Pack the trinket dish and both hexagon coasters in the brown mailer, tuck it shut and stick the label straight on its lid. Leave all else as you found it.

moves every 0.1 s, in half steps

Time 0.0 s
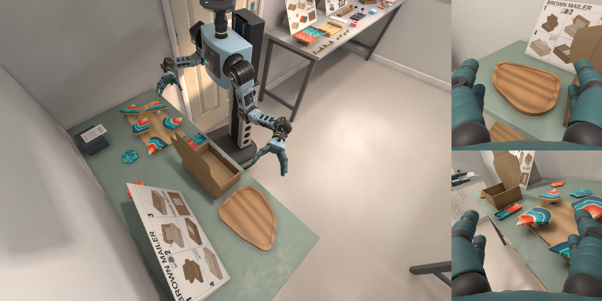C555 R415691492517511402403521486112t519434631i519566631m481566631r481434631e458702600 L545684358462510408408489537112t519566631i519434631m481434631r481566631e531711468

hold
R484494503506504500500
R460484506514510501500
R434474509524516503500
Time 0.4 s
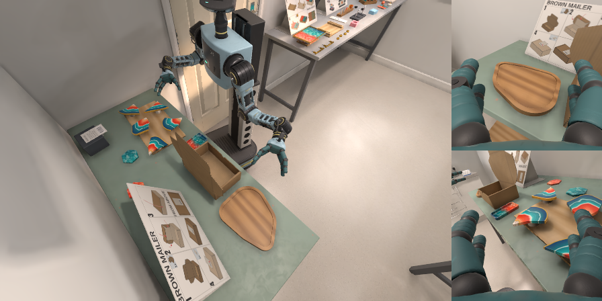C555 R412690492514516402403522490112t519434631i519566631m481566631r481434631e455701600 L545684357462511408408489537112t519566631i519434631m481434631r481566631e531711468

R417468512530520502500
R411464513534524502500
R494502502500500498500
R496500502
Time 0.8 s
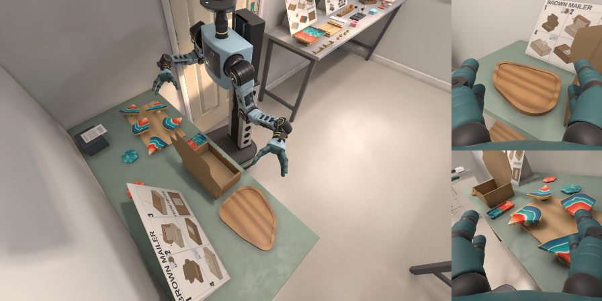C555 R410689492512518402403522492112t519434631i519566631m481566631r481434631e452701601 L545684357462511408408489537112t519566631i519434631m481434631r481566631e531711468

hold
hold
hold
Re504504494
Re509510486
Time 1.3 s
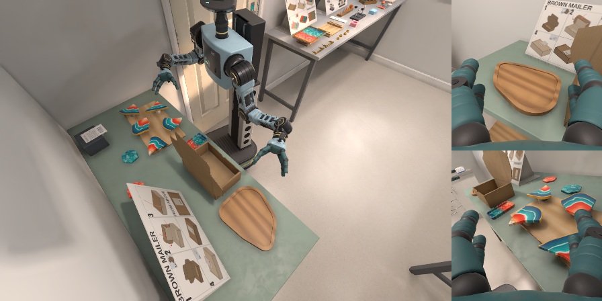C555 R410689493512519403403522492112t519434631i519566631m481566631r481434631e452701601 L545684357462511408408489537112t519566631i519434631m481434631r481566631e531711468

Re515514479
hold
hold
hold
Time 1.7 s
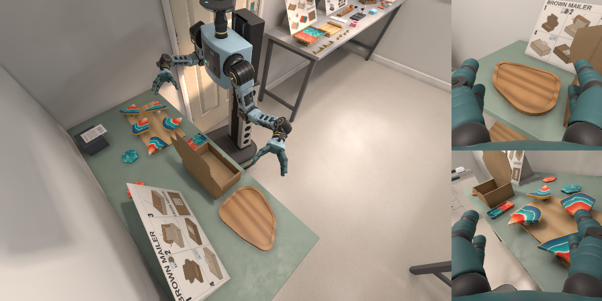C555 R410689493512519403403522492112t519434631i519566631m481566631r481434631e454702598 L545684357462511408408489537112t519566631i519434631m481434631r481566631e531711468

hold
hold
B499502501
B498508503
B495518507
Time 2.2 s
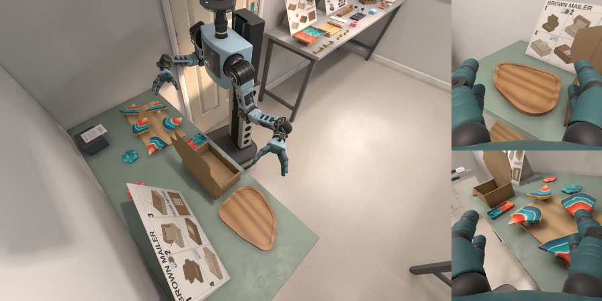C555 R410689492513518403403522491112t519434631i519566631m481566631r481434631e454702597 L546684357462510408408490537112t519566631i519434631m481434631r481566631e532711467

B491529511
B488538514
B486546517
B484553519
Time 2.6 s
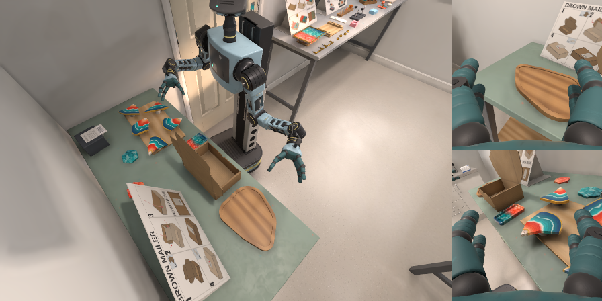C555 R424689477517518403403522487112t519434631i519566631m481566631r481434631e463702584 L565684348466511407406489533112t519566631i519434631m481434631r481566631e546711457

B482559521
B480562523
B479564524
B480564524
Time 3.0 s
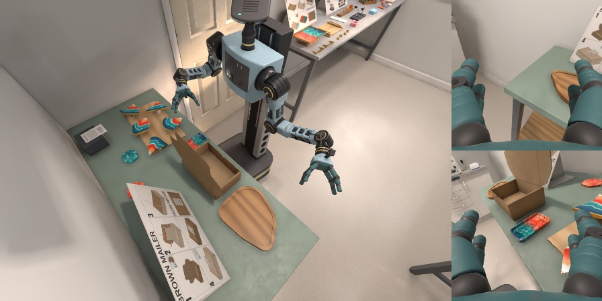C555 R448689453523519405404522481112t519434631i519566631m481566631r481434631e480702562 L597684334472511405404489527112t519566631i519434631m481434631r481566631e571711442

B480563523
B481560522
B483555520
B485548518
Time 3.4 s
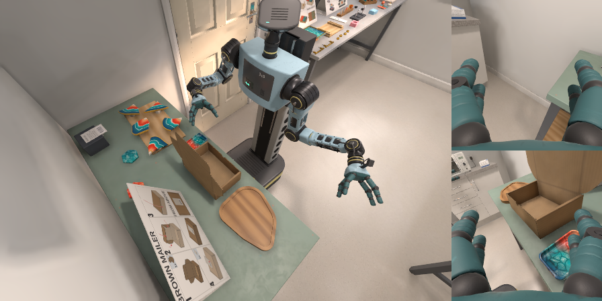C555 R473689431529519406406522475112t519434631i519566631m481566631r481434631e497702543 L630685322478511403403489520112t519566631i519434631m481434631r481566631e596711428

B488540515
B491532512
B493522508
B496512505
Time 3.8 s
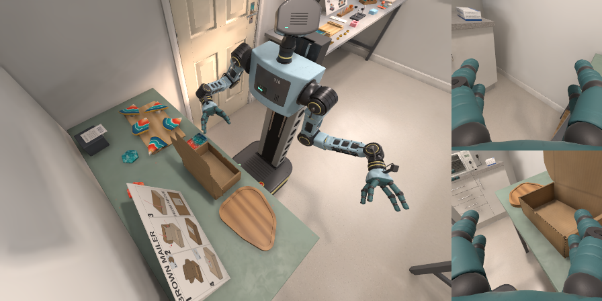C555 R487689419533519407407522471112t519434631i519566631m481566631r481434631e507702532 L648685316482511402402489517112t519566631i519434631m481434631r481566631e611711421

hold
hold
hold
hold
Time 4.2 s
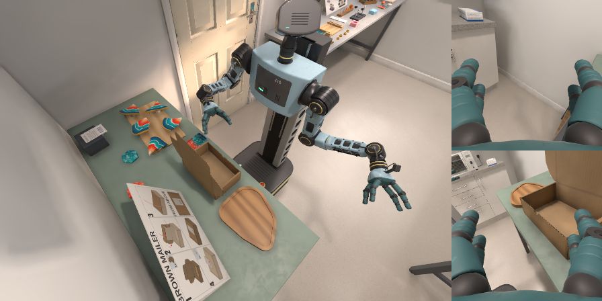C555 R488689419533518408407522471112t519434631i519566631m481566631r481434631e508702531 L649684317482510402402489517112t519566631i519434631m481434631r481566631e612711421

hold
hold
hold
hold
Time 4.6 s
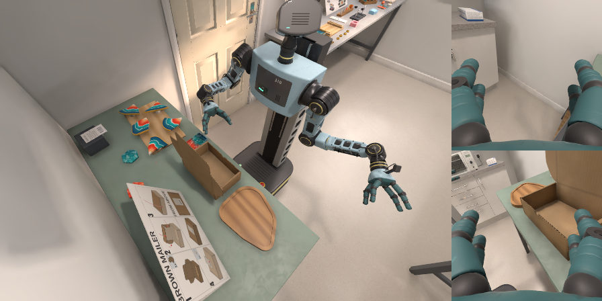C555 R488689419533519408407522471112t519434631i519566631m481566631r481434631e508702531 L649684316482511402402489516112t519566631i519434631m481434631r481566631e612711421

R468502498506504498500t500505500i500495500m500495500r500505500
R434506495514510497500
R406508493524516495500t500505500
R396508493530522496500t500504500i500496500m500496500r500504500
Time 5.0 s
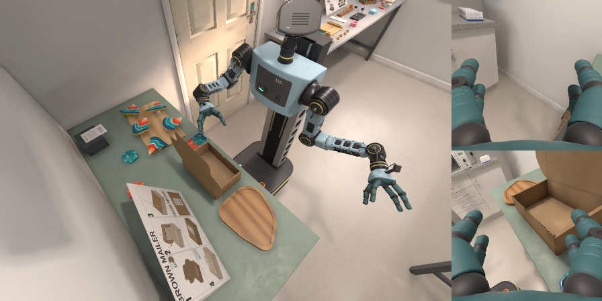C555 R480690418530524408406525476106t519439631i519561631m481561631r481439631e502702530 L649684316482511402402489516112t519566631i519434631m481434631r481566631e612711421

R402506493534528496500t500504500i500496500m500496500r500504500
R414504494536530498500t500502501i500496501m500496501r500504501
R430504496538532498500t500508501i500487502m500487502r500512502
R442504495538532500500t500503501i500496501m500496501r500504501
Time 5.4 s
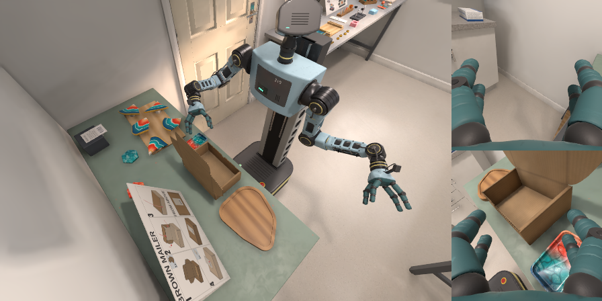C555 R464691417517542411405530496096t519444632i519556632m481556632r481444632e490697527 L649684316482511402402489516112t519566631i519434631m481434631r481566631e612711421

R454506496538532502500t500509501i500487502m500487502r500513502
R462506498536532504500t500500499i500499500m500499500r500501500
R470506500536534504500t500496498i500506498m500506498r500495498
R478506499534534506500
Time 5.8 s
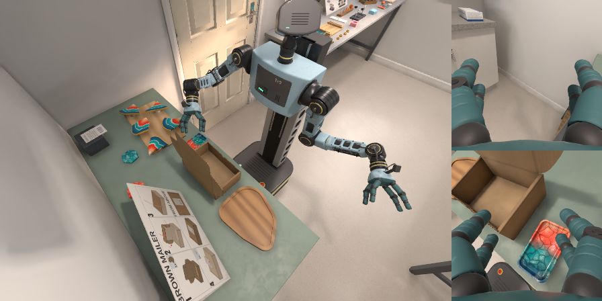C555 R457693416501560420406527520086t519447632i519550633m481550633r481450633e481693524 L649684316482511402402489516112t519566631i519434631m481434631r481566631e612711421

R484510499534534506500t500496499i500507498m500507498
R488512499532534506500i500503499
R492516498532534508500
R494518498532534508500
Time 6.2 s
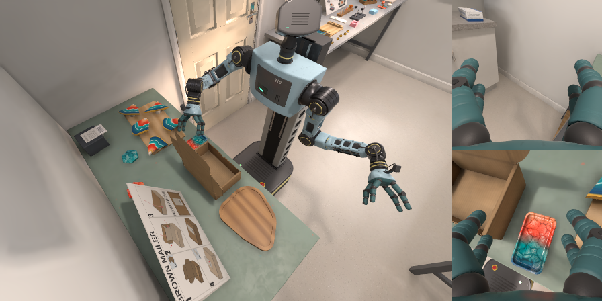C555 R454696416484574435411518542097t519443631i519556631m481556631r481444631e476691518 L649684316482511402402489516112t519566631i519434631m481434631r481566631e612711421

R498522498530534508500
R500522498528532509500
R502522498524530507500
R502520498520524507500
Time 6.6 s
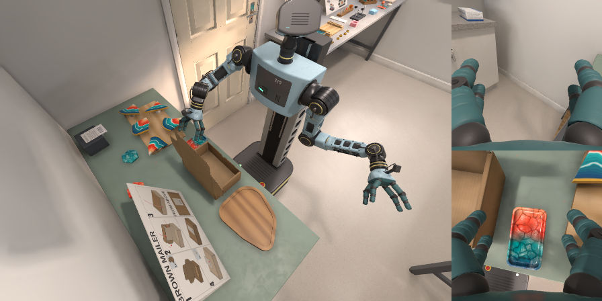C555 R453700416470583453420505560097t519443631i519557631m481557631r481444631e473691509 L649684316482511402402489516112t519566631i519434631m481434631r481566631e612711421

R502514500514516505500
R502508500
hold
hold
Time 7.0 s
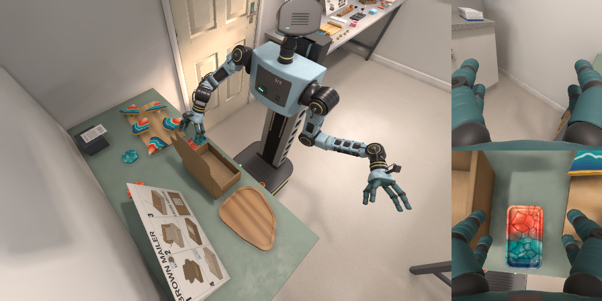C555 R453702416465585460425500566097t519443631i519557631m481557631r481444631e473692505 L649684316482511402402489516112t519566631i519434631m481434631r481566631e612711421

hold
hold
hold
R502500504
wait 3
R502520500500502498500t500505500i500495500m500495500r500505500
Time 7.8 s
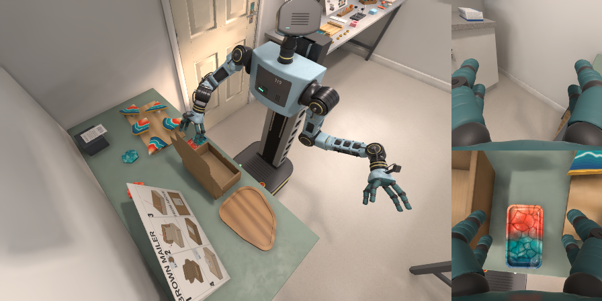C555 R453702416465585460425500566097t519443631i519557631m481557631r481444631e473692505 L649684316482511402402489516112t519566631i519434631m481434631r481566631e612711421

R504540498500504498500t500505501i500493501m500493501r500507501
R504554498500506500500t500504500i500496500m500496500r500504500
R504556498500506500500t500507501i500491501m500491501r500509501
R504550498t500501500i500501500m500501500r500499500
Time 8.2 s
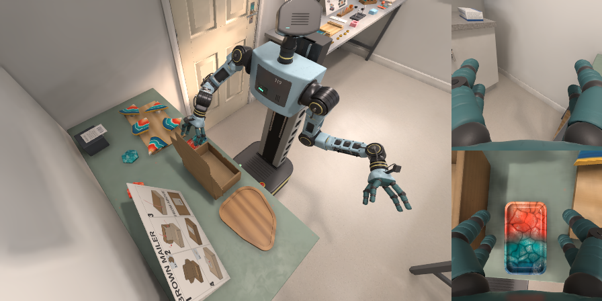C555 R453709415464585461427500568085t519449631i519551632m481551632r481450632e475694506 L649684316482511402402489516112t519566631i519434631m481434631r481566631e612711421

R504544500i500501500m500501500r500499500
R502538502i500503499m500503499
R502532502
R500522502t500499500
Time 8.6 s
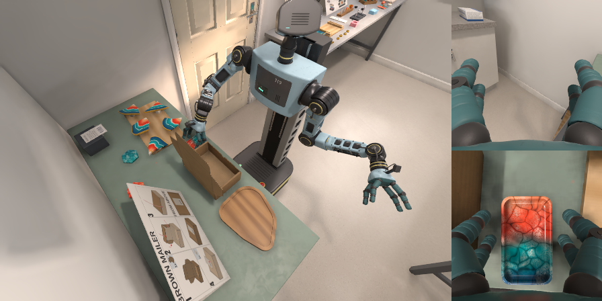C555 R454716415464585462427500569086t519449631i519551631m481551631r481449632e477696508 L649684316482511402402489516112t519566631i519434631m481434631r481566631e612711421

hold
hold
hold
hold
Rt500511500i500488500m500488500r500510500
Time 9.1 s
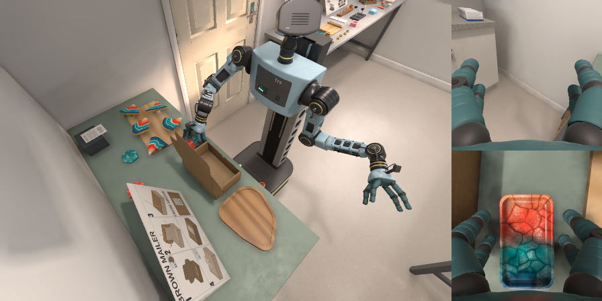C555 R454718415464585462427500569086t519449631i519551631m481551631r481449632e478696508 L649684316482511402402489516112t519566631i519434631m481434631r481566631e612711421

hold
Rt500511499i500489500m500489500r500510499
Rt500501500i500497500m500497500r500502500
Rt500501500i500494500m500492500r500507500
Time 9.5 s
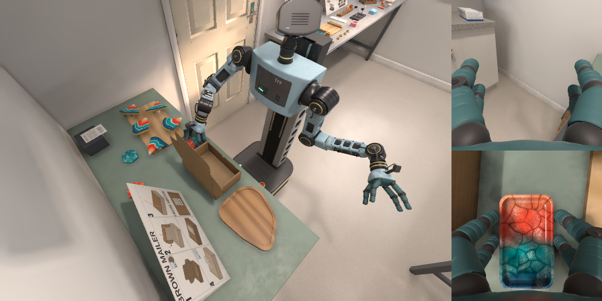C555 R454718415464585462427500569065t519459631i519540631m481544631r481455631e478696508 L649684316482511402402489516112t519566631i519434631m481434631r481566631e612711421

hold
Rt500506500i500491500m500488500r500511500
hold
hold
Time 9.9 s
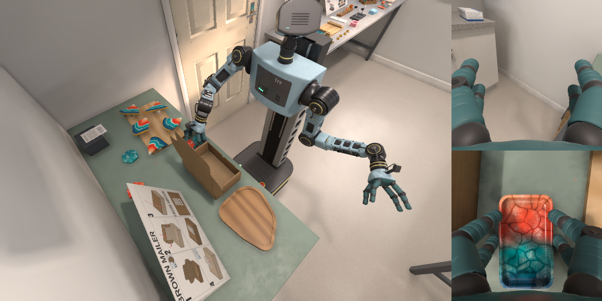C555 R454718415464585462427500569053t519464631i519533631m481542631r481456631e478696508 L649684316482511402402489516112t519566631i519434631m481434631r481566631e612711421

Rt500498500i500505500m500496500r500506500
Rm500495500r500507500
Rm500494500r500509500
R500494502t500499500m500493500r500510499
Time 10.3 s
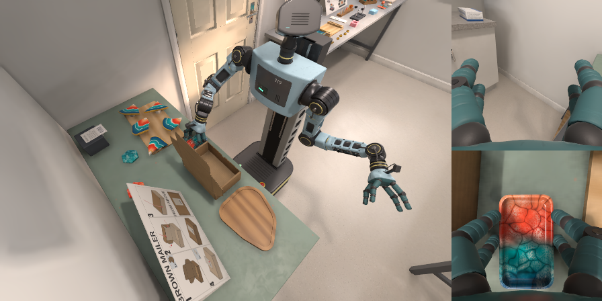C555 R454718415464585462427500569060t519461631i519537631m481543631r481456631e478696508 L649684316482511402402489516112t519566631i519434631m481434631r481566631e612711421

R500484502m500492500r500511499
R500466502m500491500r500511499
R502446502m500489499r500512499e483488485
R502428502m500488499r500512499e477484479
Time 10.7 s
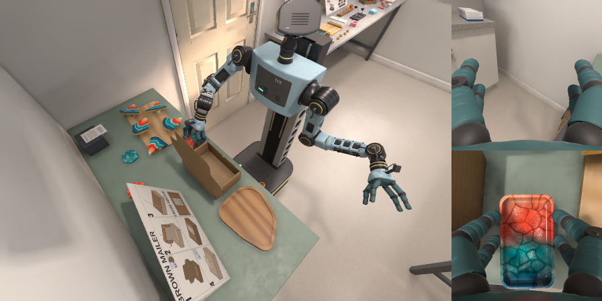C555 R454712415464585461427500569060t519461631i519538631m481544631r481457631e477695507 L649684316482511402402489516112t519566631i519434631m481434631r481566631e612711421

R502420502m500487499r500513499e475482473
R500430502m500486499r500514499
Rm500485499
R500480502r500515499
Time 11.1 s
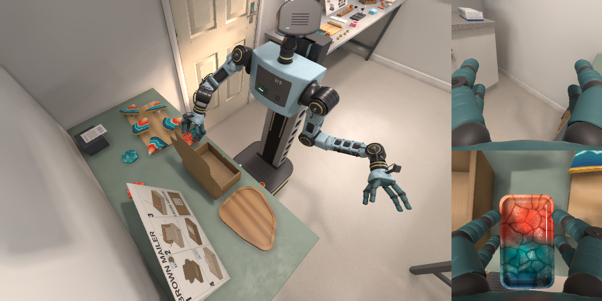C555 R454702415464585462427500569060t519461631i519538631m481543631r481457631e473693503 L649684316482511402402489516112t519566631i519434631m481434631r481566631e612711421

Rm500484499r500516499
Rm500483499r500517499
Rm500482499r500518499
R502496500m500481499
R500484496498490500500m500480499r500519499
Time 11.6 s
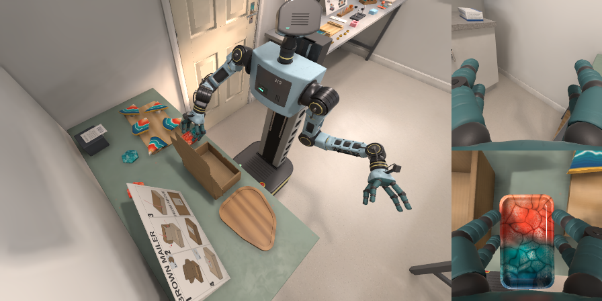C555 R454702415464585461427500568060t519461631i519538631m481543631r481457631e473692503 L649684316482511402402489516112t519566631i519434631m481434631r481566631e612711421

R500468492498478500500m500479498r500520498
R499456488500466500500m500478498r500521498
R501452484500460500500r500522498
R507452478500456500500m500477497
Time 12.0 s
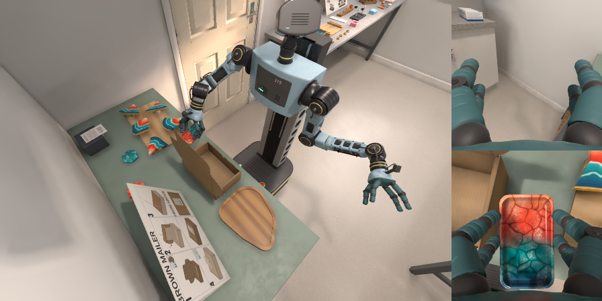C555 R454695413472585456416500553060t519461631i519538631m481543631r481457631e471690502 L649684316482511402402489516112t519566631i519434631m481434631r481566631e612711421

R513454473498454500500m500476497r500523498
R518456469498454500500r500524497
R524460465498454500500m500475497r500525497
R530464458500454500500m500474497r500526497
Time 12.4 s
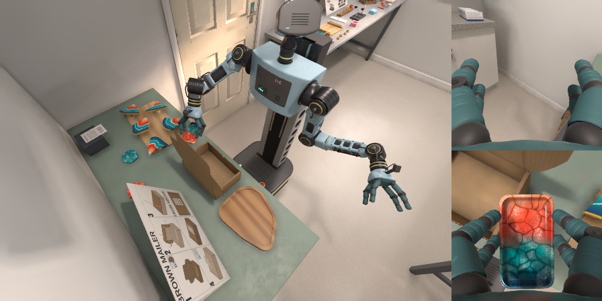C555 R457688407485585449404500529060t519461631i519538631m481543631r481457631e468687497 L649684316482511402402489516112t519566631i519434631m481434631r481566631e612711421

R538470452500454500500m500473496
R545472444500454500500r500527496
R553474437498454500500m500472496r500528496
R560478427498452500500m500471495
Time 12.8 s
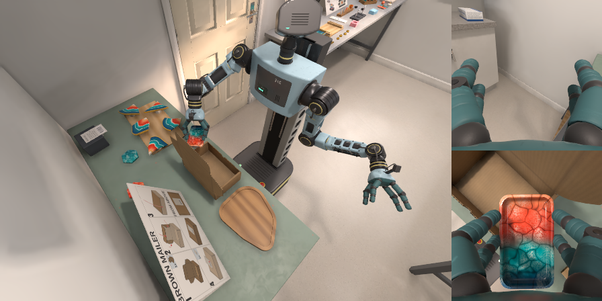C555 R465684397499585447400500503060t519461631i519538631m481543631r481457631e467684488 L649684316482511402402489516112t519566631i519434631m481434631r481566631e612711421

R566482419498454500500r500529496
R571488408498454500500m500470495r500530495
R575496402498454500500m500469495r500531495
R569508406498456500500
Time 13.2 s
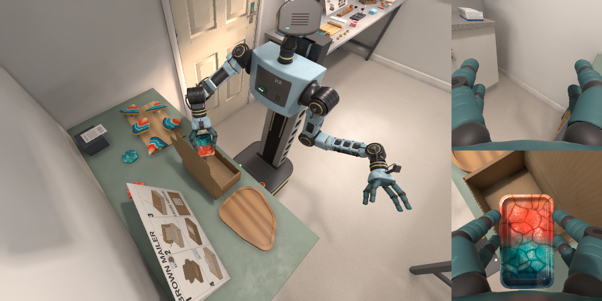C555 R477682381513585449403500476060t519461631i519538631m481542631r481457631e469680474 L649684316483511402402489516112t519566631i519434631m481434631r481566631e612711421

R560520417498460500500m500468494r500532494
R541534438498464500500m500467494r500533494
R524540457498470500500
R509532478498480500500m500466493r500534493
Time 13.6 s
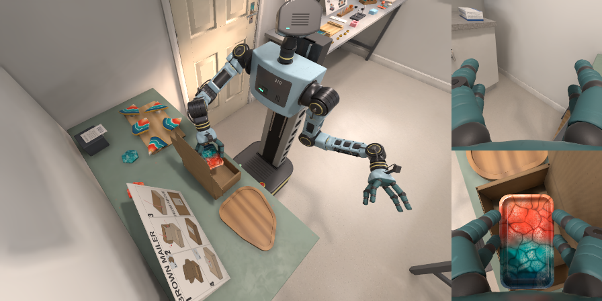C555 R484688371523585452410500457060t519461631i519538631m481542631r481457631e473678464 L649684316482511402402489516112t519566631i519434631m481434631r481566631e612711421

Rm500465493r500535493
hold
Rm500464493r500536493
Rm500464492r500537492
Rm500463492
Rm500462491r500538491
Rr500539491
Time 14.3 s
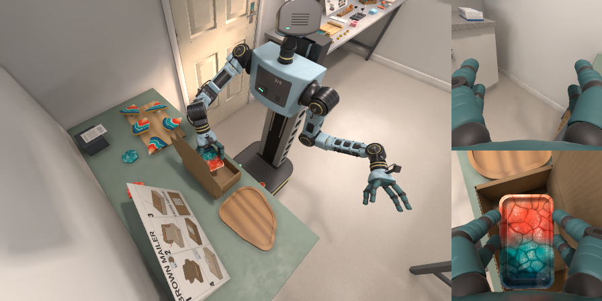C555 R484689370525585453411500454060t519461631i519538631m481542631r481457631e473678464 L649684316482511402402489516112t519566631i519434631m481434631r481566631e612711421

Rm500461491
R498496504m500461490r500540490
Rm500460490r500541490
hold
Rm500459489r500542489
hold
Rm500458489r500543489
R498514500
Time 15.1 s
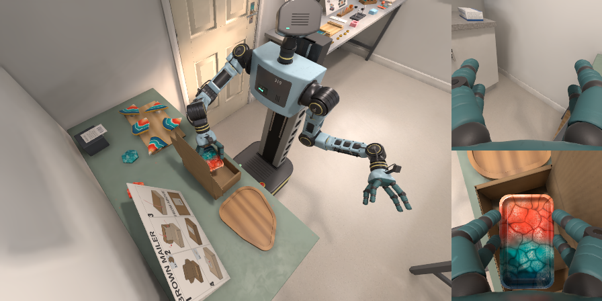C555 R484689370525585453411500454060t519461631i519538631m481542631r481458631e473678464 L649684316482511402402489516112t519566631i519434631m481434631r481566631e612711421

R496538494m500457489
R494562492r500544488
R494574492
R494580496500500502500m500456488
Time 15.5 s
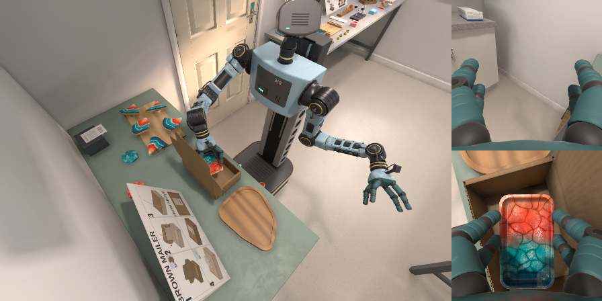C555 R483697368525585453411500454060t519461631i519538631m481542631r481458631e474681465 L649684316482511402402489516112t519566631i519434631m481434631r481566631e612711421

R496580498e509522516
R498576502
R500570504
R500558504
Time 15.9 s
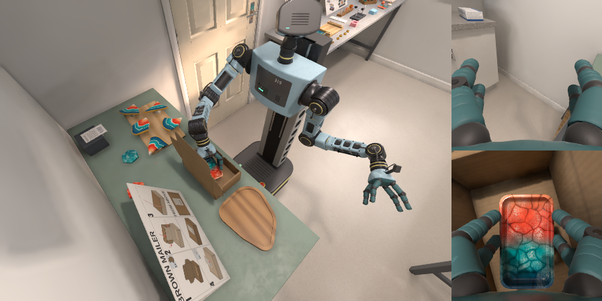C555 R482710368524585453411500454060t519461631i519538631m481542631r481458631e476685467 L649684316482511402402489516112t519566631i519434631m481434631r481566631e612711421

R500544504
R500528502t500487500i500513500m500467496r500533496
Rm500469497r500531497
Rm500470498r500530498
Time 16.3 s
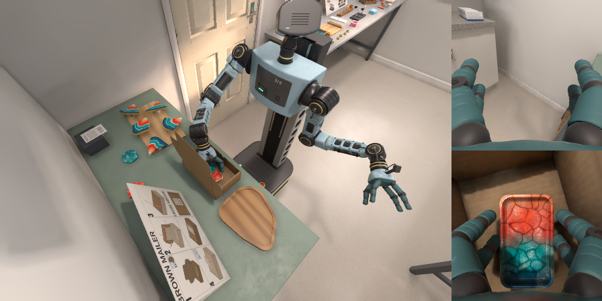C555 R482717368524585453411500454077t519452632i519546631m481542632r481457632e477687468 L649684316482511402402489516112t519566631i519434631m481434631r481566631e612711421

Rm500472497r500528497
Rm500473497r500527497
Rm500475498r500525498
Ri500501500m500477498r500523498
Rm500479498r500522498
Rm500480498r500520498
Rm500482498r500518498
Rm500484499r500517499
Rm500485499r500515499
Rt500498500i500502500m500489500r500512500
Rm500491500r500509500
Rm500493500r500507500
Rm500495500r500506500
Rm500496500r500504500
Rm500498500r500502500
Rm500500499r500500499
Rm500502500r500498500
Rm500503500r500497500
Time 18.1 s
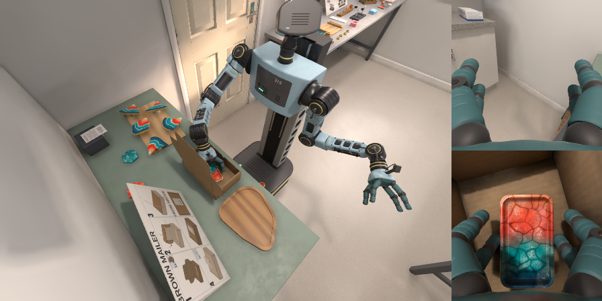C555 R482717368524585453411500454090t519447631i519553631m481545632r481455632e477687468 L649684316482511402402489516112t519566631i519434631m481434631r481566631e612711421

Rm500504500r500495500
Rm500506499r500493499
Rm500506499
Rm500505499r500495499
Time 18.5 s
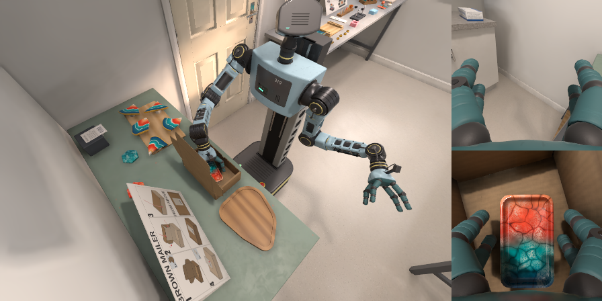C555 R482717368524585453411500454090t519447631i519553631m481551631r481449632e477687468 L649684316482511402402489516112t519566631i519434631m481434631r481566631e612711421

R500486502
R500464504
R498434506
R497410510
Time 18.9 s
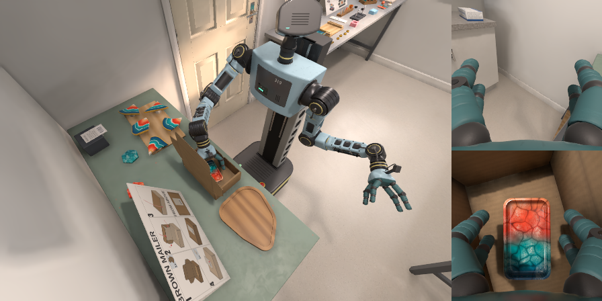C555 R482710368524585453411500454090t519447631i519553631m481553631r481447631e476685468 L649684316482511402402489516112t519566631i519434631m481434631r481566631e612711421

R493392518498502500500
R491382526498506502500
R484384545494514502500
R477398567490526504500
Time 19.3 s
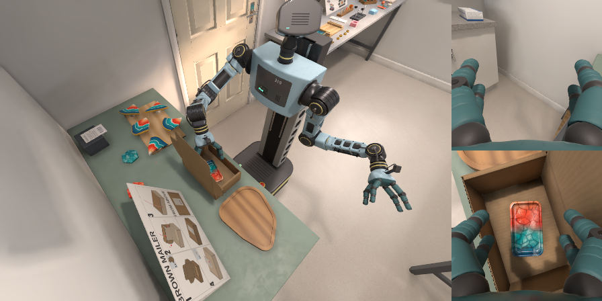C555 R480692373520584450409497459090t519447631i519553631m481553631r481447631e473681468 L649684316482511402402489516112t519566631i519434631m481434631r481566631e612711421

R465420592486536507500
R451444609484542507500e469516598
R436468613486544505500
R422486612488544503500
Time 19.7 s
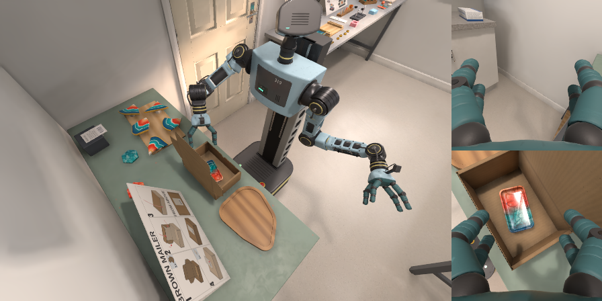C555 R471682390504579439402491482090t519447631i519553631m481553631r481447631e468683482 L649684316482511402402489517112t519566631i519434631m481434631r481566631e612711421

R409498603490544501500
R397504593490544501500
R386508580492544498500
R377510566494544498500
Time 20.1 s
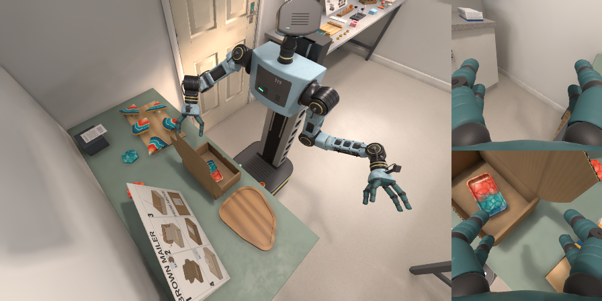C555 R454683404489576436401492507090t519447631i519553631m481553631r481447631e467685500 L649684316482511402402489517112t519566631i519434631m481434631r481566631e612711421

R370510551496544496500
R366510539498544496500
R363510527500542494500
R361510517500542494500
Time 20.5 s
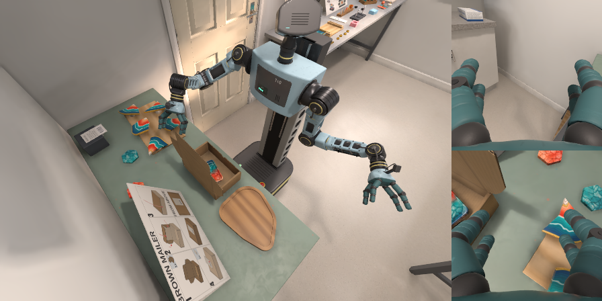C555 R431684410477576439405496531090t519447631i519553631m481553631r481447631e466684505 L649684316482511402402489517112t519566631i519434631m481434631r481566631e612711421

R362512505500542494500
R362512497502542496500
R365512489502542496500
R371514484502540496500
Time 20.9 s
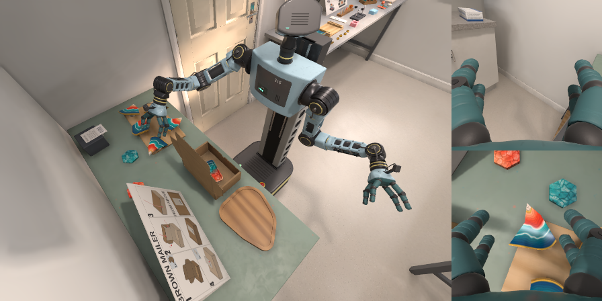C555 R408687409467577446415499552090t519447631i519553631m481553631r481447631e463680497 L649684316482511402402489516112t519566631i519434631m481434631r481566631e612711421

R383514480502538498500
R397516479502534498500
R423512482502526500500
R455506488
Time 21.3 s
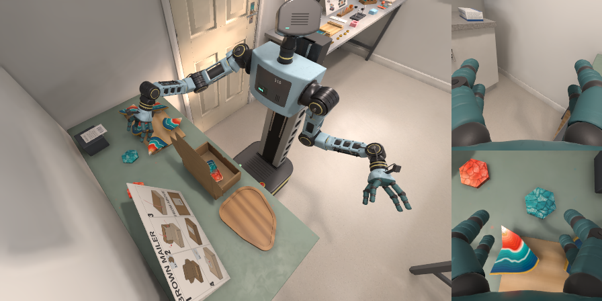C555 R391689406460579454425501566090t519447631i519553631m481553631r481447631e461674486 L649684316482511402402489516112t519566631i519434631m481434631r481566631e612711421

hold
hold
hold
R500500502
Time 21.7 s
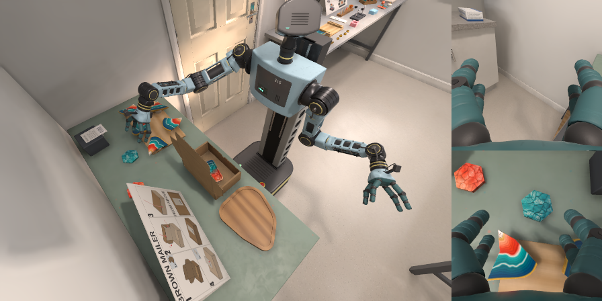C555 R390689406458579454426500567090t519447631i519553631m481553631r481447631e461673484 L649684316482511402402489516112t519566631i519434631m481434631r481566631e612711421

B501500501
B508499510
B520497527
B533495545
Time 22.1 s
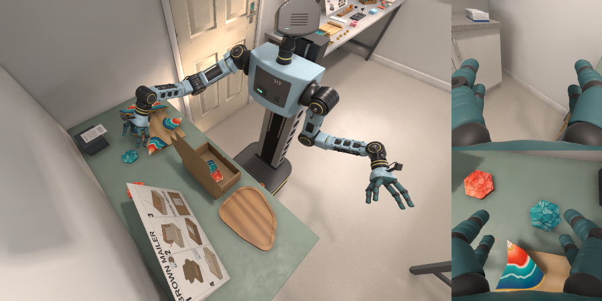C555 R390688393460578452423500563090t519447631i519553631m481553631r481447631e457673478 L653684318488510401401489511112t519566631i519434631m481434631r481566631e610711420

B542494556
B545494560
B542494556
B534495545
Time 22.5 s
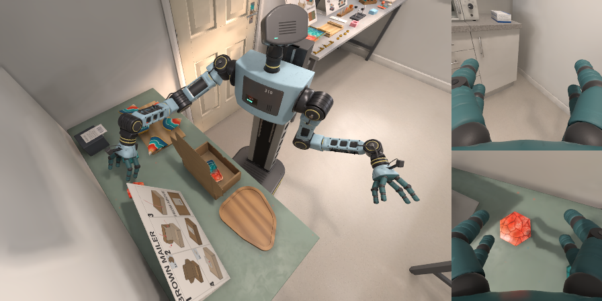C555 R388690351470579447413500549090t519447631i519553631m481553631r481447631e442673447 L661684321505511401401490494112t519566631i519434631m481434631r481566631e603711416

B521497528
hold
hold
hold
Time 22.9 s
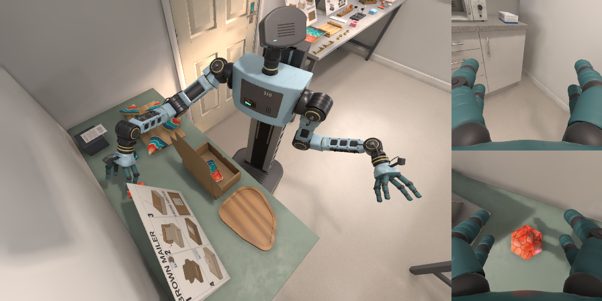C555 R390689344471578445411500547090t519447631i519553631m481553631r481447631e439673438 L664684323508510401401489491112t519566631i519434631m481434631r481566631e601711415

hold
hold
hold
hold
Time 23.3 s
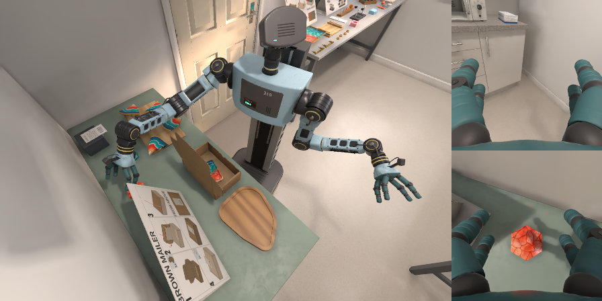C555 R390690344471579445411500546090t519447631i519553631m481553631r481447631e439673437 L663684322508511401401489491112t519566631i519434631m481434631r481566631e601711414

hold
R504524506t500494500i500506500m500506500r500494500
R506550508
R506568510
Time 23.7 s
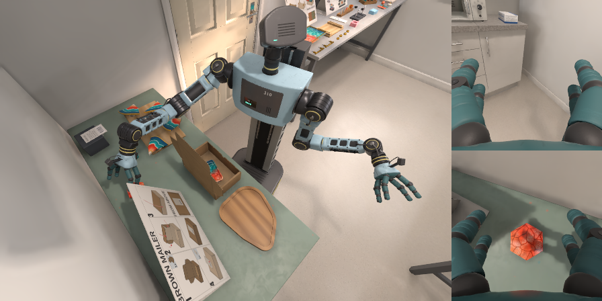C555 R390694344471579445411500547100t519442631i519558631m481558631r481442631e439675439 L663684323508511401401489491112t519566631i519434631m481434631r481566631e601711414

R506566510
R504546508
hold
hold
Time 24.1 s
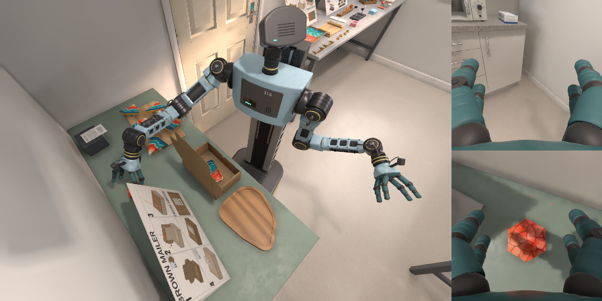C555 R391702345471579445411500547102t519441631i519559631m481559631r481441631e441679441 L663684323508511401401489491112t519566631i519434631m481434631r481566631e601711414

hold
R500500502
hold
R500510502t500505500i500495500m500495500r500505500
R500532502500502500500
R500550502
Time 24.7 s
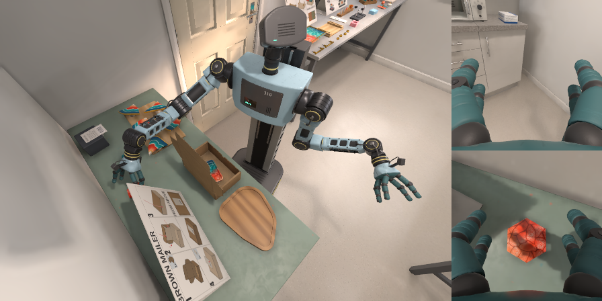C555 R391703345471579445412500547095t519444631i519556631m481556631r481444631e441679441 L663684323508511401401489491112t519566631i519434631m481434631r481566631e601711414

R500560500t500504500i500493501m500493501r500507501
R502556500t500500499i500499500m500499500r500501500
R502548502t500499500
R502540502t500499500
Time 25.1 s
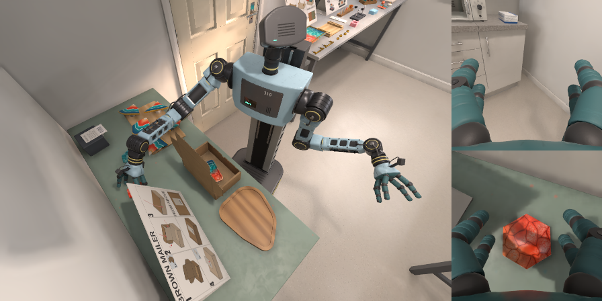C555 R391713345471579446412500547090t519446631i519552632m481552631r481447631e443682441 L663684323508511401401489491112t519566631i519434631m481434631r481566631e601711414

R500536502
R500528502i500501500m500501500
R502516502
hold
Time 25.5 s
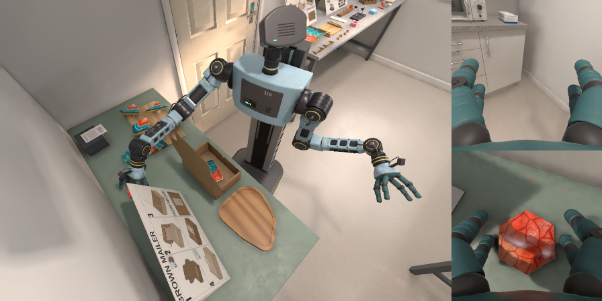C555 R391718345471579446412500547091t519446631i519554631m481554631r481446631e444683442 L663684323508511401401489491112t519566631i519434631m481434631r481566631e601711414

hold
hold
hold
hold
R500500500r500499500
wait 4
R502502502t500506500i500495500m500495500r500505500
Rt500512500i500489500m500488500r500512500
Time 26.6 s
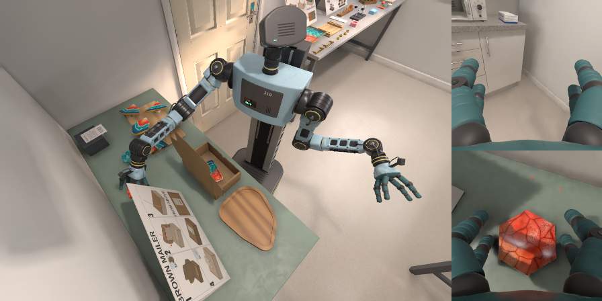C555 R391718345471579446412500547090t519447631i519553631m481554631r481446631e444684441 L663684323508511401401489491112t519566631i519434631m481434631r481566631e601711414

Rt500512500i500489500
Rt500501500i500499500m500498500r500503500
Rt500502500i500497500m500496500r500505500
hold
Rt500503500i500496500m500495500r500505500
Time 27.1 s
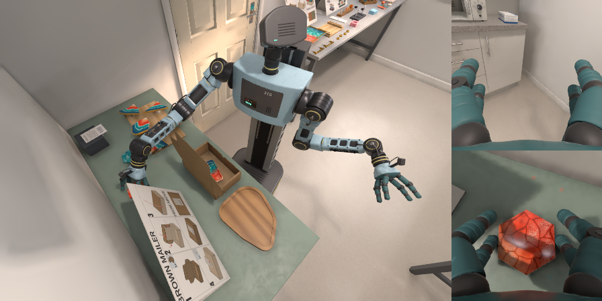C555 R391718345471579446412500547070t519457631i519544631m481547631r481453631e444684442 L663684323508511401401489491112t519566631i519434631m481434631r481566631e601711414

Rt500502500
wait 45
R500494502
R500482502
R498458502
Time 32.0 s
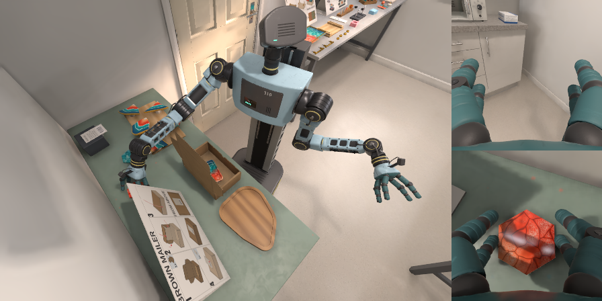C555 R391717345471579446412500547068t519458631i519542632m481546631r481453631e444684442 L663684323508511401401489491112t519566631i519434631m481434631r481566631e601711414

R500434502
R502418502
R502416502e482470493
R500436500
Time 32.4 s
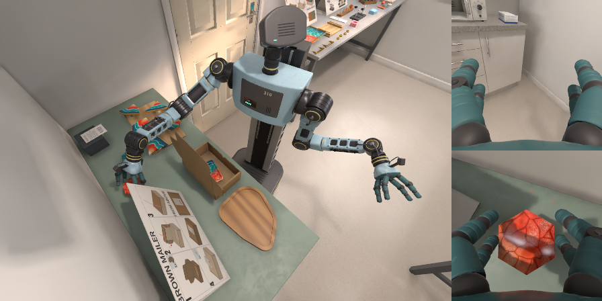C555 R391705345470579446412500547068t519458631i519542632m481546631r481453631e442680441 L663684323508511401401489491112t519566631i519434631m481434631r481566631e601711414

hold
R500486502
hold
hold
hold
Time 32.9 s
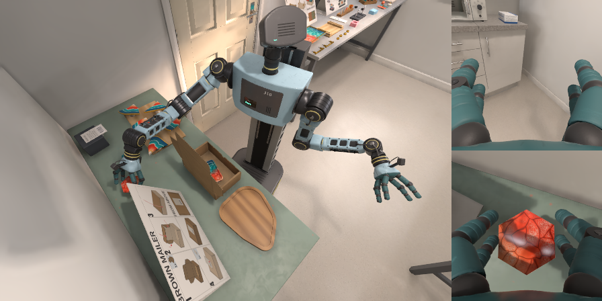C555 R391702345471579446412500547068t519458631i519542632m481546631r481453631e441679441 L663684323508511401401489491112t519566631i519434631m481434631r481566631e601711414

R516462509500490500500
R533426516500480500500
R547396524500472500500
R553386527500468500500
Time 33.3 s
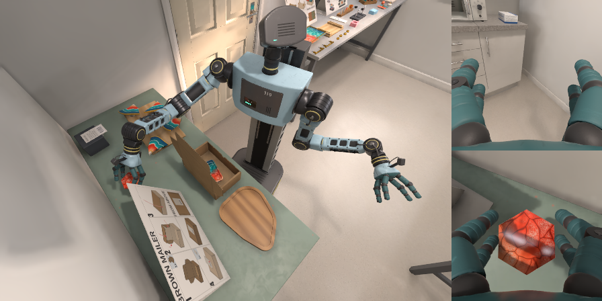C555 R395693347475579443408500540068t519458631i519542632m481546631r481453631e439677443 L663684323508511401401489491112t519566631i519434631m481434631r481566631e601711414

R560382531500464498500
R562380533500462498500
R568382535500460498500
R570382535502458500500
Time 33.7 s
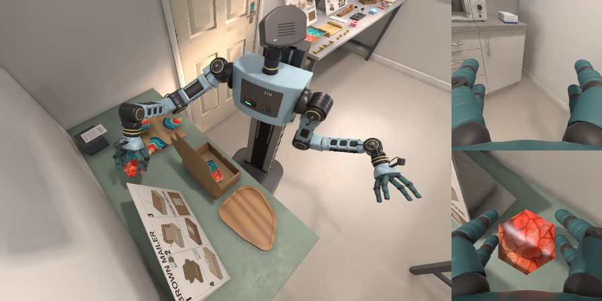C555 R405674352487578439402500520067t519458631i519542632m481546631r481453631e436673444 L663684323508511401401489491112t519566631i519434631m481434631r481566631e601711414

R574384538502458500500
R578386540500458500500e482452493
R584392542500456500500e476444503
R588396542500456498500e471432515
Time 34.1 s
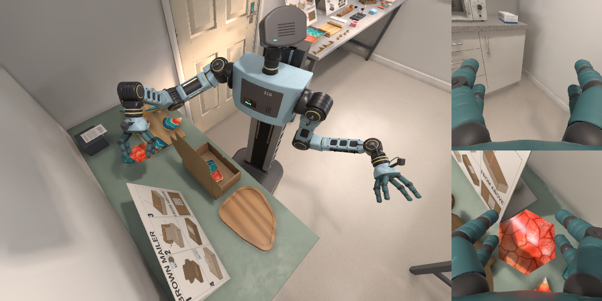C555 R418655358501578438400499497067t519458631i519542632m481546631r481453631e433666443 L663684323508511401401489491112t519566631i519434631m481434631r481566631e601711414

R594404543502456498500e471428523
R600410545502456498500e473424527
R606418547502458498500e477426529
R612428544500458498500e483430523
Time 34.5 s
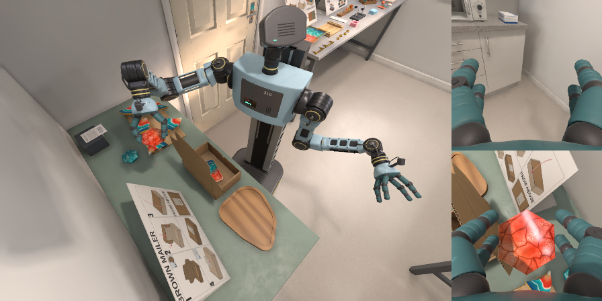C555 R434640364516579441404499473067t519458631i519542632m481546631r481453631e428654448 L663684323508511401401489491112t519566631i519434631m481434631r481566631e601711414

R620442542500460498500e491448512
R626458540500462498500e494458508
R632478533502466498500e498476500
R634498529502470498500
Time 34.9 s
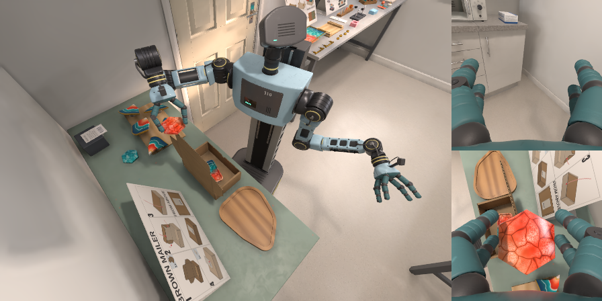C555 R455632371527579445411499454067t519458631i519542632m481546631r481453631e427646450 L663684323508511401401489491112t519566631i519434631m481434631r481566631e601711414

R631524521500476498500
R625550516500482498500
R611576508500488498500
R594596503
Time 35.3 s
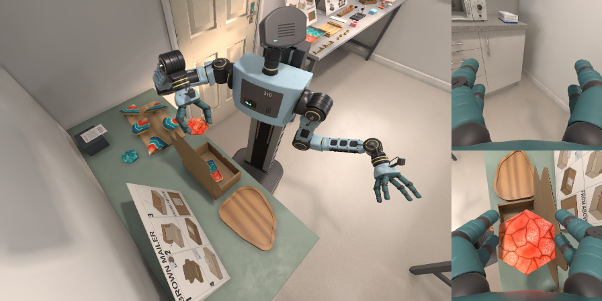C555 R475639373533579448417499445067t519458631i519542632m481546631r481453631e428649447 L663684323508511401401489491112t519566631i519434631m481434631r481566631e601711414

R572614498
R554624495e509572518
R536632494500500498500
R522632495500502498500
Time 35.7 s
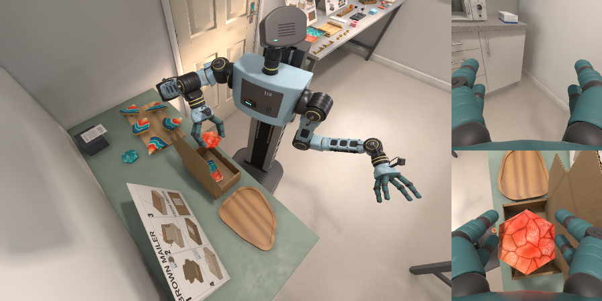C555 R486659372534579449417500444067t519458631i519542632m481546631r481453631e429660450 L663684323508511401401489491112t519566631i519434631m481434631r481566631e601711414

R508628496500504498500
R500620496
R494614494500504500500
R492602494
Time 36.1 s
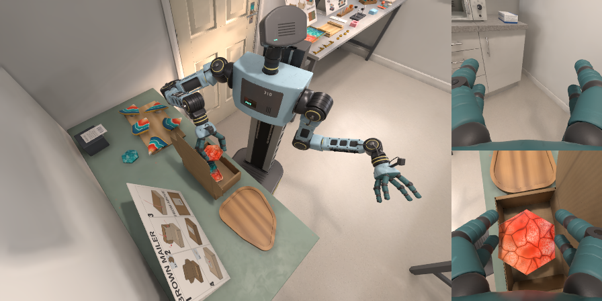C555 R486680371534579448416500445067t519458631i519542632m481546631r481453631e431669457 L663684323508511401401489491112t519566631i519434631m481434631r481566631e601711414

R492572498
hold
hold
R500502502
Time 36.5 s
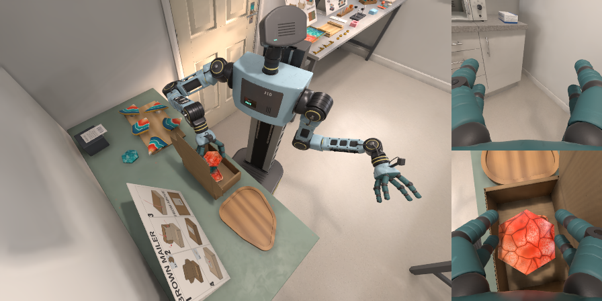C555 R485689370533579448416500446067t519458631i519542632m481546631r481453631e431672461 L663684323508511401401489491112t519566631i519434631m481434631r481566631e601711414

hold
hold
hold
R492526494
R483554489
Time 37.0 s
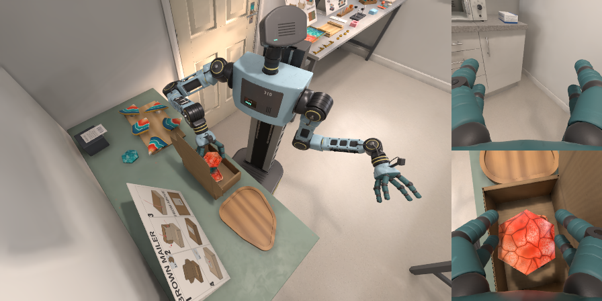C555 R484691369533579448416500446067t519458631i519542632m481546631r481453631e431672461 L663684323508511401401489491112t519566631i519434631m481434631r481566631e601711414

R481578489
R488588493
R494586498
R498582502
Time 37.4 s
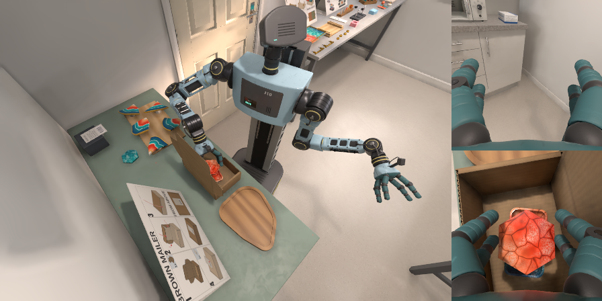C555 R482705368534579448416500446067t519458631i519542632m481546631r481453631e433676464 L663684323508511401401489491112t519566631i519434631m481434631r481566631e601711414

R500564504
R502546504
R502526502t500497500i500503500m500499501r500502501
Rt500492500i500508500m500504501r500497501
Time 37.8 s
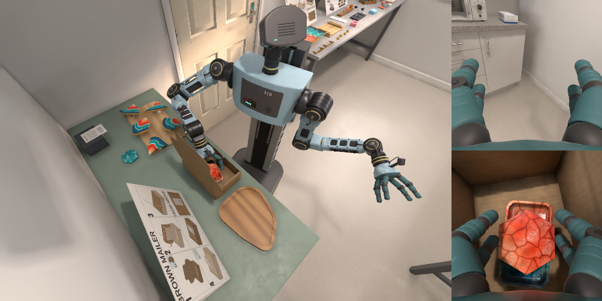C555 R482713368533579448416500446070t519457631i519543632m481547631r481453631e435679466 L663684323508511401401489491112t519566631i519434631m481434631r481566631e601711414

R500502502t500488500i500511500m500507500r500493500
Ri500510500m500507500r500493500
hold
hold
hold
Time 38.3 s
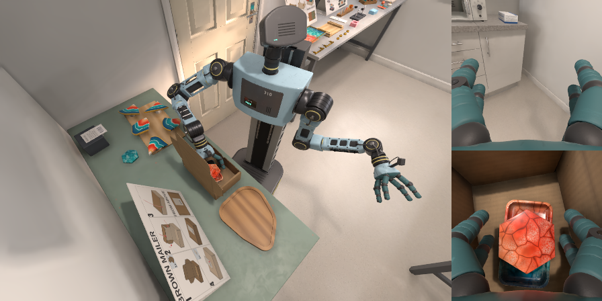C555 R482713368533579448416500446091t519446631i519554632m481554631r481446631e435679467 L663684323508511401401489491112t519566631i519434631m481434631r481566631e601711414

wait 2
R500476502
R500448502
R496418508
R493398514t500495500i500505500m500505500r500495500e480460491
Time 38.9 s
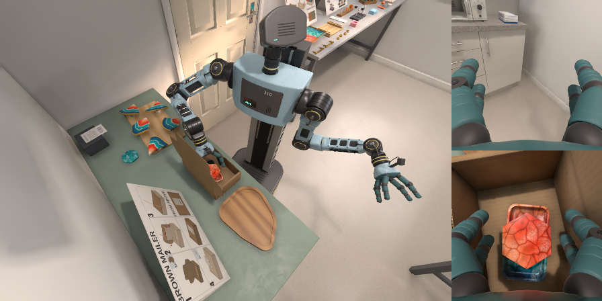C555 R482706368533579448416500446091t519446631i519554632m481554631r481446631e434677466 L663684323508511401401489491112t519566631i519434631m481434631r481566631e601711414

R491384524500498498500
R490380537502494494500
R489378553503488490500
R485380567507484486500
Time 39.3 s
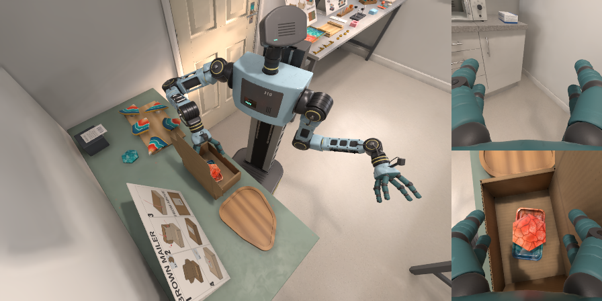C555 R480687373536578449417502444101t519441631i519559632m481559631r481441631e430669467 L663684323508511401401489491112t519566631i519434631m481434631r481566631e601711414

R478382575507484484500
R470384580509488482500
R458388578511496481500
R448392577513504481500
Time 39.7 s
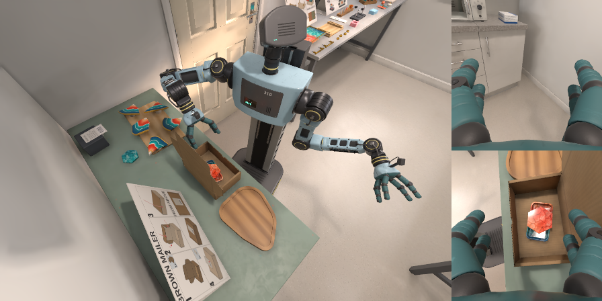C555 R476668386546576455421513440101t519441631i519559632m481559631r481441631e427660475 L663684323508511401401489491112t519566631i519434631m481434631r481566631e601711414

R434398573513512483500
R422406572515518483500
R407416569515522487500
R397428565515526489500
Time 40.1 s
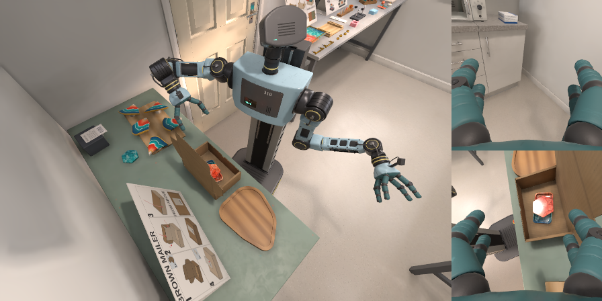C555 R463652398549575457418524448101t519441631i519559632m481559631r481441631e428651486 L663684323508510401401489491112t519566631i519434631m481434631r481566631e601711414

R387446558516532495500
R378464552516538499500
R378486544514542503500
R382508536512546507500
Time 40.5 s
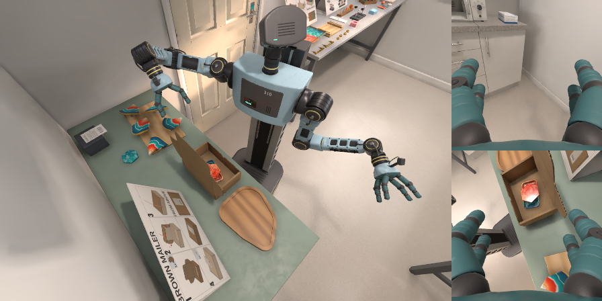C555 R444645406542578454410530468101t519441631i519559632m481559631r481441631e431643495 L663684323508510401401489491112t519566631i519434631m481434631r481566631e601711414

R387528526511546511500
R393542517509548514500e530452547
R396556507507548516500
R398566501505548518500
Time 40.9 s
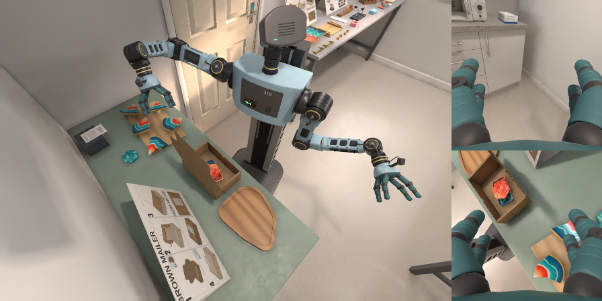C555 R426651409525582449403525494101t519441631i519559632m481559631r481441631e436635503 L663684323508510401401489491112t519566631i519434631m481434631r481566631e601711414

R400576495503548520500
R401584489501548520500
R401588483501548520500
R401594477499546518500
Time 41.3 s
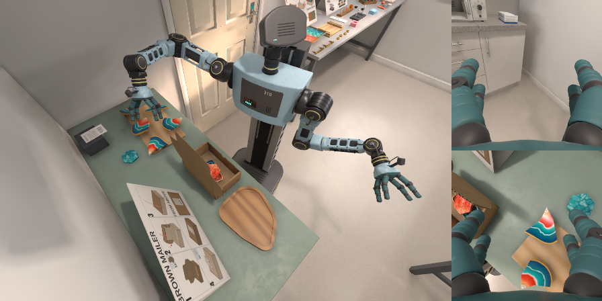C555 R409664407503585447403516520101t519441631i519559632m481559631r481441631e437633505 L663684323508511401401489491112t519566631i519434631m481434631r481566631e601711414

R401596473499542518500
R402598469497538518500
R404598467497532518500
R406596465495528516500
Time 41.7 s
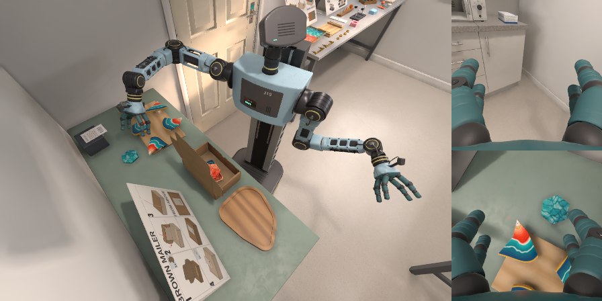C555 R392680402484584447409508541101t519441631i519559632m481559631r481441631e433640500 L663684323508511401401489491112t519566631i519434631m481434631r481566631e601711414

R410592464495524514500
R414590464495520514500
R418586464497516514500
R424580466497512514500
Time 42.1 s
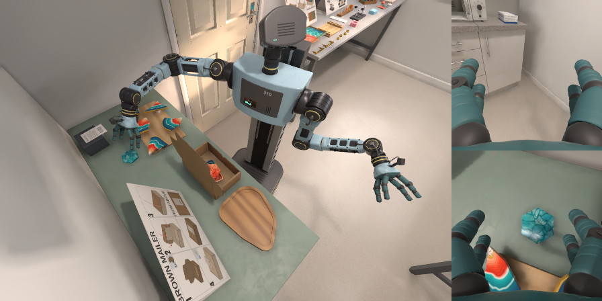C555 R377695396472581448414503551101t519441631i519559632m481559631r481441631e430653491 L663684323508511401401489491112t519566631i519434631m481434631r481566631e601711414

R449558477499508510500
R473532489
R492512498
hold
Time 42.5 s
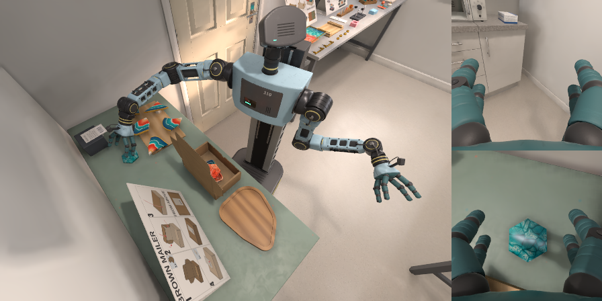C555 R370702393468579448415501553101t519441631i519559632m481559631r481441631e429659486 L663684323508511401401489491112t519566631i519434631m481434631r481566631e601711414

R500500502500502502500
R500500500
hold
hold
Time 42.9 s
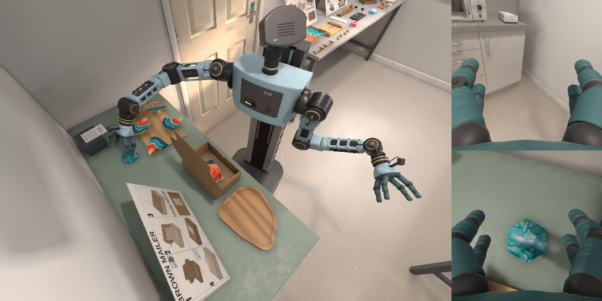C555 R370702393467579448416500554101t519441631i519559632m481559631r481441631e429659486 L663684323508511401401489491112t519566631i519434631m481434631r481566631e601711414

R502520502t500504500i500497500m500496500r500504500
R502540502
R502556502t500504500r500504500
R502558502t500500499i500501500m500501500r500501500
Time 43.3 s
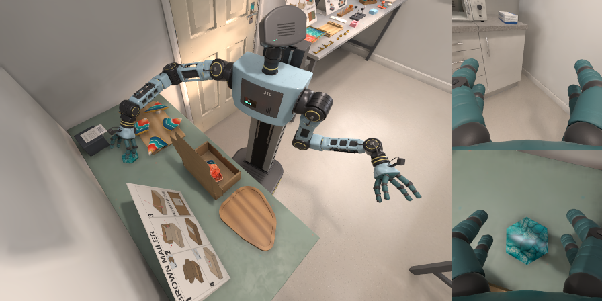C555 R370707393467579448416500554095t519445631i519556632m481555632r481445631e430661486 L663684323508511401401489491112t519566631i519434631m481434631r481566631e601711414

R502552502t500505501i500493501m500493501r500507501
R500544502t500501500i500498500m500499500r500501500
R502538502t500506501i500492501m500492501r500508501
R502534502t500498499i500501499m500502499r500498499
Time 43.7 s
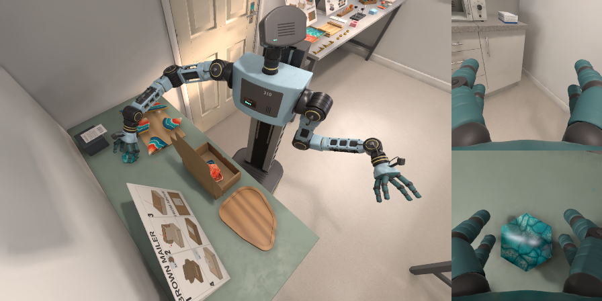C555 R370716393467579448416500554088t519448632i519553632m481552632r481448632e430664485 L663684323508511401401489491112t519566631i519434631m481434631r481566631e601711414

R502522502m500502499
hold
hold
hold
R502500500t500513500i500489500m500489500r500512500
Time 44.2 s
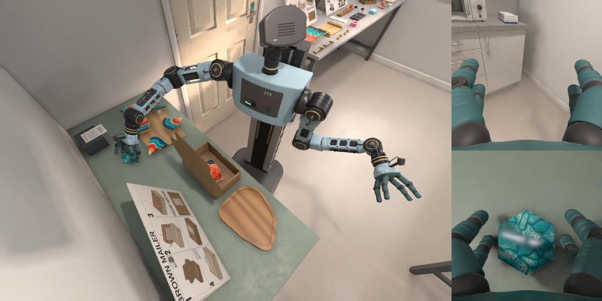C555 R370718393467579448416500554092t519446631i519554631m481554631r481447631e431665484 L663684323508511401401489491112t519566631i519434631m481434631r481566631e601711414

Rm500488500
Rt500506500i500489500m500488500
Rt500504500i500496500m500495500r500505500
Rt500501500i500501499m500499500r500501500
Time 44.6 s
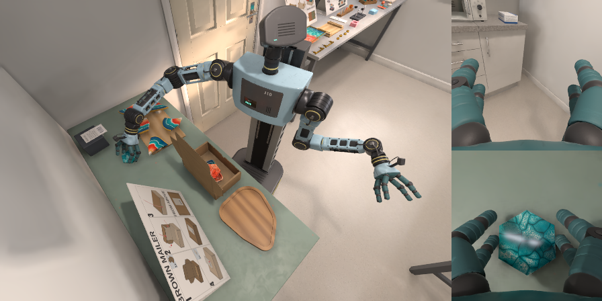C555 R370718393467579448416500554070t519457631i519543631m481547631r481454631e431665484 L663684323508511401401489491112t519566631i519434631m481434631r481566631e601711414

Rt500504500i500498500m500496500r500505500
hold
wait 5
R500496502
R500486502
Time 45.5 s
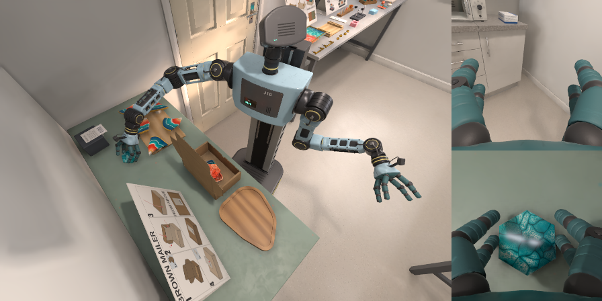C555 R370718393467579448416500554065t519460631i519542631m481547631r481454631e431665484 L663684323508511401401489491112t519566631i519434631m481434631r481566631e601711414

R500468502
R502444500
R502424500t500499500m500493500r500506500
R504414500m500492500r500507500
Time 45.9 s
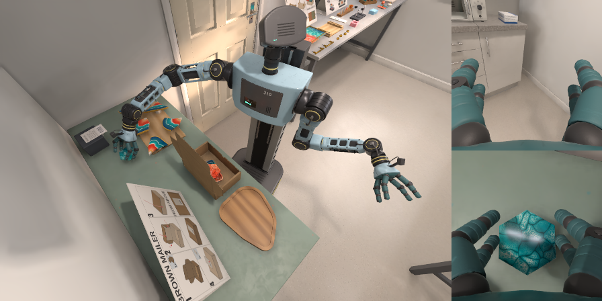C555 R370710393467579448416500554066t519460631i519542631m481546631r481454631e430662485 L663684323508511401401489491112t519566631i519434631m481434631r481566631e601711414

R502426502m500491500r500508500
R502454502m500490500
Rm500490500r500509500
Rm500489500r500510500
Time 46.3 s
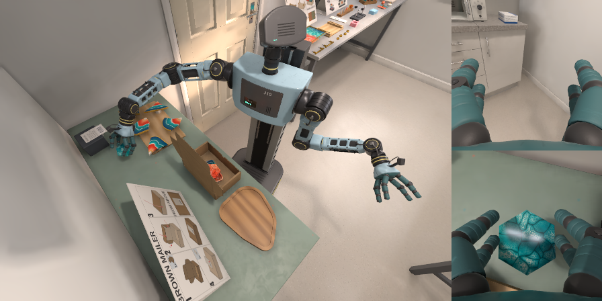C555 R370702393467579448416500554066t519459631i519542631m481546631r481454631e429660486 L663684323508511401401489491112t519566631i519434631m481434631r481566631e601711414

Rm500488500r500511500
Rm500487500r500512500
Rm500486500r500513500
Rm500485500r500514500
R502496500r500515500
Rm500484500r500516500
Rm500483500r500517500
Rr500518500
R504498502m500482500
Rm500481499r500519499
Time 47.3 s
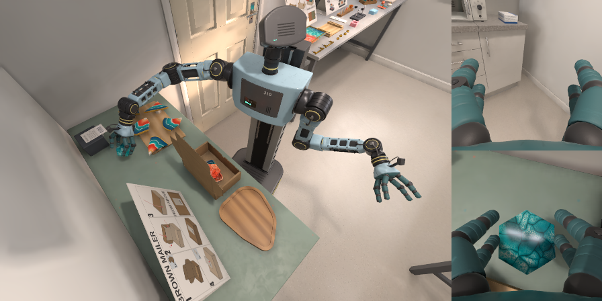C555 R370702393467579448416500554066t519459631i519542631m481545631r481455631e429660486 L663684323508511401401489491112t519566631i519434631m481434631r481566631e601711414

Rm500480499r500520499
Rm500479499r500521499
R502494502r500522499
R502472502m500478498
R502446502m500477498r500523498
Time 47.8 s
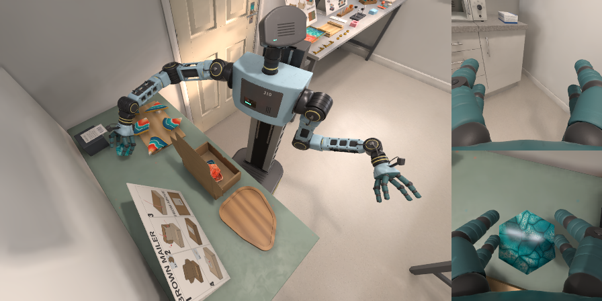C555 R370700393467579448416500554066t519459631i519542631m481545631r481455631e429659486 L663684323508511401401489491112t519566631i519434631m481434631r481566631e601711414

R502430502m500476498r500524498e496478502
R502430500
R502450500m500475497r500525497
Rm500474497r500526497
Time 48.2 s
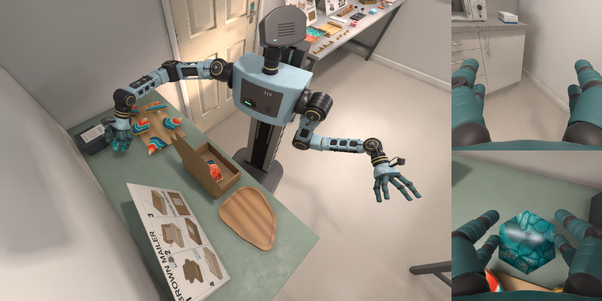C555 R370690393467579448416500554066t519459631i519542631m481545631r481455631e429656486 L663684323508511401401489491112t519566631i519434631m481434631r481566631e601711414

hold
Rm500473496r500527497
Rm500472496r500528496
Rr500529496
Rm500471496 B496502496
Rm500471495r500530495 B486506485
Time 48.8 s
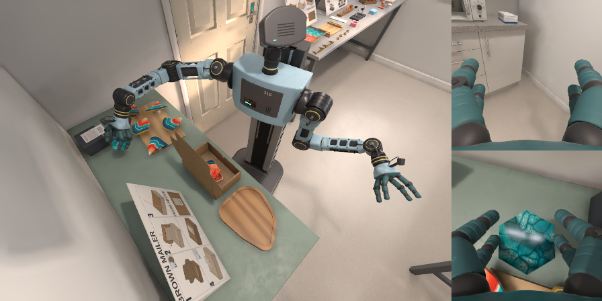C555 R370690394467579449416500554066t519459631i519542631m481545631r481455631e429656486 L663684322507511401401490492112t519566631i519434631m481434631r481566631e601711415

Rm500470495r500531495 B472512469
Rm500469495 B459517455
Rr500532495 B451521447
Rm500468494 B449523444
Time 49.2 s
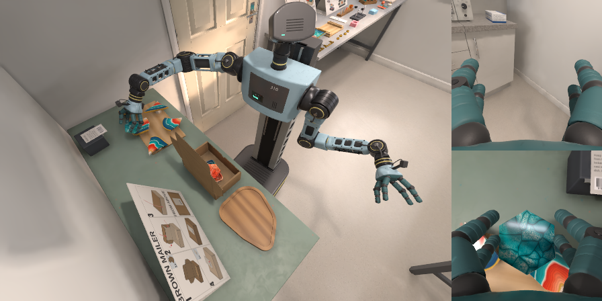C555 R379689426460579453423500564066t519459631i519542631m481545631r481455631e449656511 L662684320495510401401489504112t519566631i519434631m481434631r481566631e611711418

Rr500533494 L500502496 B452522447
R498502494500500500500m500467494r500534494 B460518456
Rm500466494 B472512469
Rr500535493 B487506485
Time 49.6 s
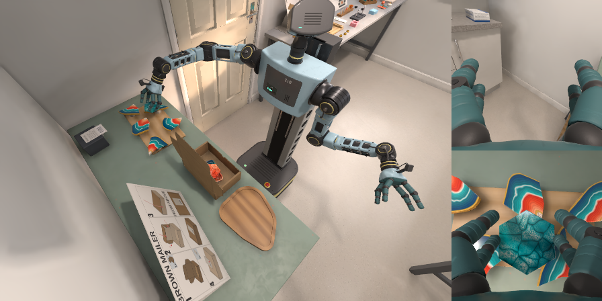C555 R395689459454578458432500574066t519459631i519542631m481544631r481455631e474656534 L660684317482510402402489517112t519566631i519434631m481434631r481566631e623711421

Rm500465493r500536493
hold
Rm500464492r500537492
hold
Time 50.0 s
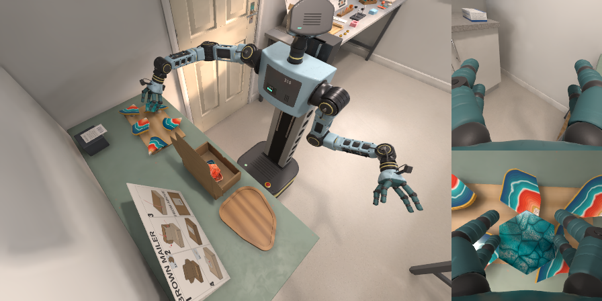C555 R394690460455579459433500574066t519459631i519542631m481544631r481455631e475656534 L658684315482511402402490517112t519566631i519434631m481434631r481566631e623711421

Rm500463492r500538492
Rm500494499r500503499
Rm500516504r500484505
Rm500521506r500482505
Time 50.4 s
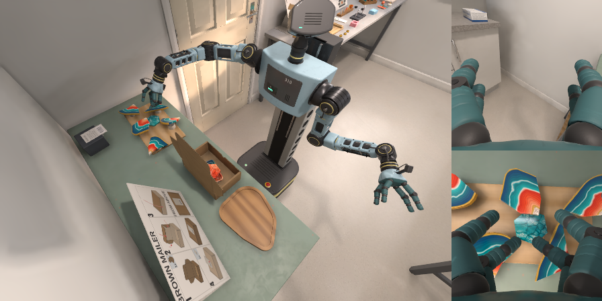C555 R395689460454579459433500574066t519459631i519542631m481518627r481481628e475656534 L659684316482511402402489517112t519566631i519434631m481434631r481566631e623711421

Rm500517503r500481504
Rm500515501r500485501
Rm500511501r500488501
Rm500507501
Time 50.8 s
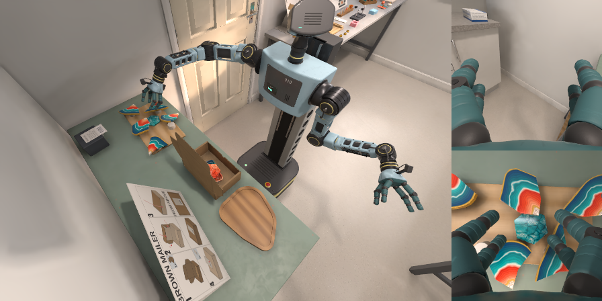C555 R395689460454579459433500574066t519459631i519542631m481538631r481462631e475656534 L659684316482511402402489517112t519566631i519434631m481434631r481566631e623711421

R504498498r500497500
R519494479500496500500
R540490454500492500500
R562488429500488500500
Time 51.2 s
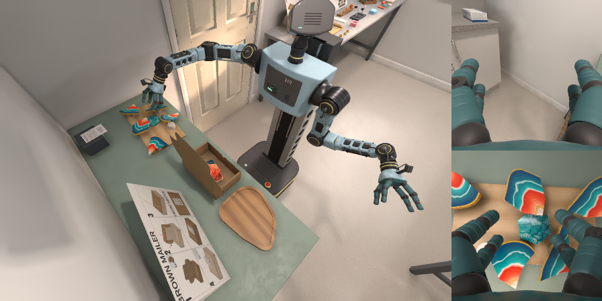C555 R397689457455579458432500573066t519459631i519542631m481541631r481459631e475656534 L659684316482511402402489517112t519566631i519434631m481434631r481566631e623711421

R580488414500486500500
R589492405500486500500
R595494403500486500500
R597498401500486500500
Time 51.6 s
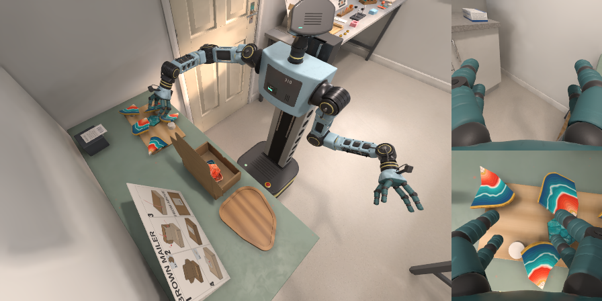C555 R410688442458579455426500568066t519459631i519542631m481541631r481459631e474659530 L659684316482511402402489517112t519566631i519434631m481434631r481566631e623711421

R597498403500486500500
R599500403498488500500
R599500403498488500500e487528443
R599498403498490500500e487526435
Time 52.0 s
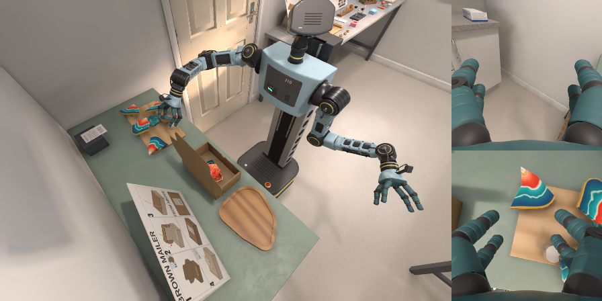C555 R427688426461579452422500562066t519459631i519542631m481541631r481459631e472664522 L659684316482511402402489517112t519566631i519434631m481434631r481566631e623711421

R599498403500490500500e486524427
R599496405500490498500
R599492405500490498500
R599490405500490500500
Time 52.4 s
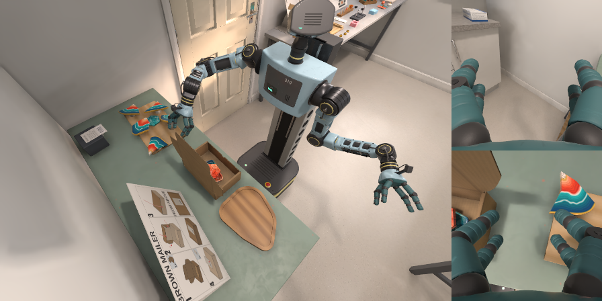C555 R443688409464579450419500558066t519459631i519542631m481541631r481459631e470669509 L659684316482511402402489517112t519566631i519434631m481434631r481566631e623711421

R599486405500490500500
R599484405498490500500
R597482405498492500500e511504397
R597480405498492500500e515496395
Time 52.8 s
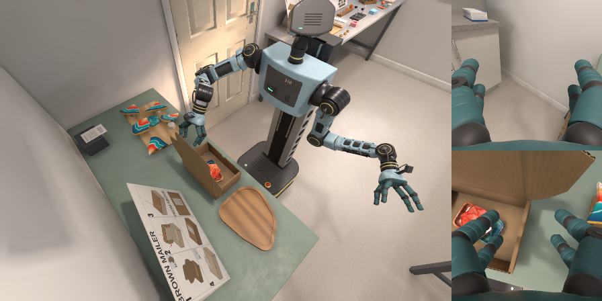C555 R459685393467579448416500554066t519459631i519542631m481541631r481459631e471671492 L659684316482511402402489517112t519566631i519434631m481434631r481566631e623711421

R597478405500492500500e521490393
R594486409500490500500e527492399
R588496413500490500500e532494410
R570518428498490500500e529504436
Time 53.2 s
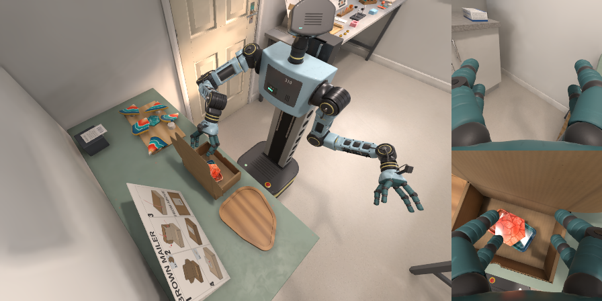C555 R475683377469579447413500550066t519459631i519542631m481541631r481459631e475670475 L659684316482511402402489517112t519566631i519434631m481434631r481566631e623711421

R551538447498492500500
R529538471498494500500
R511526487
R504510498
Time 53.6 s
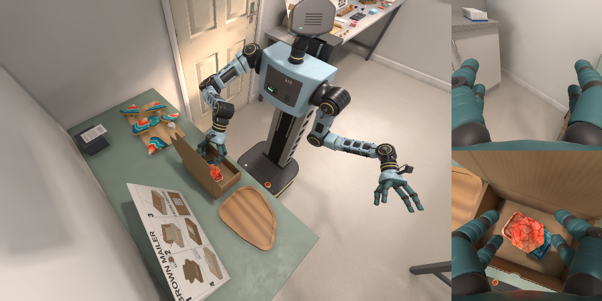C555 R481688370471579446411500546066t519459631i519542631m481541631r481459631e478671469 L659684316482511402402489517112t519566631i519434631m481434631r481566631e623711421

hold
hold
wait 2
R498500504
R496500506
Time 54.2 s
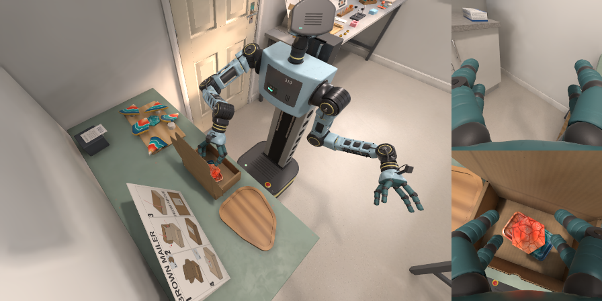C555 R481689370471579446411500546066t519459631i519542631m481541631r481459631e478672469 L659684316482511402402489517112t519566631i519434631m481434631r481566631e623711421

hold
hold
hold
hold
R479498529498510496500t500490500i500509500m500509500r500490500
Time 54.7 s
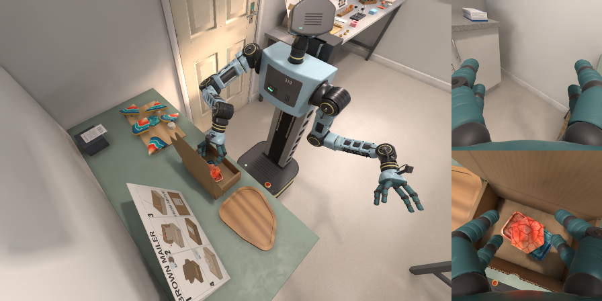C555 R481689370471579446411500546066t519459631i519542631m481541631r481459631e478672470 L659684316482511402402489517112t519566631i519434631m481434631r481566631e623711421

R455498558498520492500t500484500i500515500m500515500r500484500
R432498586497528490500r500486500
R421498600497534488500e472506584
R415498606497536488500e474502589
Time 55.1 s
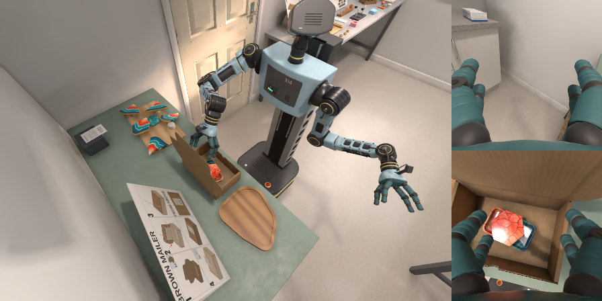C555 R470689384468580449420506560095t519444631i519556632m481555631r481445631e475674479 L659684316481511402402489517112t519566631i519434631m481434631r481566631e623711421

R413498611497538486500e479500595
R414500613497538486500e485500595
R412500613497536488500e489496597
R412500613497534490500e493492598
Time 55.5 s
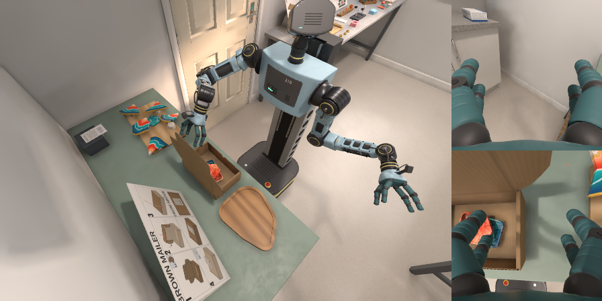C555 R455689402464581454435513575096t519444631i519556632m481556631r481444631e472674496 L659684316481511402402489517112t519566631i519434631m481434631r481566631e623711421

R412500613497534490500e497486596
R412502613497534490500e501480596
R414502613497532490500
R414500613496532490500
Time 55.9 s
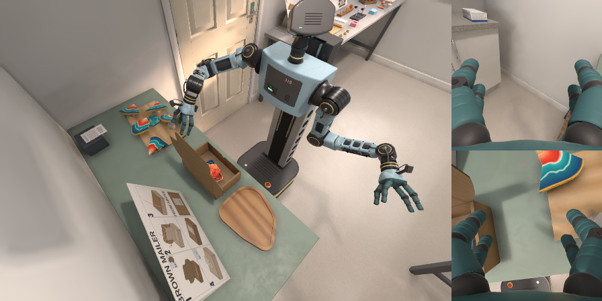C555 R441689420461583459450518585096t519444631i519556632m481556631r481444631e471671512 L659684316481511402402489517112t519566631i519434631m481434631r481566631e623711421

R414500613496532490500
R414498613496532490500
R414500613496532490500
R416502612496532490500
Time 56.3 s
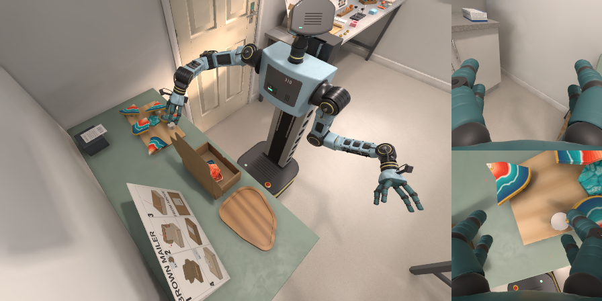C555 R426690439459584464468524592096t519444631i519556632m481556631r481444631e474666526 L659684316481511402402489517112t519566631i519434631m481434631r481566631e623711421

R418504612494534490500e519454565
R423514606494534490500m500501500e519456557
R431528598492534490500
R446548575492530490500
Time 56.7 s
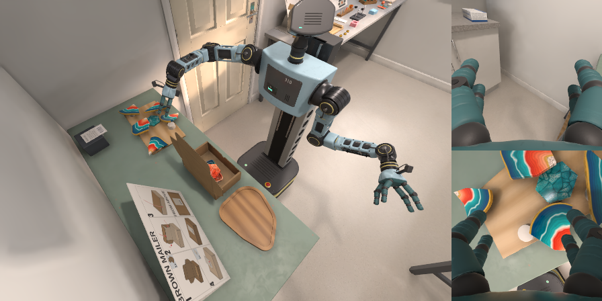C555 R413693456458585468488529595097t519444631i519556632m481556631r481444631e477659536 L659684316481510402402489517112t519566631i519434631m481434631r481566631e623711421

R463556552492526492500
R479544529
hold
R500508504
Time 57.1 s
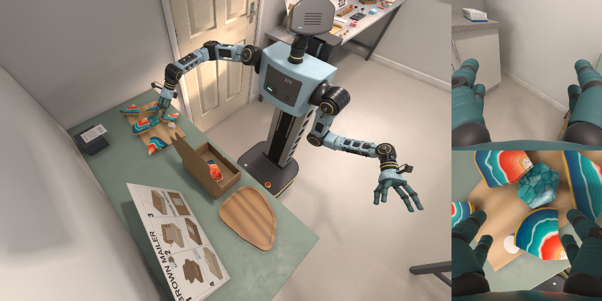C555 R409700461457585469497533595097t519444631i519556632m481557631r481444631e479658539 L659684316482511402402489517112t519566631i519434631m481434631r481566631e623711421

hold
hold
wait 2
R504498500
R504498498
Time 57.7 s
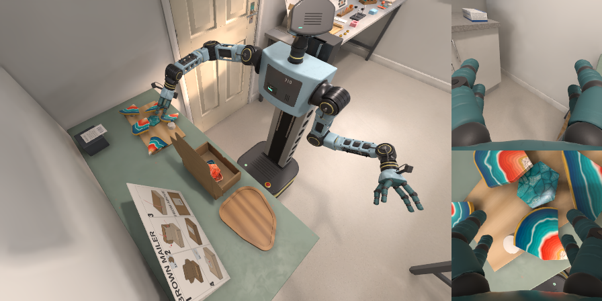C555 R409700461457585470497532595097t519444631i519556632m481557631r481444631e479658539 L659684316482511402402489517112t519566631i519434631m481434631r481566631e623711421

R504498498
hold
hold
hold
R504520502
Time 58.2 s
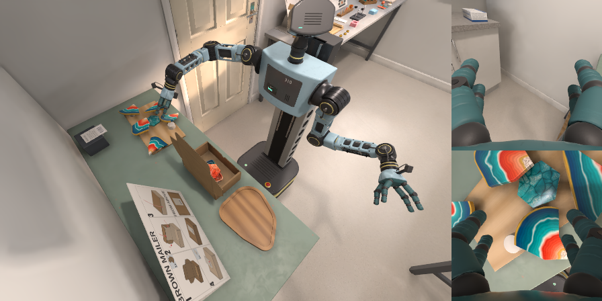C555 R409700461457585470497532595097t519444631i519556632m481557631r481444631e479658539 L659684316482511402402489517112t519566631i519434631m481434631r481566631e623711421

R504542504498502502500
R504554504
R502552502
R502544500
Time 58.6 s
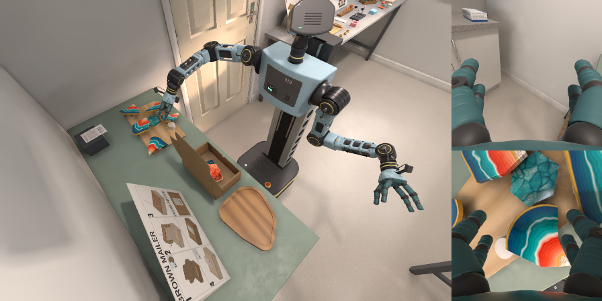C555 R409708461456584469498533594097t519444631i519556632m481557631r481444631e479659539 L659684316482511402402489517112t519566631i519434631m481434631r481566631e623711421

R502536500
R504530500
R504526500
R502516500
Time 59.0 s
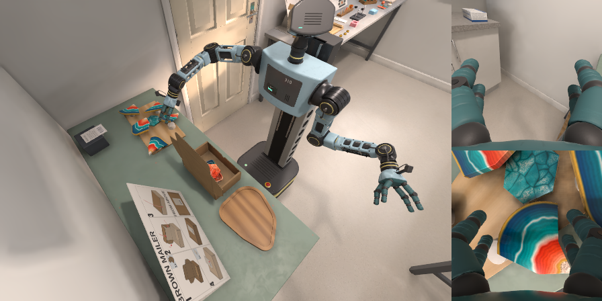C555 R410714461456585469498533594097t519444631i519556632m481557631r481444631e480661539 L659684316482511402402489517112t519566631i519434631m481434631r481566631e623711421

hold
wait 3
Rt500506501i500495500m500495500r500505500
Rt500502500i500499500m500498500r500501500
Rt500505501i500493501m500493501r500507501
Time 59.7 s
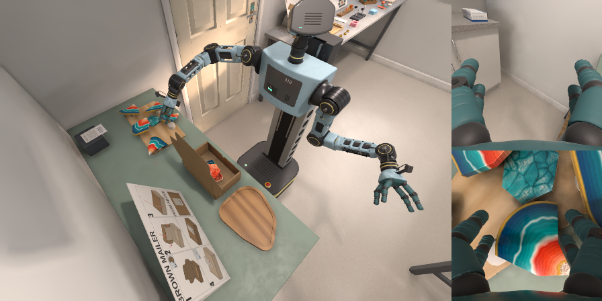C555 R410714461456585470498533594091t519447631i519554632m481554631r481446631e480662538 L659684316482511402402489517112t519566631i519434631m481434631r481566631e623711421

R502500502t500504500i500493501m500493501r500507501
hold
Rt500504500i500495500m500495500r500505500
Rt500504500i500496500m500495500r500505500
Rm500494500r500506500
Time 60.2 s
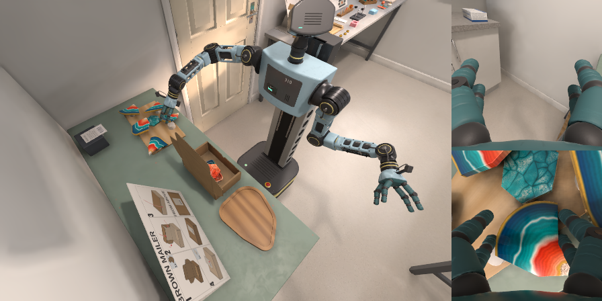C555 R410715461456584469498533594076t519453632i519546632m481549632r481451632e480662539 L659684316482511402402489517112t519566631i519434631m481434631r481566631e623711421

hold
hold
Ri500499500
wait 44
R502492498502502500500
R502486496504504500500
R503480490512508499500
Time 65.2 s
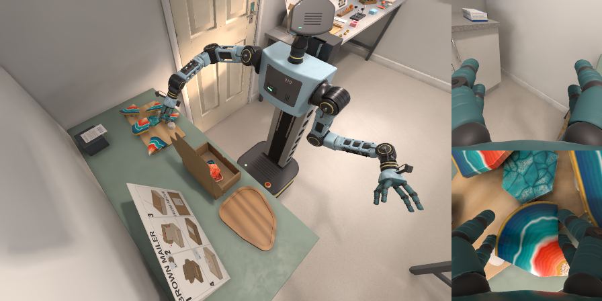C555 R410714461456585471499532595075t519454632i519545632m481549632r481451632e480662538 L659684316482511402402489517112t519566631i519434631m481434631r481566631e623711421

R507478484518514499500
R507480482524518499500
R507480482528520501500
R505482484528520501500
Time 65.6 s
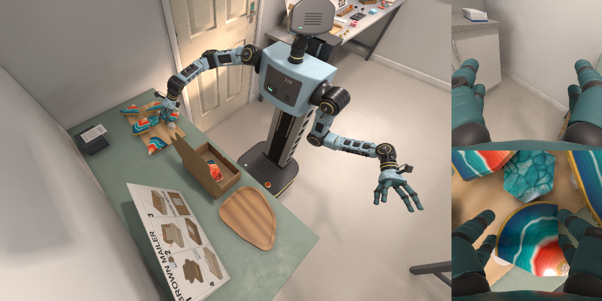C555 R410711458454588487508519598074t519454632i519545632m481549632r481451632e477667531 L659684316482511402402489517112t519566631i519434631m481434631r481566631e623711421

R505482484528520501500
R507482484528522501500
R507484486528520501500
R505488490520514501500
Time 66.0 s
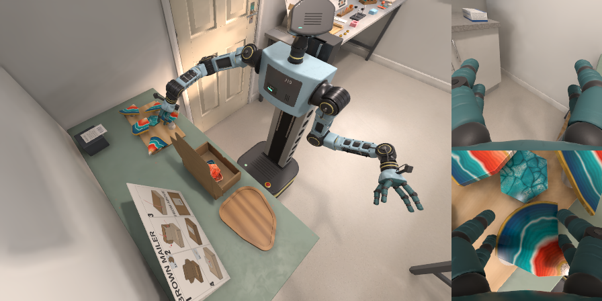C555 R411708456454589506520503598074t519454632i519545632m481549632r481451632e474671520 L659684316482511402402489517112t519566631i519434631m481434631r481566631e623711421

R504492494
R502496500504504500500
hold
R502498502
hold
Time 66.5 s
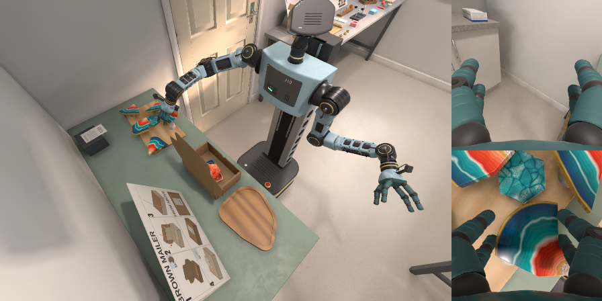C555 R411708456454588510522500597074t519454632i519545632m481549632r481451632e473671516 L659684316482511402402489517112t519566631i519434631m481434631r481566631e623711421

hold
hold
hold
hold
hold
hold
hold
hold
hold
R502498500
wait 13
R507498488
R513500473
R516500463
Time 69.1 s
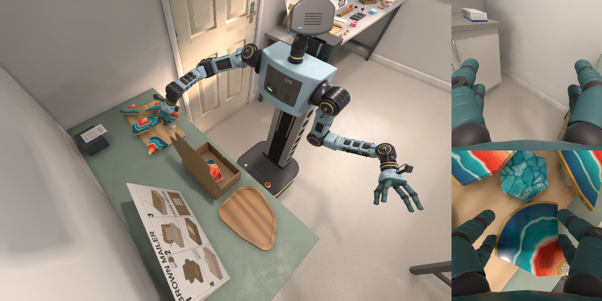C555 R412708454455588510522500597074t519454632i519545632m481549632r481451632e472672515 L659684316482511402402489517112t519566631i519434631m481434631r481566631e623711421

R516502459
R516504463
R514506469
R511510479
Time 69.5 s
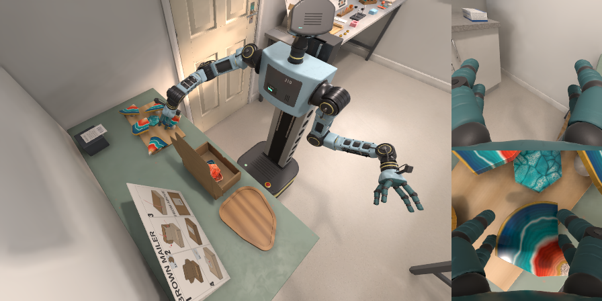C555 R414709448454588511522500597074t519454632i519545632m481549632r481451632e472673510 L659684316482511402402489517112t519566631i519434631m481434631r481566631e623711421

R507512486
R504512494
R502510498r500505500
R502506500t500498500i500503499m500498500r500502500
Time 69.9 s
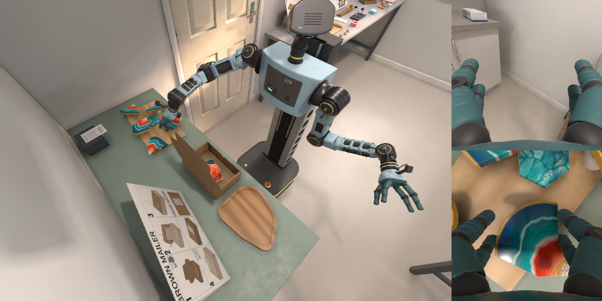C555 R415711446454588510522500597074t519454632i519545632m481549632r481451632e473674508 L659684316482511402402489517112t519566631i519434631m481434631r481566631e623711421

Rt500493500i500508499m500503500r500496500
R502500502t500490500i500511499m500507500r500493500
Rr500493499
Rr500495499
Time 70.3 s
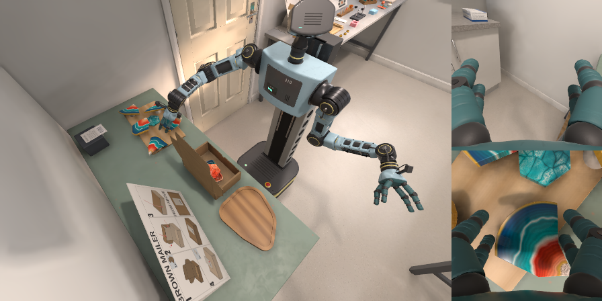C555 R415711446454588510522500597092t519445632i519554631m481554632r481446632e473675508 L659684316482511402402489517112t519566631i519434631m481434631r481566631e623711421

hold
Ri500502500r500499500
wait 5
R500500502
hold
hold
R502484502e494488502
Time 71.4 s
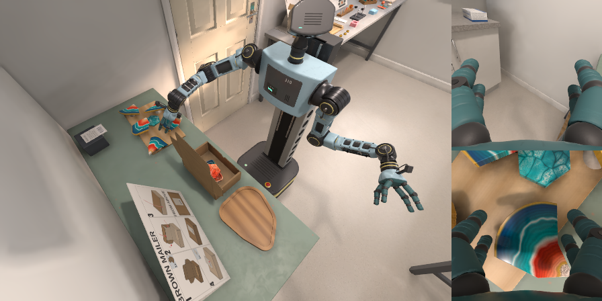C555 R415712446454588510522500597097t519444632i519557631m481556632r481443631e473675508 L659684316482511402402489517112t519566631i519434631m481434631r481566631e623711421

R502468502r500501500
R502444502t500504500i500493501m500494501r500508501
R502432500500498500500t500502500i500497500m500498500r500502500
R500434502500488498500t500505500i500490501m500491501r500510501
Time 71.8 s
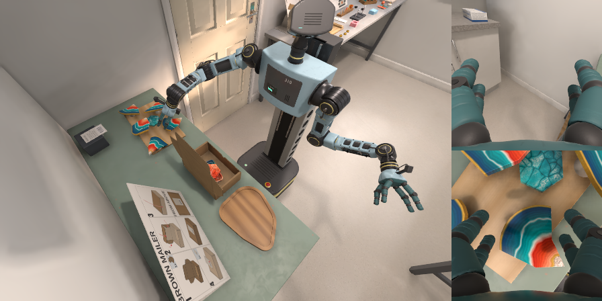C555 R415703446454588510521500598090t519446632i519553632m481553632r481447631e471672508 L659684316482511402402489517112t519566631i519434631m481434631r481566631e623711421

R500446504500476494500t500499500i500501500m500502500r500499500
R498462508499466490500i500502499m500502499
R497472510499460488500
R497478514497456488500
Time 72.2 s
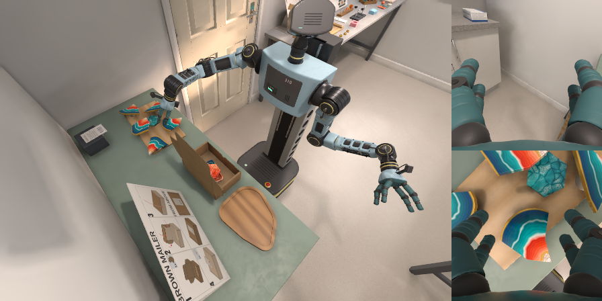C555 R415697447458591501502500600092t519446632i519554631m481554631r481447632e470669511 L659684316482511402402489517112t519566631i519434631m481434631r481566631e623711421

R495482518499456488500
R493486524499454490500
R491490528499456490500
R488492535501456490500
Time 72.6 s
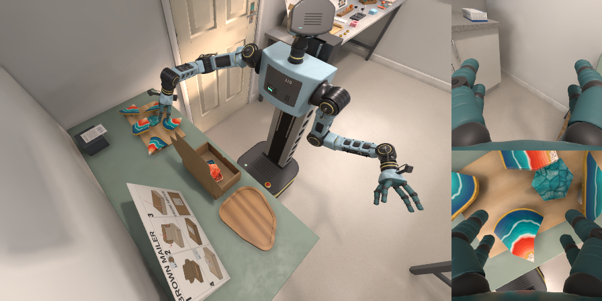C555 R413695450465593491476500597093t519446632i519554631m481554631r481447632e471666517 L659684316482511402402489517112t519566631i519434631m481434631r481566631e623711421

R484496539501456490500
R480498543503454488500
R476500549503454488500
R471504558507456490500
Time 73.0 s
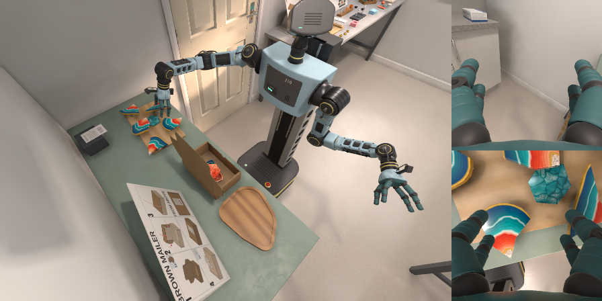C555 R410695458475596485452501588093t519446632i519554631m481554631r481447632e471664522 L659684316482511402402489517112t519566631i519434631m481434631r481566631e623711421

R465508562507458490500
R463514564509460490500
R461516564509462490500
R463518560510466492500
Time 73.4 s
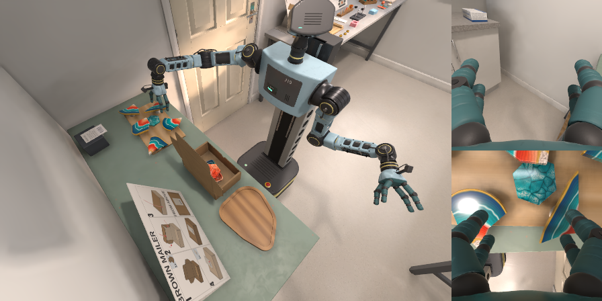C555 R404697468484598485433501574093t519446632i519554631m481554631r481447632e471662522 L659684316482511402402489517112t519566631i519434631m481434631r481566631e623711421

R467518552510472492500
R478512535506480496500
R489506519504490498500
hold
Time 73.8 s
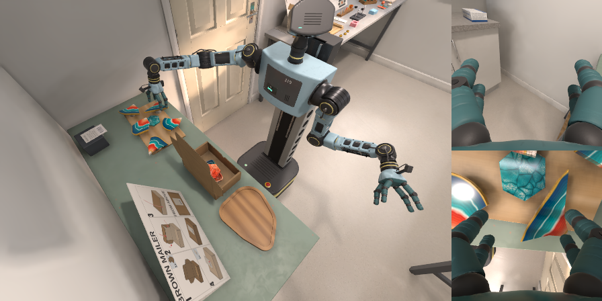C555 R400700474489598486425501566093t519446632i519554631m481554631r481447632e470661520 L659684316482511402402489517112t519566631i519434631m481434631r481566631e623711421

hold
hold
B501500501
B509497506
B523494513
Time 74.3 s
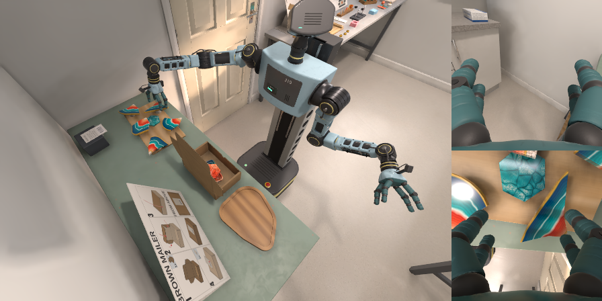C555 R399699472489598487425500566093t519446632i519554631m481554631r481447632e468661518 L660684316482510402402489517112t519566631i519434631m481434631r481566631e622711420

B534491520
B536490521
B528492517
hold
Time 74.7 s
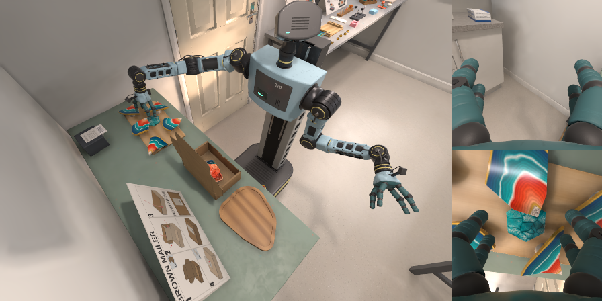C555 R384701454490599487421501562093t519446632i519554631m481554631r481447632e453661505 L653684313488511401401490511112t519566631i519434631m481434631r481566631e612711416

hold
hold
hold
hold
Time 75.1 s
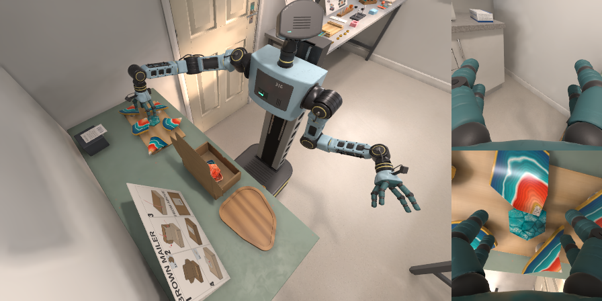C555 R387699455489598486421500561093t519446632i519554631m481554631r481447632e453661505 L656684314488510401401489511112t519566631i519434631m481434631r481566631e612711416

hold
hold
hold
R506516504i500499500 L504500502
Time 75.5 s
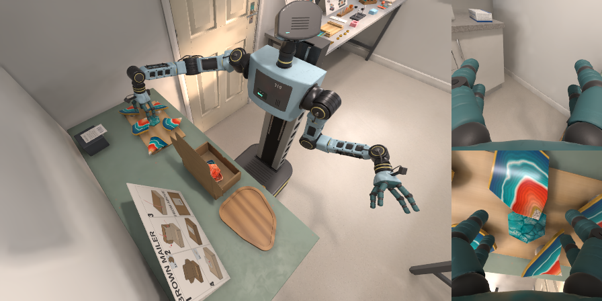C555 R386700454490599486421500561093t519446632i519554631m481554631r481447632e453661505 L655684314488511401401489511112t519566631i519434631m481434631r481566631e612711416

R504538504t500504500i500491501m500492501r500507501
R504552504t500501499i500499500m500499500r500500499
R502554504500500502500t500505500i500490501m500490501r500509500
R504552504t500499500i500503500m500502500r500497500
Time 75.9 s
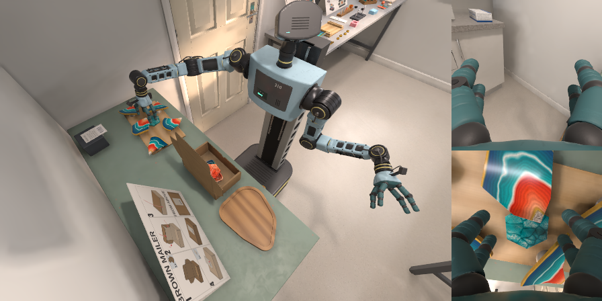C555 R386707455490599486421500561086t519448631i519550631m481550632r481450631e454663506 L654684313488511401401489511112t519566631i519434631m481434631r481566631e612711416

R502548502t500499500r500497500
R502544502m500505499
R502538500
R502530500
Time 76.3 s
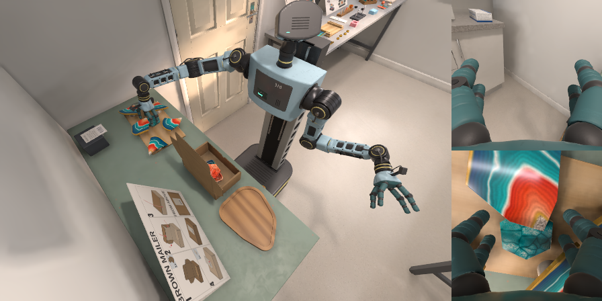C555 R386715455489598486421500562089t519447631i519552631m481553631r481448632e454666506 L655684313488511401401489511112t519566631i519434631m481434631r481566631e612711416

R502524502
R502516502
hold
hold
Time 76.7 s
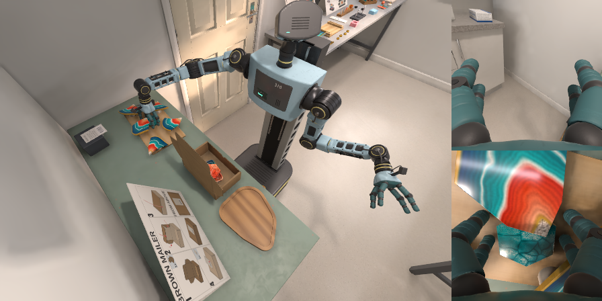C555 R386718455489598486421500562089t519447631i519553631m481553631r481447631e455667506 L655684314488511401401489511112t519566631i519434631m481434631r481566631e612711416

hold
R502500500t500505500i500496500m500495500r500504500
hold
Rm500495500
Rt500505500i500496500m500495500r500505500
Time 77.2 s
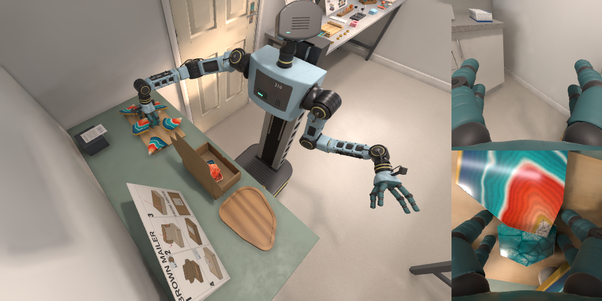C555 R386718455489598486421500561082t519452631i519549631m481549631r481449631e455667506 L655684313488511401401489511112t519566631i519434631m481434631r481566631e612711416

Ri500496500m500495500
Ri500496500r500505500
Ri500497500r500505500
Rt500501500i500499500r500502500
Rt500503500i500497500m500495501r500504501
hold
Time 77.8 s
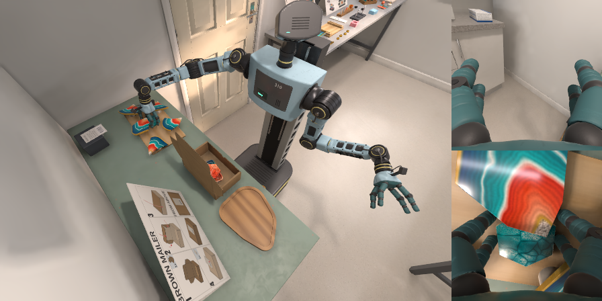C555 R386718455489598486421500562072t519457631i519545631m481546631r481452631e455667506 L655684313488511401401489511112t519566631i519434631m481434631r481566631e612711416

Ri500497500m500495500r500505500
Rt500499500i500500499m500499500
R502498502502500498500t500498500i500501500m500499500
R506494504504500496500m500498500r500506500
R506488504508500494500r500506500
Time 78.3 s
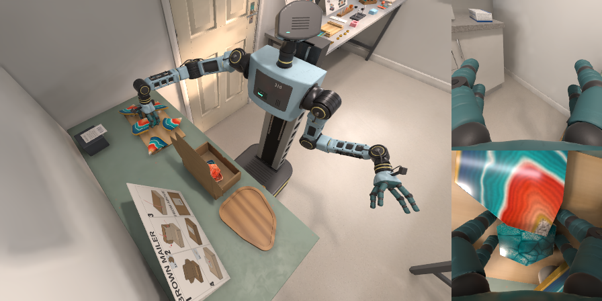C555 R386718455491599488421500562072t519456631i519544631m481546631r481453631e455667506 L655684313488511401401489511112t519566631i519434631m481434631r481566631e612711416

R508486506510500494500r500506500
R508486504513502489500m500496500r500506500
R508488504515506487500r500506500
R506490500519506483500m500495500r500507501
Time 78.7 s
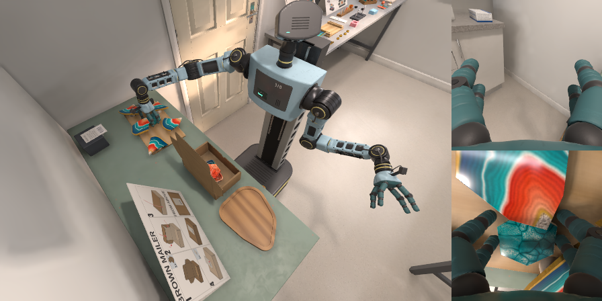C555 R388716456497600495422500563072t519456631i519544631m481547631r481454631e453666502 L655684314488511401401489511112t519566631i519434631m481434631r481566631e612711416

R506492500521508483500m500494500
R506492500521506483500
R508490500521506485500m500493500
R512486501517504487500m500492500r500507500
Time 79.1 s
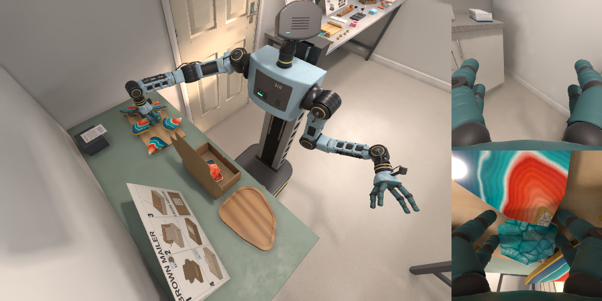C555 R388715456507600507425500566072t519456631i519544631m481547631r481455631e451663492 L655684313488511401401489511112t519566631i519434631m481434631r481566631e612711416

R518480505
R520470509502500500500m500492500r500508500
R521460513494500506500m500491501
R517452515487500513500
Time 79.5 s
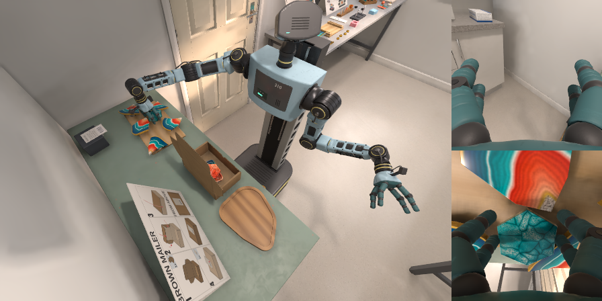C555 R391710458506599508425500566072t519456631i519544631m481546631r481455631e451663494 L655684314488511401401489511112t519566631i519434631m481434631r481566631e612711416

R517448513481498515500m500490501
R518448509479496517500m500490500r500509500
R520450505477494517500
R520454503477492517500m500490500
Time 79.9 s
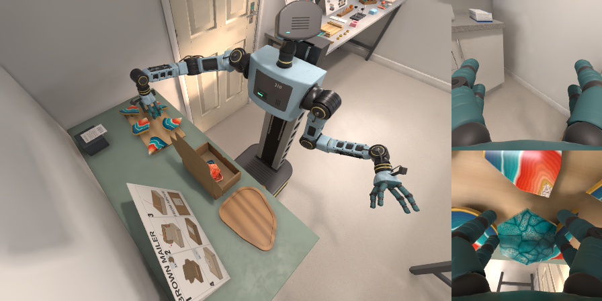C555 R394702459496600496424499564072t519456631i519544631m481546631r481454631e454662507 L655684314488511401401489511112t519566631i519434631m481434631r481566631e612711416

R520454501477492515500m500489500r500510500e520474571
R518462499481492513500
R512474499
Rr500511500
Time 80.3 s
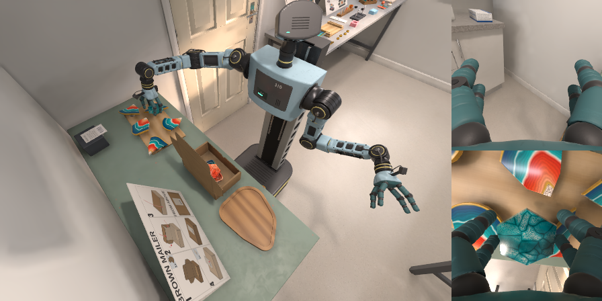C555 R396697459489599487421500562072t519456631i519544631m481546631r481454631e456659517 L655684314488511401401489511112t519566631i519434631m481434631r481566631e612711416

R504494500m500488500
hold
hold
R533496484500498500500m500487499r500512499
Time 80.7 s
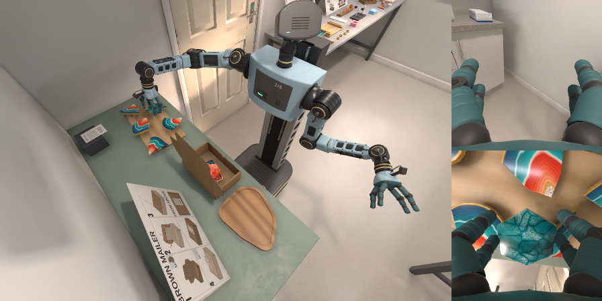C555 R396696458489598486421500561072t519456631i519544631m481546631r481454631e456658517 L655684314488511401401489511112t519566631i519434631m481434631r481566631e612711416

R565494469500494500500
R596490453500486500500
R613486442500480500500r500513500
R621480436500474500500m500487500
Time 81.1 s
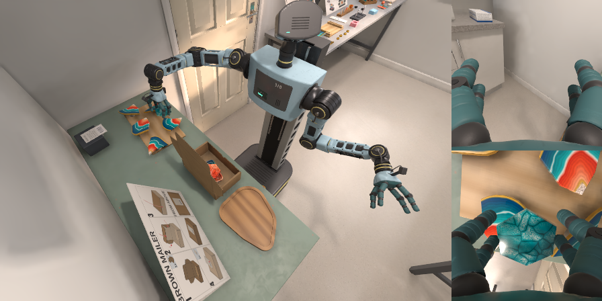C555 R411695450489598485416499555072t519456631i519544631m481545631r481454631e458657520 L655684314488511401401489511112t519566631i519434631m481434631r481566631e612711416

R623474428500470498500r500514500
R618466422500468498500m500486500
R614462418500466498500r500515500
R610460414500466498500
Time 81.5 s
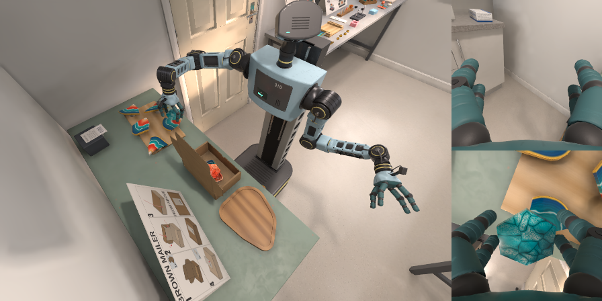C555 R430690438492598484408499539072t519456631i519544631m481545631r481454631e456660516 L655684314488511401401489511112t519566631i519434631m481434631r481566631e612711416

R608460410500464498500e474512421
R605460407500464498500m500485500r500515500e472492417
R605462405500464498500r500516500e472476413
R603466403500462498500e475474405
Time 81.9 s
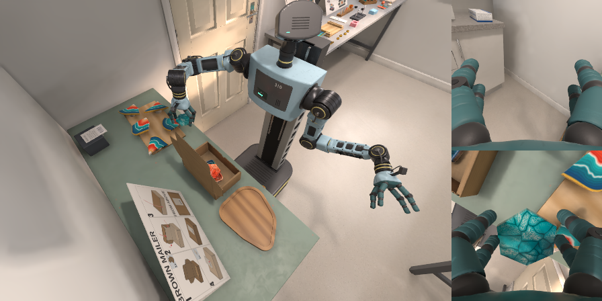C555 R447684422496599483402499520072t519456631i519544631m481545631r481455631e452661503 L655684313488511401401489511112t519566631i519434631m481434631r481566631e612711416

R601468401498460498500e479464403
R597474397498458500500m500484500r500516500e487466395
R595478395498458500500e496472386
R595488391500456500500e504470384
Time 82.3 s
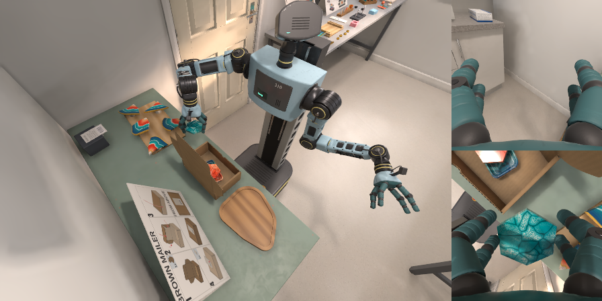C555 R463680405500599483400499496072t519456631i519544631m481545631r481455631e449656486 L655684313488511401401489511112t519566631i519434631m481434631r481566631e612711416

R591496389500454500500m500483500r500517500e514474381
R586508387498454500500e524482383
R580518388498452500500
R571530392498454498500m500482499
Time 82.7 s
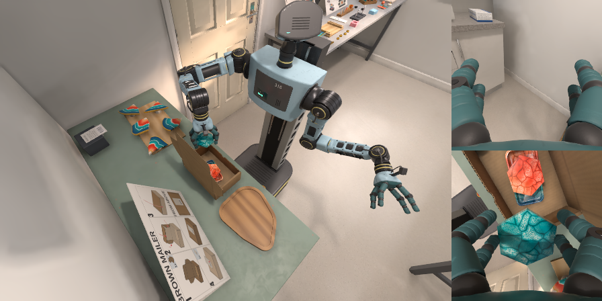C555 R477682386505599485405500470072t519456631i519544631m481545631r481455631e453652466 L655684313488511401401489511112t519566631i519434631m481434631r481566631e612711416

R561538399498456498500r500518499
R549546409496460500500
R540548420496464500500
R527536447496474500500
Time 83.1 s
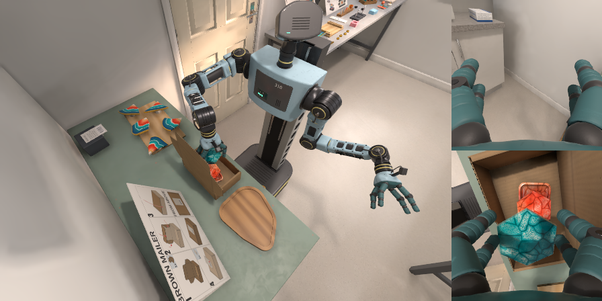C555 R485689371509599486414501449072t519456631i519544631m481545631r481455631e460654451 L655684313488511401401489511112t519566631i519434631m481434631r481566631e612711416

Rm500481499
Rr500519499
hold
hold
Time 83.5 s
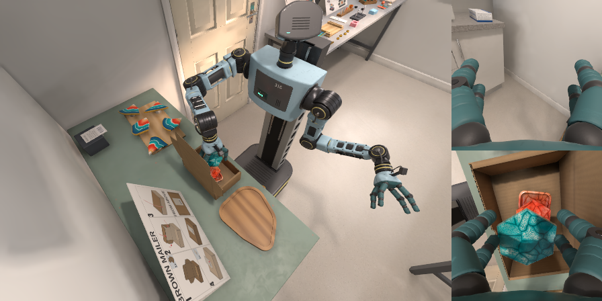C555 R487691369509598485416500446072t519456631i519544631m481545631r481455631e462655449 L655684313488511401401489511112t519566631i519434631m481434631r481566631e612711416

Rr500519498
Rm500480498
Rr500520498
R498498502
hold
Rm500480498
hold
Rm500479498r500521498
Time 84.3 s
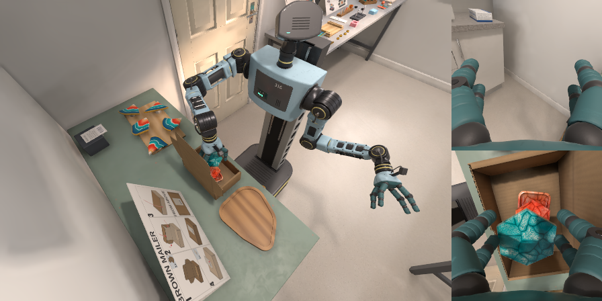C555 R486691368509598485416500446072t519456631i519544631m481545631r481455631e462655449 L655684313488511401401489511112t519566631i519434631m481434631r481566631e612711416

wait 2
R492524494
R483548487500502500500r500522498
R483572487m500478499
R490580493
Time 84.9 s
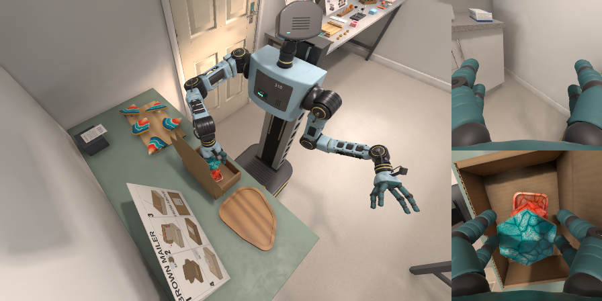C555 R484697367510598485415500447072t519456631i519544631m481545631r481455631e463657448 L655684313488511401401489511112t519566631i519434631m481434631r481566631e612711416

R498580500
R500574502
R500558504e502518504
R500540502t500494500i500506500m500484500r500516500
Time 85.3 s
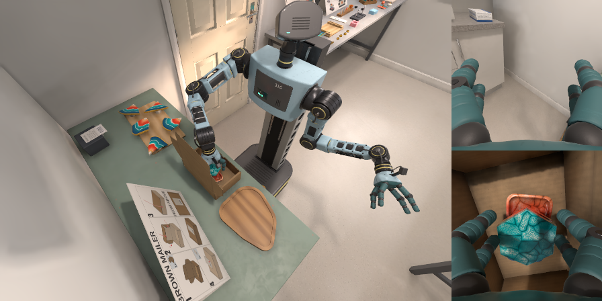C555 R484710366509598485415500447072t519456631i519544631m481545631r481455631e464662449 L655684313488511401401489511112t519566631i519434631m481434631r481566631e612711416

R500522504t500490500i500510500m500489502r500511502
Rm500490502r500510502
R500502504m500492502r500508502
Rm500493501r500507501
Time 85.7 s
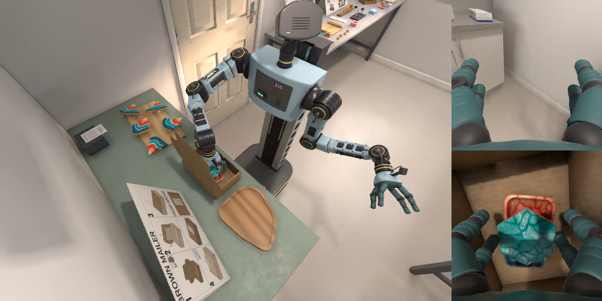C555 R484713366509598485415500447090t519447631i519553631m481546632r481454632e464663449 L655684313488511401401489511112t519566631i519434631m481434631r481566631e612711416

Rm500495501r500505501
Rm500496501r500504501
Rm500498501r500502501
Rm500499500r500501500
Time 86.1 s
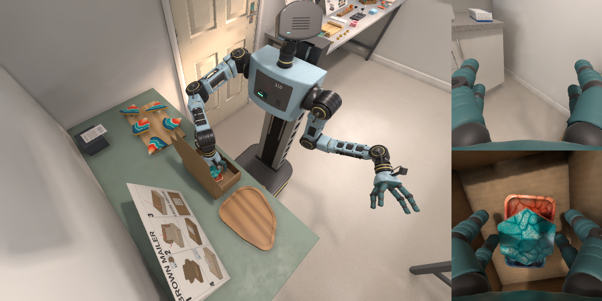C555 R484713366509598485415500447092t519446631i519554631m481547633r481453633e464663449 L655684313488511401401489511112t519566631i519434631m481434631r481566631e612711416

Rm500500499r500499500
Rm500502499r500498499
Rm500503499r500497499
Rm500504499r500496499
Rt500498500i500502500m500507499r500493499
Rm500507499r500493499
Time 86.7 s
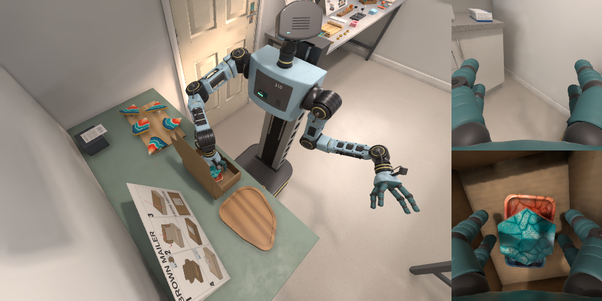C555 R484713366509598485415500447093t519445631i519555631m481552632r481448632e464663449 L655684313488511401401489511112t519566631i519434631m481434631r481566631e612711416

hold
hold
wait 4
R500476502
R500448502
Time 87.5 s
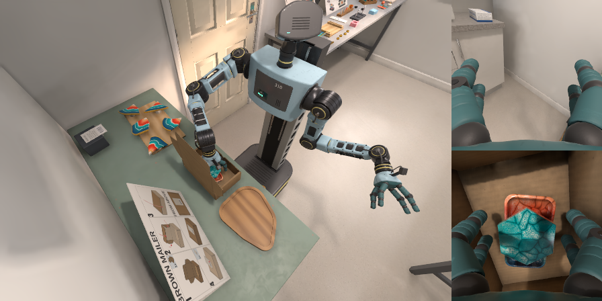C555 R484712366509598485415500447095t519444631i519556631m481556631r481444631e464663449 L655684313488511401401489511112t519566631i519434631m481434631r481566631e612711416

R498416504
R498394506
R501382514498504500500
R505376524494510500500
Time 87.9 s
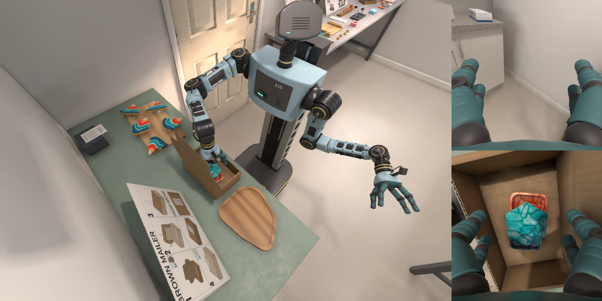C555 R484696367509598484415500447095t519444631i519556631m481556631r481444631e463657449 L655684313488511401401489511112t519566631i519434631m481434631r481566631e612711416

R510384540486520499500
R511396554478528499500e463472552
R505414562472536497500
R495428566472538497500
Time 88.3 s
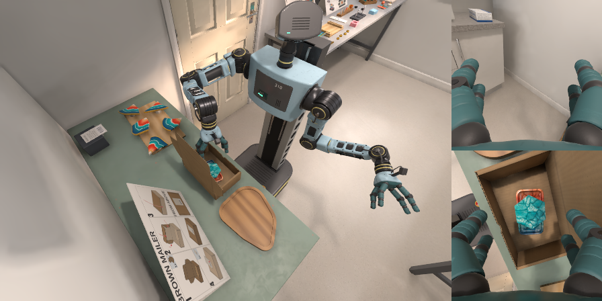C555 R485678374506596472408494460095t519444631i519556631m481556631r481444631e457652456 L655684313488511401401489511112t519566631i519434631m481434631r481566631e612711416

R483442567472540495500
R469450566472540495500
R453456566470540494500
R439456569472540493500
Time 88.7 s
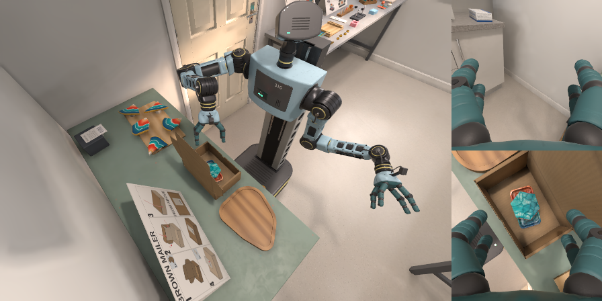C555 R481669384500590456402492483095t519444631i519556631m481556631r481444631e451652471 L655684313488511401401489511112t519566631i519434631m481434631r481566631e612711416

R424454572472540493500
R414452574472540493500
R408452573474538493500
R407452571476536493500
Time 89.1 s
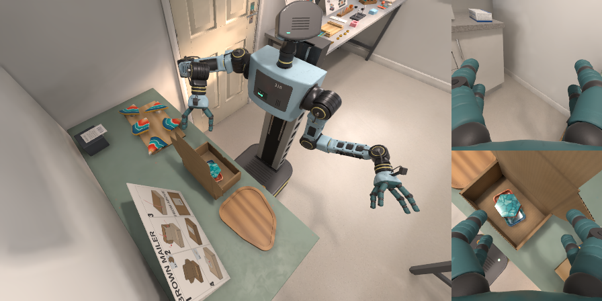C555 R467661395492581442400495507095t519444631i519556631m481556631r481444631e449653490 L655684313488511401401489511112t519566631i519434631m481434631r481566631e612711416

R415458564480532495500
R427462554482528497500e514480583
R452474536
R477486519494510498500
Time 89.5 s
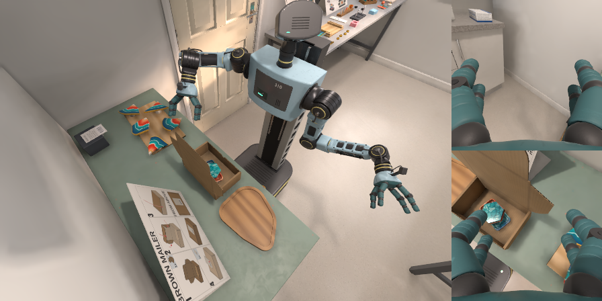C555 R454655404484575435403499523095t519444631i519556631m481556631r481444631e451650505 L655684313488510401401489511112t519566631i519434631m481434631r481566631e612711416

hold
R500498502500502500500
hold
hold
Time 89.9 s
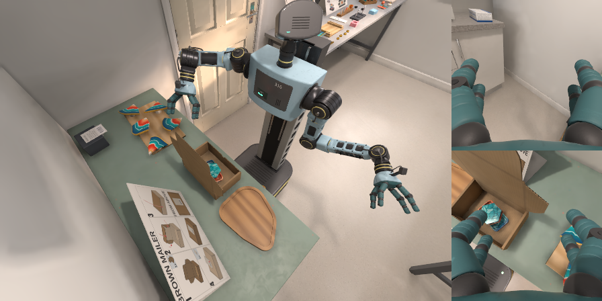C555 R453654405483574435403500525095t519444631i519556631m481556631r481444631e451650507 L655684313488511401401489511112t519566631i519434631m481434631r481566631e612710416

B496501498
B484504493
B469507486
B461509482
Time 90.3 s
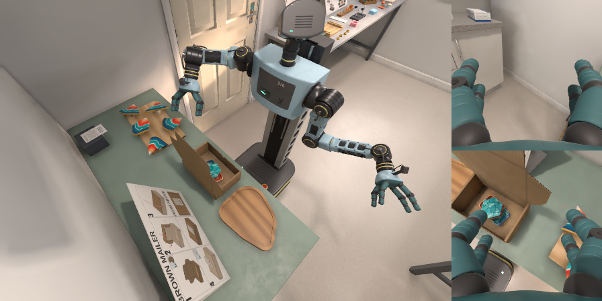C555 R458655413481575436404500528095t519444631i519556631m481556631r481444631e458650513 L657684316485511402401490514112t519566631i519434631m481434631r481566631e617710419

B463508483
B474506488
hold
hold
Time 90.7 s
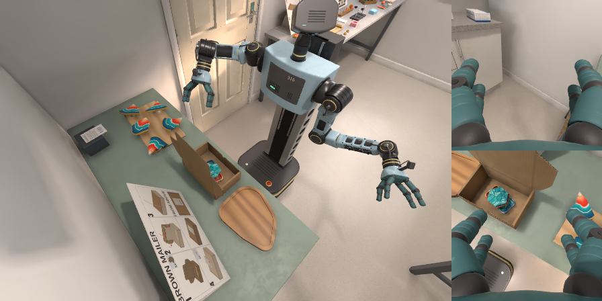C555 R467653422479574436405499531095t519444631i519556631m481556631r481444631e470650523 L663684319482510402402489517112t519566631i519434631m481434631r481566631e625710423

hold
hold
hold
hold
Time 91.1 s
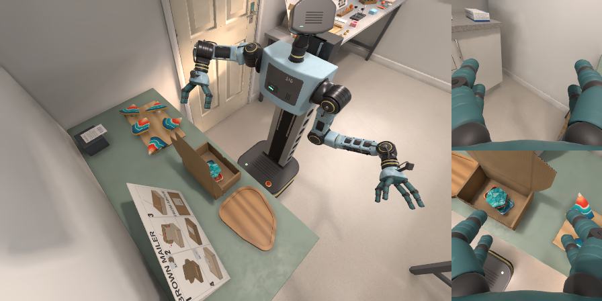C555 R466654421479574436405500531095t519444631i519556631m481556631r481444631e469650523 L662684319482510402402489517112t519566631i519434631m481434631r481566631e624710423

hold
hold
hold
hold
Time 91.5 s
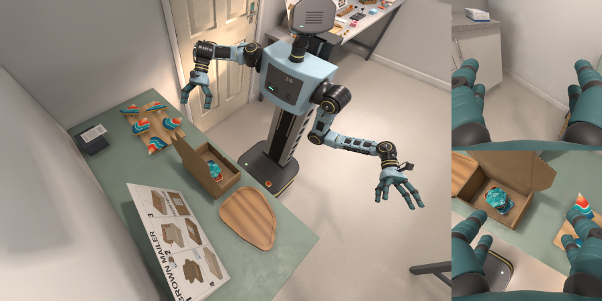C555 R465654421479574436405500531095t519444631i519556631m481556631r481444631e469650523 L661684318482511402402489517112t519566631i519434631m481434631r481566631e624710423

R501516488502506498500t500502500i500498500m500498500r500502500 L474512499515508511500t500498500i500503500m500503500r500497500
R501534474506514496500t500511500i500489500m500488500r500511500 L442524495529516525500t500488500i500512500m500512500r500488500
R498548462510518494500t500511500r500511500 L409526489544526534500t500488500i500512500m500512500r500488500
R496552458510520492500t500511500i500489500m500488500r500511500 L393516483552530537500t500489500i500511500m500511500r500489500
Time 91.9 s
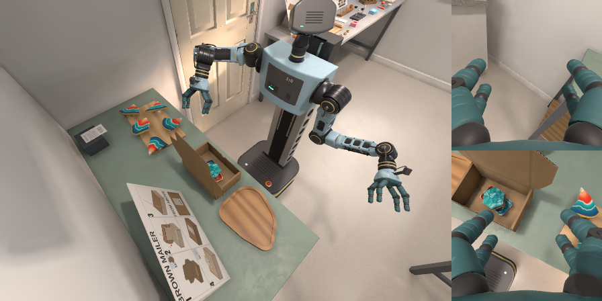C555 R465660417477577441407501537077t519454631i519547631m481547631r481453631e468652518 L651688317471523407406473522094t519555631i519444631m481444631r481556631e626710423

R496554458510520492500t500511500i500489500m500489500r500511500 L383496484556534537500t500489500i500511500m500511500r500489500e554492453
R496552458510520492500t500511500i500489500m500488500r500511500 L377478484556534535500t500489500i500511500m500511500r500489500e561488431
R496552458510520494500t500511500i500489500m500488500r500511500 L375460486554534531500t500489500i500511500m500511500r500489500e562482415
R494550456510520494500t500512500i500489500m500488500r500511500 L375448488551532525500t500489500i500511500m500511500r500489500e561474401
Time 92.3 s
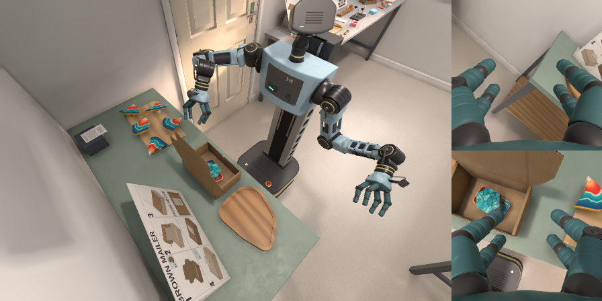C555 R464669410475582448412503548052t519467631i519535632m481534631r481464631e467655508 L630685314449541425419448527070t519542631i519456631m481456631r481544631e635709414

R494550456510520494500t500505500i500489500m500495500r500511500 L378438494549532520500t500489500i500511500m500511500r500489500e555466393
R492552456512520493500t500505500i500495500m500495500r500505500 L380432498547530516500t500489500i500511500m500511500r500489500e544460386
R492552458512520493500t500501500m500499500 L380430504545526512500t500488500i500512500m500512500r500488500
R492552458512520493500t500508498i500491498m500489498r500509498 L380428508543524510500t500495500i500512500m500512500r500488500
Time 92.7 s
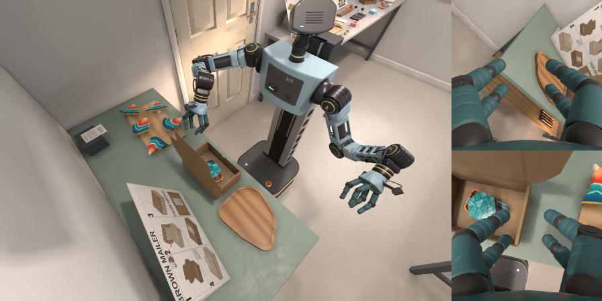C555 R462678402473586457419503558040t519473631i519529632m481529631r481471631e467657498 L610674314434554447428434523044t519529632i519469632m481469632r481531632e643703396

R492552460512520493500t500501499i500498499m500498499r500502499 L380430512540522508500t500494500i500505500m500505500r500495500e541432398
R492554462512520493500t500507498i500489497m500490497r500511497 L381430518538520506500i500506500m500506500r500494500e537424402
R492558468512518493500t500498501i500502501m500502501r500499501 L379432524538518504500t500491498i500510497m500510497r500490497
R493560472512518493500i500502501m500502501r500498501 L379434528536516502500t500498499i500503499m500502499r500498499
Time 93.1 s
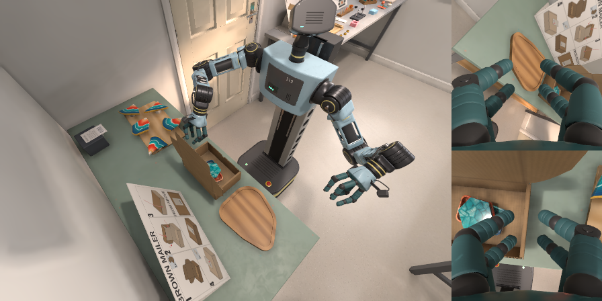C555 R461687396472590467426502567030t519477630i519523630m481523630r481478630e469659488 L589663317428562468432428514028t519522631i519478631m481478631r481522631e649691379

R495564478512518493500 L377436530536514502500m500501500r500499500
R497560484510518496500 L378438534536514500500t500503501
R500544494 L378442538536512500500i500498501m500499501r500501501
L380446542534510498500
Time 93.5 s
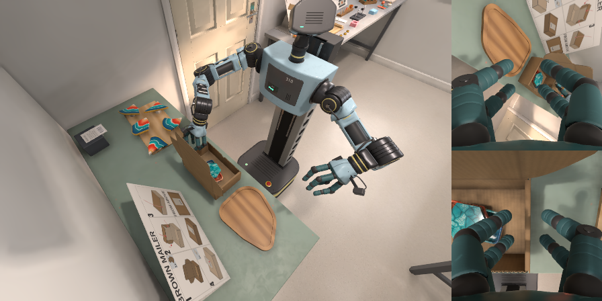C555 R460696393472593474432500573035t519474631i519525631m481525631r481474631e471662482 L568654322427567487432427504032t519524631i519476631m481476631r481524631e649675364

R500506502500502500500 L384452544532506498500e493380440
L390456544530504496500e485380449
L404462537528502499500e466410456
L416468532526500499500
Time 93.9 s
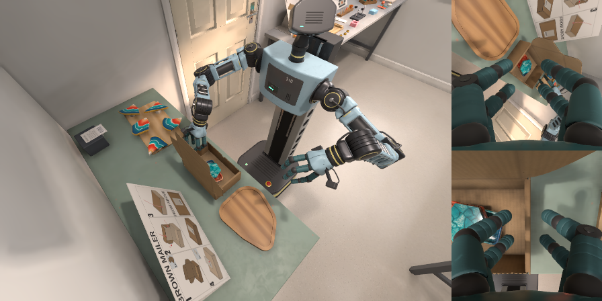C555 R460697393472593474432500574035t519474631i519526631m481525631r481474631e471662482 L550648329430571500429430494033t519524631i519476631m481476631r481524631e647655355

L414468532528500499500
L398468541530502496500
L382468548532500494500
L373468554532500494500
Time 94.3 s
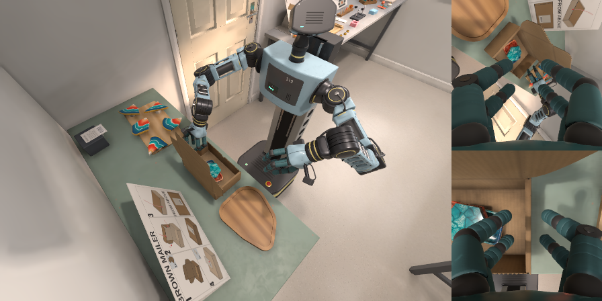C555 R460697393472593474432500574035t519474631i519526631m481525631r481474631e471662482 L534643335431572513427434481033t519524631i519476631m481476631r481524631e627655348

L371470557534498492500
L371474555536496492500
L372480553536492492500
L370484551538490492500
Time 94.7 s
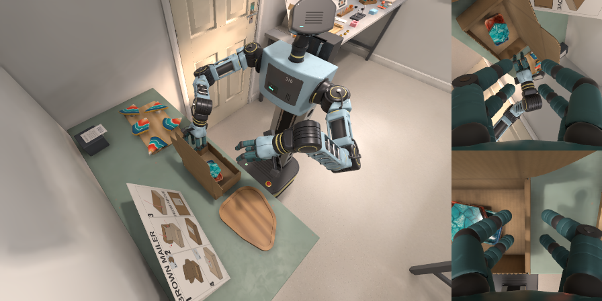C555 R460697393472593474432500574035t519474631i519526631m481525631r481474631e471662482 L512639343435571527424444467033t519524631i519476631m481476631r481524631e604652346

L368490547540490492500
L368494543542488492500
L370500537542486492500
L377506530542484492500
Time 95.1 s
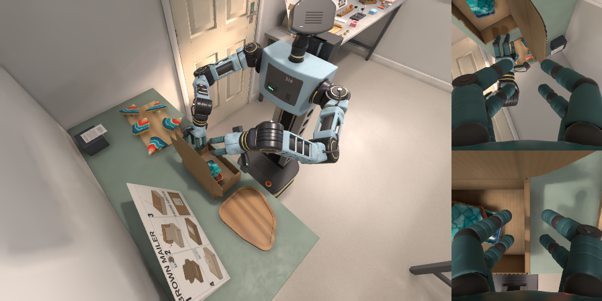C555 R460697393472593474432500574035t519474631i519526631m481525631r481474631e471662482 L490639350437567540424458450033t519524631i519476631m481476631r481524631e585647351

L385512524540482494500
L397516517536482494500
L417516512530484496500
L448512507518488499500
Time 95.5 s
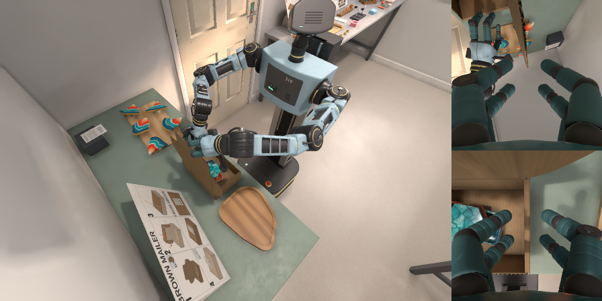C555 R460697393472593474432500574035t519474631i519526631m481525631r481474631e471662482 L473641353437561548427473437033t519524631i519476631m481476631r481524631e571640360

hold
hold
hold
hold
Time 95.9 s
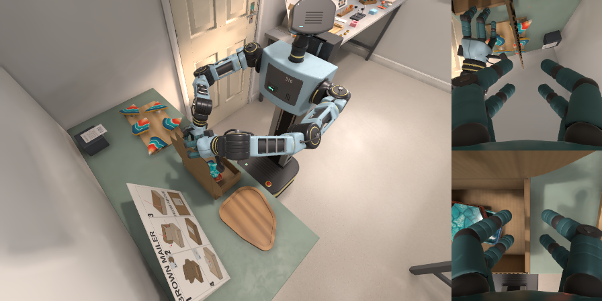C555 R460697393472593474432500574035t519474631i519526631m481525631r481474631e471662482 L471641353435560547429474435033t519524631i519476631m481476631r481524631e569639362

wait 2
L504498504
L506498504
L506498504
hold
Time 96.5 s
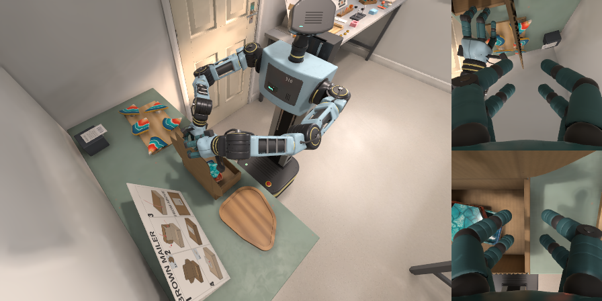C555 R460697393472593474432500574035t519474631i519526631m481525631r481474631e471662482 L472641353435560547429474435033t519524631i519476631m481476631r481524631e569640362

hold
R500514502 L504518504
R500526502 L502536504
R500538502 L502552502
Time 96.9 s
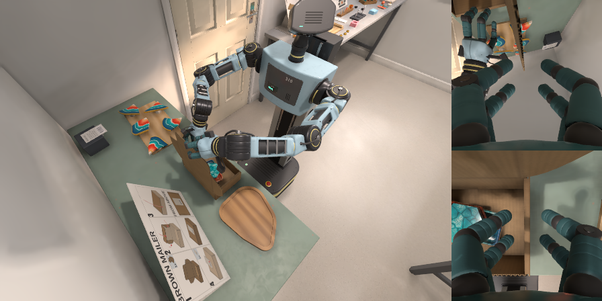C555 R460699393472593474432500574035t519474631i519526631m481525631r481474631e471663482 L472644354435560547429474435033t519524631i519476631m481476631r481524631e570642361

R500540502 L502556500
R500540500e502510500 L502558502
R502538502t500505500i500495500m500495500r500505500 L502552504t500494500i500505500m500506500r500494500
R502526502500500500500 L504538502
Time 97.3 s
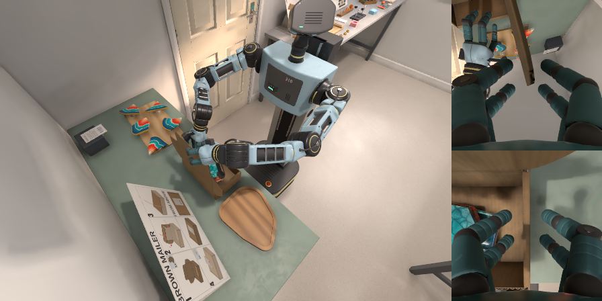C555 R459706393472593474432500574034t519475631i519525631m481525631r481475631e472665483 L471653353435560547429474435031t519523631i519476631m481477631r481523631e571649360

R502514502t500505500i500495500m500495500r500505500 L504520502t500494500i500505500m500506500r500494500
Rt500505500i500495500m500495500r500505500 Lt500494500i500505500m500506500r500494500
Rt500505500i500495500m500495500r500505500 Lt500494500i500505500m500506500r500494500
Rt500505500i500495500m500495500r500505500 Lt500494500i500505500m500506500r500494500
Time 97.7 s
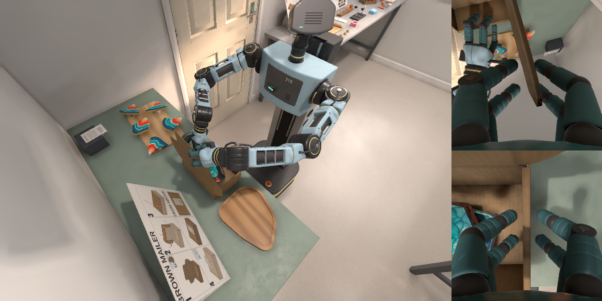C555 R460708393472593475432500574020t519482631i519519631m481519631r481481631e472666483 L472656353435560547429474435017t519515631i519482631m481484631r481516631e572650359

Rt500505500i500495500m500495500r500505500 Lt500494500i500505500m500506500r500494500
Rt500505500i500495500m500495500r500505500 Lt500494500i500505500m500506500r500494500
Rt500505500i500495500m500495500r500505500 Lt500494500i500505500m500506500r500494500
Rt500505500i500495500m500495500r500505500 Lt500494500i500501500m500506500r500499500
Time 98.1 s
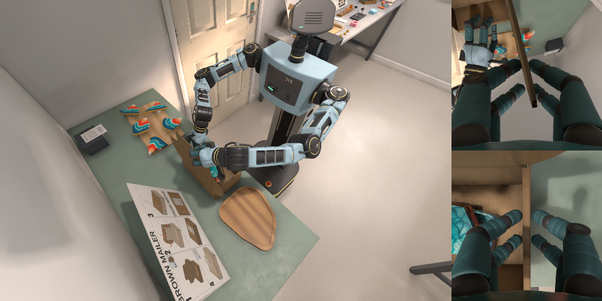C555 R460708393472593475432500574009t519488631i519513631m481513631r481487631e472666483 L472656353435560547429474435005t519508631i519486632m481491631r481511632e572650359

Ri500495500m500495500r500505500 Lt500497499i500506498m500504498r500494498
Rt500502500i500499500m500499500r500501500 Lt500491495i500518492m500515492r500482491
Rt500511495i500485493m500485493r500515493 Lt500484489i500530482m500526482r500470481
Rt500520489i500471483m500472483r500528483 Lt500480486i500536475m500533475r500463473
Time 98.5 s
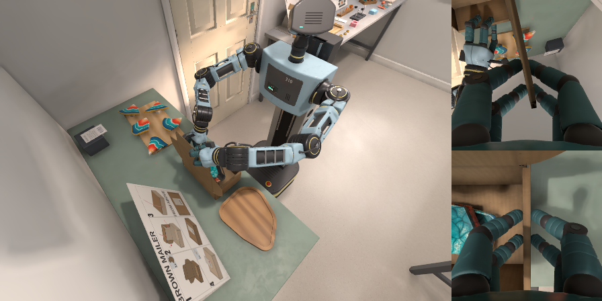C555 R460707393472593475432500574006t519489632i519511632m481511631r481489631e472666483 L472656353435560547429474435000t519503629i519489631m481495630r481509631e572650360

Rt500526483i500463473m500464474r500536474 Lm500532476
Rt500525485i500464475r500535476 Lm500531476
Ri500465475m500466476r500534476 L506498504498500502500
L517502513487500515500
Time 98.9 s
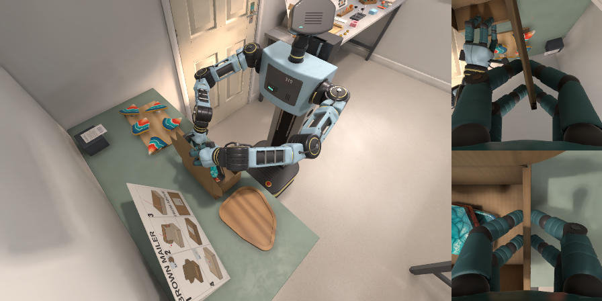C555 R460708393472593475432500573003t519491630i519510631m481510630r481491630e472666483 L472656354435559547429473435000t519503629i519490630m481496629r481508631e572651359

L527506523473500529500i500534477
L533510526462500540500e577586474
L531514524458500544500e573584484
L525518521458502546500
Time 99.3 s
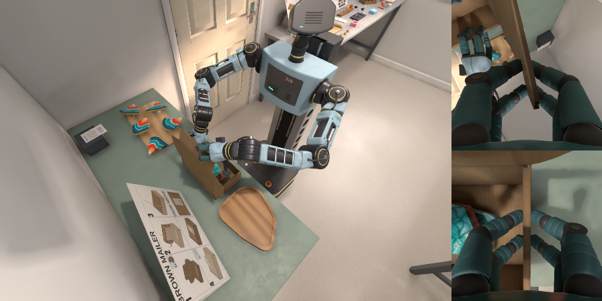C555 R460707393472593475432500574003t519491630i519510631m481510630r481491630e472666483 L476657357422552535438446442000t519503629i519490630m481496629r481509631e583662355

L519522517458502546500
L517526513456502546500
L515528511456500546500
L514530509456500544500m500530478
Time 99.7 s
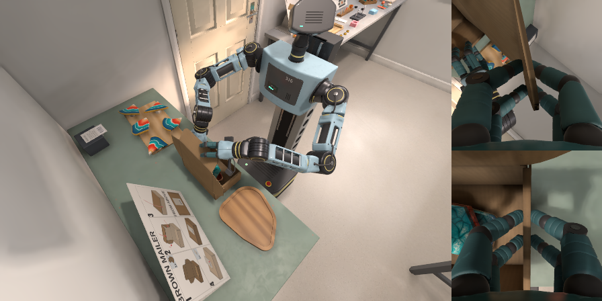C555 R460708393472593475432500574003t519491630i519510631m481510630r481491630e472666483 L478659360410536525456420459000t519503629i519491630m481496629r481509631e594673355

L512530507456500544500
L510532505456500544500
L508534506456500546500
L508534504458500546500
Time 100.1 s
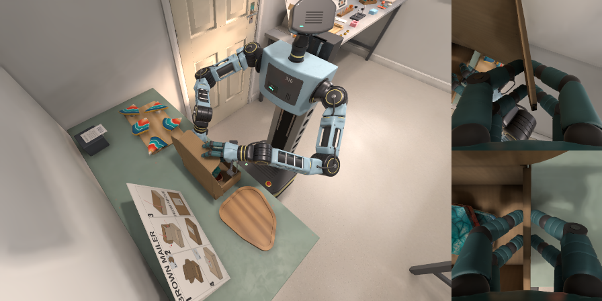C555 R460708393472593475432500574003t519491630i519510631m481510630r481491630e472666483 L479663361403517519480404481000t519504629i519491630m481496629r481508631e602682358

L506534502458500546500i500531478
L504534502458500544500
L502534498458498544500
L500534496458498544500
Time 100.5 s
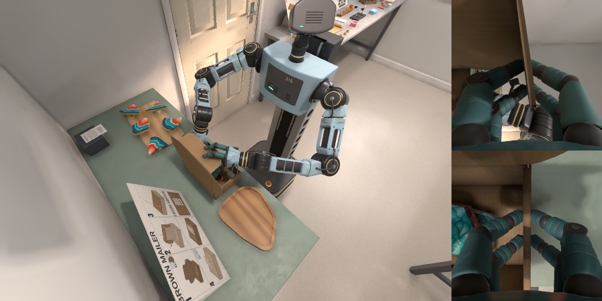C555 R460708393472593475432500574003t519491630i519510631m481510630r481491630e472666483 L480667361402495518505400505000t519504629i519492630m481496629r481508631e606689363

L498534494458498544500
L496532492458498546500
L496532492458498546500
L496532490460498548500
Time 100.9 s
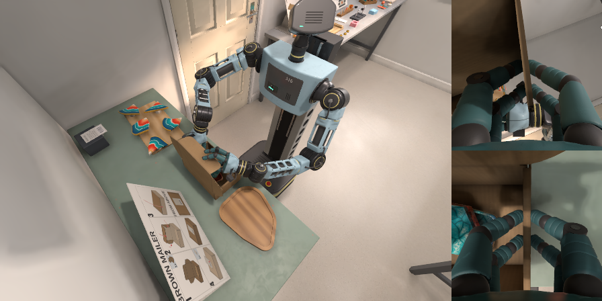C555 R460708393472593475432500574003t519491630i519510631m481510630r481491630e472666483 L479671360406475522530409529000t519504629i519492630m481496630r481508631e600700378

L496528492464498542500t500485491i500524485m500524484r500472482
L500512496489498517500t500495497i500509496m500509495r500490495
Rt500518490i500472483m500473484r500527484 L506496502515498483500t500501500i500499500m500499500r500501500
Rt500506498i500490496m500490496r500510496 L510482505538498460500t500503500i500497500m500497500r500503500
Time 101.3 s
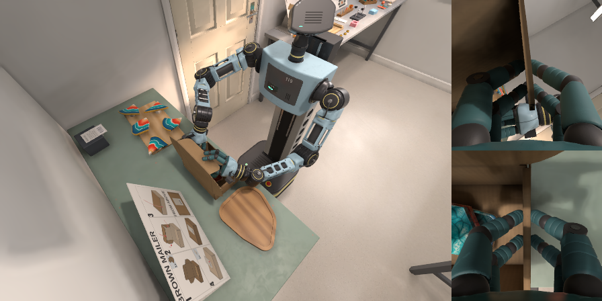C555 R459708393472593475432500574003t519491631i519510631m481510630r481490630e472666483 L478672360407471523535413533000t519507630i519491630m481494630r481510631e595702384

Rt500499500i500501500m500501500r500499500 L512474509548498450500t500504500i500495500m500495500r500504500
Rt500497500i500503500m500503500r500497500 L510470509549500447500t500515500i500484500m500483500r500513499e566422377
Rt500495500i500505500m500505500r500495500 L508470508549500447500t500517501i500488501m500485501r500514499
Rt500489500i500511500m500511500r500489500 L506470504549500447500m500488501r500512498
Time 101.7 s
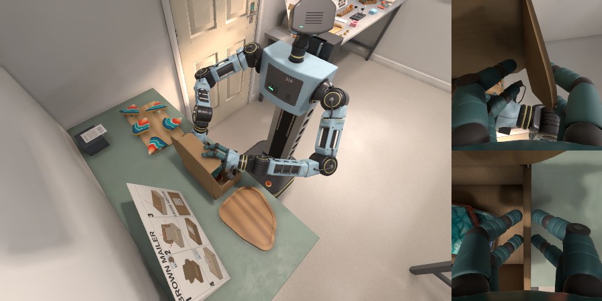C555 R460708393472593475432500574012t519486631i519514631m481514631r481486631e472666483 L479668361402494517507400507027t519522630i519479631m481481630r481524631e606692366

L504468500549500447500t500504501r500508499
Ri500507500m500507500r500493500 L502466498549498445500r500504499
Rt500498500i500502500m500502500 L500468496547498448500r500498500
L502476498534498462500m500499500r500495501
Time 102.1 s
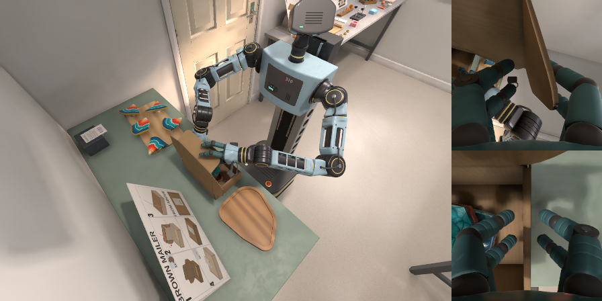C555 R460707393472593475432500574028t519478631i519522631m481522631r481478631e472666483 L479664360404519519478405480030t519523631i519477631m481478631r481528630e605679356

hold
hold
Lr500498500
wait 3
L500498502
L498498502
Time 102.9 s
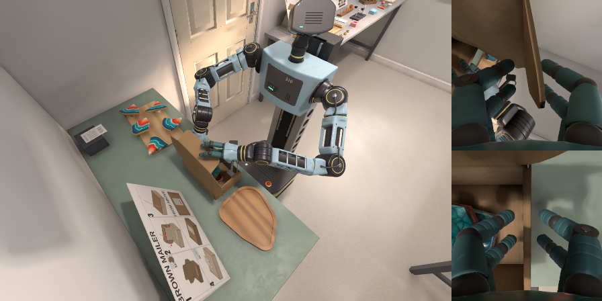C555 R460708393472593475432500574028t519478631i519522631m481522631r481478631e472666483 L479663360405523519472407475030t519523631i519477631m481477631r481523631e604676354

hold
hold
L500500502
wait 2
R511468511 L525478525511500489500t500497499i500503499m500503499r500496499
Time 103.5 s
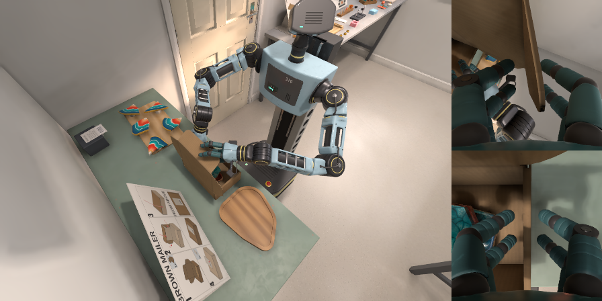C555 R460708393472593475432500574028t519478631i519522631m481522631r481478631e472666483 L479663360405523520472407475030t519523631i519477631m481477631r481523631e603676354

R521440521498498500500 L550460544517502479500t500494499i500509498m500509498r500491498
R523434525492488502500 L571446554505510480500t500498499i500503499m500503499r500497499
R517450525488478505500 L577450550485522489500t500501501i500498501m500498501r500502501
R505466526484468505500 L576460534462534500500r500504501
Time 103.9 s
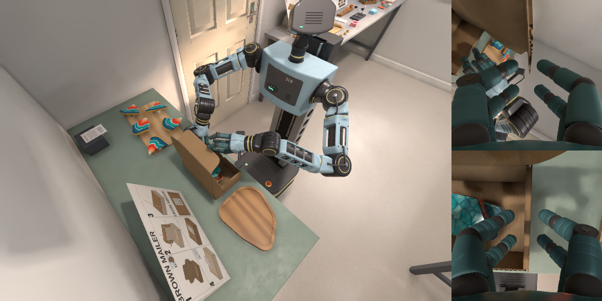C555 R463699396473591470428502570028t519478631i519522631m481522631r481478631e470664487 L488656367408531524463411474022t519520630i519481630m481481630r481519630e608672352

R499476528482462505500 L575472512446542509500
R494478532480460505500 L574484490439546513500
R490478537480460507500 L571492474437546515500
R484476539480458507500 L566500457435546515500
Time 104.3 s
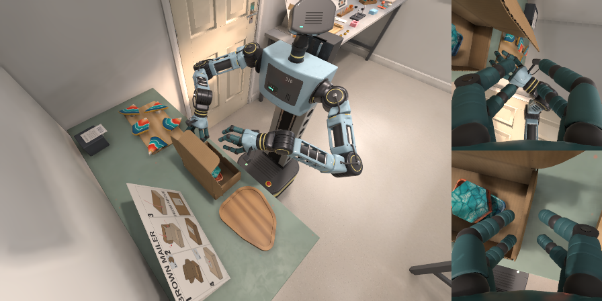C555 R462695400478586455415506552028t519478631i519522631m481522631r481478631e469664500 L500653367413536535466407512027t519522631i519478631m481478631r481522631e616669350

R478476539482458507500 L561508445433546515500
R468474536482458507500e502478574 L553514431433548515500
R459474530484458507500e503478562 L544518424433548515500
R449470525484458507500 L534520416433546513500
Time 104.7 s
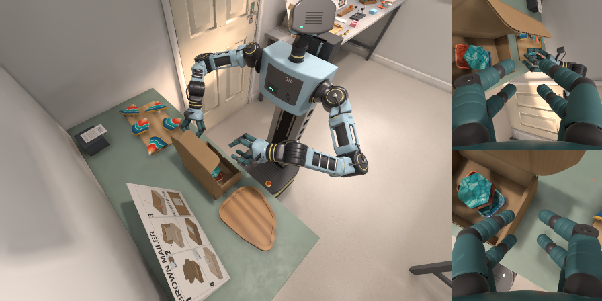C555 R457690406487580442405506529028t519478631i519522631m481522631r481478631e469661513 L510655357420543542483417553027t519522631i519478631m481478631r481522631e619667350

R443470517486456507500 L526522413431544514500
R436466509486456507500 L514526411430544512500
R432466499488456505500 L503530410430544512500
R427462490488456505500 L493536410430544512500
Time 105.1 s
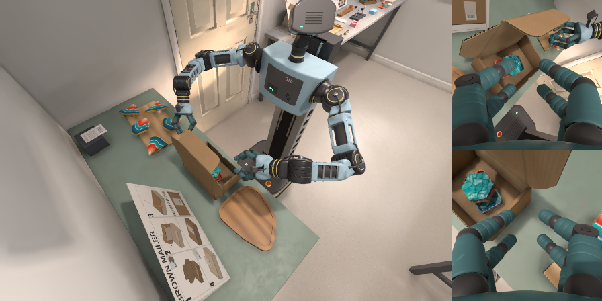C555 R447685408500576435400504504028t519478631i519522631m481522631r481478631e469659515 L513660342427554542506443582028t519522631i519478631m481478631r481522631e614665348

R429462482490456504500 L484544413430544510500
R435462475490456504500 L474550419432542509500
R444462469492460504500 L468554428436538507500
R458464468492464502500 L465554440442534507500
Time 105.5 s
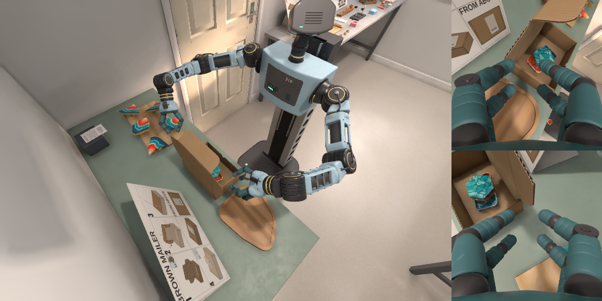C555 R436679404516572433402502479028t519478631i519522631m481522631r481478631e467659503 L509668328433565537530478593028t519522631i519478631m481478631r481522631e604661348

R470468469494470502500 L465550450450530507500
R483478479496480502500 L474534469466520504500
L487518485
R500494498
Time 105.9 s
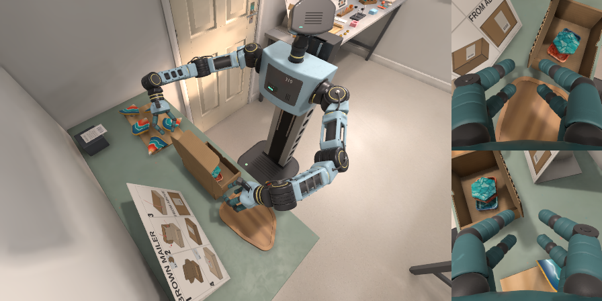C555 R432675399525570434406501465028t519478631i519522631m481522631r481478631e467655492 L504674321436570532543498590028t519522631i519478631m481478631r481522631e597659349

hold
hold
hold
hold
hold
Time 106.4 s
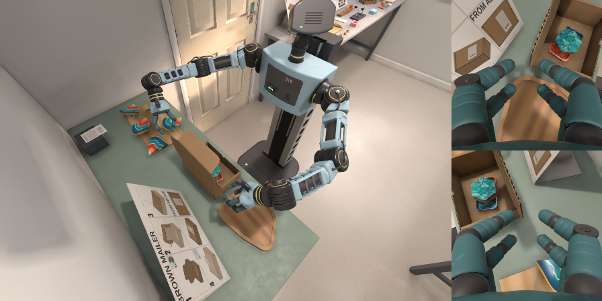C555 R432675399525571434406500465028t519478631i519522631m481522631r481478631e467655492 L504675321436571531543500590028t519522631i519478631m481478631r481522631e597659349

R504500502
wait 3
R512504495 L495506510
R519510487 L485512519
R525516483500502500500 L479518525
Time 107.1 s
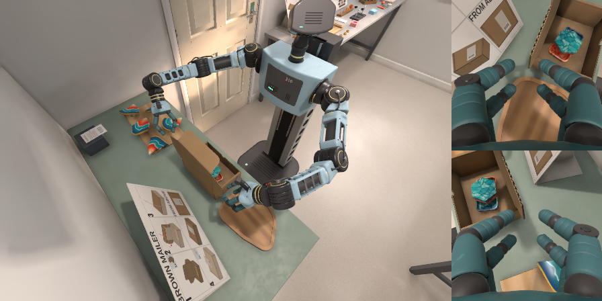C555 R433676398525571434406500465028t519478631i519522631m481522631r481478631e467656492 L503676322436571531543500590028t519522631i519478631m481478631r481522631e597659349

R527518479 L477518527
R525520479 L477518527
R525518479 L479516525
R517512485 L487512519
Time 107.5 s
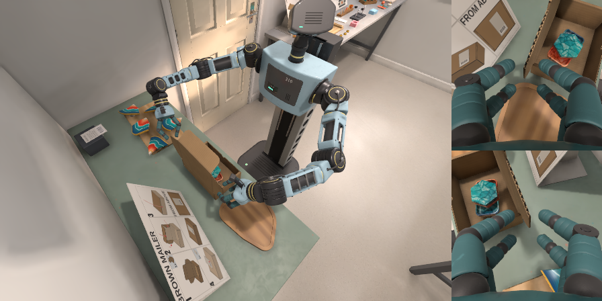C555 R437679394524571434406500466028t519478631i519522631m481522631r481478631e468658492 L499679326437571531543500590028t519522631i519478631m481478631r481522631e596661350

L493506510
hold
Rt500505500i500494500m500495500r500505500 Lt500494500i500505500m500505500r500496500
hold
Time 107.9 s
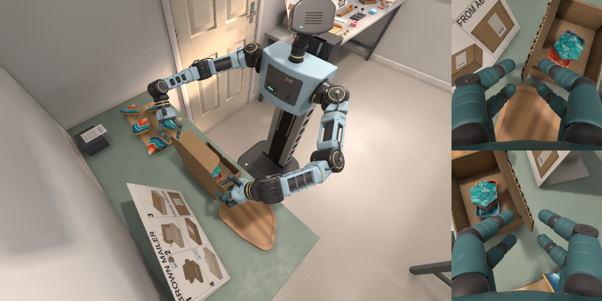C555 R438680393524571434406500466026t519479631i519521631m481521631r481478631e468658491 L498680327436571531543500590026t519521632i519479631m481478631r481521631e595662350

Rt500505500m500495500 Lt500494500i500505500m500505500r500496500
Rt500505500i500494500m500495500r500505500 Lt500494500i500505500m500505500r500496501
Rt500505500i500494500m500495500r500505500 Lt500494500i500505500m500505500r500496500
Rt500505500i500494500m500495500r500505500 Lt500494500i500505500m500505500r500495500
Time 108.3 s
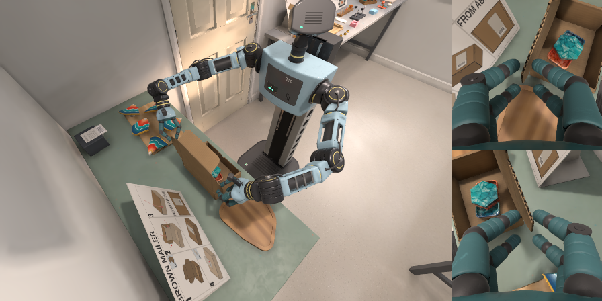C555 R438680393524571434406500466012t519486631i519514631m481515631r481484631e468658491 L498680327436571531543500590012t519513632i519485631m481485631r481517631e595662350

Rt500505500i500494500m500495500r500505500 Lt500494500i500505500m500505500r500495500
Rt500505500i500494500m500495500r500505500 Lt500494500i500505500m500505500r500495500
Rt500505500i500497500m500495500r500505500 Lt500496499i500505500m500505500r500495500
Rt500505500i500500499m500495500r500505500 Lt500500499i500503500m500505500r500495500
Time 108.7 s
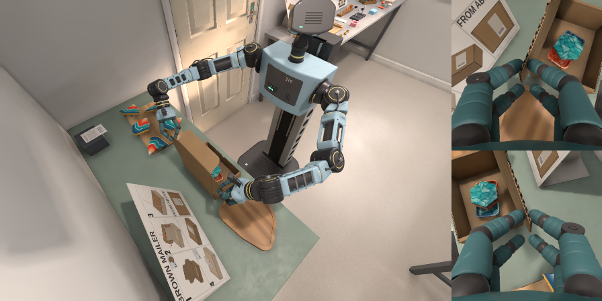C555 R438680393524571433406500466002t519491631i519509632m481509631r481490631e468658491 L498680327436571531543500590002t519507632i519489632m481490631r481511631e595662350

Rt500500499m500495500r500505500 Li500501499m500505500r500495500
Rt500502500i500496499m500499500r500501500 Li500500499m500504500r500495500
Rt500505498i500489496m500494497r500506497 Lt500496499i500505498m500503499r500497499
Rt500509496i500484493m500488493r500511493 Lt500492497i500511495m500508495r500492495
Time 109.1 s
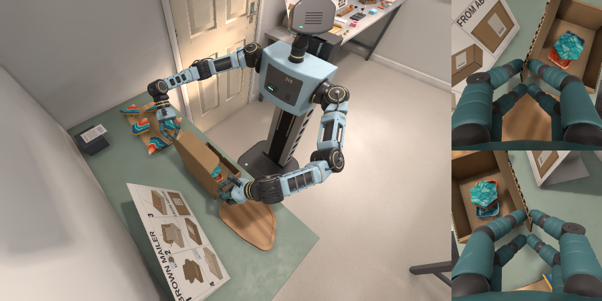C555 R438680393524571434406500466000t519493631i519509631m481506631r481493631e468658491 L498680327436571531543500590001t519508631i519490631m481494631r481507631e595662350

Rt500511494i500481491m500485492r500515492 Lt500489495i500517492m500514492r500486492
Lt500489495i500518492m500515492r500486492
hold
hold
R504498504500502500500 L504498504498498502500i500516492
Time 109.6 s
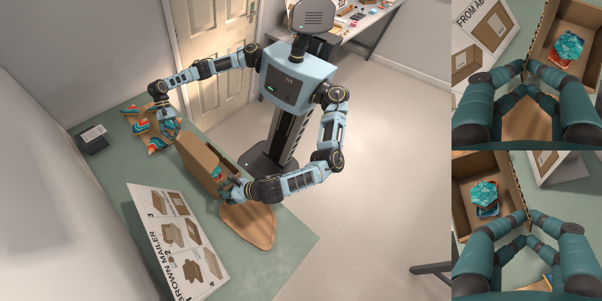C555 R438680393524571434406500466000t518493630i519508631m481505630r481494630e468658491 L498680327437571531543500590000t519507631i519492631m481495630r481506630e595662350

R519500511498514500500 L513500517500486504500
R537500518496528500500 L522502535500472506500
R553502521492538498500 L527502551502462508500
R563502517490542499500e504512584 L525504559503460510500
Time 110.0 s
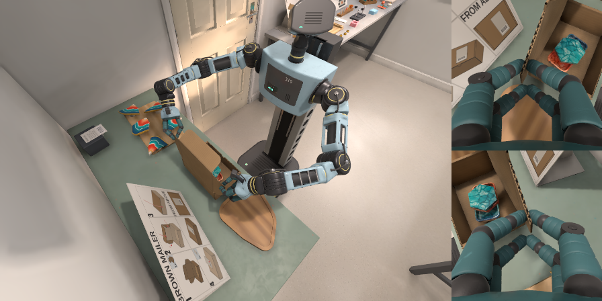C555 R442680395515570430402499478000t518494630i519508631m481505630r481494630e468661500 L500680331431569522531501595000t518506630i519491631m481495630r481506630e604666349

R567504509488542499500 L515504565505460512500
R570504500488540499500 L507506568505460512500t500493497i500518491
R572506490488538499500t501507498 L498506572503462512500
R569508484488536499500 L490508571503464512500t500496498
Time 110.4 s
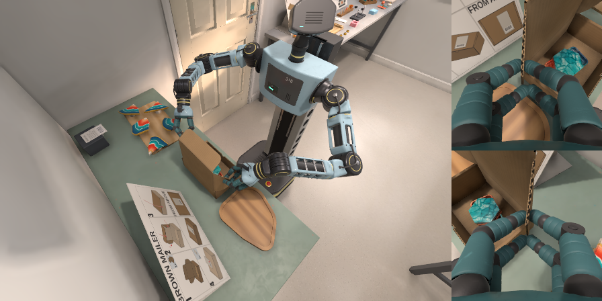C555 R452681396497565424400499503000t518495630i519509631m481505630r481494630e469662511 L502681340424565505507501600000t518503629i519489631m481497629r481508630e616670350

R563512483486532501500 L489512567501468512500
R559516487486526501500t500510495 L495518562501474514500
R556522501488516501500 L507526556501484512500
R551532513492508500500 L518532545501494510500t500492496m500512493
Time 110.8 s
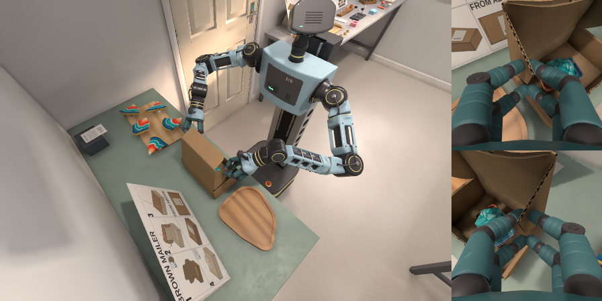C555 R461683395483559421402500520000t520492632i519509631m481505630r481494630e470665513 L501683350420559492490500600000t519507631i519491630m481496630r481507630e619673352

R543540522 L526540537
R539544522498498500500 L528544533500502502500
R531546522 L527546529
R525544521 L525546523
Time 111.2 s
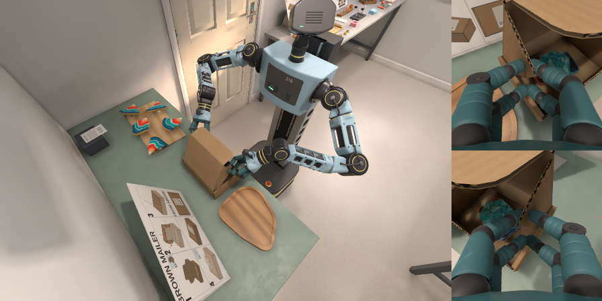C555 R467689399481557420403500522001t519492632i519510631m481505630r481494630e472667519 L506689355418557491489500599000t519508631i519491630m481496630r481507630e625675354

R519542519 L523542515
R513536517 L520536509
R509526512 L514526505t500489494i500516493
hold
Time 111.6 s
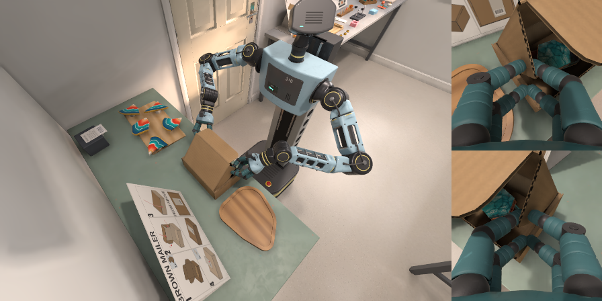C555 R469695402482557420402500522000t519492631i519509631m481505630r481494630e474668522 L509695357418557491489500599000t519508631i519492630m481496630r481507630e630676355

R502506502
Rt499512494i501482492
hold
hold
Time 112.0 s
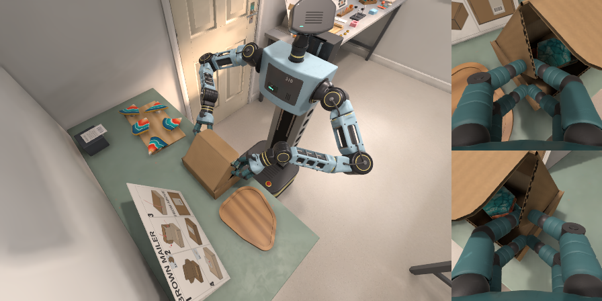C555 R469696402482557420402500522000t519492631i519509631m481505630r481494630e474668523 L510696357418557491490500599000t519508631i519492630m481496630r481507630e630676355

hold
Lt500494498i500507498m500506497r500493497
Lt500499500i500500501m500499500r500499500
Lt500502500i500498500m500498500r500502500
Lt500504500i500496500m500496500r500504500
Lt500506499i500493500m500493500r500506500
Ri501483492 Lt500506499i500492500
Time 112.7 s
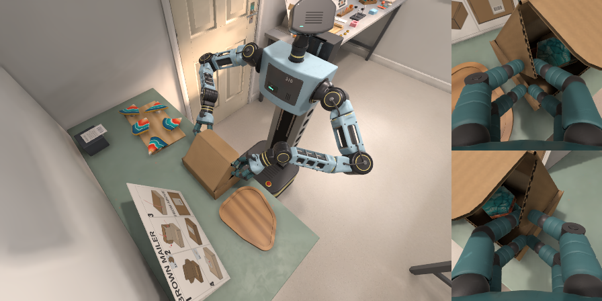C555 R469696402482557420402500521000t519492631i519508631m481505630r481494630e474668523 L510696357419557492490500599008t519512631i519488630m481491630r481510630e630676355

Lt500503500i500492501m500494501r500504501
Li500496501
L510494505500506496500i500501501
Ri501483493 L527488515499520490500r500501500
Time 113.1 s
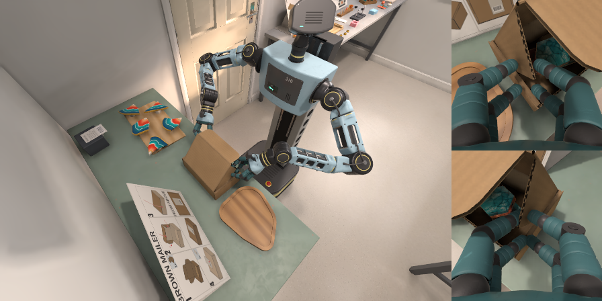C555 R469696402483557420402500521000t519492631i519508631m481505630r481494630e474668523 L510696357419558492491500600017t519515631i519482631m481486631r481514631e630675355

L543478516499530484500i500503500m500499500r500501500
Ri501484493 L551468511499534476500
L554460499498532470500t499494500i500505500m500505500r500495500
L555450487498528466500i500505500m500505500
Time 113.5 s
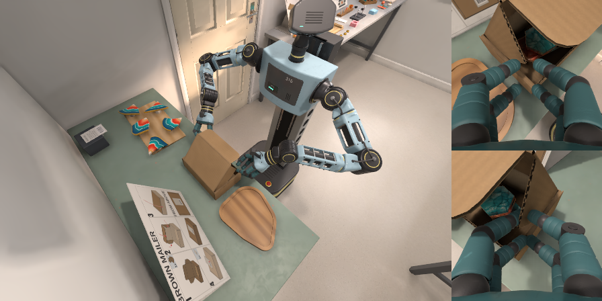C555 R469696402482557420402500521000t519492631i519508631m481505630r481494630e474668523 L517692359426567505507501600013t519514631i519485631m481486631r481514631e634668353

L547434478502522466500t500494500i500505500r500495500
L531410474510514467500t500494500i500505500m500505500r500495500
L497398482517508471500t500494500i500505500m500505500r500495500
L454400494519502475500i500505500m500505500r500495500
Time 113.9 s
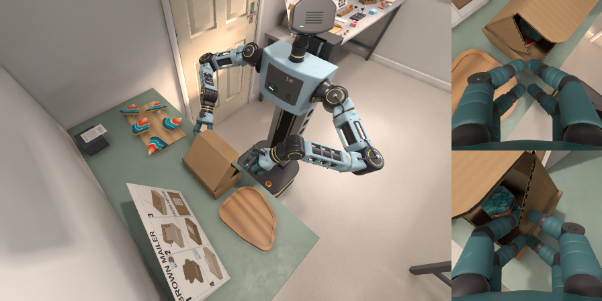C555 R469696402482557420402500521000t519492631i519508631m481505630r481494630e474668523 L523680355440579514517495598000t519506631i519491631m481492631r481508631e628662349

L416412508519500479500t500498499i500503499m500502499r500498499
L393428519517500481500t500494497i500509496m500508496r500492496
L381444526515498483500t500495498i500507497m500506497r500494497
L375458528513496485500r500494498
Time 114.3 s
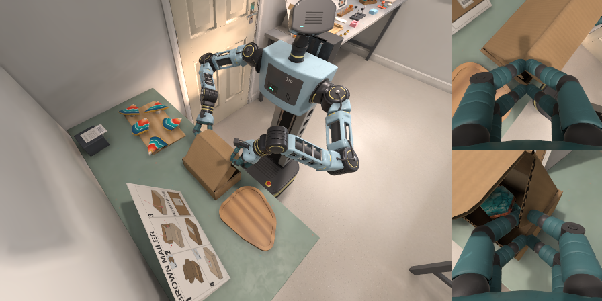C555 R469696402482557420402500521000t519492631i519508631m481505630r481494630e474668522 L508667357450583524516482597000t518505631i519493631m481494631r481506631e602658348

Rt500513493i501484493 L373474528513496487500m500505498
Ri501484493 L371490531513496487500
Ri501484493 L379512530515494489500t500497498i500506498r500495498
Ri501484493 L393536529515494489500i500505498
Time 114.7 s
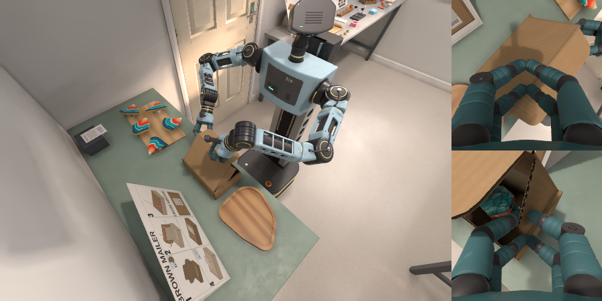C555 R469696402482557420402500521000t519492631i519508631m481505630r481494630e474668522 L487665362457585531512472595000t518505631i519492631m481494631r481506631e579651355

Ri501485493 L421558524514494491500m500505498
Ri501485494 L451570521512494493500
Ri501485494 L479570515508494496500
Ri501485494 L497560510506496498500m500504498
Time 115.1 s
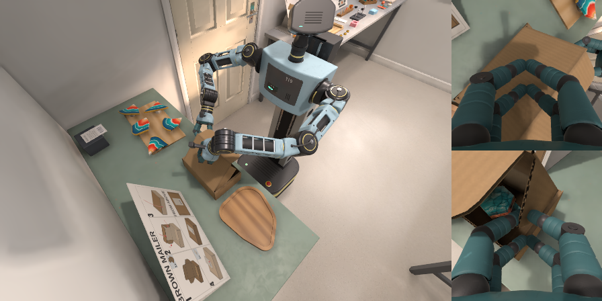C555 R469696402483557420402500521000t519492631i519508631m481505630r481494630e474668522 L476675366460584536508464593000t518505631i519492631m481493631r481506631e569651362

Ri502485494 L504546508t500497499r500496498
Ri502485493
Ri502485493
Ri502485493 Lt500497498
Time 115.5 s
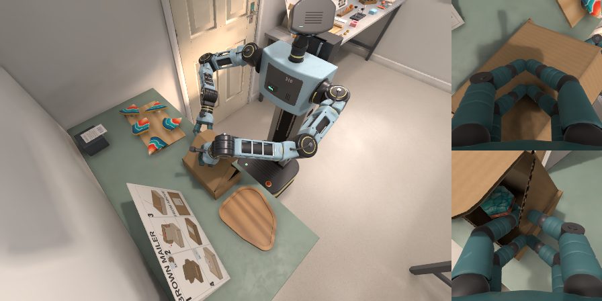C555 R469696402483557420402500521000t519492631i519508631m481505630r481494630e474668523 L476681367460584537507462592000t518505631i519492631m481493631r481506631e570655362

Ri502485494
Ri502485494 Lt500498498i500504497
Rt499510495i501489496m500490495r500510495 Lt500498499i500504498
Rt500503499i500496499m500496499r500504499
Rt500499500i500501500m500501500r500499500 Lm500504498
Rt500497500i500503500m500503500r500497500 Lr500497498
Rt500496500i500506500m500505500r500495500
Rt500494499i500507500m500507500r500494500
Ri500506500
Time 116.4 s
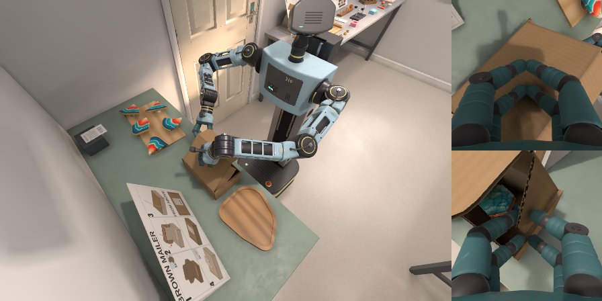C555 R469696402483558420402500521010t519487632i519513631m481510631r481489630e474668522 L476681366461584537507462592000t518506631i519493631m481493630r481506630e570655362

Rt500498500i500503500m500505501r500496501
R504496504500498500500m500503500
R513490517506486500500i500499500
R522482533514474499500m500501500r500499500 L504502500m500503499
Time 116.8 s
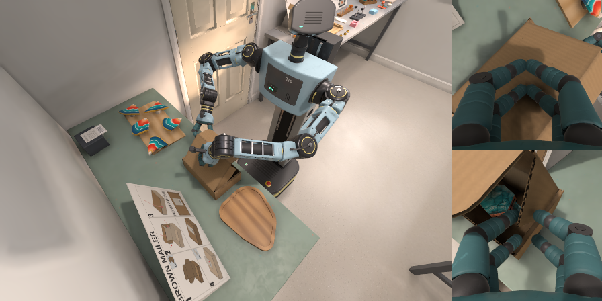C555 R469696403485558420402500519015t519485631i519516631m481515631r481486631e474667523 L476681366460584537507462592000t518506631i519493631m481493630r481506630e570655362

R522470547522468499500 L504510500496500504500
R513460553528466499500t500506500i500495500m500496500r500505500 L504522502492500508500
R499450558534470498500i500495500 L504532502489500513500
R495440556538478496500t500506499i500495500m500495500r500505500e488454499 L506536502487500515500i500503498
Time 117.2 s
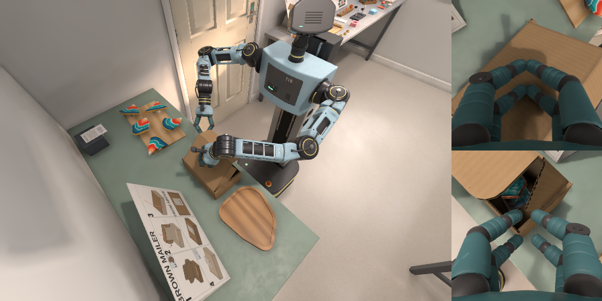C555 R472691411498569428400499502007t519489632i519512631m481513631r481488631e473659527 L476683367457584534508466594000t518506631i519493631m481493631r481506630e573657360

R514424537536494494500t500506499i500495500m500495500r500505500e481460473 L504536502487500515500
R544412508530508494500t500506500i500495500m500496500r500505500e473474441 L504536502487500515500t500498499
R573420472520518497500i500495500m500495500r500505500 L504528502
R591438441508520500500i500496500m500495500 Lm500503498r500498499
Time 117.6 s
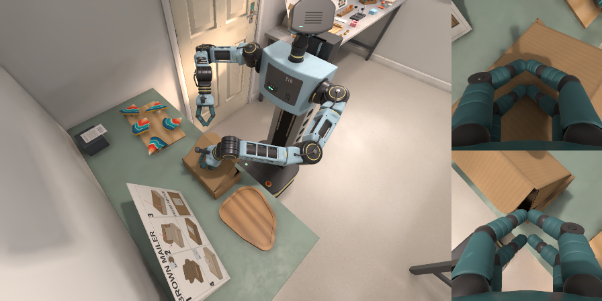C555 R477678415500580441400502502000t519494632i519508632m481508631r481493631e469654521 L476688367451582528511474596000t518505630i519492630m481493631r481506630e577662359

R602468423498520502500t500504498i500494497m500495498r500505498 L504508500498500504500
R604496417488516505500i500493497m500495498r500506498
R598526425482514505500
R591548437478512505500t500504498i500492497m500494498r500507497 L502502500500500500500m500503499
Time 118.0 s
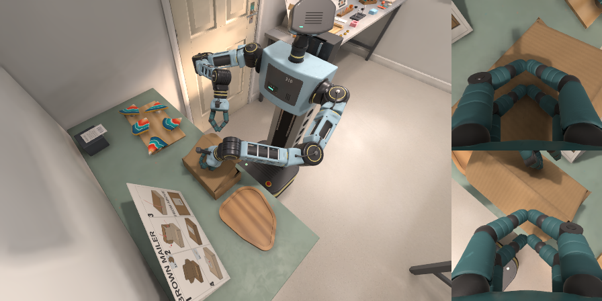C555 R493676402492579439401500512000t519495631i519507632m481507631r481494632e467657501 L476689367450582528511474596000t518505630i519492630m481493630r481506630e578663358

R576564456478510503500
R563566473480508503500i500493497r500506497e515544473
R541548488m500495497e509530490
Rt500503498i500494497 Lr500497499
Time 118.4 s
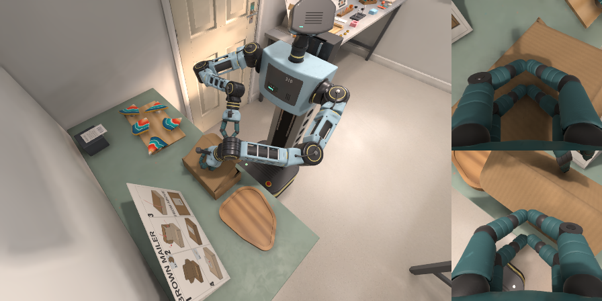C555 R503686395487572431402500518000t519495631i519507632m481507631r481494631e469664495 L476689367450582528511474596000t518505630i519492630m481493630r481506630e578663358

hold
Rm500495498
Rr500505498
Ri500495498m500495498
R500508498
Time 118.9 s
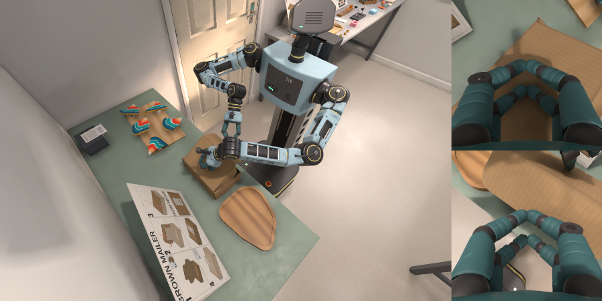C555 R504687395487571430402500518000t519494631i519507631m481507631r481495631e469665495 L476689367450582528511474596000t518505630i519492630m481493630r481506630e578663358

R498524496t500503499 L504504500
R496538492500498500500 L504504500498500502500
R494544490m500496498r500504498 L504506500
R489546489t500503499 L504506500498498502500
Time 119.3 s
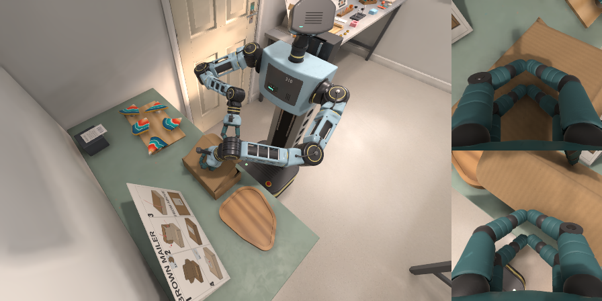C555 R503692394488571431401500517000t519494631i519507631m481507631r481495631e470667496 L476690366449582528511475596000t518505630i519492630m481493630r481506630e578663358

R487544487i500496498 L504506498498498502500
R481540483 L504506498
R477534479t500502498 L504504500496500502500
R473526473 L504504500m500504499
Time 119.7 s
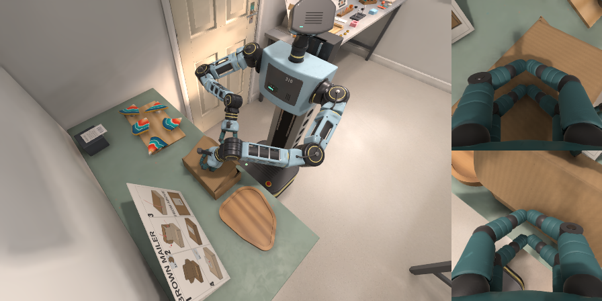C555 R500699391488571430401500517000t519494631i519506631m481507631r481495631e471670496 L477690366448582526511476596000t518505630i519492630m481493630r481507630e579664358

R468516470 L504504500498500504500r500496499
R473508473e499494488
R481502483i500498499 Le500510504
Lr500497499
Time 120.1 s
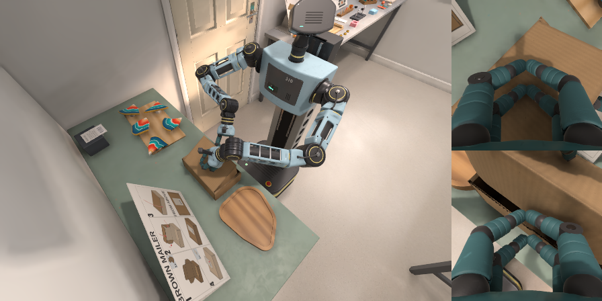C555 R496701387488571431401500517000t519493630i519505630m481507631r481495631e471670495 L477690366447581526511477597000t518505630i519492630m481493631r481506630e580664358

Rt500503499i500499499 L502504500
hold
Rt500503499
R500498500t500502499r500504498 L502506502498500500500m500503498
R504500502m500497498 L504510504496500502500
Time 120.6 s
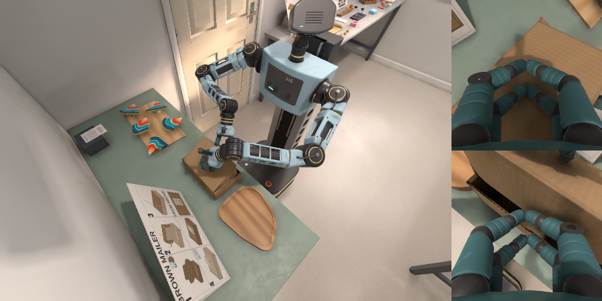C555 R496701387488571430401500517000t519492631i519505629m481507631r481494631e471669495 L477691366447581525511477597000t518505630i519492630m481493631r481506630e580665358

R506500506i500500499r500503498 L506514506494500504500
R510500507 L508520506
R510500509 L508522506
R511492515 L508526506
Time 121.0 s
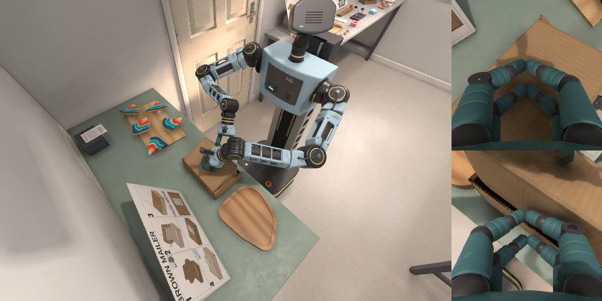C555 R497702388488571430401500517000t519493630i519505629m481507630r481494631e471670495 L478692367445580524512479597000t518505630i519492630m481493630r481506630e582667357

R511484521 L508528506
R511478527 L506532504
R514476531 L506528504
R516474533t500498501i500504502m500500501r500499501 L506528504
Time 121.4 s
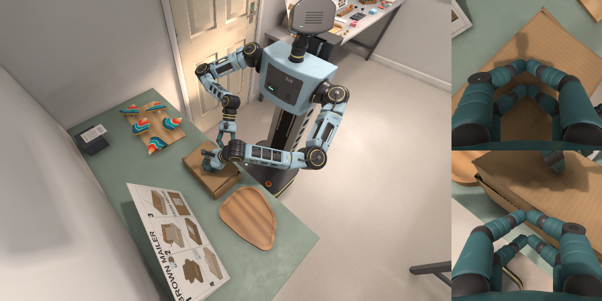C555 R498699392488571430401500517000t519493630i519507629m481507630r481494631e471669498 L478697367445580524512479597000t518505630i519492630m481494629r481507630e583669358

R514476531 L504528504
R511482521
Rt500501500i500500501m500498500 Lm500502500r500497499
R502496504i500498500r500501500 L502506502
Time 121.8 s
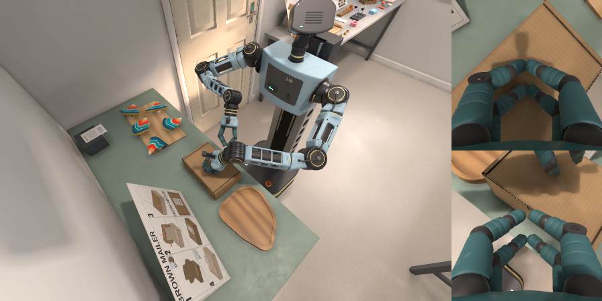C555 R500696396488571430401500517002t519492631i519510631m481508631r481493632e470668500 L479700368445580523512480597000t518505630i519492630m481494629r481507630e584670358

Rt500502500i500497500m500498500
Rt500500499i500498498m500497498r500504498
Rt500504497i500492495m500491495r500511494
Rt500509495i500486492m500485492r500517491
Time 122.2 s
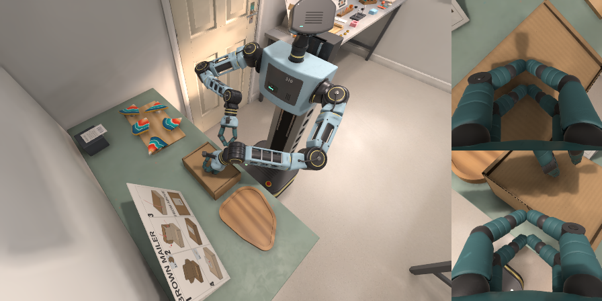C555 R500695396488571430401500517000t519494629i519506629m481506630r481494631e470668500 L479700368445580523512480597000t518505630i519492630m481494630r481507630e584670358

R484494507504498506500i500486493m500485492 L502486502
R453486518513498513500t500502500i500496499m500494498r500507497 L502458502m500501499
R420480532523496523500t500500501i500499500m500497499r500503499e485454521 L516428493496492502500m500502499
R396476545529494529500e484444533 L539410478490480503500
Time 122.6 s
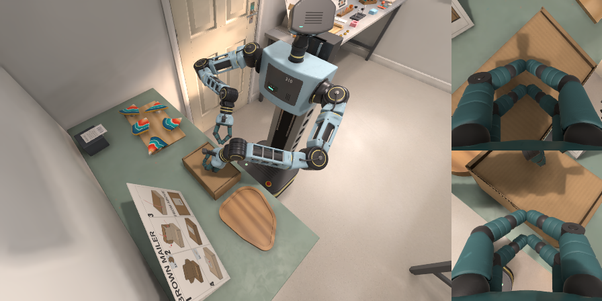C555 R491694399483575436402490515000t519493630i519507630m481507631r481494631e469665502 L480693367444580521510481598000t518505630i519492630m481493630r481507630e584668357

R385474554532494532500i500499499m500497498r500503498e488444535 L568410463486470507500
R381476560534494534500t500501499e492454540 L594422449482466509500
R379478564532494534500i500498499e496458544 L609436444480468509500
R379482566532494534500 L613446442480470509500
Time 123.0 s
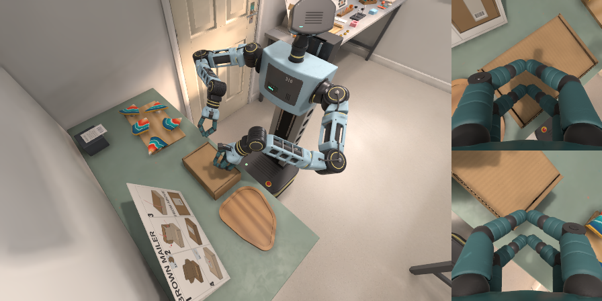C555 R471690409470581449405470507000t519493630i519507630m481507630r481494630e467656509 L495680358438579502492491599000t518505630i519492630m481493630r481507630e598665350

R377486570530494535500 L605454447480474509500
R377488572530494535500m500497499 L594464451482476509500
R378488574528494535500 L570476464486482507500m500503499
R380490574528496535500t500502500 L541488478492490504500
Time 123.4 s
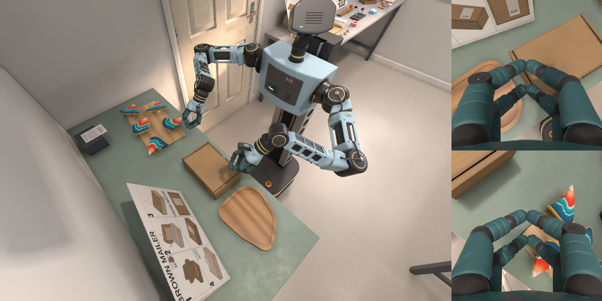C555 R450688421456581461413452497000t519493630i519507630m481507630r481494630e468652518 L509674350435574487479500598000t518505630i519492630m481493630r481507630e614662347

R380492574526496535500i500497500
R380494574524496533500 L506498498
R380494574524496533500i500497499
R380494574522496535500e512484533 L502498502r500496499
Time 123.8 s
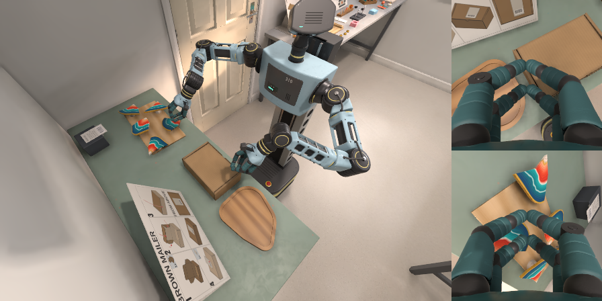C555 R429687434443576471423437487000t519493630i519507630m481507630r481494630e470650525 L510674350434574486479500598000t518505630i519492630m481493630r481507630e617661347

R380492574522498535500e512488529
R380492574520498535500i500497499
R380494574520500535500
R380496574520500535500
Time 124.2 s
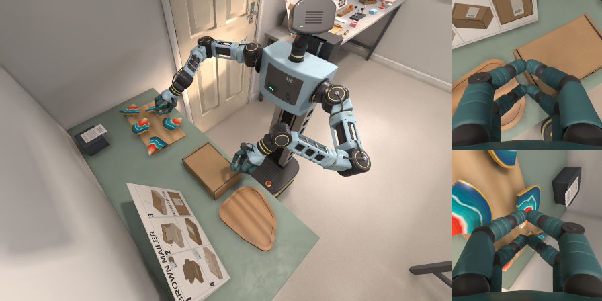C555 R409686446429567478437426478000t519494630i519507630m481507630r481494630e472648530 L510674350435574486479500598000t518505630i519492630m481493630r481506631e617661347

R380494574520500535500
R382492574518500535500
R384492574516500535500
R389492572516500533500t500502499
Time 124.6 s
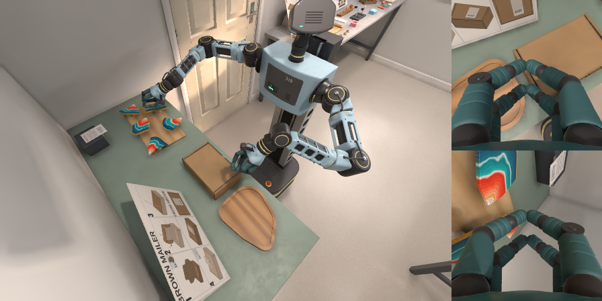C555 R388685458417554484452418470000t519493631i519507630m481507630r481494630e473649532 L510674350435574486479500598000t518505630i519492630m481493630r481506631e617661347

R397494567516500531500
R409494561513502529500
R432494545509502524500
R461496526
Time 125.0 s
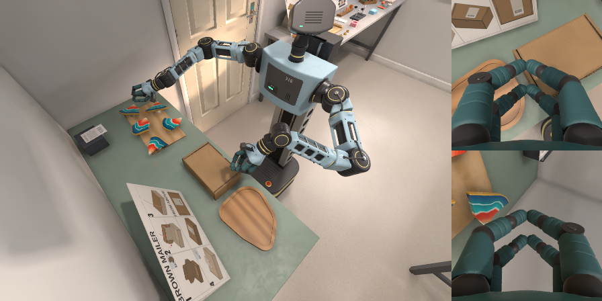C555 R373684468410543489464414465000t519494630i519507630m481507630r481494630e473650531 L510674350435574486479500598000t518505630i519492630m481493630r481506631e617661347

hold
hold
hold
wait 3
R504496498 L504500498
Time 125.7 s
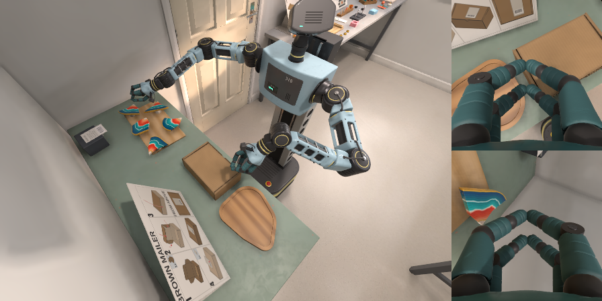C555 R372684468409541489465413464000t519494630i519507630m481507630r481494630e473651531 L510674350435574486479500598000t518505630i519492630m481493630r481506631e617661347

hold
hold
L504498500
hold
hold
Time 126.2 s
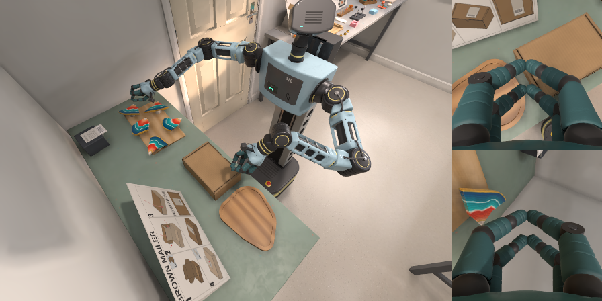C555 R372683468409541489465413464000t519494630i519507630m481507630r481494630e473651531 L510674349435574486479500598000t518505630i519492630m481493630r481506631e617661347

B503500500
B511500500
B522501499
B534501498
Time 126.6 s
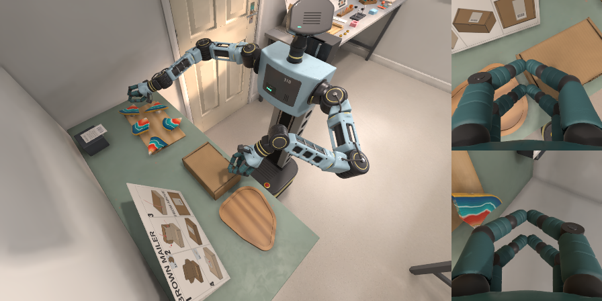C555 R368683465409541489465413465000t519494630i519507630m481507630r481494630e469651528 L506674346434574485479500598000t518505630i519492630m481493630r481506631e613661344

B543501498
B548501498
B550501498
B550501498
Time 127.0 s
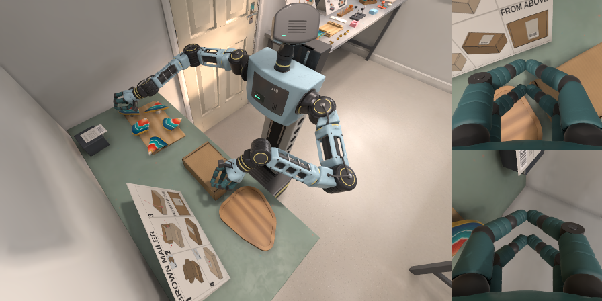C555 R352684451409541490465413464000t519494630i519507630m481507630r481494630e455651515 L489674331435574486479500598000t518505630i519492630m481493630r481506631e598661330

B547501499
B540501499
B531501499
B520501499
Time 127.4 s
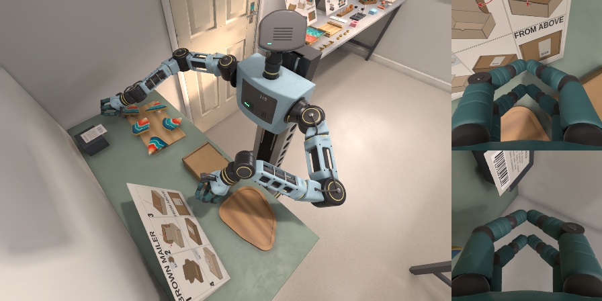C555 R340684440409541490465413465000t519494630i519507630m481507630r481494630e443650504 L477674320435574486480500598000t518505630i519492630m481493630r481506631e585661318

B509500499
hold
hold
hold
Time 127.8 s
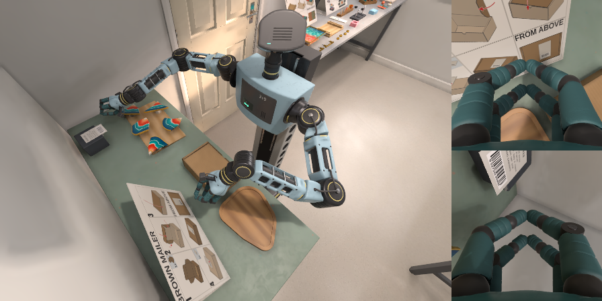C555 R340683441409541490465413465000t519494630i519507630m481507630r481494630e442650502 L477674320434574486480500598000t518505630i519492630m481493630r481506631e583661317

hold
hold
R502498500
hold
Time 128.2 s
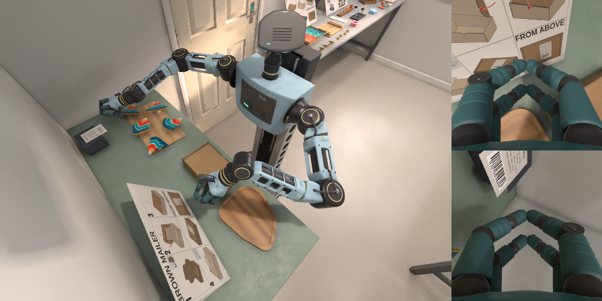C555 R340683440409541490465413465000t519494630i519507630m481507630r481494630e441651502 L476674320434574486480500598000t518505630i519492630m481493630r481506631e583661317

hold
hold
hold
R508514500
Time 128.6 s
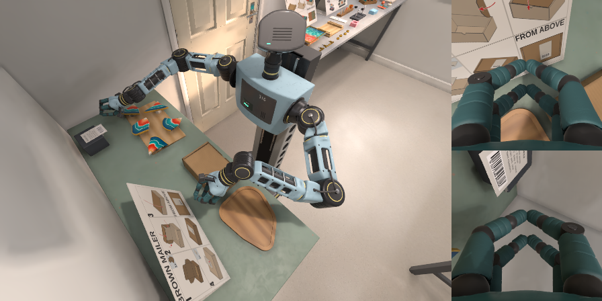C555 R340683440409541490465413465000t519494630i519507630m481507630r481494630e441651502 L476674320434574486480500598000t518505630i519492630m481493630r481506631e583661317

R514530499t500498500i500501500m500501500r500499500
R518544497t500491501i500508501m500509501r500490501
R518550497t500487501i500512501m500515501r500485501
R510548496i500512501
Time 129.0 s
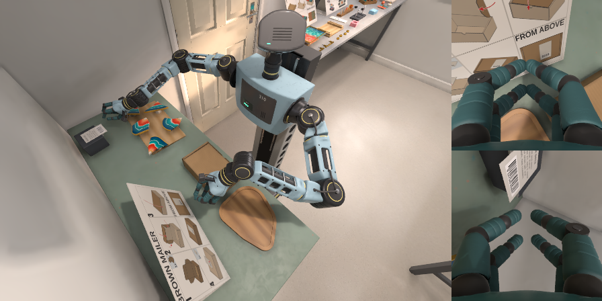C555 R342691440409541490465413465014t519484631i519514631m481516631r481484631e442652502 L476674320434574486480500598000t518505630i519492630m481493630r481506631e583661317

R504544496m500508500
R502530498i500504500
hold
hold
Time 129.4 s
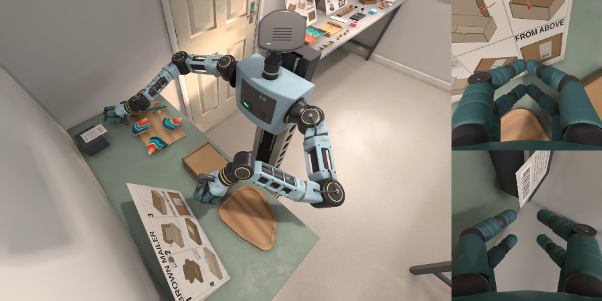C555 R342696439409541490465413465024t519480631i519520631m481521631r481479631e441654501 L476674320434574486480500598000t518505630i519492630m481493630r481506631e583661317

R502498500m500499500
Rr500501500
hold
R496510498
R486530493500498500500
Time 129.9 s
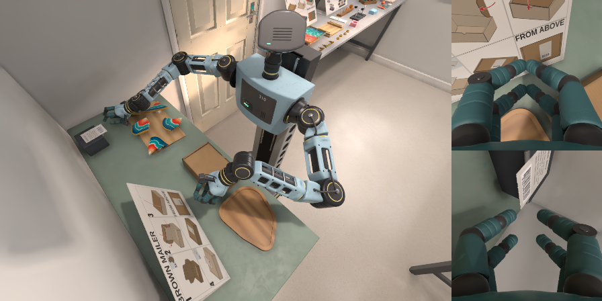C555 R341697439409541490465413465024t519480631i519520631m481520631r481480631e441654500 L476674320434574486480500598000t518505630i519492630m481493630r481506631e583661317

R473540487
R467538484
R463524482
R463512480
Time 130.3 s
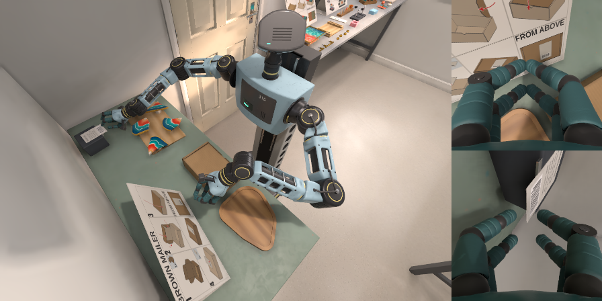C555 R335703436409541489465413464024t519480631i519520631m481520631r481480631e439658494 L476674320434574486480500598000t518505630i519492630m481493630r481506631e583661317

R469504484
hold
R494498496
hold
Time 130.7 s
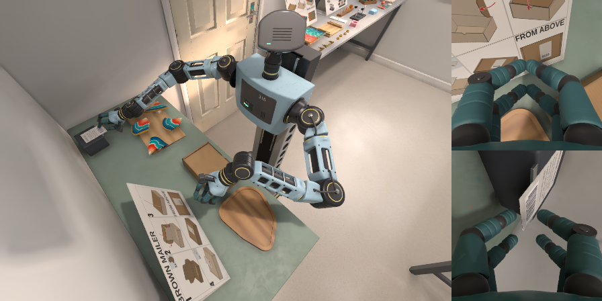C555 R332703435409541489465413464024t519480631i519520631m481520631r481480631e438659489 L476674320434574486480500598000t518505630i519492630m481493630r481506631e583661317

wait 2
Rt500506500i500494500m500495500r500506500
hold
Rt500506500i500494500m500495500r500506500
Rt500506500i500494500m500495500r500506500
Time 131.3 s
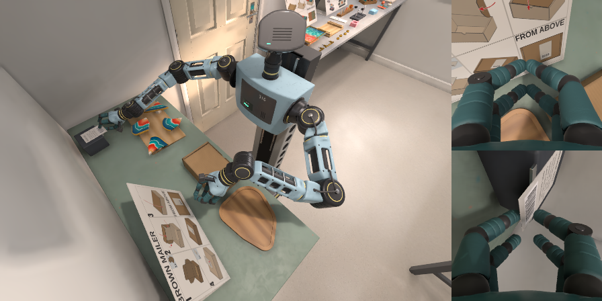C555 R332703435409541489465413464013t519486631i519515631m481516631r481485631e438659489 L476674320434574486480500598000t518505630i519492630m481493630r481506631e583661317

Rt500506500i500494500m500495500r500506500
Rt500506500i500494500m500495500r500506500
Rt500506500i500494500m500495500r500506500
Rt500505500i500494500m500495500r500506500
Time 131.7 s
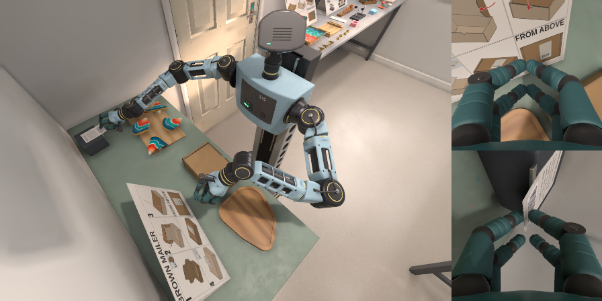C555 R332703435409541489465413464000t519493632i519509632m481511631r481491631e438659489 L476674320434574486480500598000t518505630i519492630m481493630r481506631e583661317

Rt500501500i500499500m500495500
Rm500495500
R502492502t500504498i500494497m500497498r500504498
R504480502m500498498
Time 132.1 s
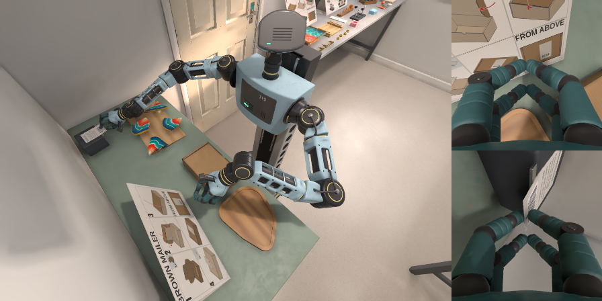C555 R332703435409541489465413464000t519493632i519509632m481507632r481494632e438659489 L476674320434574486480500598000t518505630i519492630m481493630r481506631e583661317

R508462504t500505498i500494498
R514442505
R518424509
R520414509e504464530
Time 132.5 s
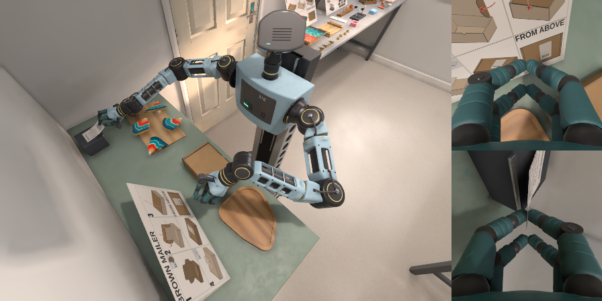C555 R334695435409541489465413464000t519495631i519508632m481508631r481495631e438656493 L476674320434574486480500598000t518505630i519492630m481493630r481506631e583661317

R514428507
R508456504
hold
R502492502
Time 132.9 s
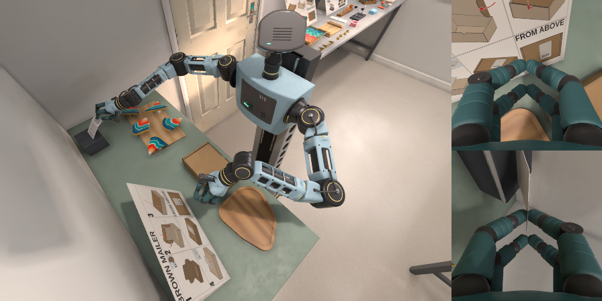C555 R335687436409541489465413464000t519495631i519508632m481508631r481495631e439652496 L476674320434574486480500598000t518505630i519492630m481493630r481506631e583661317

hold
hold
R504498500 Lr500496498
hold
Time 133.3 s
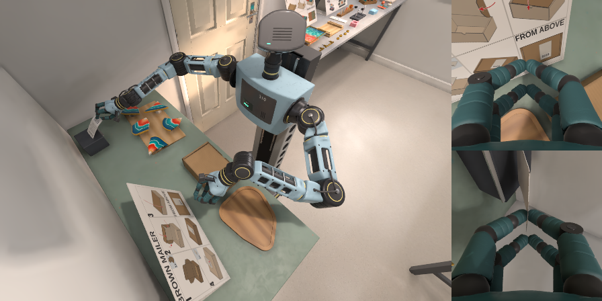C555 R335686436409541489465413464000t519495631i519508632m481508631r481495631e439652496 L476674320434574486480500598000t518505630i519492630m481493630r481506631e583661317

R515492487500496500500
R536482466500490500500
R561472445500480500500
R581466430500470500500
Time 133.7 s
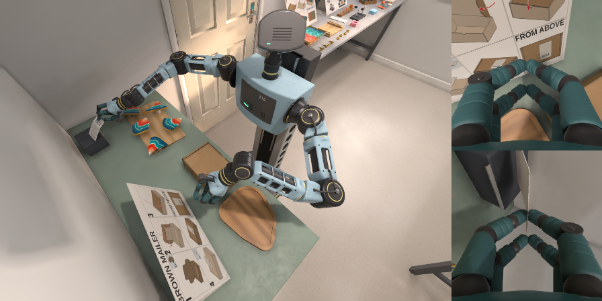C555 R341684430410541483467413462000t519495631i519508632m481508631r481495631e439652497 L476674320434574486480500598000t518505630i519492630m481493630r481506630e583661317

R594466423500464500500
R604468419500458500500
R608474416500456500500
R610478416500454500500
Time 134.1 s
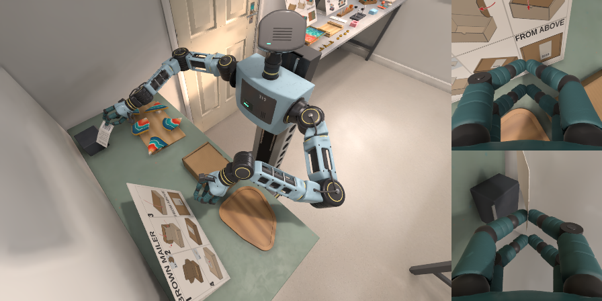C555 R358679416417541463477413455000t519495631i519508632m481508631r481495631e442650503 L476674320434574486480500598000t518505630i519492630m481493630r481506630e583661317

R608482416500454500500
R604484421500458500500
R597488429500462500500 Lr500497499
R587490440500468500500e498492498
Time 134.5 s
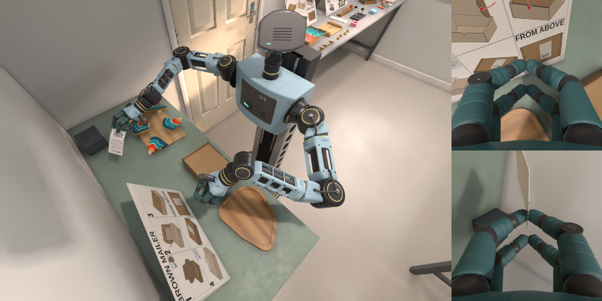C555 R375677403427541445488414451000t519495631i519508632m481508631r481495631e443649505 L476674320434574486480500598000t518505630i519492630m481493630r481506631e583661317

R568492457500476500500
R543494474 Lr500497498
hold
hold
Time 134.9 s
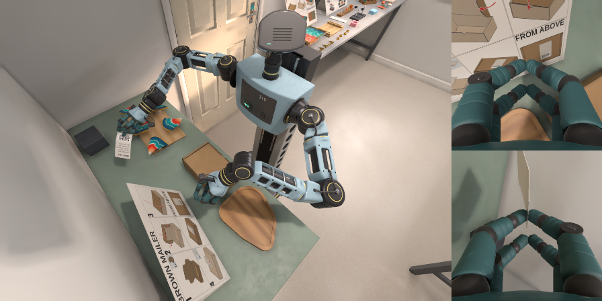C555 R382676399431541440492414450000t519495631i519508632m481508631r481495631e443648505 L476674320434574486480500598000t518505630i519492630m481493630r481506630e583661317

hold
hold
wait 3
R500498504
hold
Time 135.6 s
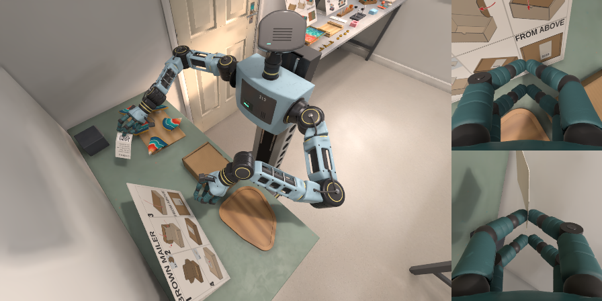C555 R382676399432541440492414450000t519495631i519508632m481508631r481495631e443648505 L476674320434574486480500598000t518505630i519492630m481493630r481507630e583661317

hold
hold
hold
B499502498
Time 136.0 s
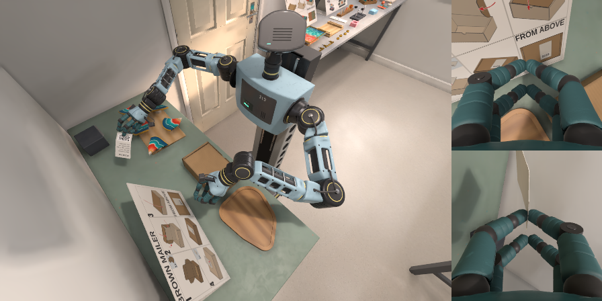C555 R381676399432541440492414450000t519495631i519508632m481508631r481495631e443648505 L476674320434574486480500598000t518505630i519492630m481493630r481507630e583661317

B495508493
R504498500 Lr500496499 B490517485
B486526477
B481534470
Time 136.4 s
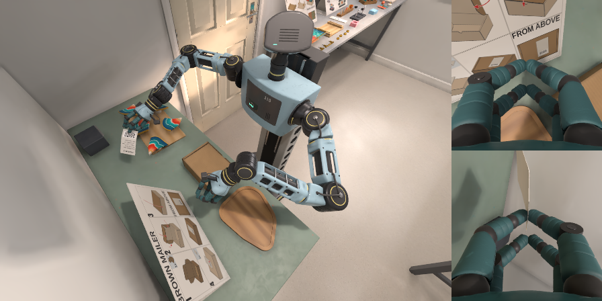C555 R388676405429541443489414451000t519495631i519508632m481508631r481495631e453648507 L479674321434574490485500599000t518505630i519492630m481493630r481506630e585661313

B477541464
B474547459
B472552454
B470557450
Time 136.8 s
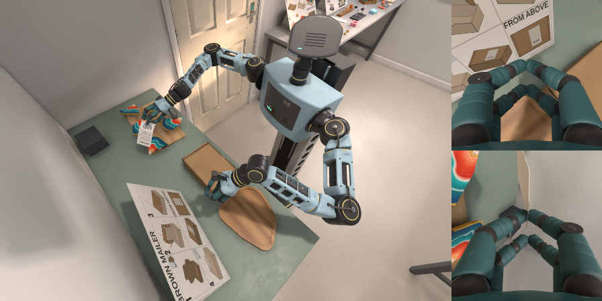C555 R408676418422541453483414453000t519495631i519508632m481508631r481495631e483648511 L487674323433574498498500600000t518505630i519492630m481493630r481506631e591661302

B469560448
R504498498 B468561447
B468560448
B469558449
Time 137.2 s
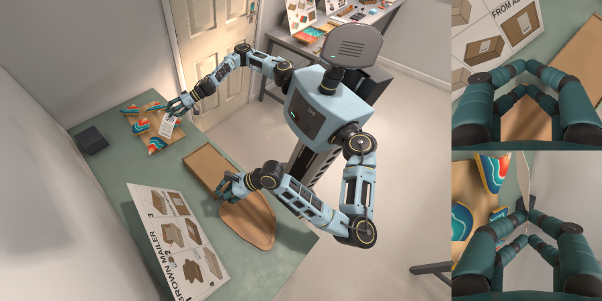C555 R434676430415541466476414456000t519495631i519508632m481508631r481495631e522648510 L497674324434574509514500599000t518505630i519492630m481493630r481506631e596661287

B470555451
B472551455
B475545460
B479538466
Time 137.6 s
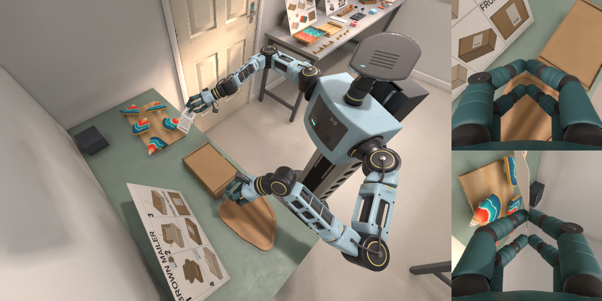C555 R457676437412541477470414459000t519495631i519508632m481508631r481495631e556648505 L505674323435574518526500596000t518505630i519492630m481493630r481506631e598661274

B483531473
B488523480
B492514488
hold
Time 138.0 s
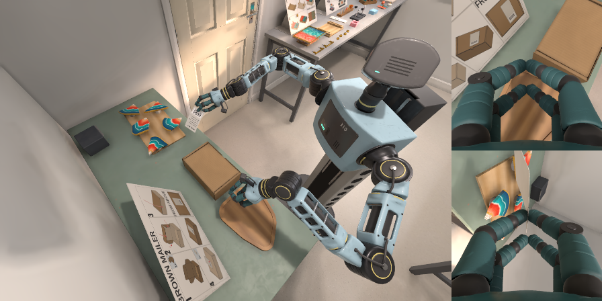C555 R466676438411541482468414461000t519495631i519508632m481508631r481495631e571648500 L508674322436574521531500595000t518505630i519492630m481493630r481506631e599661267

hold
hold
hold
hold
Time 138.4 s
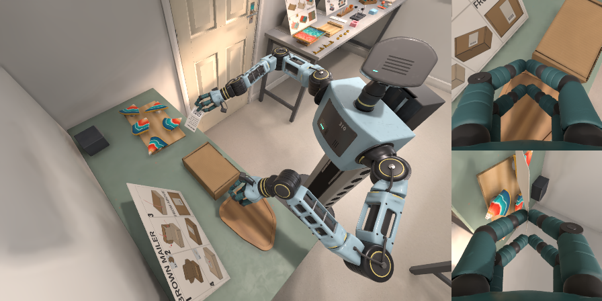C555 R465676439411541482468414461000t519495631i519508632m481508631r481495631e571648500 L508674323436574521531500595000t518505630i519492630m481493630r481506631e599661267

hold
hold
hold
R513496471500502500500
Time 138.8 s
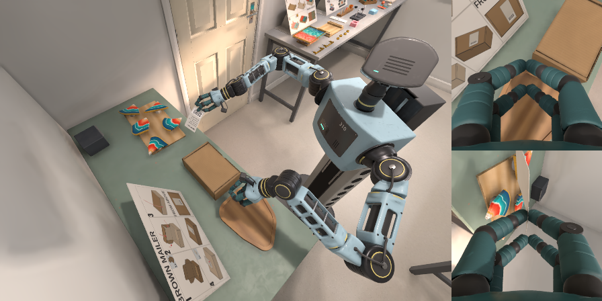C555 R465676439411541482468414461000t519495631i519508632m481508631r481495631e571648500 L508674323436574521531500595000t518505630i519492630m481493630r481506631e599661267

R525494439500506500500
R535494406500508500500
R538496390500508500500 L500500502500502500500
R540500382500508500500 L487508521498510498500
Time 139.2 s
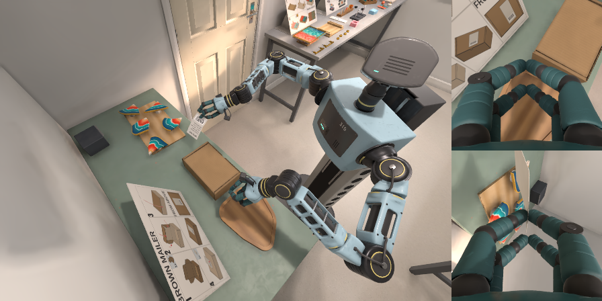C555 R471675424410541485466414462000t519495631i519508632m481509631r481495631e565650496 L508674323437574521532500595000t518505630i519492630m481493630r481506631e599661267

R542504378500508500500e426522430 L470516544498520496500
R542506376500508500500 L453526564496530494500
R542506376500508502500 L442532579496536492500
R542506376500508502500 L436534585496540492500
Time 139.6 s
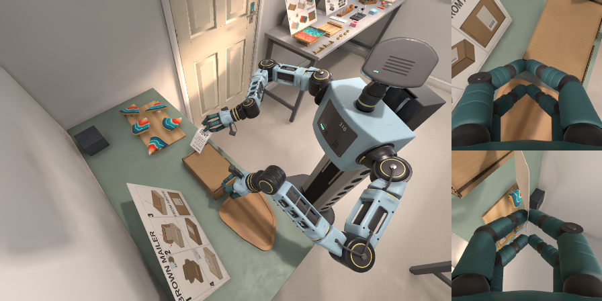C555 R477677404409541490465414464000t519495631i519508632m481509631r481495631e553655484 L500679334444578530547500588000t518505630i519492630m481493630r481506631e590663273

R542506376498508500500 L436536589496540492500
R540508382498506500500e446520391 L438534587496540494500
R539514394498506500500 L442530583494538496500
R532528418 L450528575496532496500
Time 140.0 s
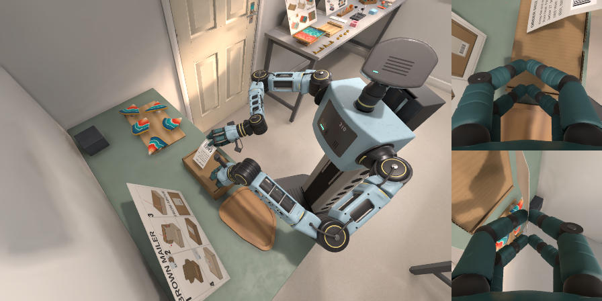C555 R483679384409541493463413466000t519495631i519508632m481509631r481495631e544659466 L490685348456581539566500575000t518505630i519492630m481493630r481506631e577663286

R525542443 L457522562496528496500
R514534469 L474514541r500497498
R507520488
R506506496500500500500
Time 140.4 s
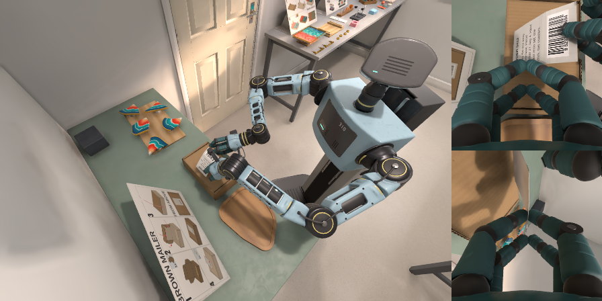C555 R485684379409541494463413466000t519495631i519508632m481509631r481495631e542662459 L485687355461582542573500568000t518505630i519492630m481493630r481506630e571661295

R504500498
L502500500
hold
hold
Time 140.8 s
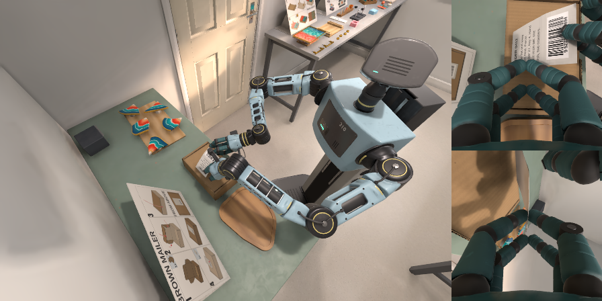C555 R485684379409541494463413466000t519495631i519508632m481509631r481495631e542662458 L485687355461582542573500568000t518505630i519492630m481493630r481507630e571661295

hold
R500498502 L502498502
hold
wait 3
R508516498 L498502504
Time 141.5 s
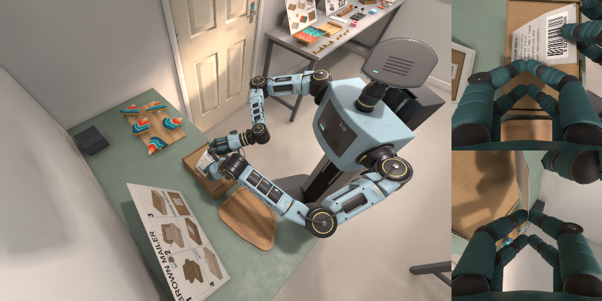C555 R485684379409541494463413466000t519495631i519508632m481509631r481495631e542662458 L485687355461582542573500568000t518505630i519492630m481493630r481507630e571661295

R516532495 L494504508500502500500r500496499
R520544499 L493506512
R522548507 L491506514
R523548513e508516510 L491506514
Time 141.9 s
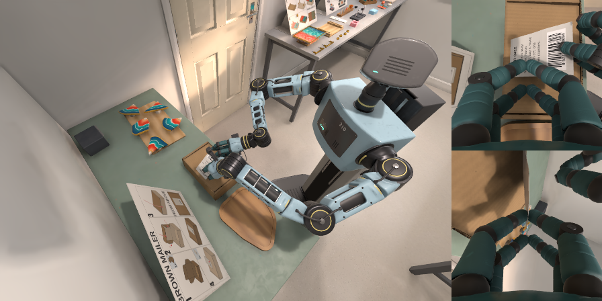C555 R487690379409541494463413466000t519495631i519508632m481509631r481495631e543665458 L483689356461582542574500568000t518505630i519492630m481493630r481506630e570661297

R521546515e509514512 L489506517
R515534511e506508508 L481514525
L472522535
L466530540
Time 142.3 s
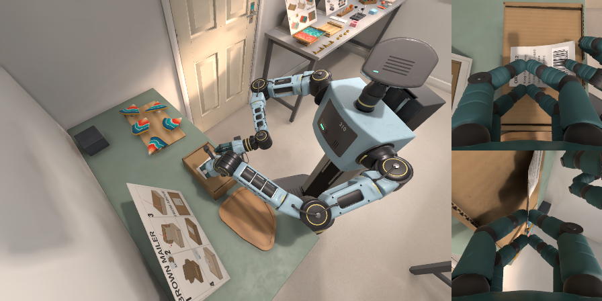C555 R490696381409541494463413466000t519495631i519508632m481508631r481495631e545667460 L480691360462582542574500568000t518505630i519492630m481493630r481506631e568661302

L466534540
L474538531
L483538521
R502498500 L493536510
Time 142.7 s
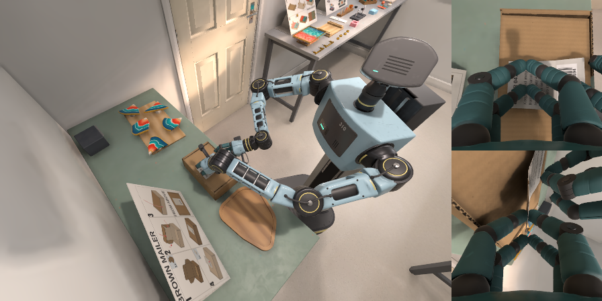C555 R490697381409541494463413466000t519495631i519508632m481509631r481495631e545667460 L475697366462582542574499567000t518505630i519492630m481493630r481506631e565660311

L498530504
L502520502
hold
hold
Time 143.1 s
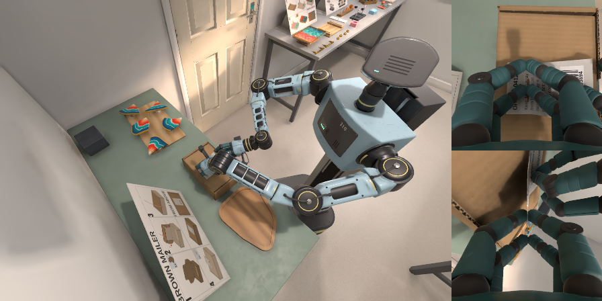C555 R490697381409541494463413466000t519495631i519508632m481509631r481495631e545667460 L474700367461582542574500568000t518505630i519492630m481493630r481506630e565661312

Lr500497499
hold
hold
Rt500501500i500497499m500499500r500501500 L502512498
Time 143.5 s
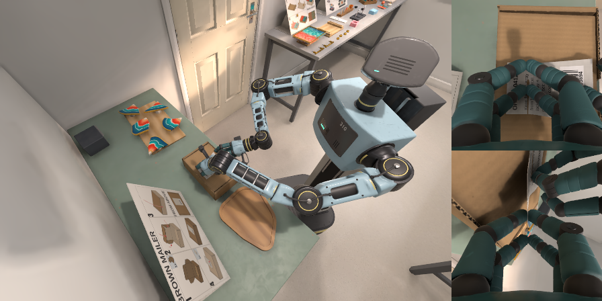C555 R490697381409541494463413466000t519495631i519508632m481509631r481495631e545667460 L474700367461582542574500568000t518505630i519492630m481493630r481506630e565661312

Rt500499500i500499500m500499500r500499500 L502516498
Rt500498500i500502500m500502500r500498500
Rt500496500i500505500m500504500r500496500
R504500504t500490500i500510500m500510500r500490500 Lr500498499
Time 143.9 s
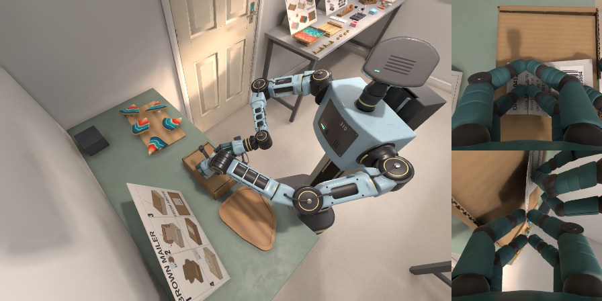C555 R490697381409541494463413466001t519492632i519509632m481510631r481493631e545667460 L474700367461582542574500568000t518505630i519492630m481493630r481506630e565661312

R508500508t499489499i500508499m500506500
R510500509t499490499i500505499
R515498513t499495498i500501499 Lm500502500
R519496517
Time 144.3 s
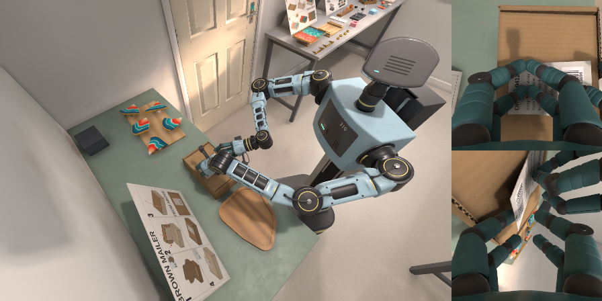C555 R491697382409541494463413466020t519480631i519517631m481516631r481484631e545667461 L475700367461582543574500568000t518505630i519492630m481495629r481508630e565661312

R523496521t499500499
R527496523t499501499
R527496523t499502499
R521496519t499503499
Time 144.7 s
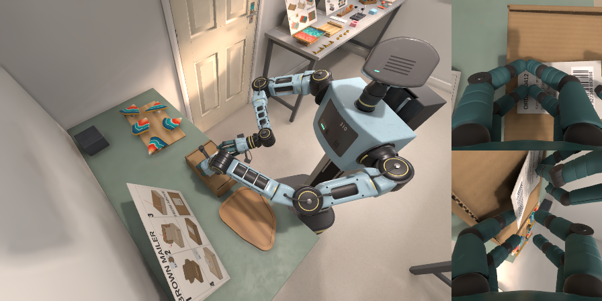C555 R494696385409541494464413466020t519480631i519516631m481516631r481484631e546667464 L475700367462582543574499568000t518505630i519492630m481496629r481509630e565661312

Rt499503500 L498516498
Rt499503500
Rt499503500
Rt500502500
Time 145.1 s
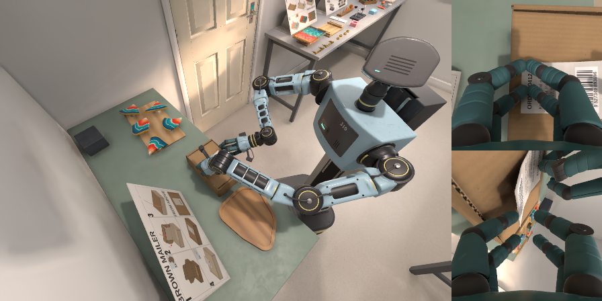C555 R496696386409541494464413466017t518483631i519516631m481516631r481484631e547667466 L475700367461582542574500568000t518505630i519492630m481495629r481508630e565661312

hold
Rt501500500
R498502498
R496502496
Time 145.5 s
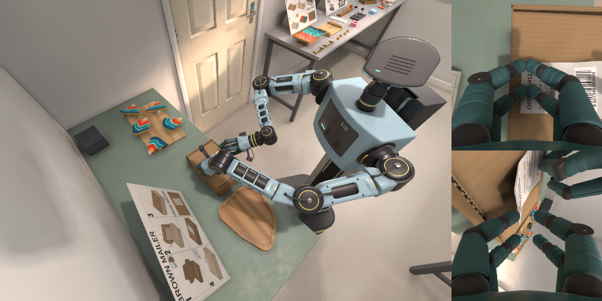C555 R496696386409541494463413466016t518484631i519516631m481516631r481484631e547667466 L475700367461582542574500568000t518505630i519492630m481495629r481508630e565661312

R496504496
hold
R498502498 Lr500497499
Lm500499500
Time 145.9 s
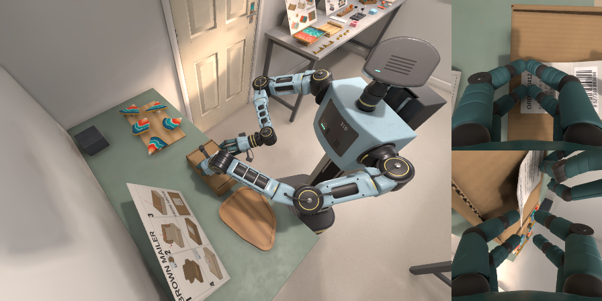C555 R496696386409541494463413466016t519484631i519516631m481516631r481484631e547667465 L475700367461582542574500568000t518505630i519492630m481495629r481508630e565661312

hold
hold
hold
Lm500500501r500497500
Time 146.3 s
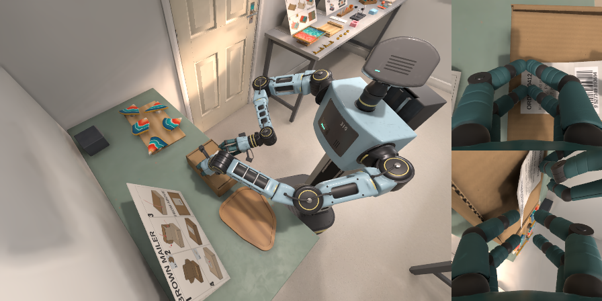C555 R496696386409541494463413466016t519484631i519516631m481516631r481484631e547667465 L475700367461582542574500568000t518505630i519492630m481495628r481508629e565661312

hold
hold
R502502502
R502502504
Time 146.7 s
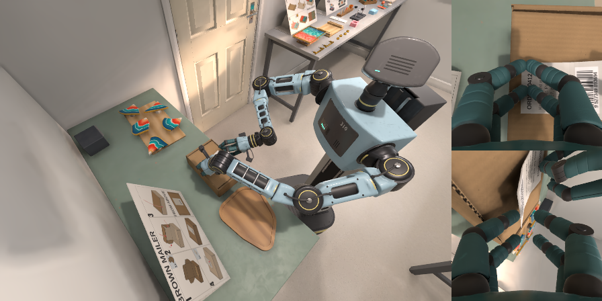C555 R496696386409541494463413466016t519484631i519516631m481516631r481484631e547667465 L475700367461582542574500568000t518505630i519492630m481495629r481508629e565661312

R504502506
R504502504
R506502504
R504500504
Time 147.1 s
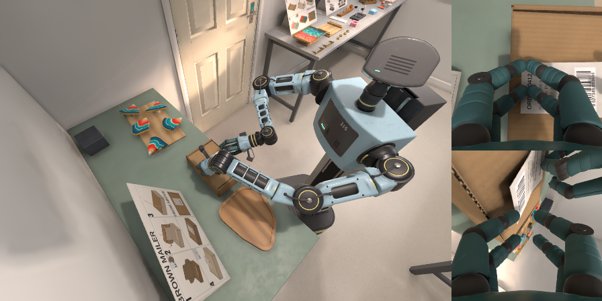C555 R497697387409541494463413466016t519484631i519516631m481516631r481484631e547668466 L475700367461582542574500568000t518505630i519492630m481495629r481508629e565661312

hold
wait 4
R500502500
R502502500
hold
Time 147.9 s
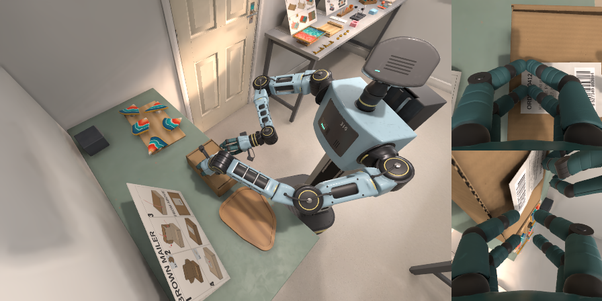C555 R497697387409541494463413466016t519484631i519516631m481516631r481484631e547668467 L475700367461582542574500568000t518505630i519492630m481495629r481508629e565661312

R500500500
hold
hold
hold
R515494513500502500500t500490500i500510500m500510500r500490500 L500498498
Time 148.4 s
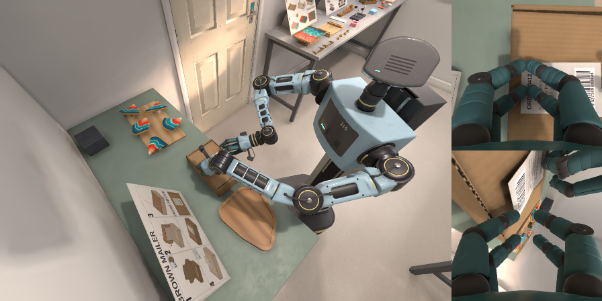C555 R497696387409541494463413466016t519484631i519516631m481516631r481484631e547668467 L475700367461582542574500568000t518505630i519492630m481495629r481508629e565661312

R527488529500504500500t500485500i500514500m500515500r500485500 L502484500m500499500
R517482551i500513500e514480545 L517478519500502502500
R496476570t500493500m500508500 L534480538500504502500
R474474583 L534502538m500501500
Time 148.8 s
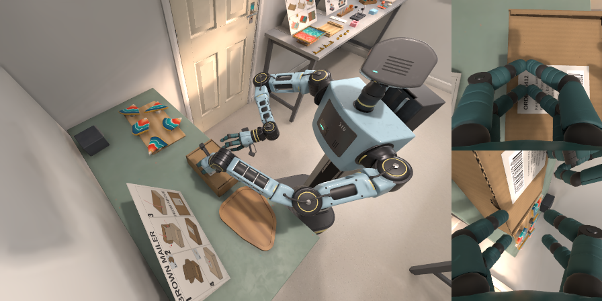C555 R499694394409541495463413467043t519470631i519529631m481529631r481470632e549665473 L476698369461582542574500567000t518505630i519492630m481493629r481507630e566661311

R461474592 L523522523m500502500
R451476593 L508526508
R449478593 L504514500r500497499
R449476593 L504494498
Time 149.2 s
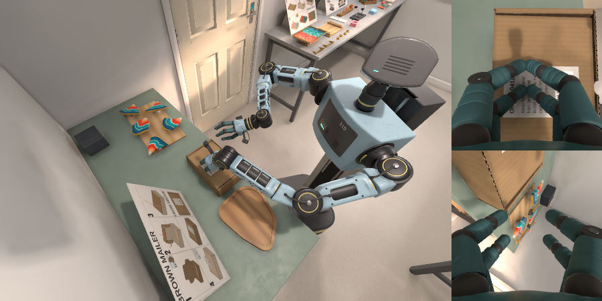C555 R491690410409541495463413467044t519470631i519530631m481530631r481469631e557659487 L479700372461582543575500567000t518505630i519492630m481493629r481507630e566663311

R452478589 L506482500
R467482564 L519478513
R484488535 L531484524m500503499
L529506523
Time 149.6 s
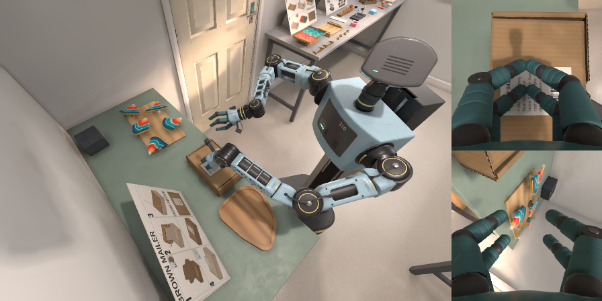C555 R485687421409541495463413467044t519470631i519530631m481530631r481469631e564655494 L481697374462582542575500567000t518505630i519492630m481493630r481507630e566663310

L519526513
L508526504r500497499
L504514500
L504494498
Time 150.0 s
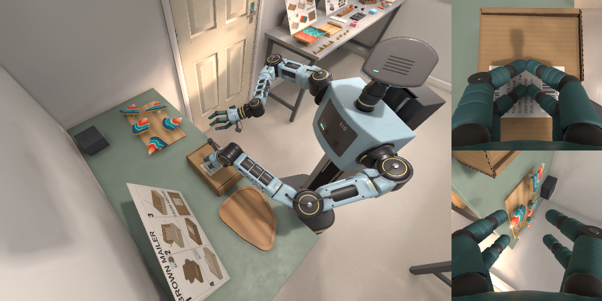C555 R485687422409541495463413467044t519470631i519530631m481530631r481469631e564655494 L483700376461582543575500567000t518505630i519492630m481493629r481507630e567664309

L506482500
L519478511e500502500
L531484524
L531506522
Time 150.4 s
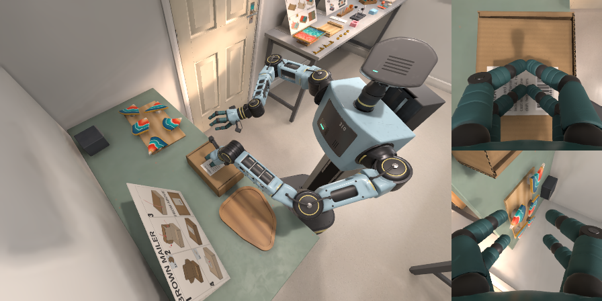C555 R484687422409541495463413467044t519470631i519530631m481530631r481469631e564655494 L485698378462582543575500567000t518505630i519492630m481493630r481507630e567664309

L521524515
L508526504
L504514500
L502494498
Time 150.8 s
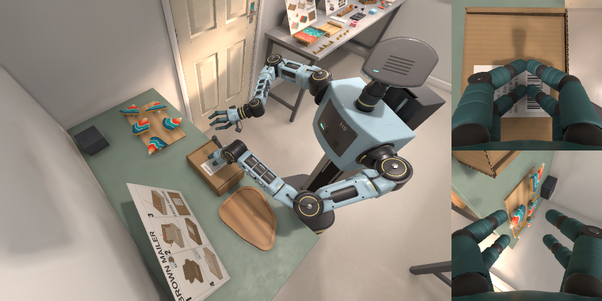C555 R485687422409541495463413467044t519470631i519530631m481530631r481469631e564655494 L487700380461582543575500567000t518505630i519492630m481494630r481507630e568666309

L504482500
L519478513r500497499
L531484524
L531506524
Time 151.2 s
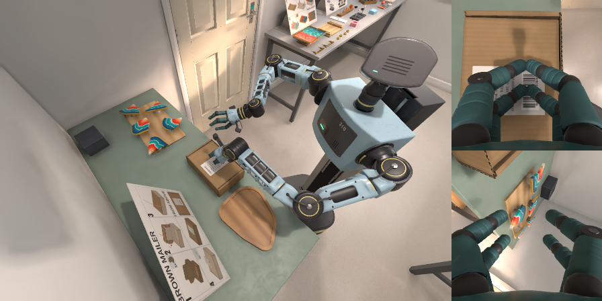C555 R484687422409541495463413467044t519470631i519530631m481530631r481469631e564655494 L489698382462582542575500567000t518505630i519492630m481493630r481507630e567665308

L521524515m500503499
L508526504r500496499
L504516500
hold
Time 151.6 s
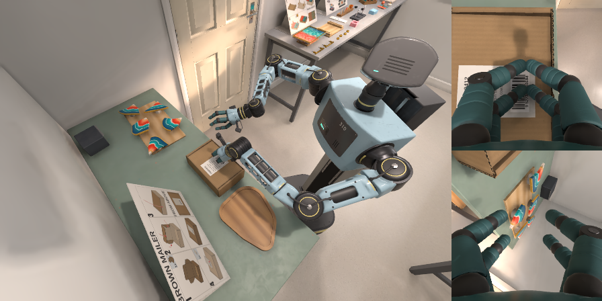C555 R485687422409541495463413467044t519470631i519530631m481530631r481469631e564655494 L491700384461582543575500567000t518505630i519492630m481493630r481506630e568667308

hold
Lr500497499
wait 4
R502498498
hold
hold
L502484498
L506458496t500499499i500503499
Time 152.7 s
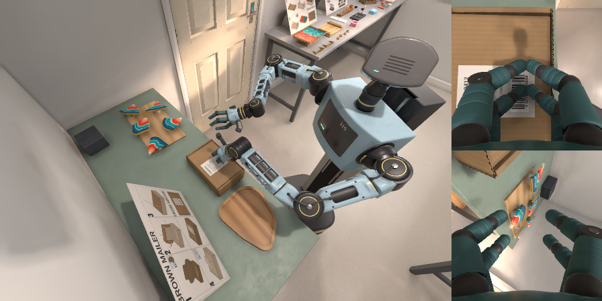C555 R485687422409541495463413467044t519470631i519530631m481530631r481469631e564655494 L491700384462582542575500567000t518505630i519492630m481493630r481506630e568667309

R502498498 L519428483t500506501i500495501m500495501r500505501
L536414468t500520502i500482502m500482502r500519502
L556414451t500528501i500473501m500473501r500527501
R504498498 L567418439t500524499m500476500r500524500
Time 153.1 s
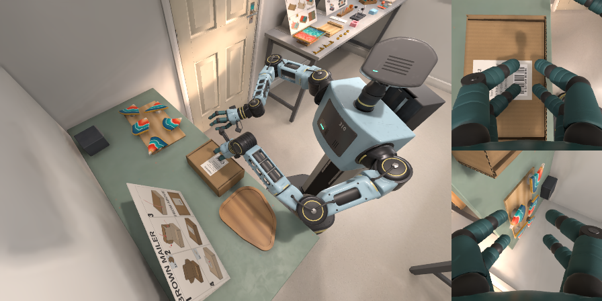C555 R485687422409541495463413467044t519470631i519530631m481530631r481469631e564655494 L496688380461582543575501567027t518522632i519479632m481480632r481520632e569663303

L569428430t500513499m500486499e529490430
Re496496496 L564438429t500504499r500506499
L554450429i500498500
L545462436t500499500
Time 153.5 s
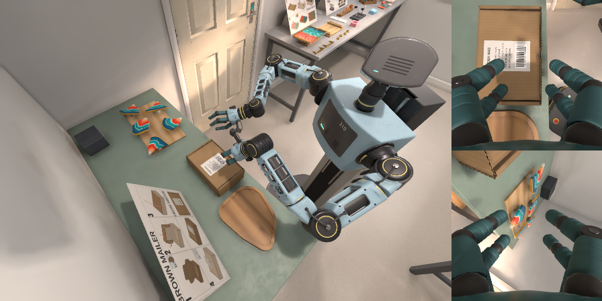C555 R485687422409541495463413467044t519470631i519530631m481530631r481469631e564654494 L506677368461581543574501567053t518535631i519465631m481466631r481534631e574661291

L530476454i500501500
hold
Lr500499500
L502498498t500499500m500501500
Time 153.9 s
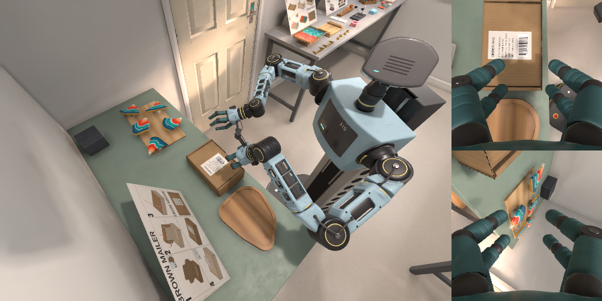C555 R485687422409541495463413467044t519470631i519530631m481530631r481469631e564654494 L510674363462582543575500567052t518534631i519466631m481466631r481534631e576661287

hold
hold
hold
hold
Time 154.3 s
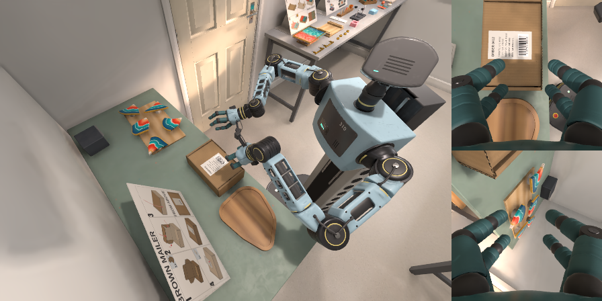C555 R485687422409541495463413467044t519470631i519530631m481530631r481469631e564654494 L510674363462582543575500567051t518533631i519466631m481467631r481533631e576660287

L502498498
hold
hold
hold
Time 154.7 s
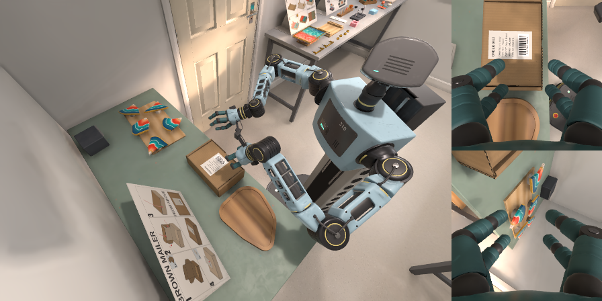C555 R485687422409541495463413467044t519470631i519530631m481530631r481469631e564654494 L510674363462582543575500567051t518533631i519466631m481467631r481533631e576660287

done
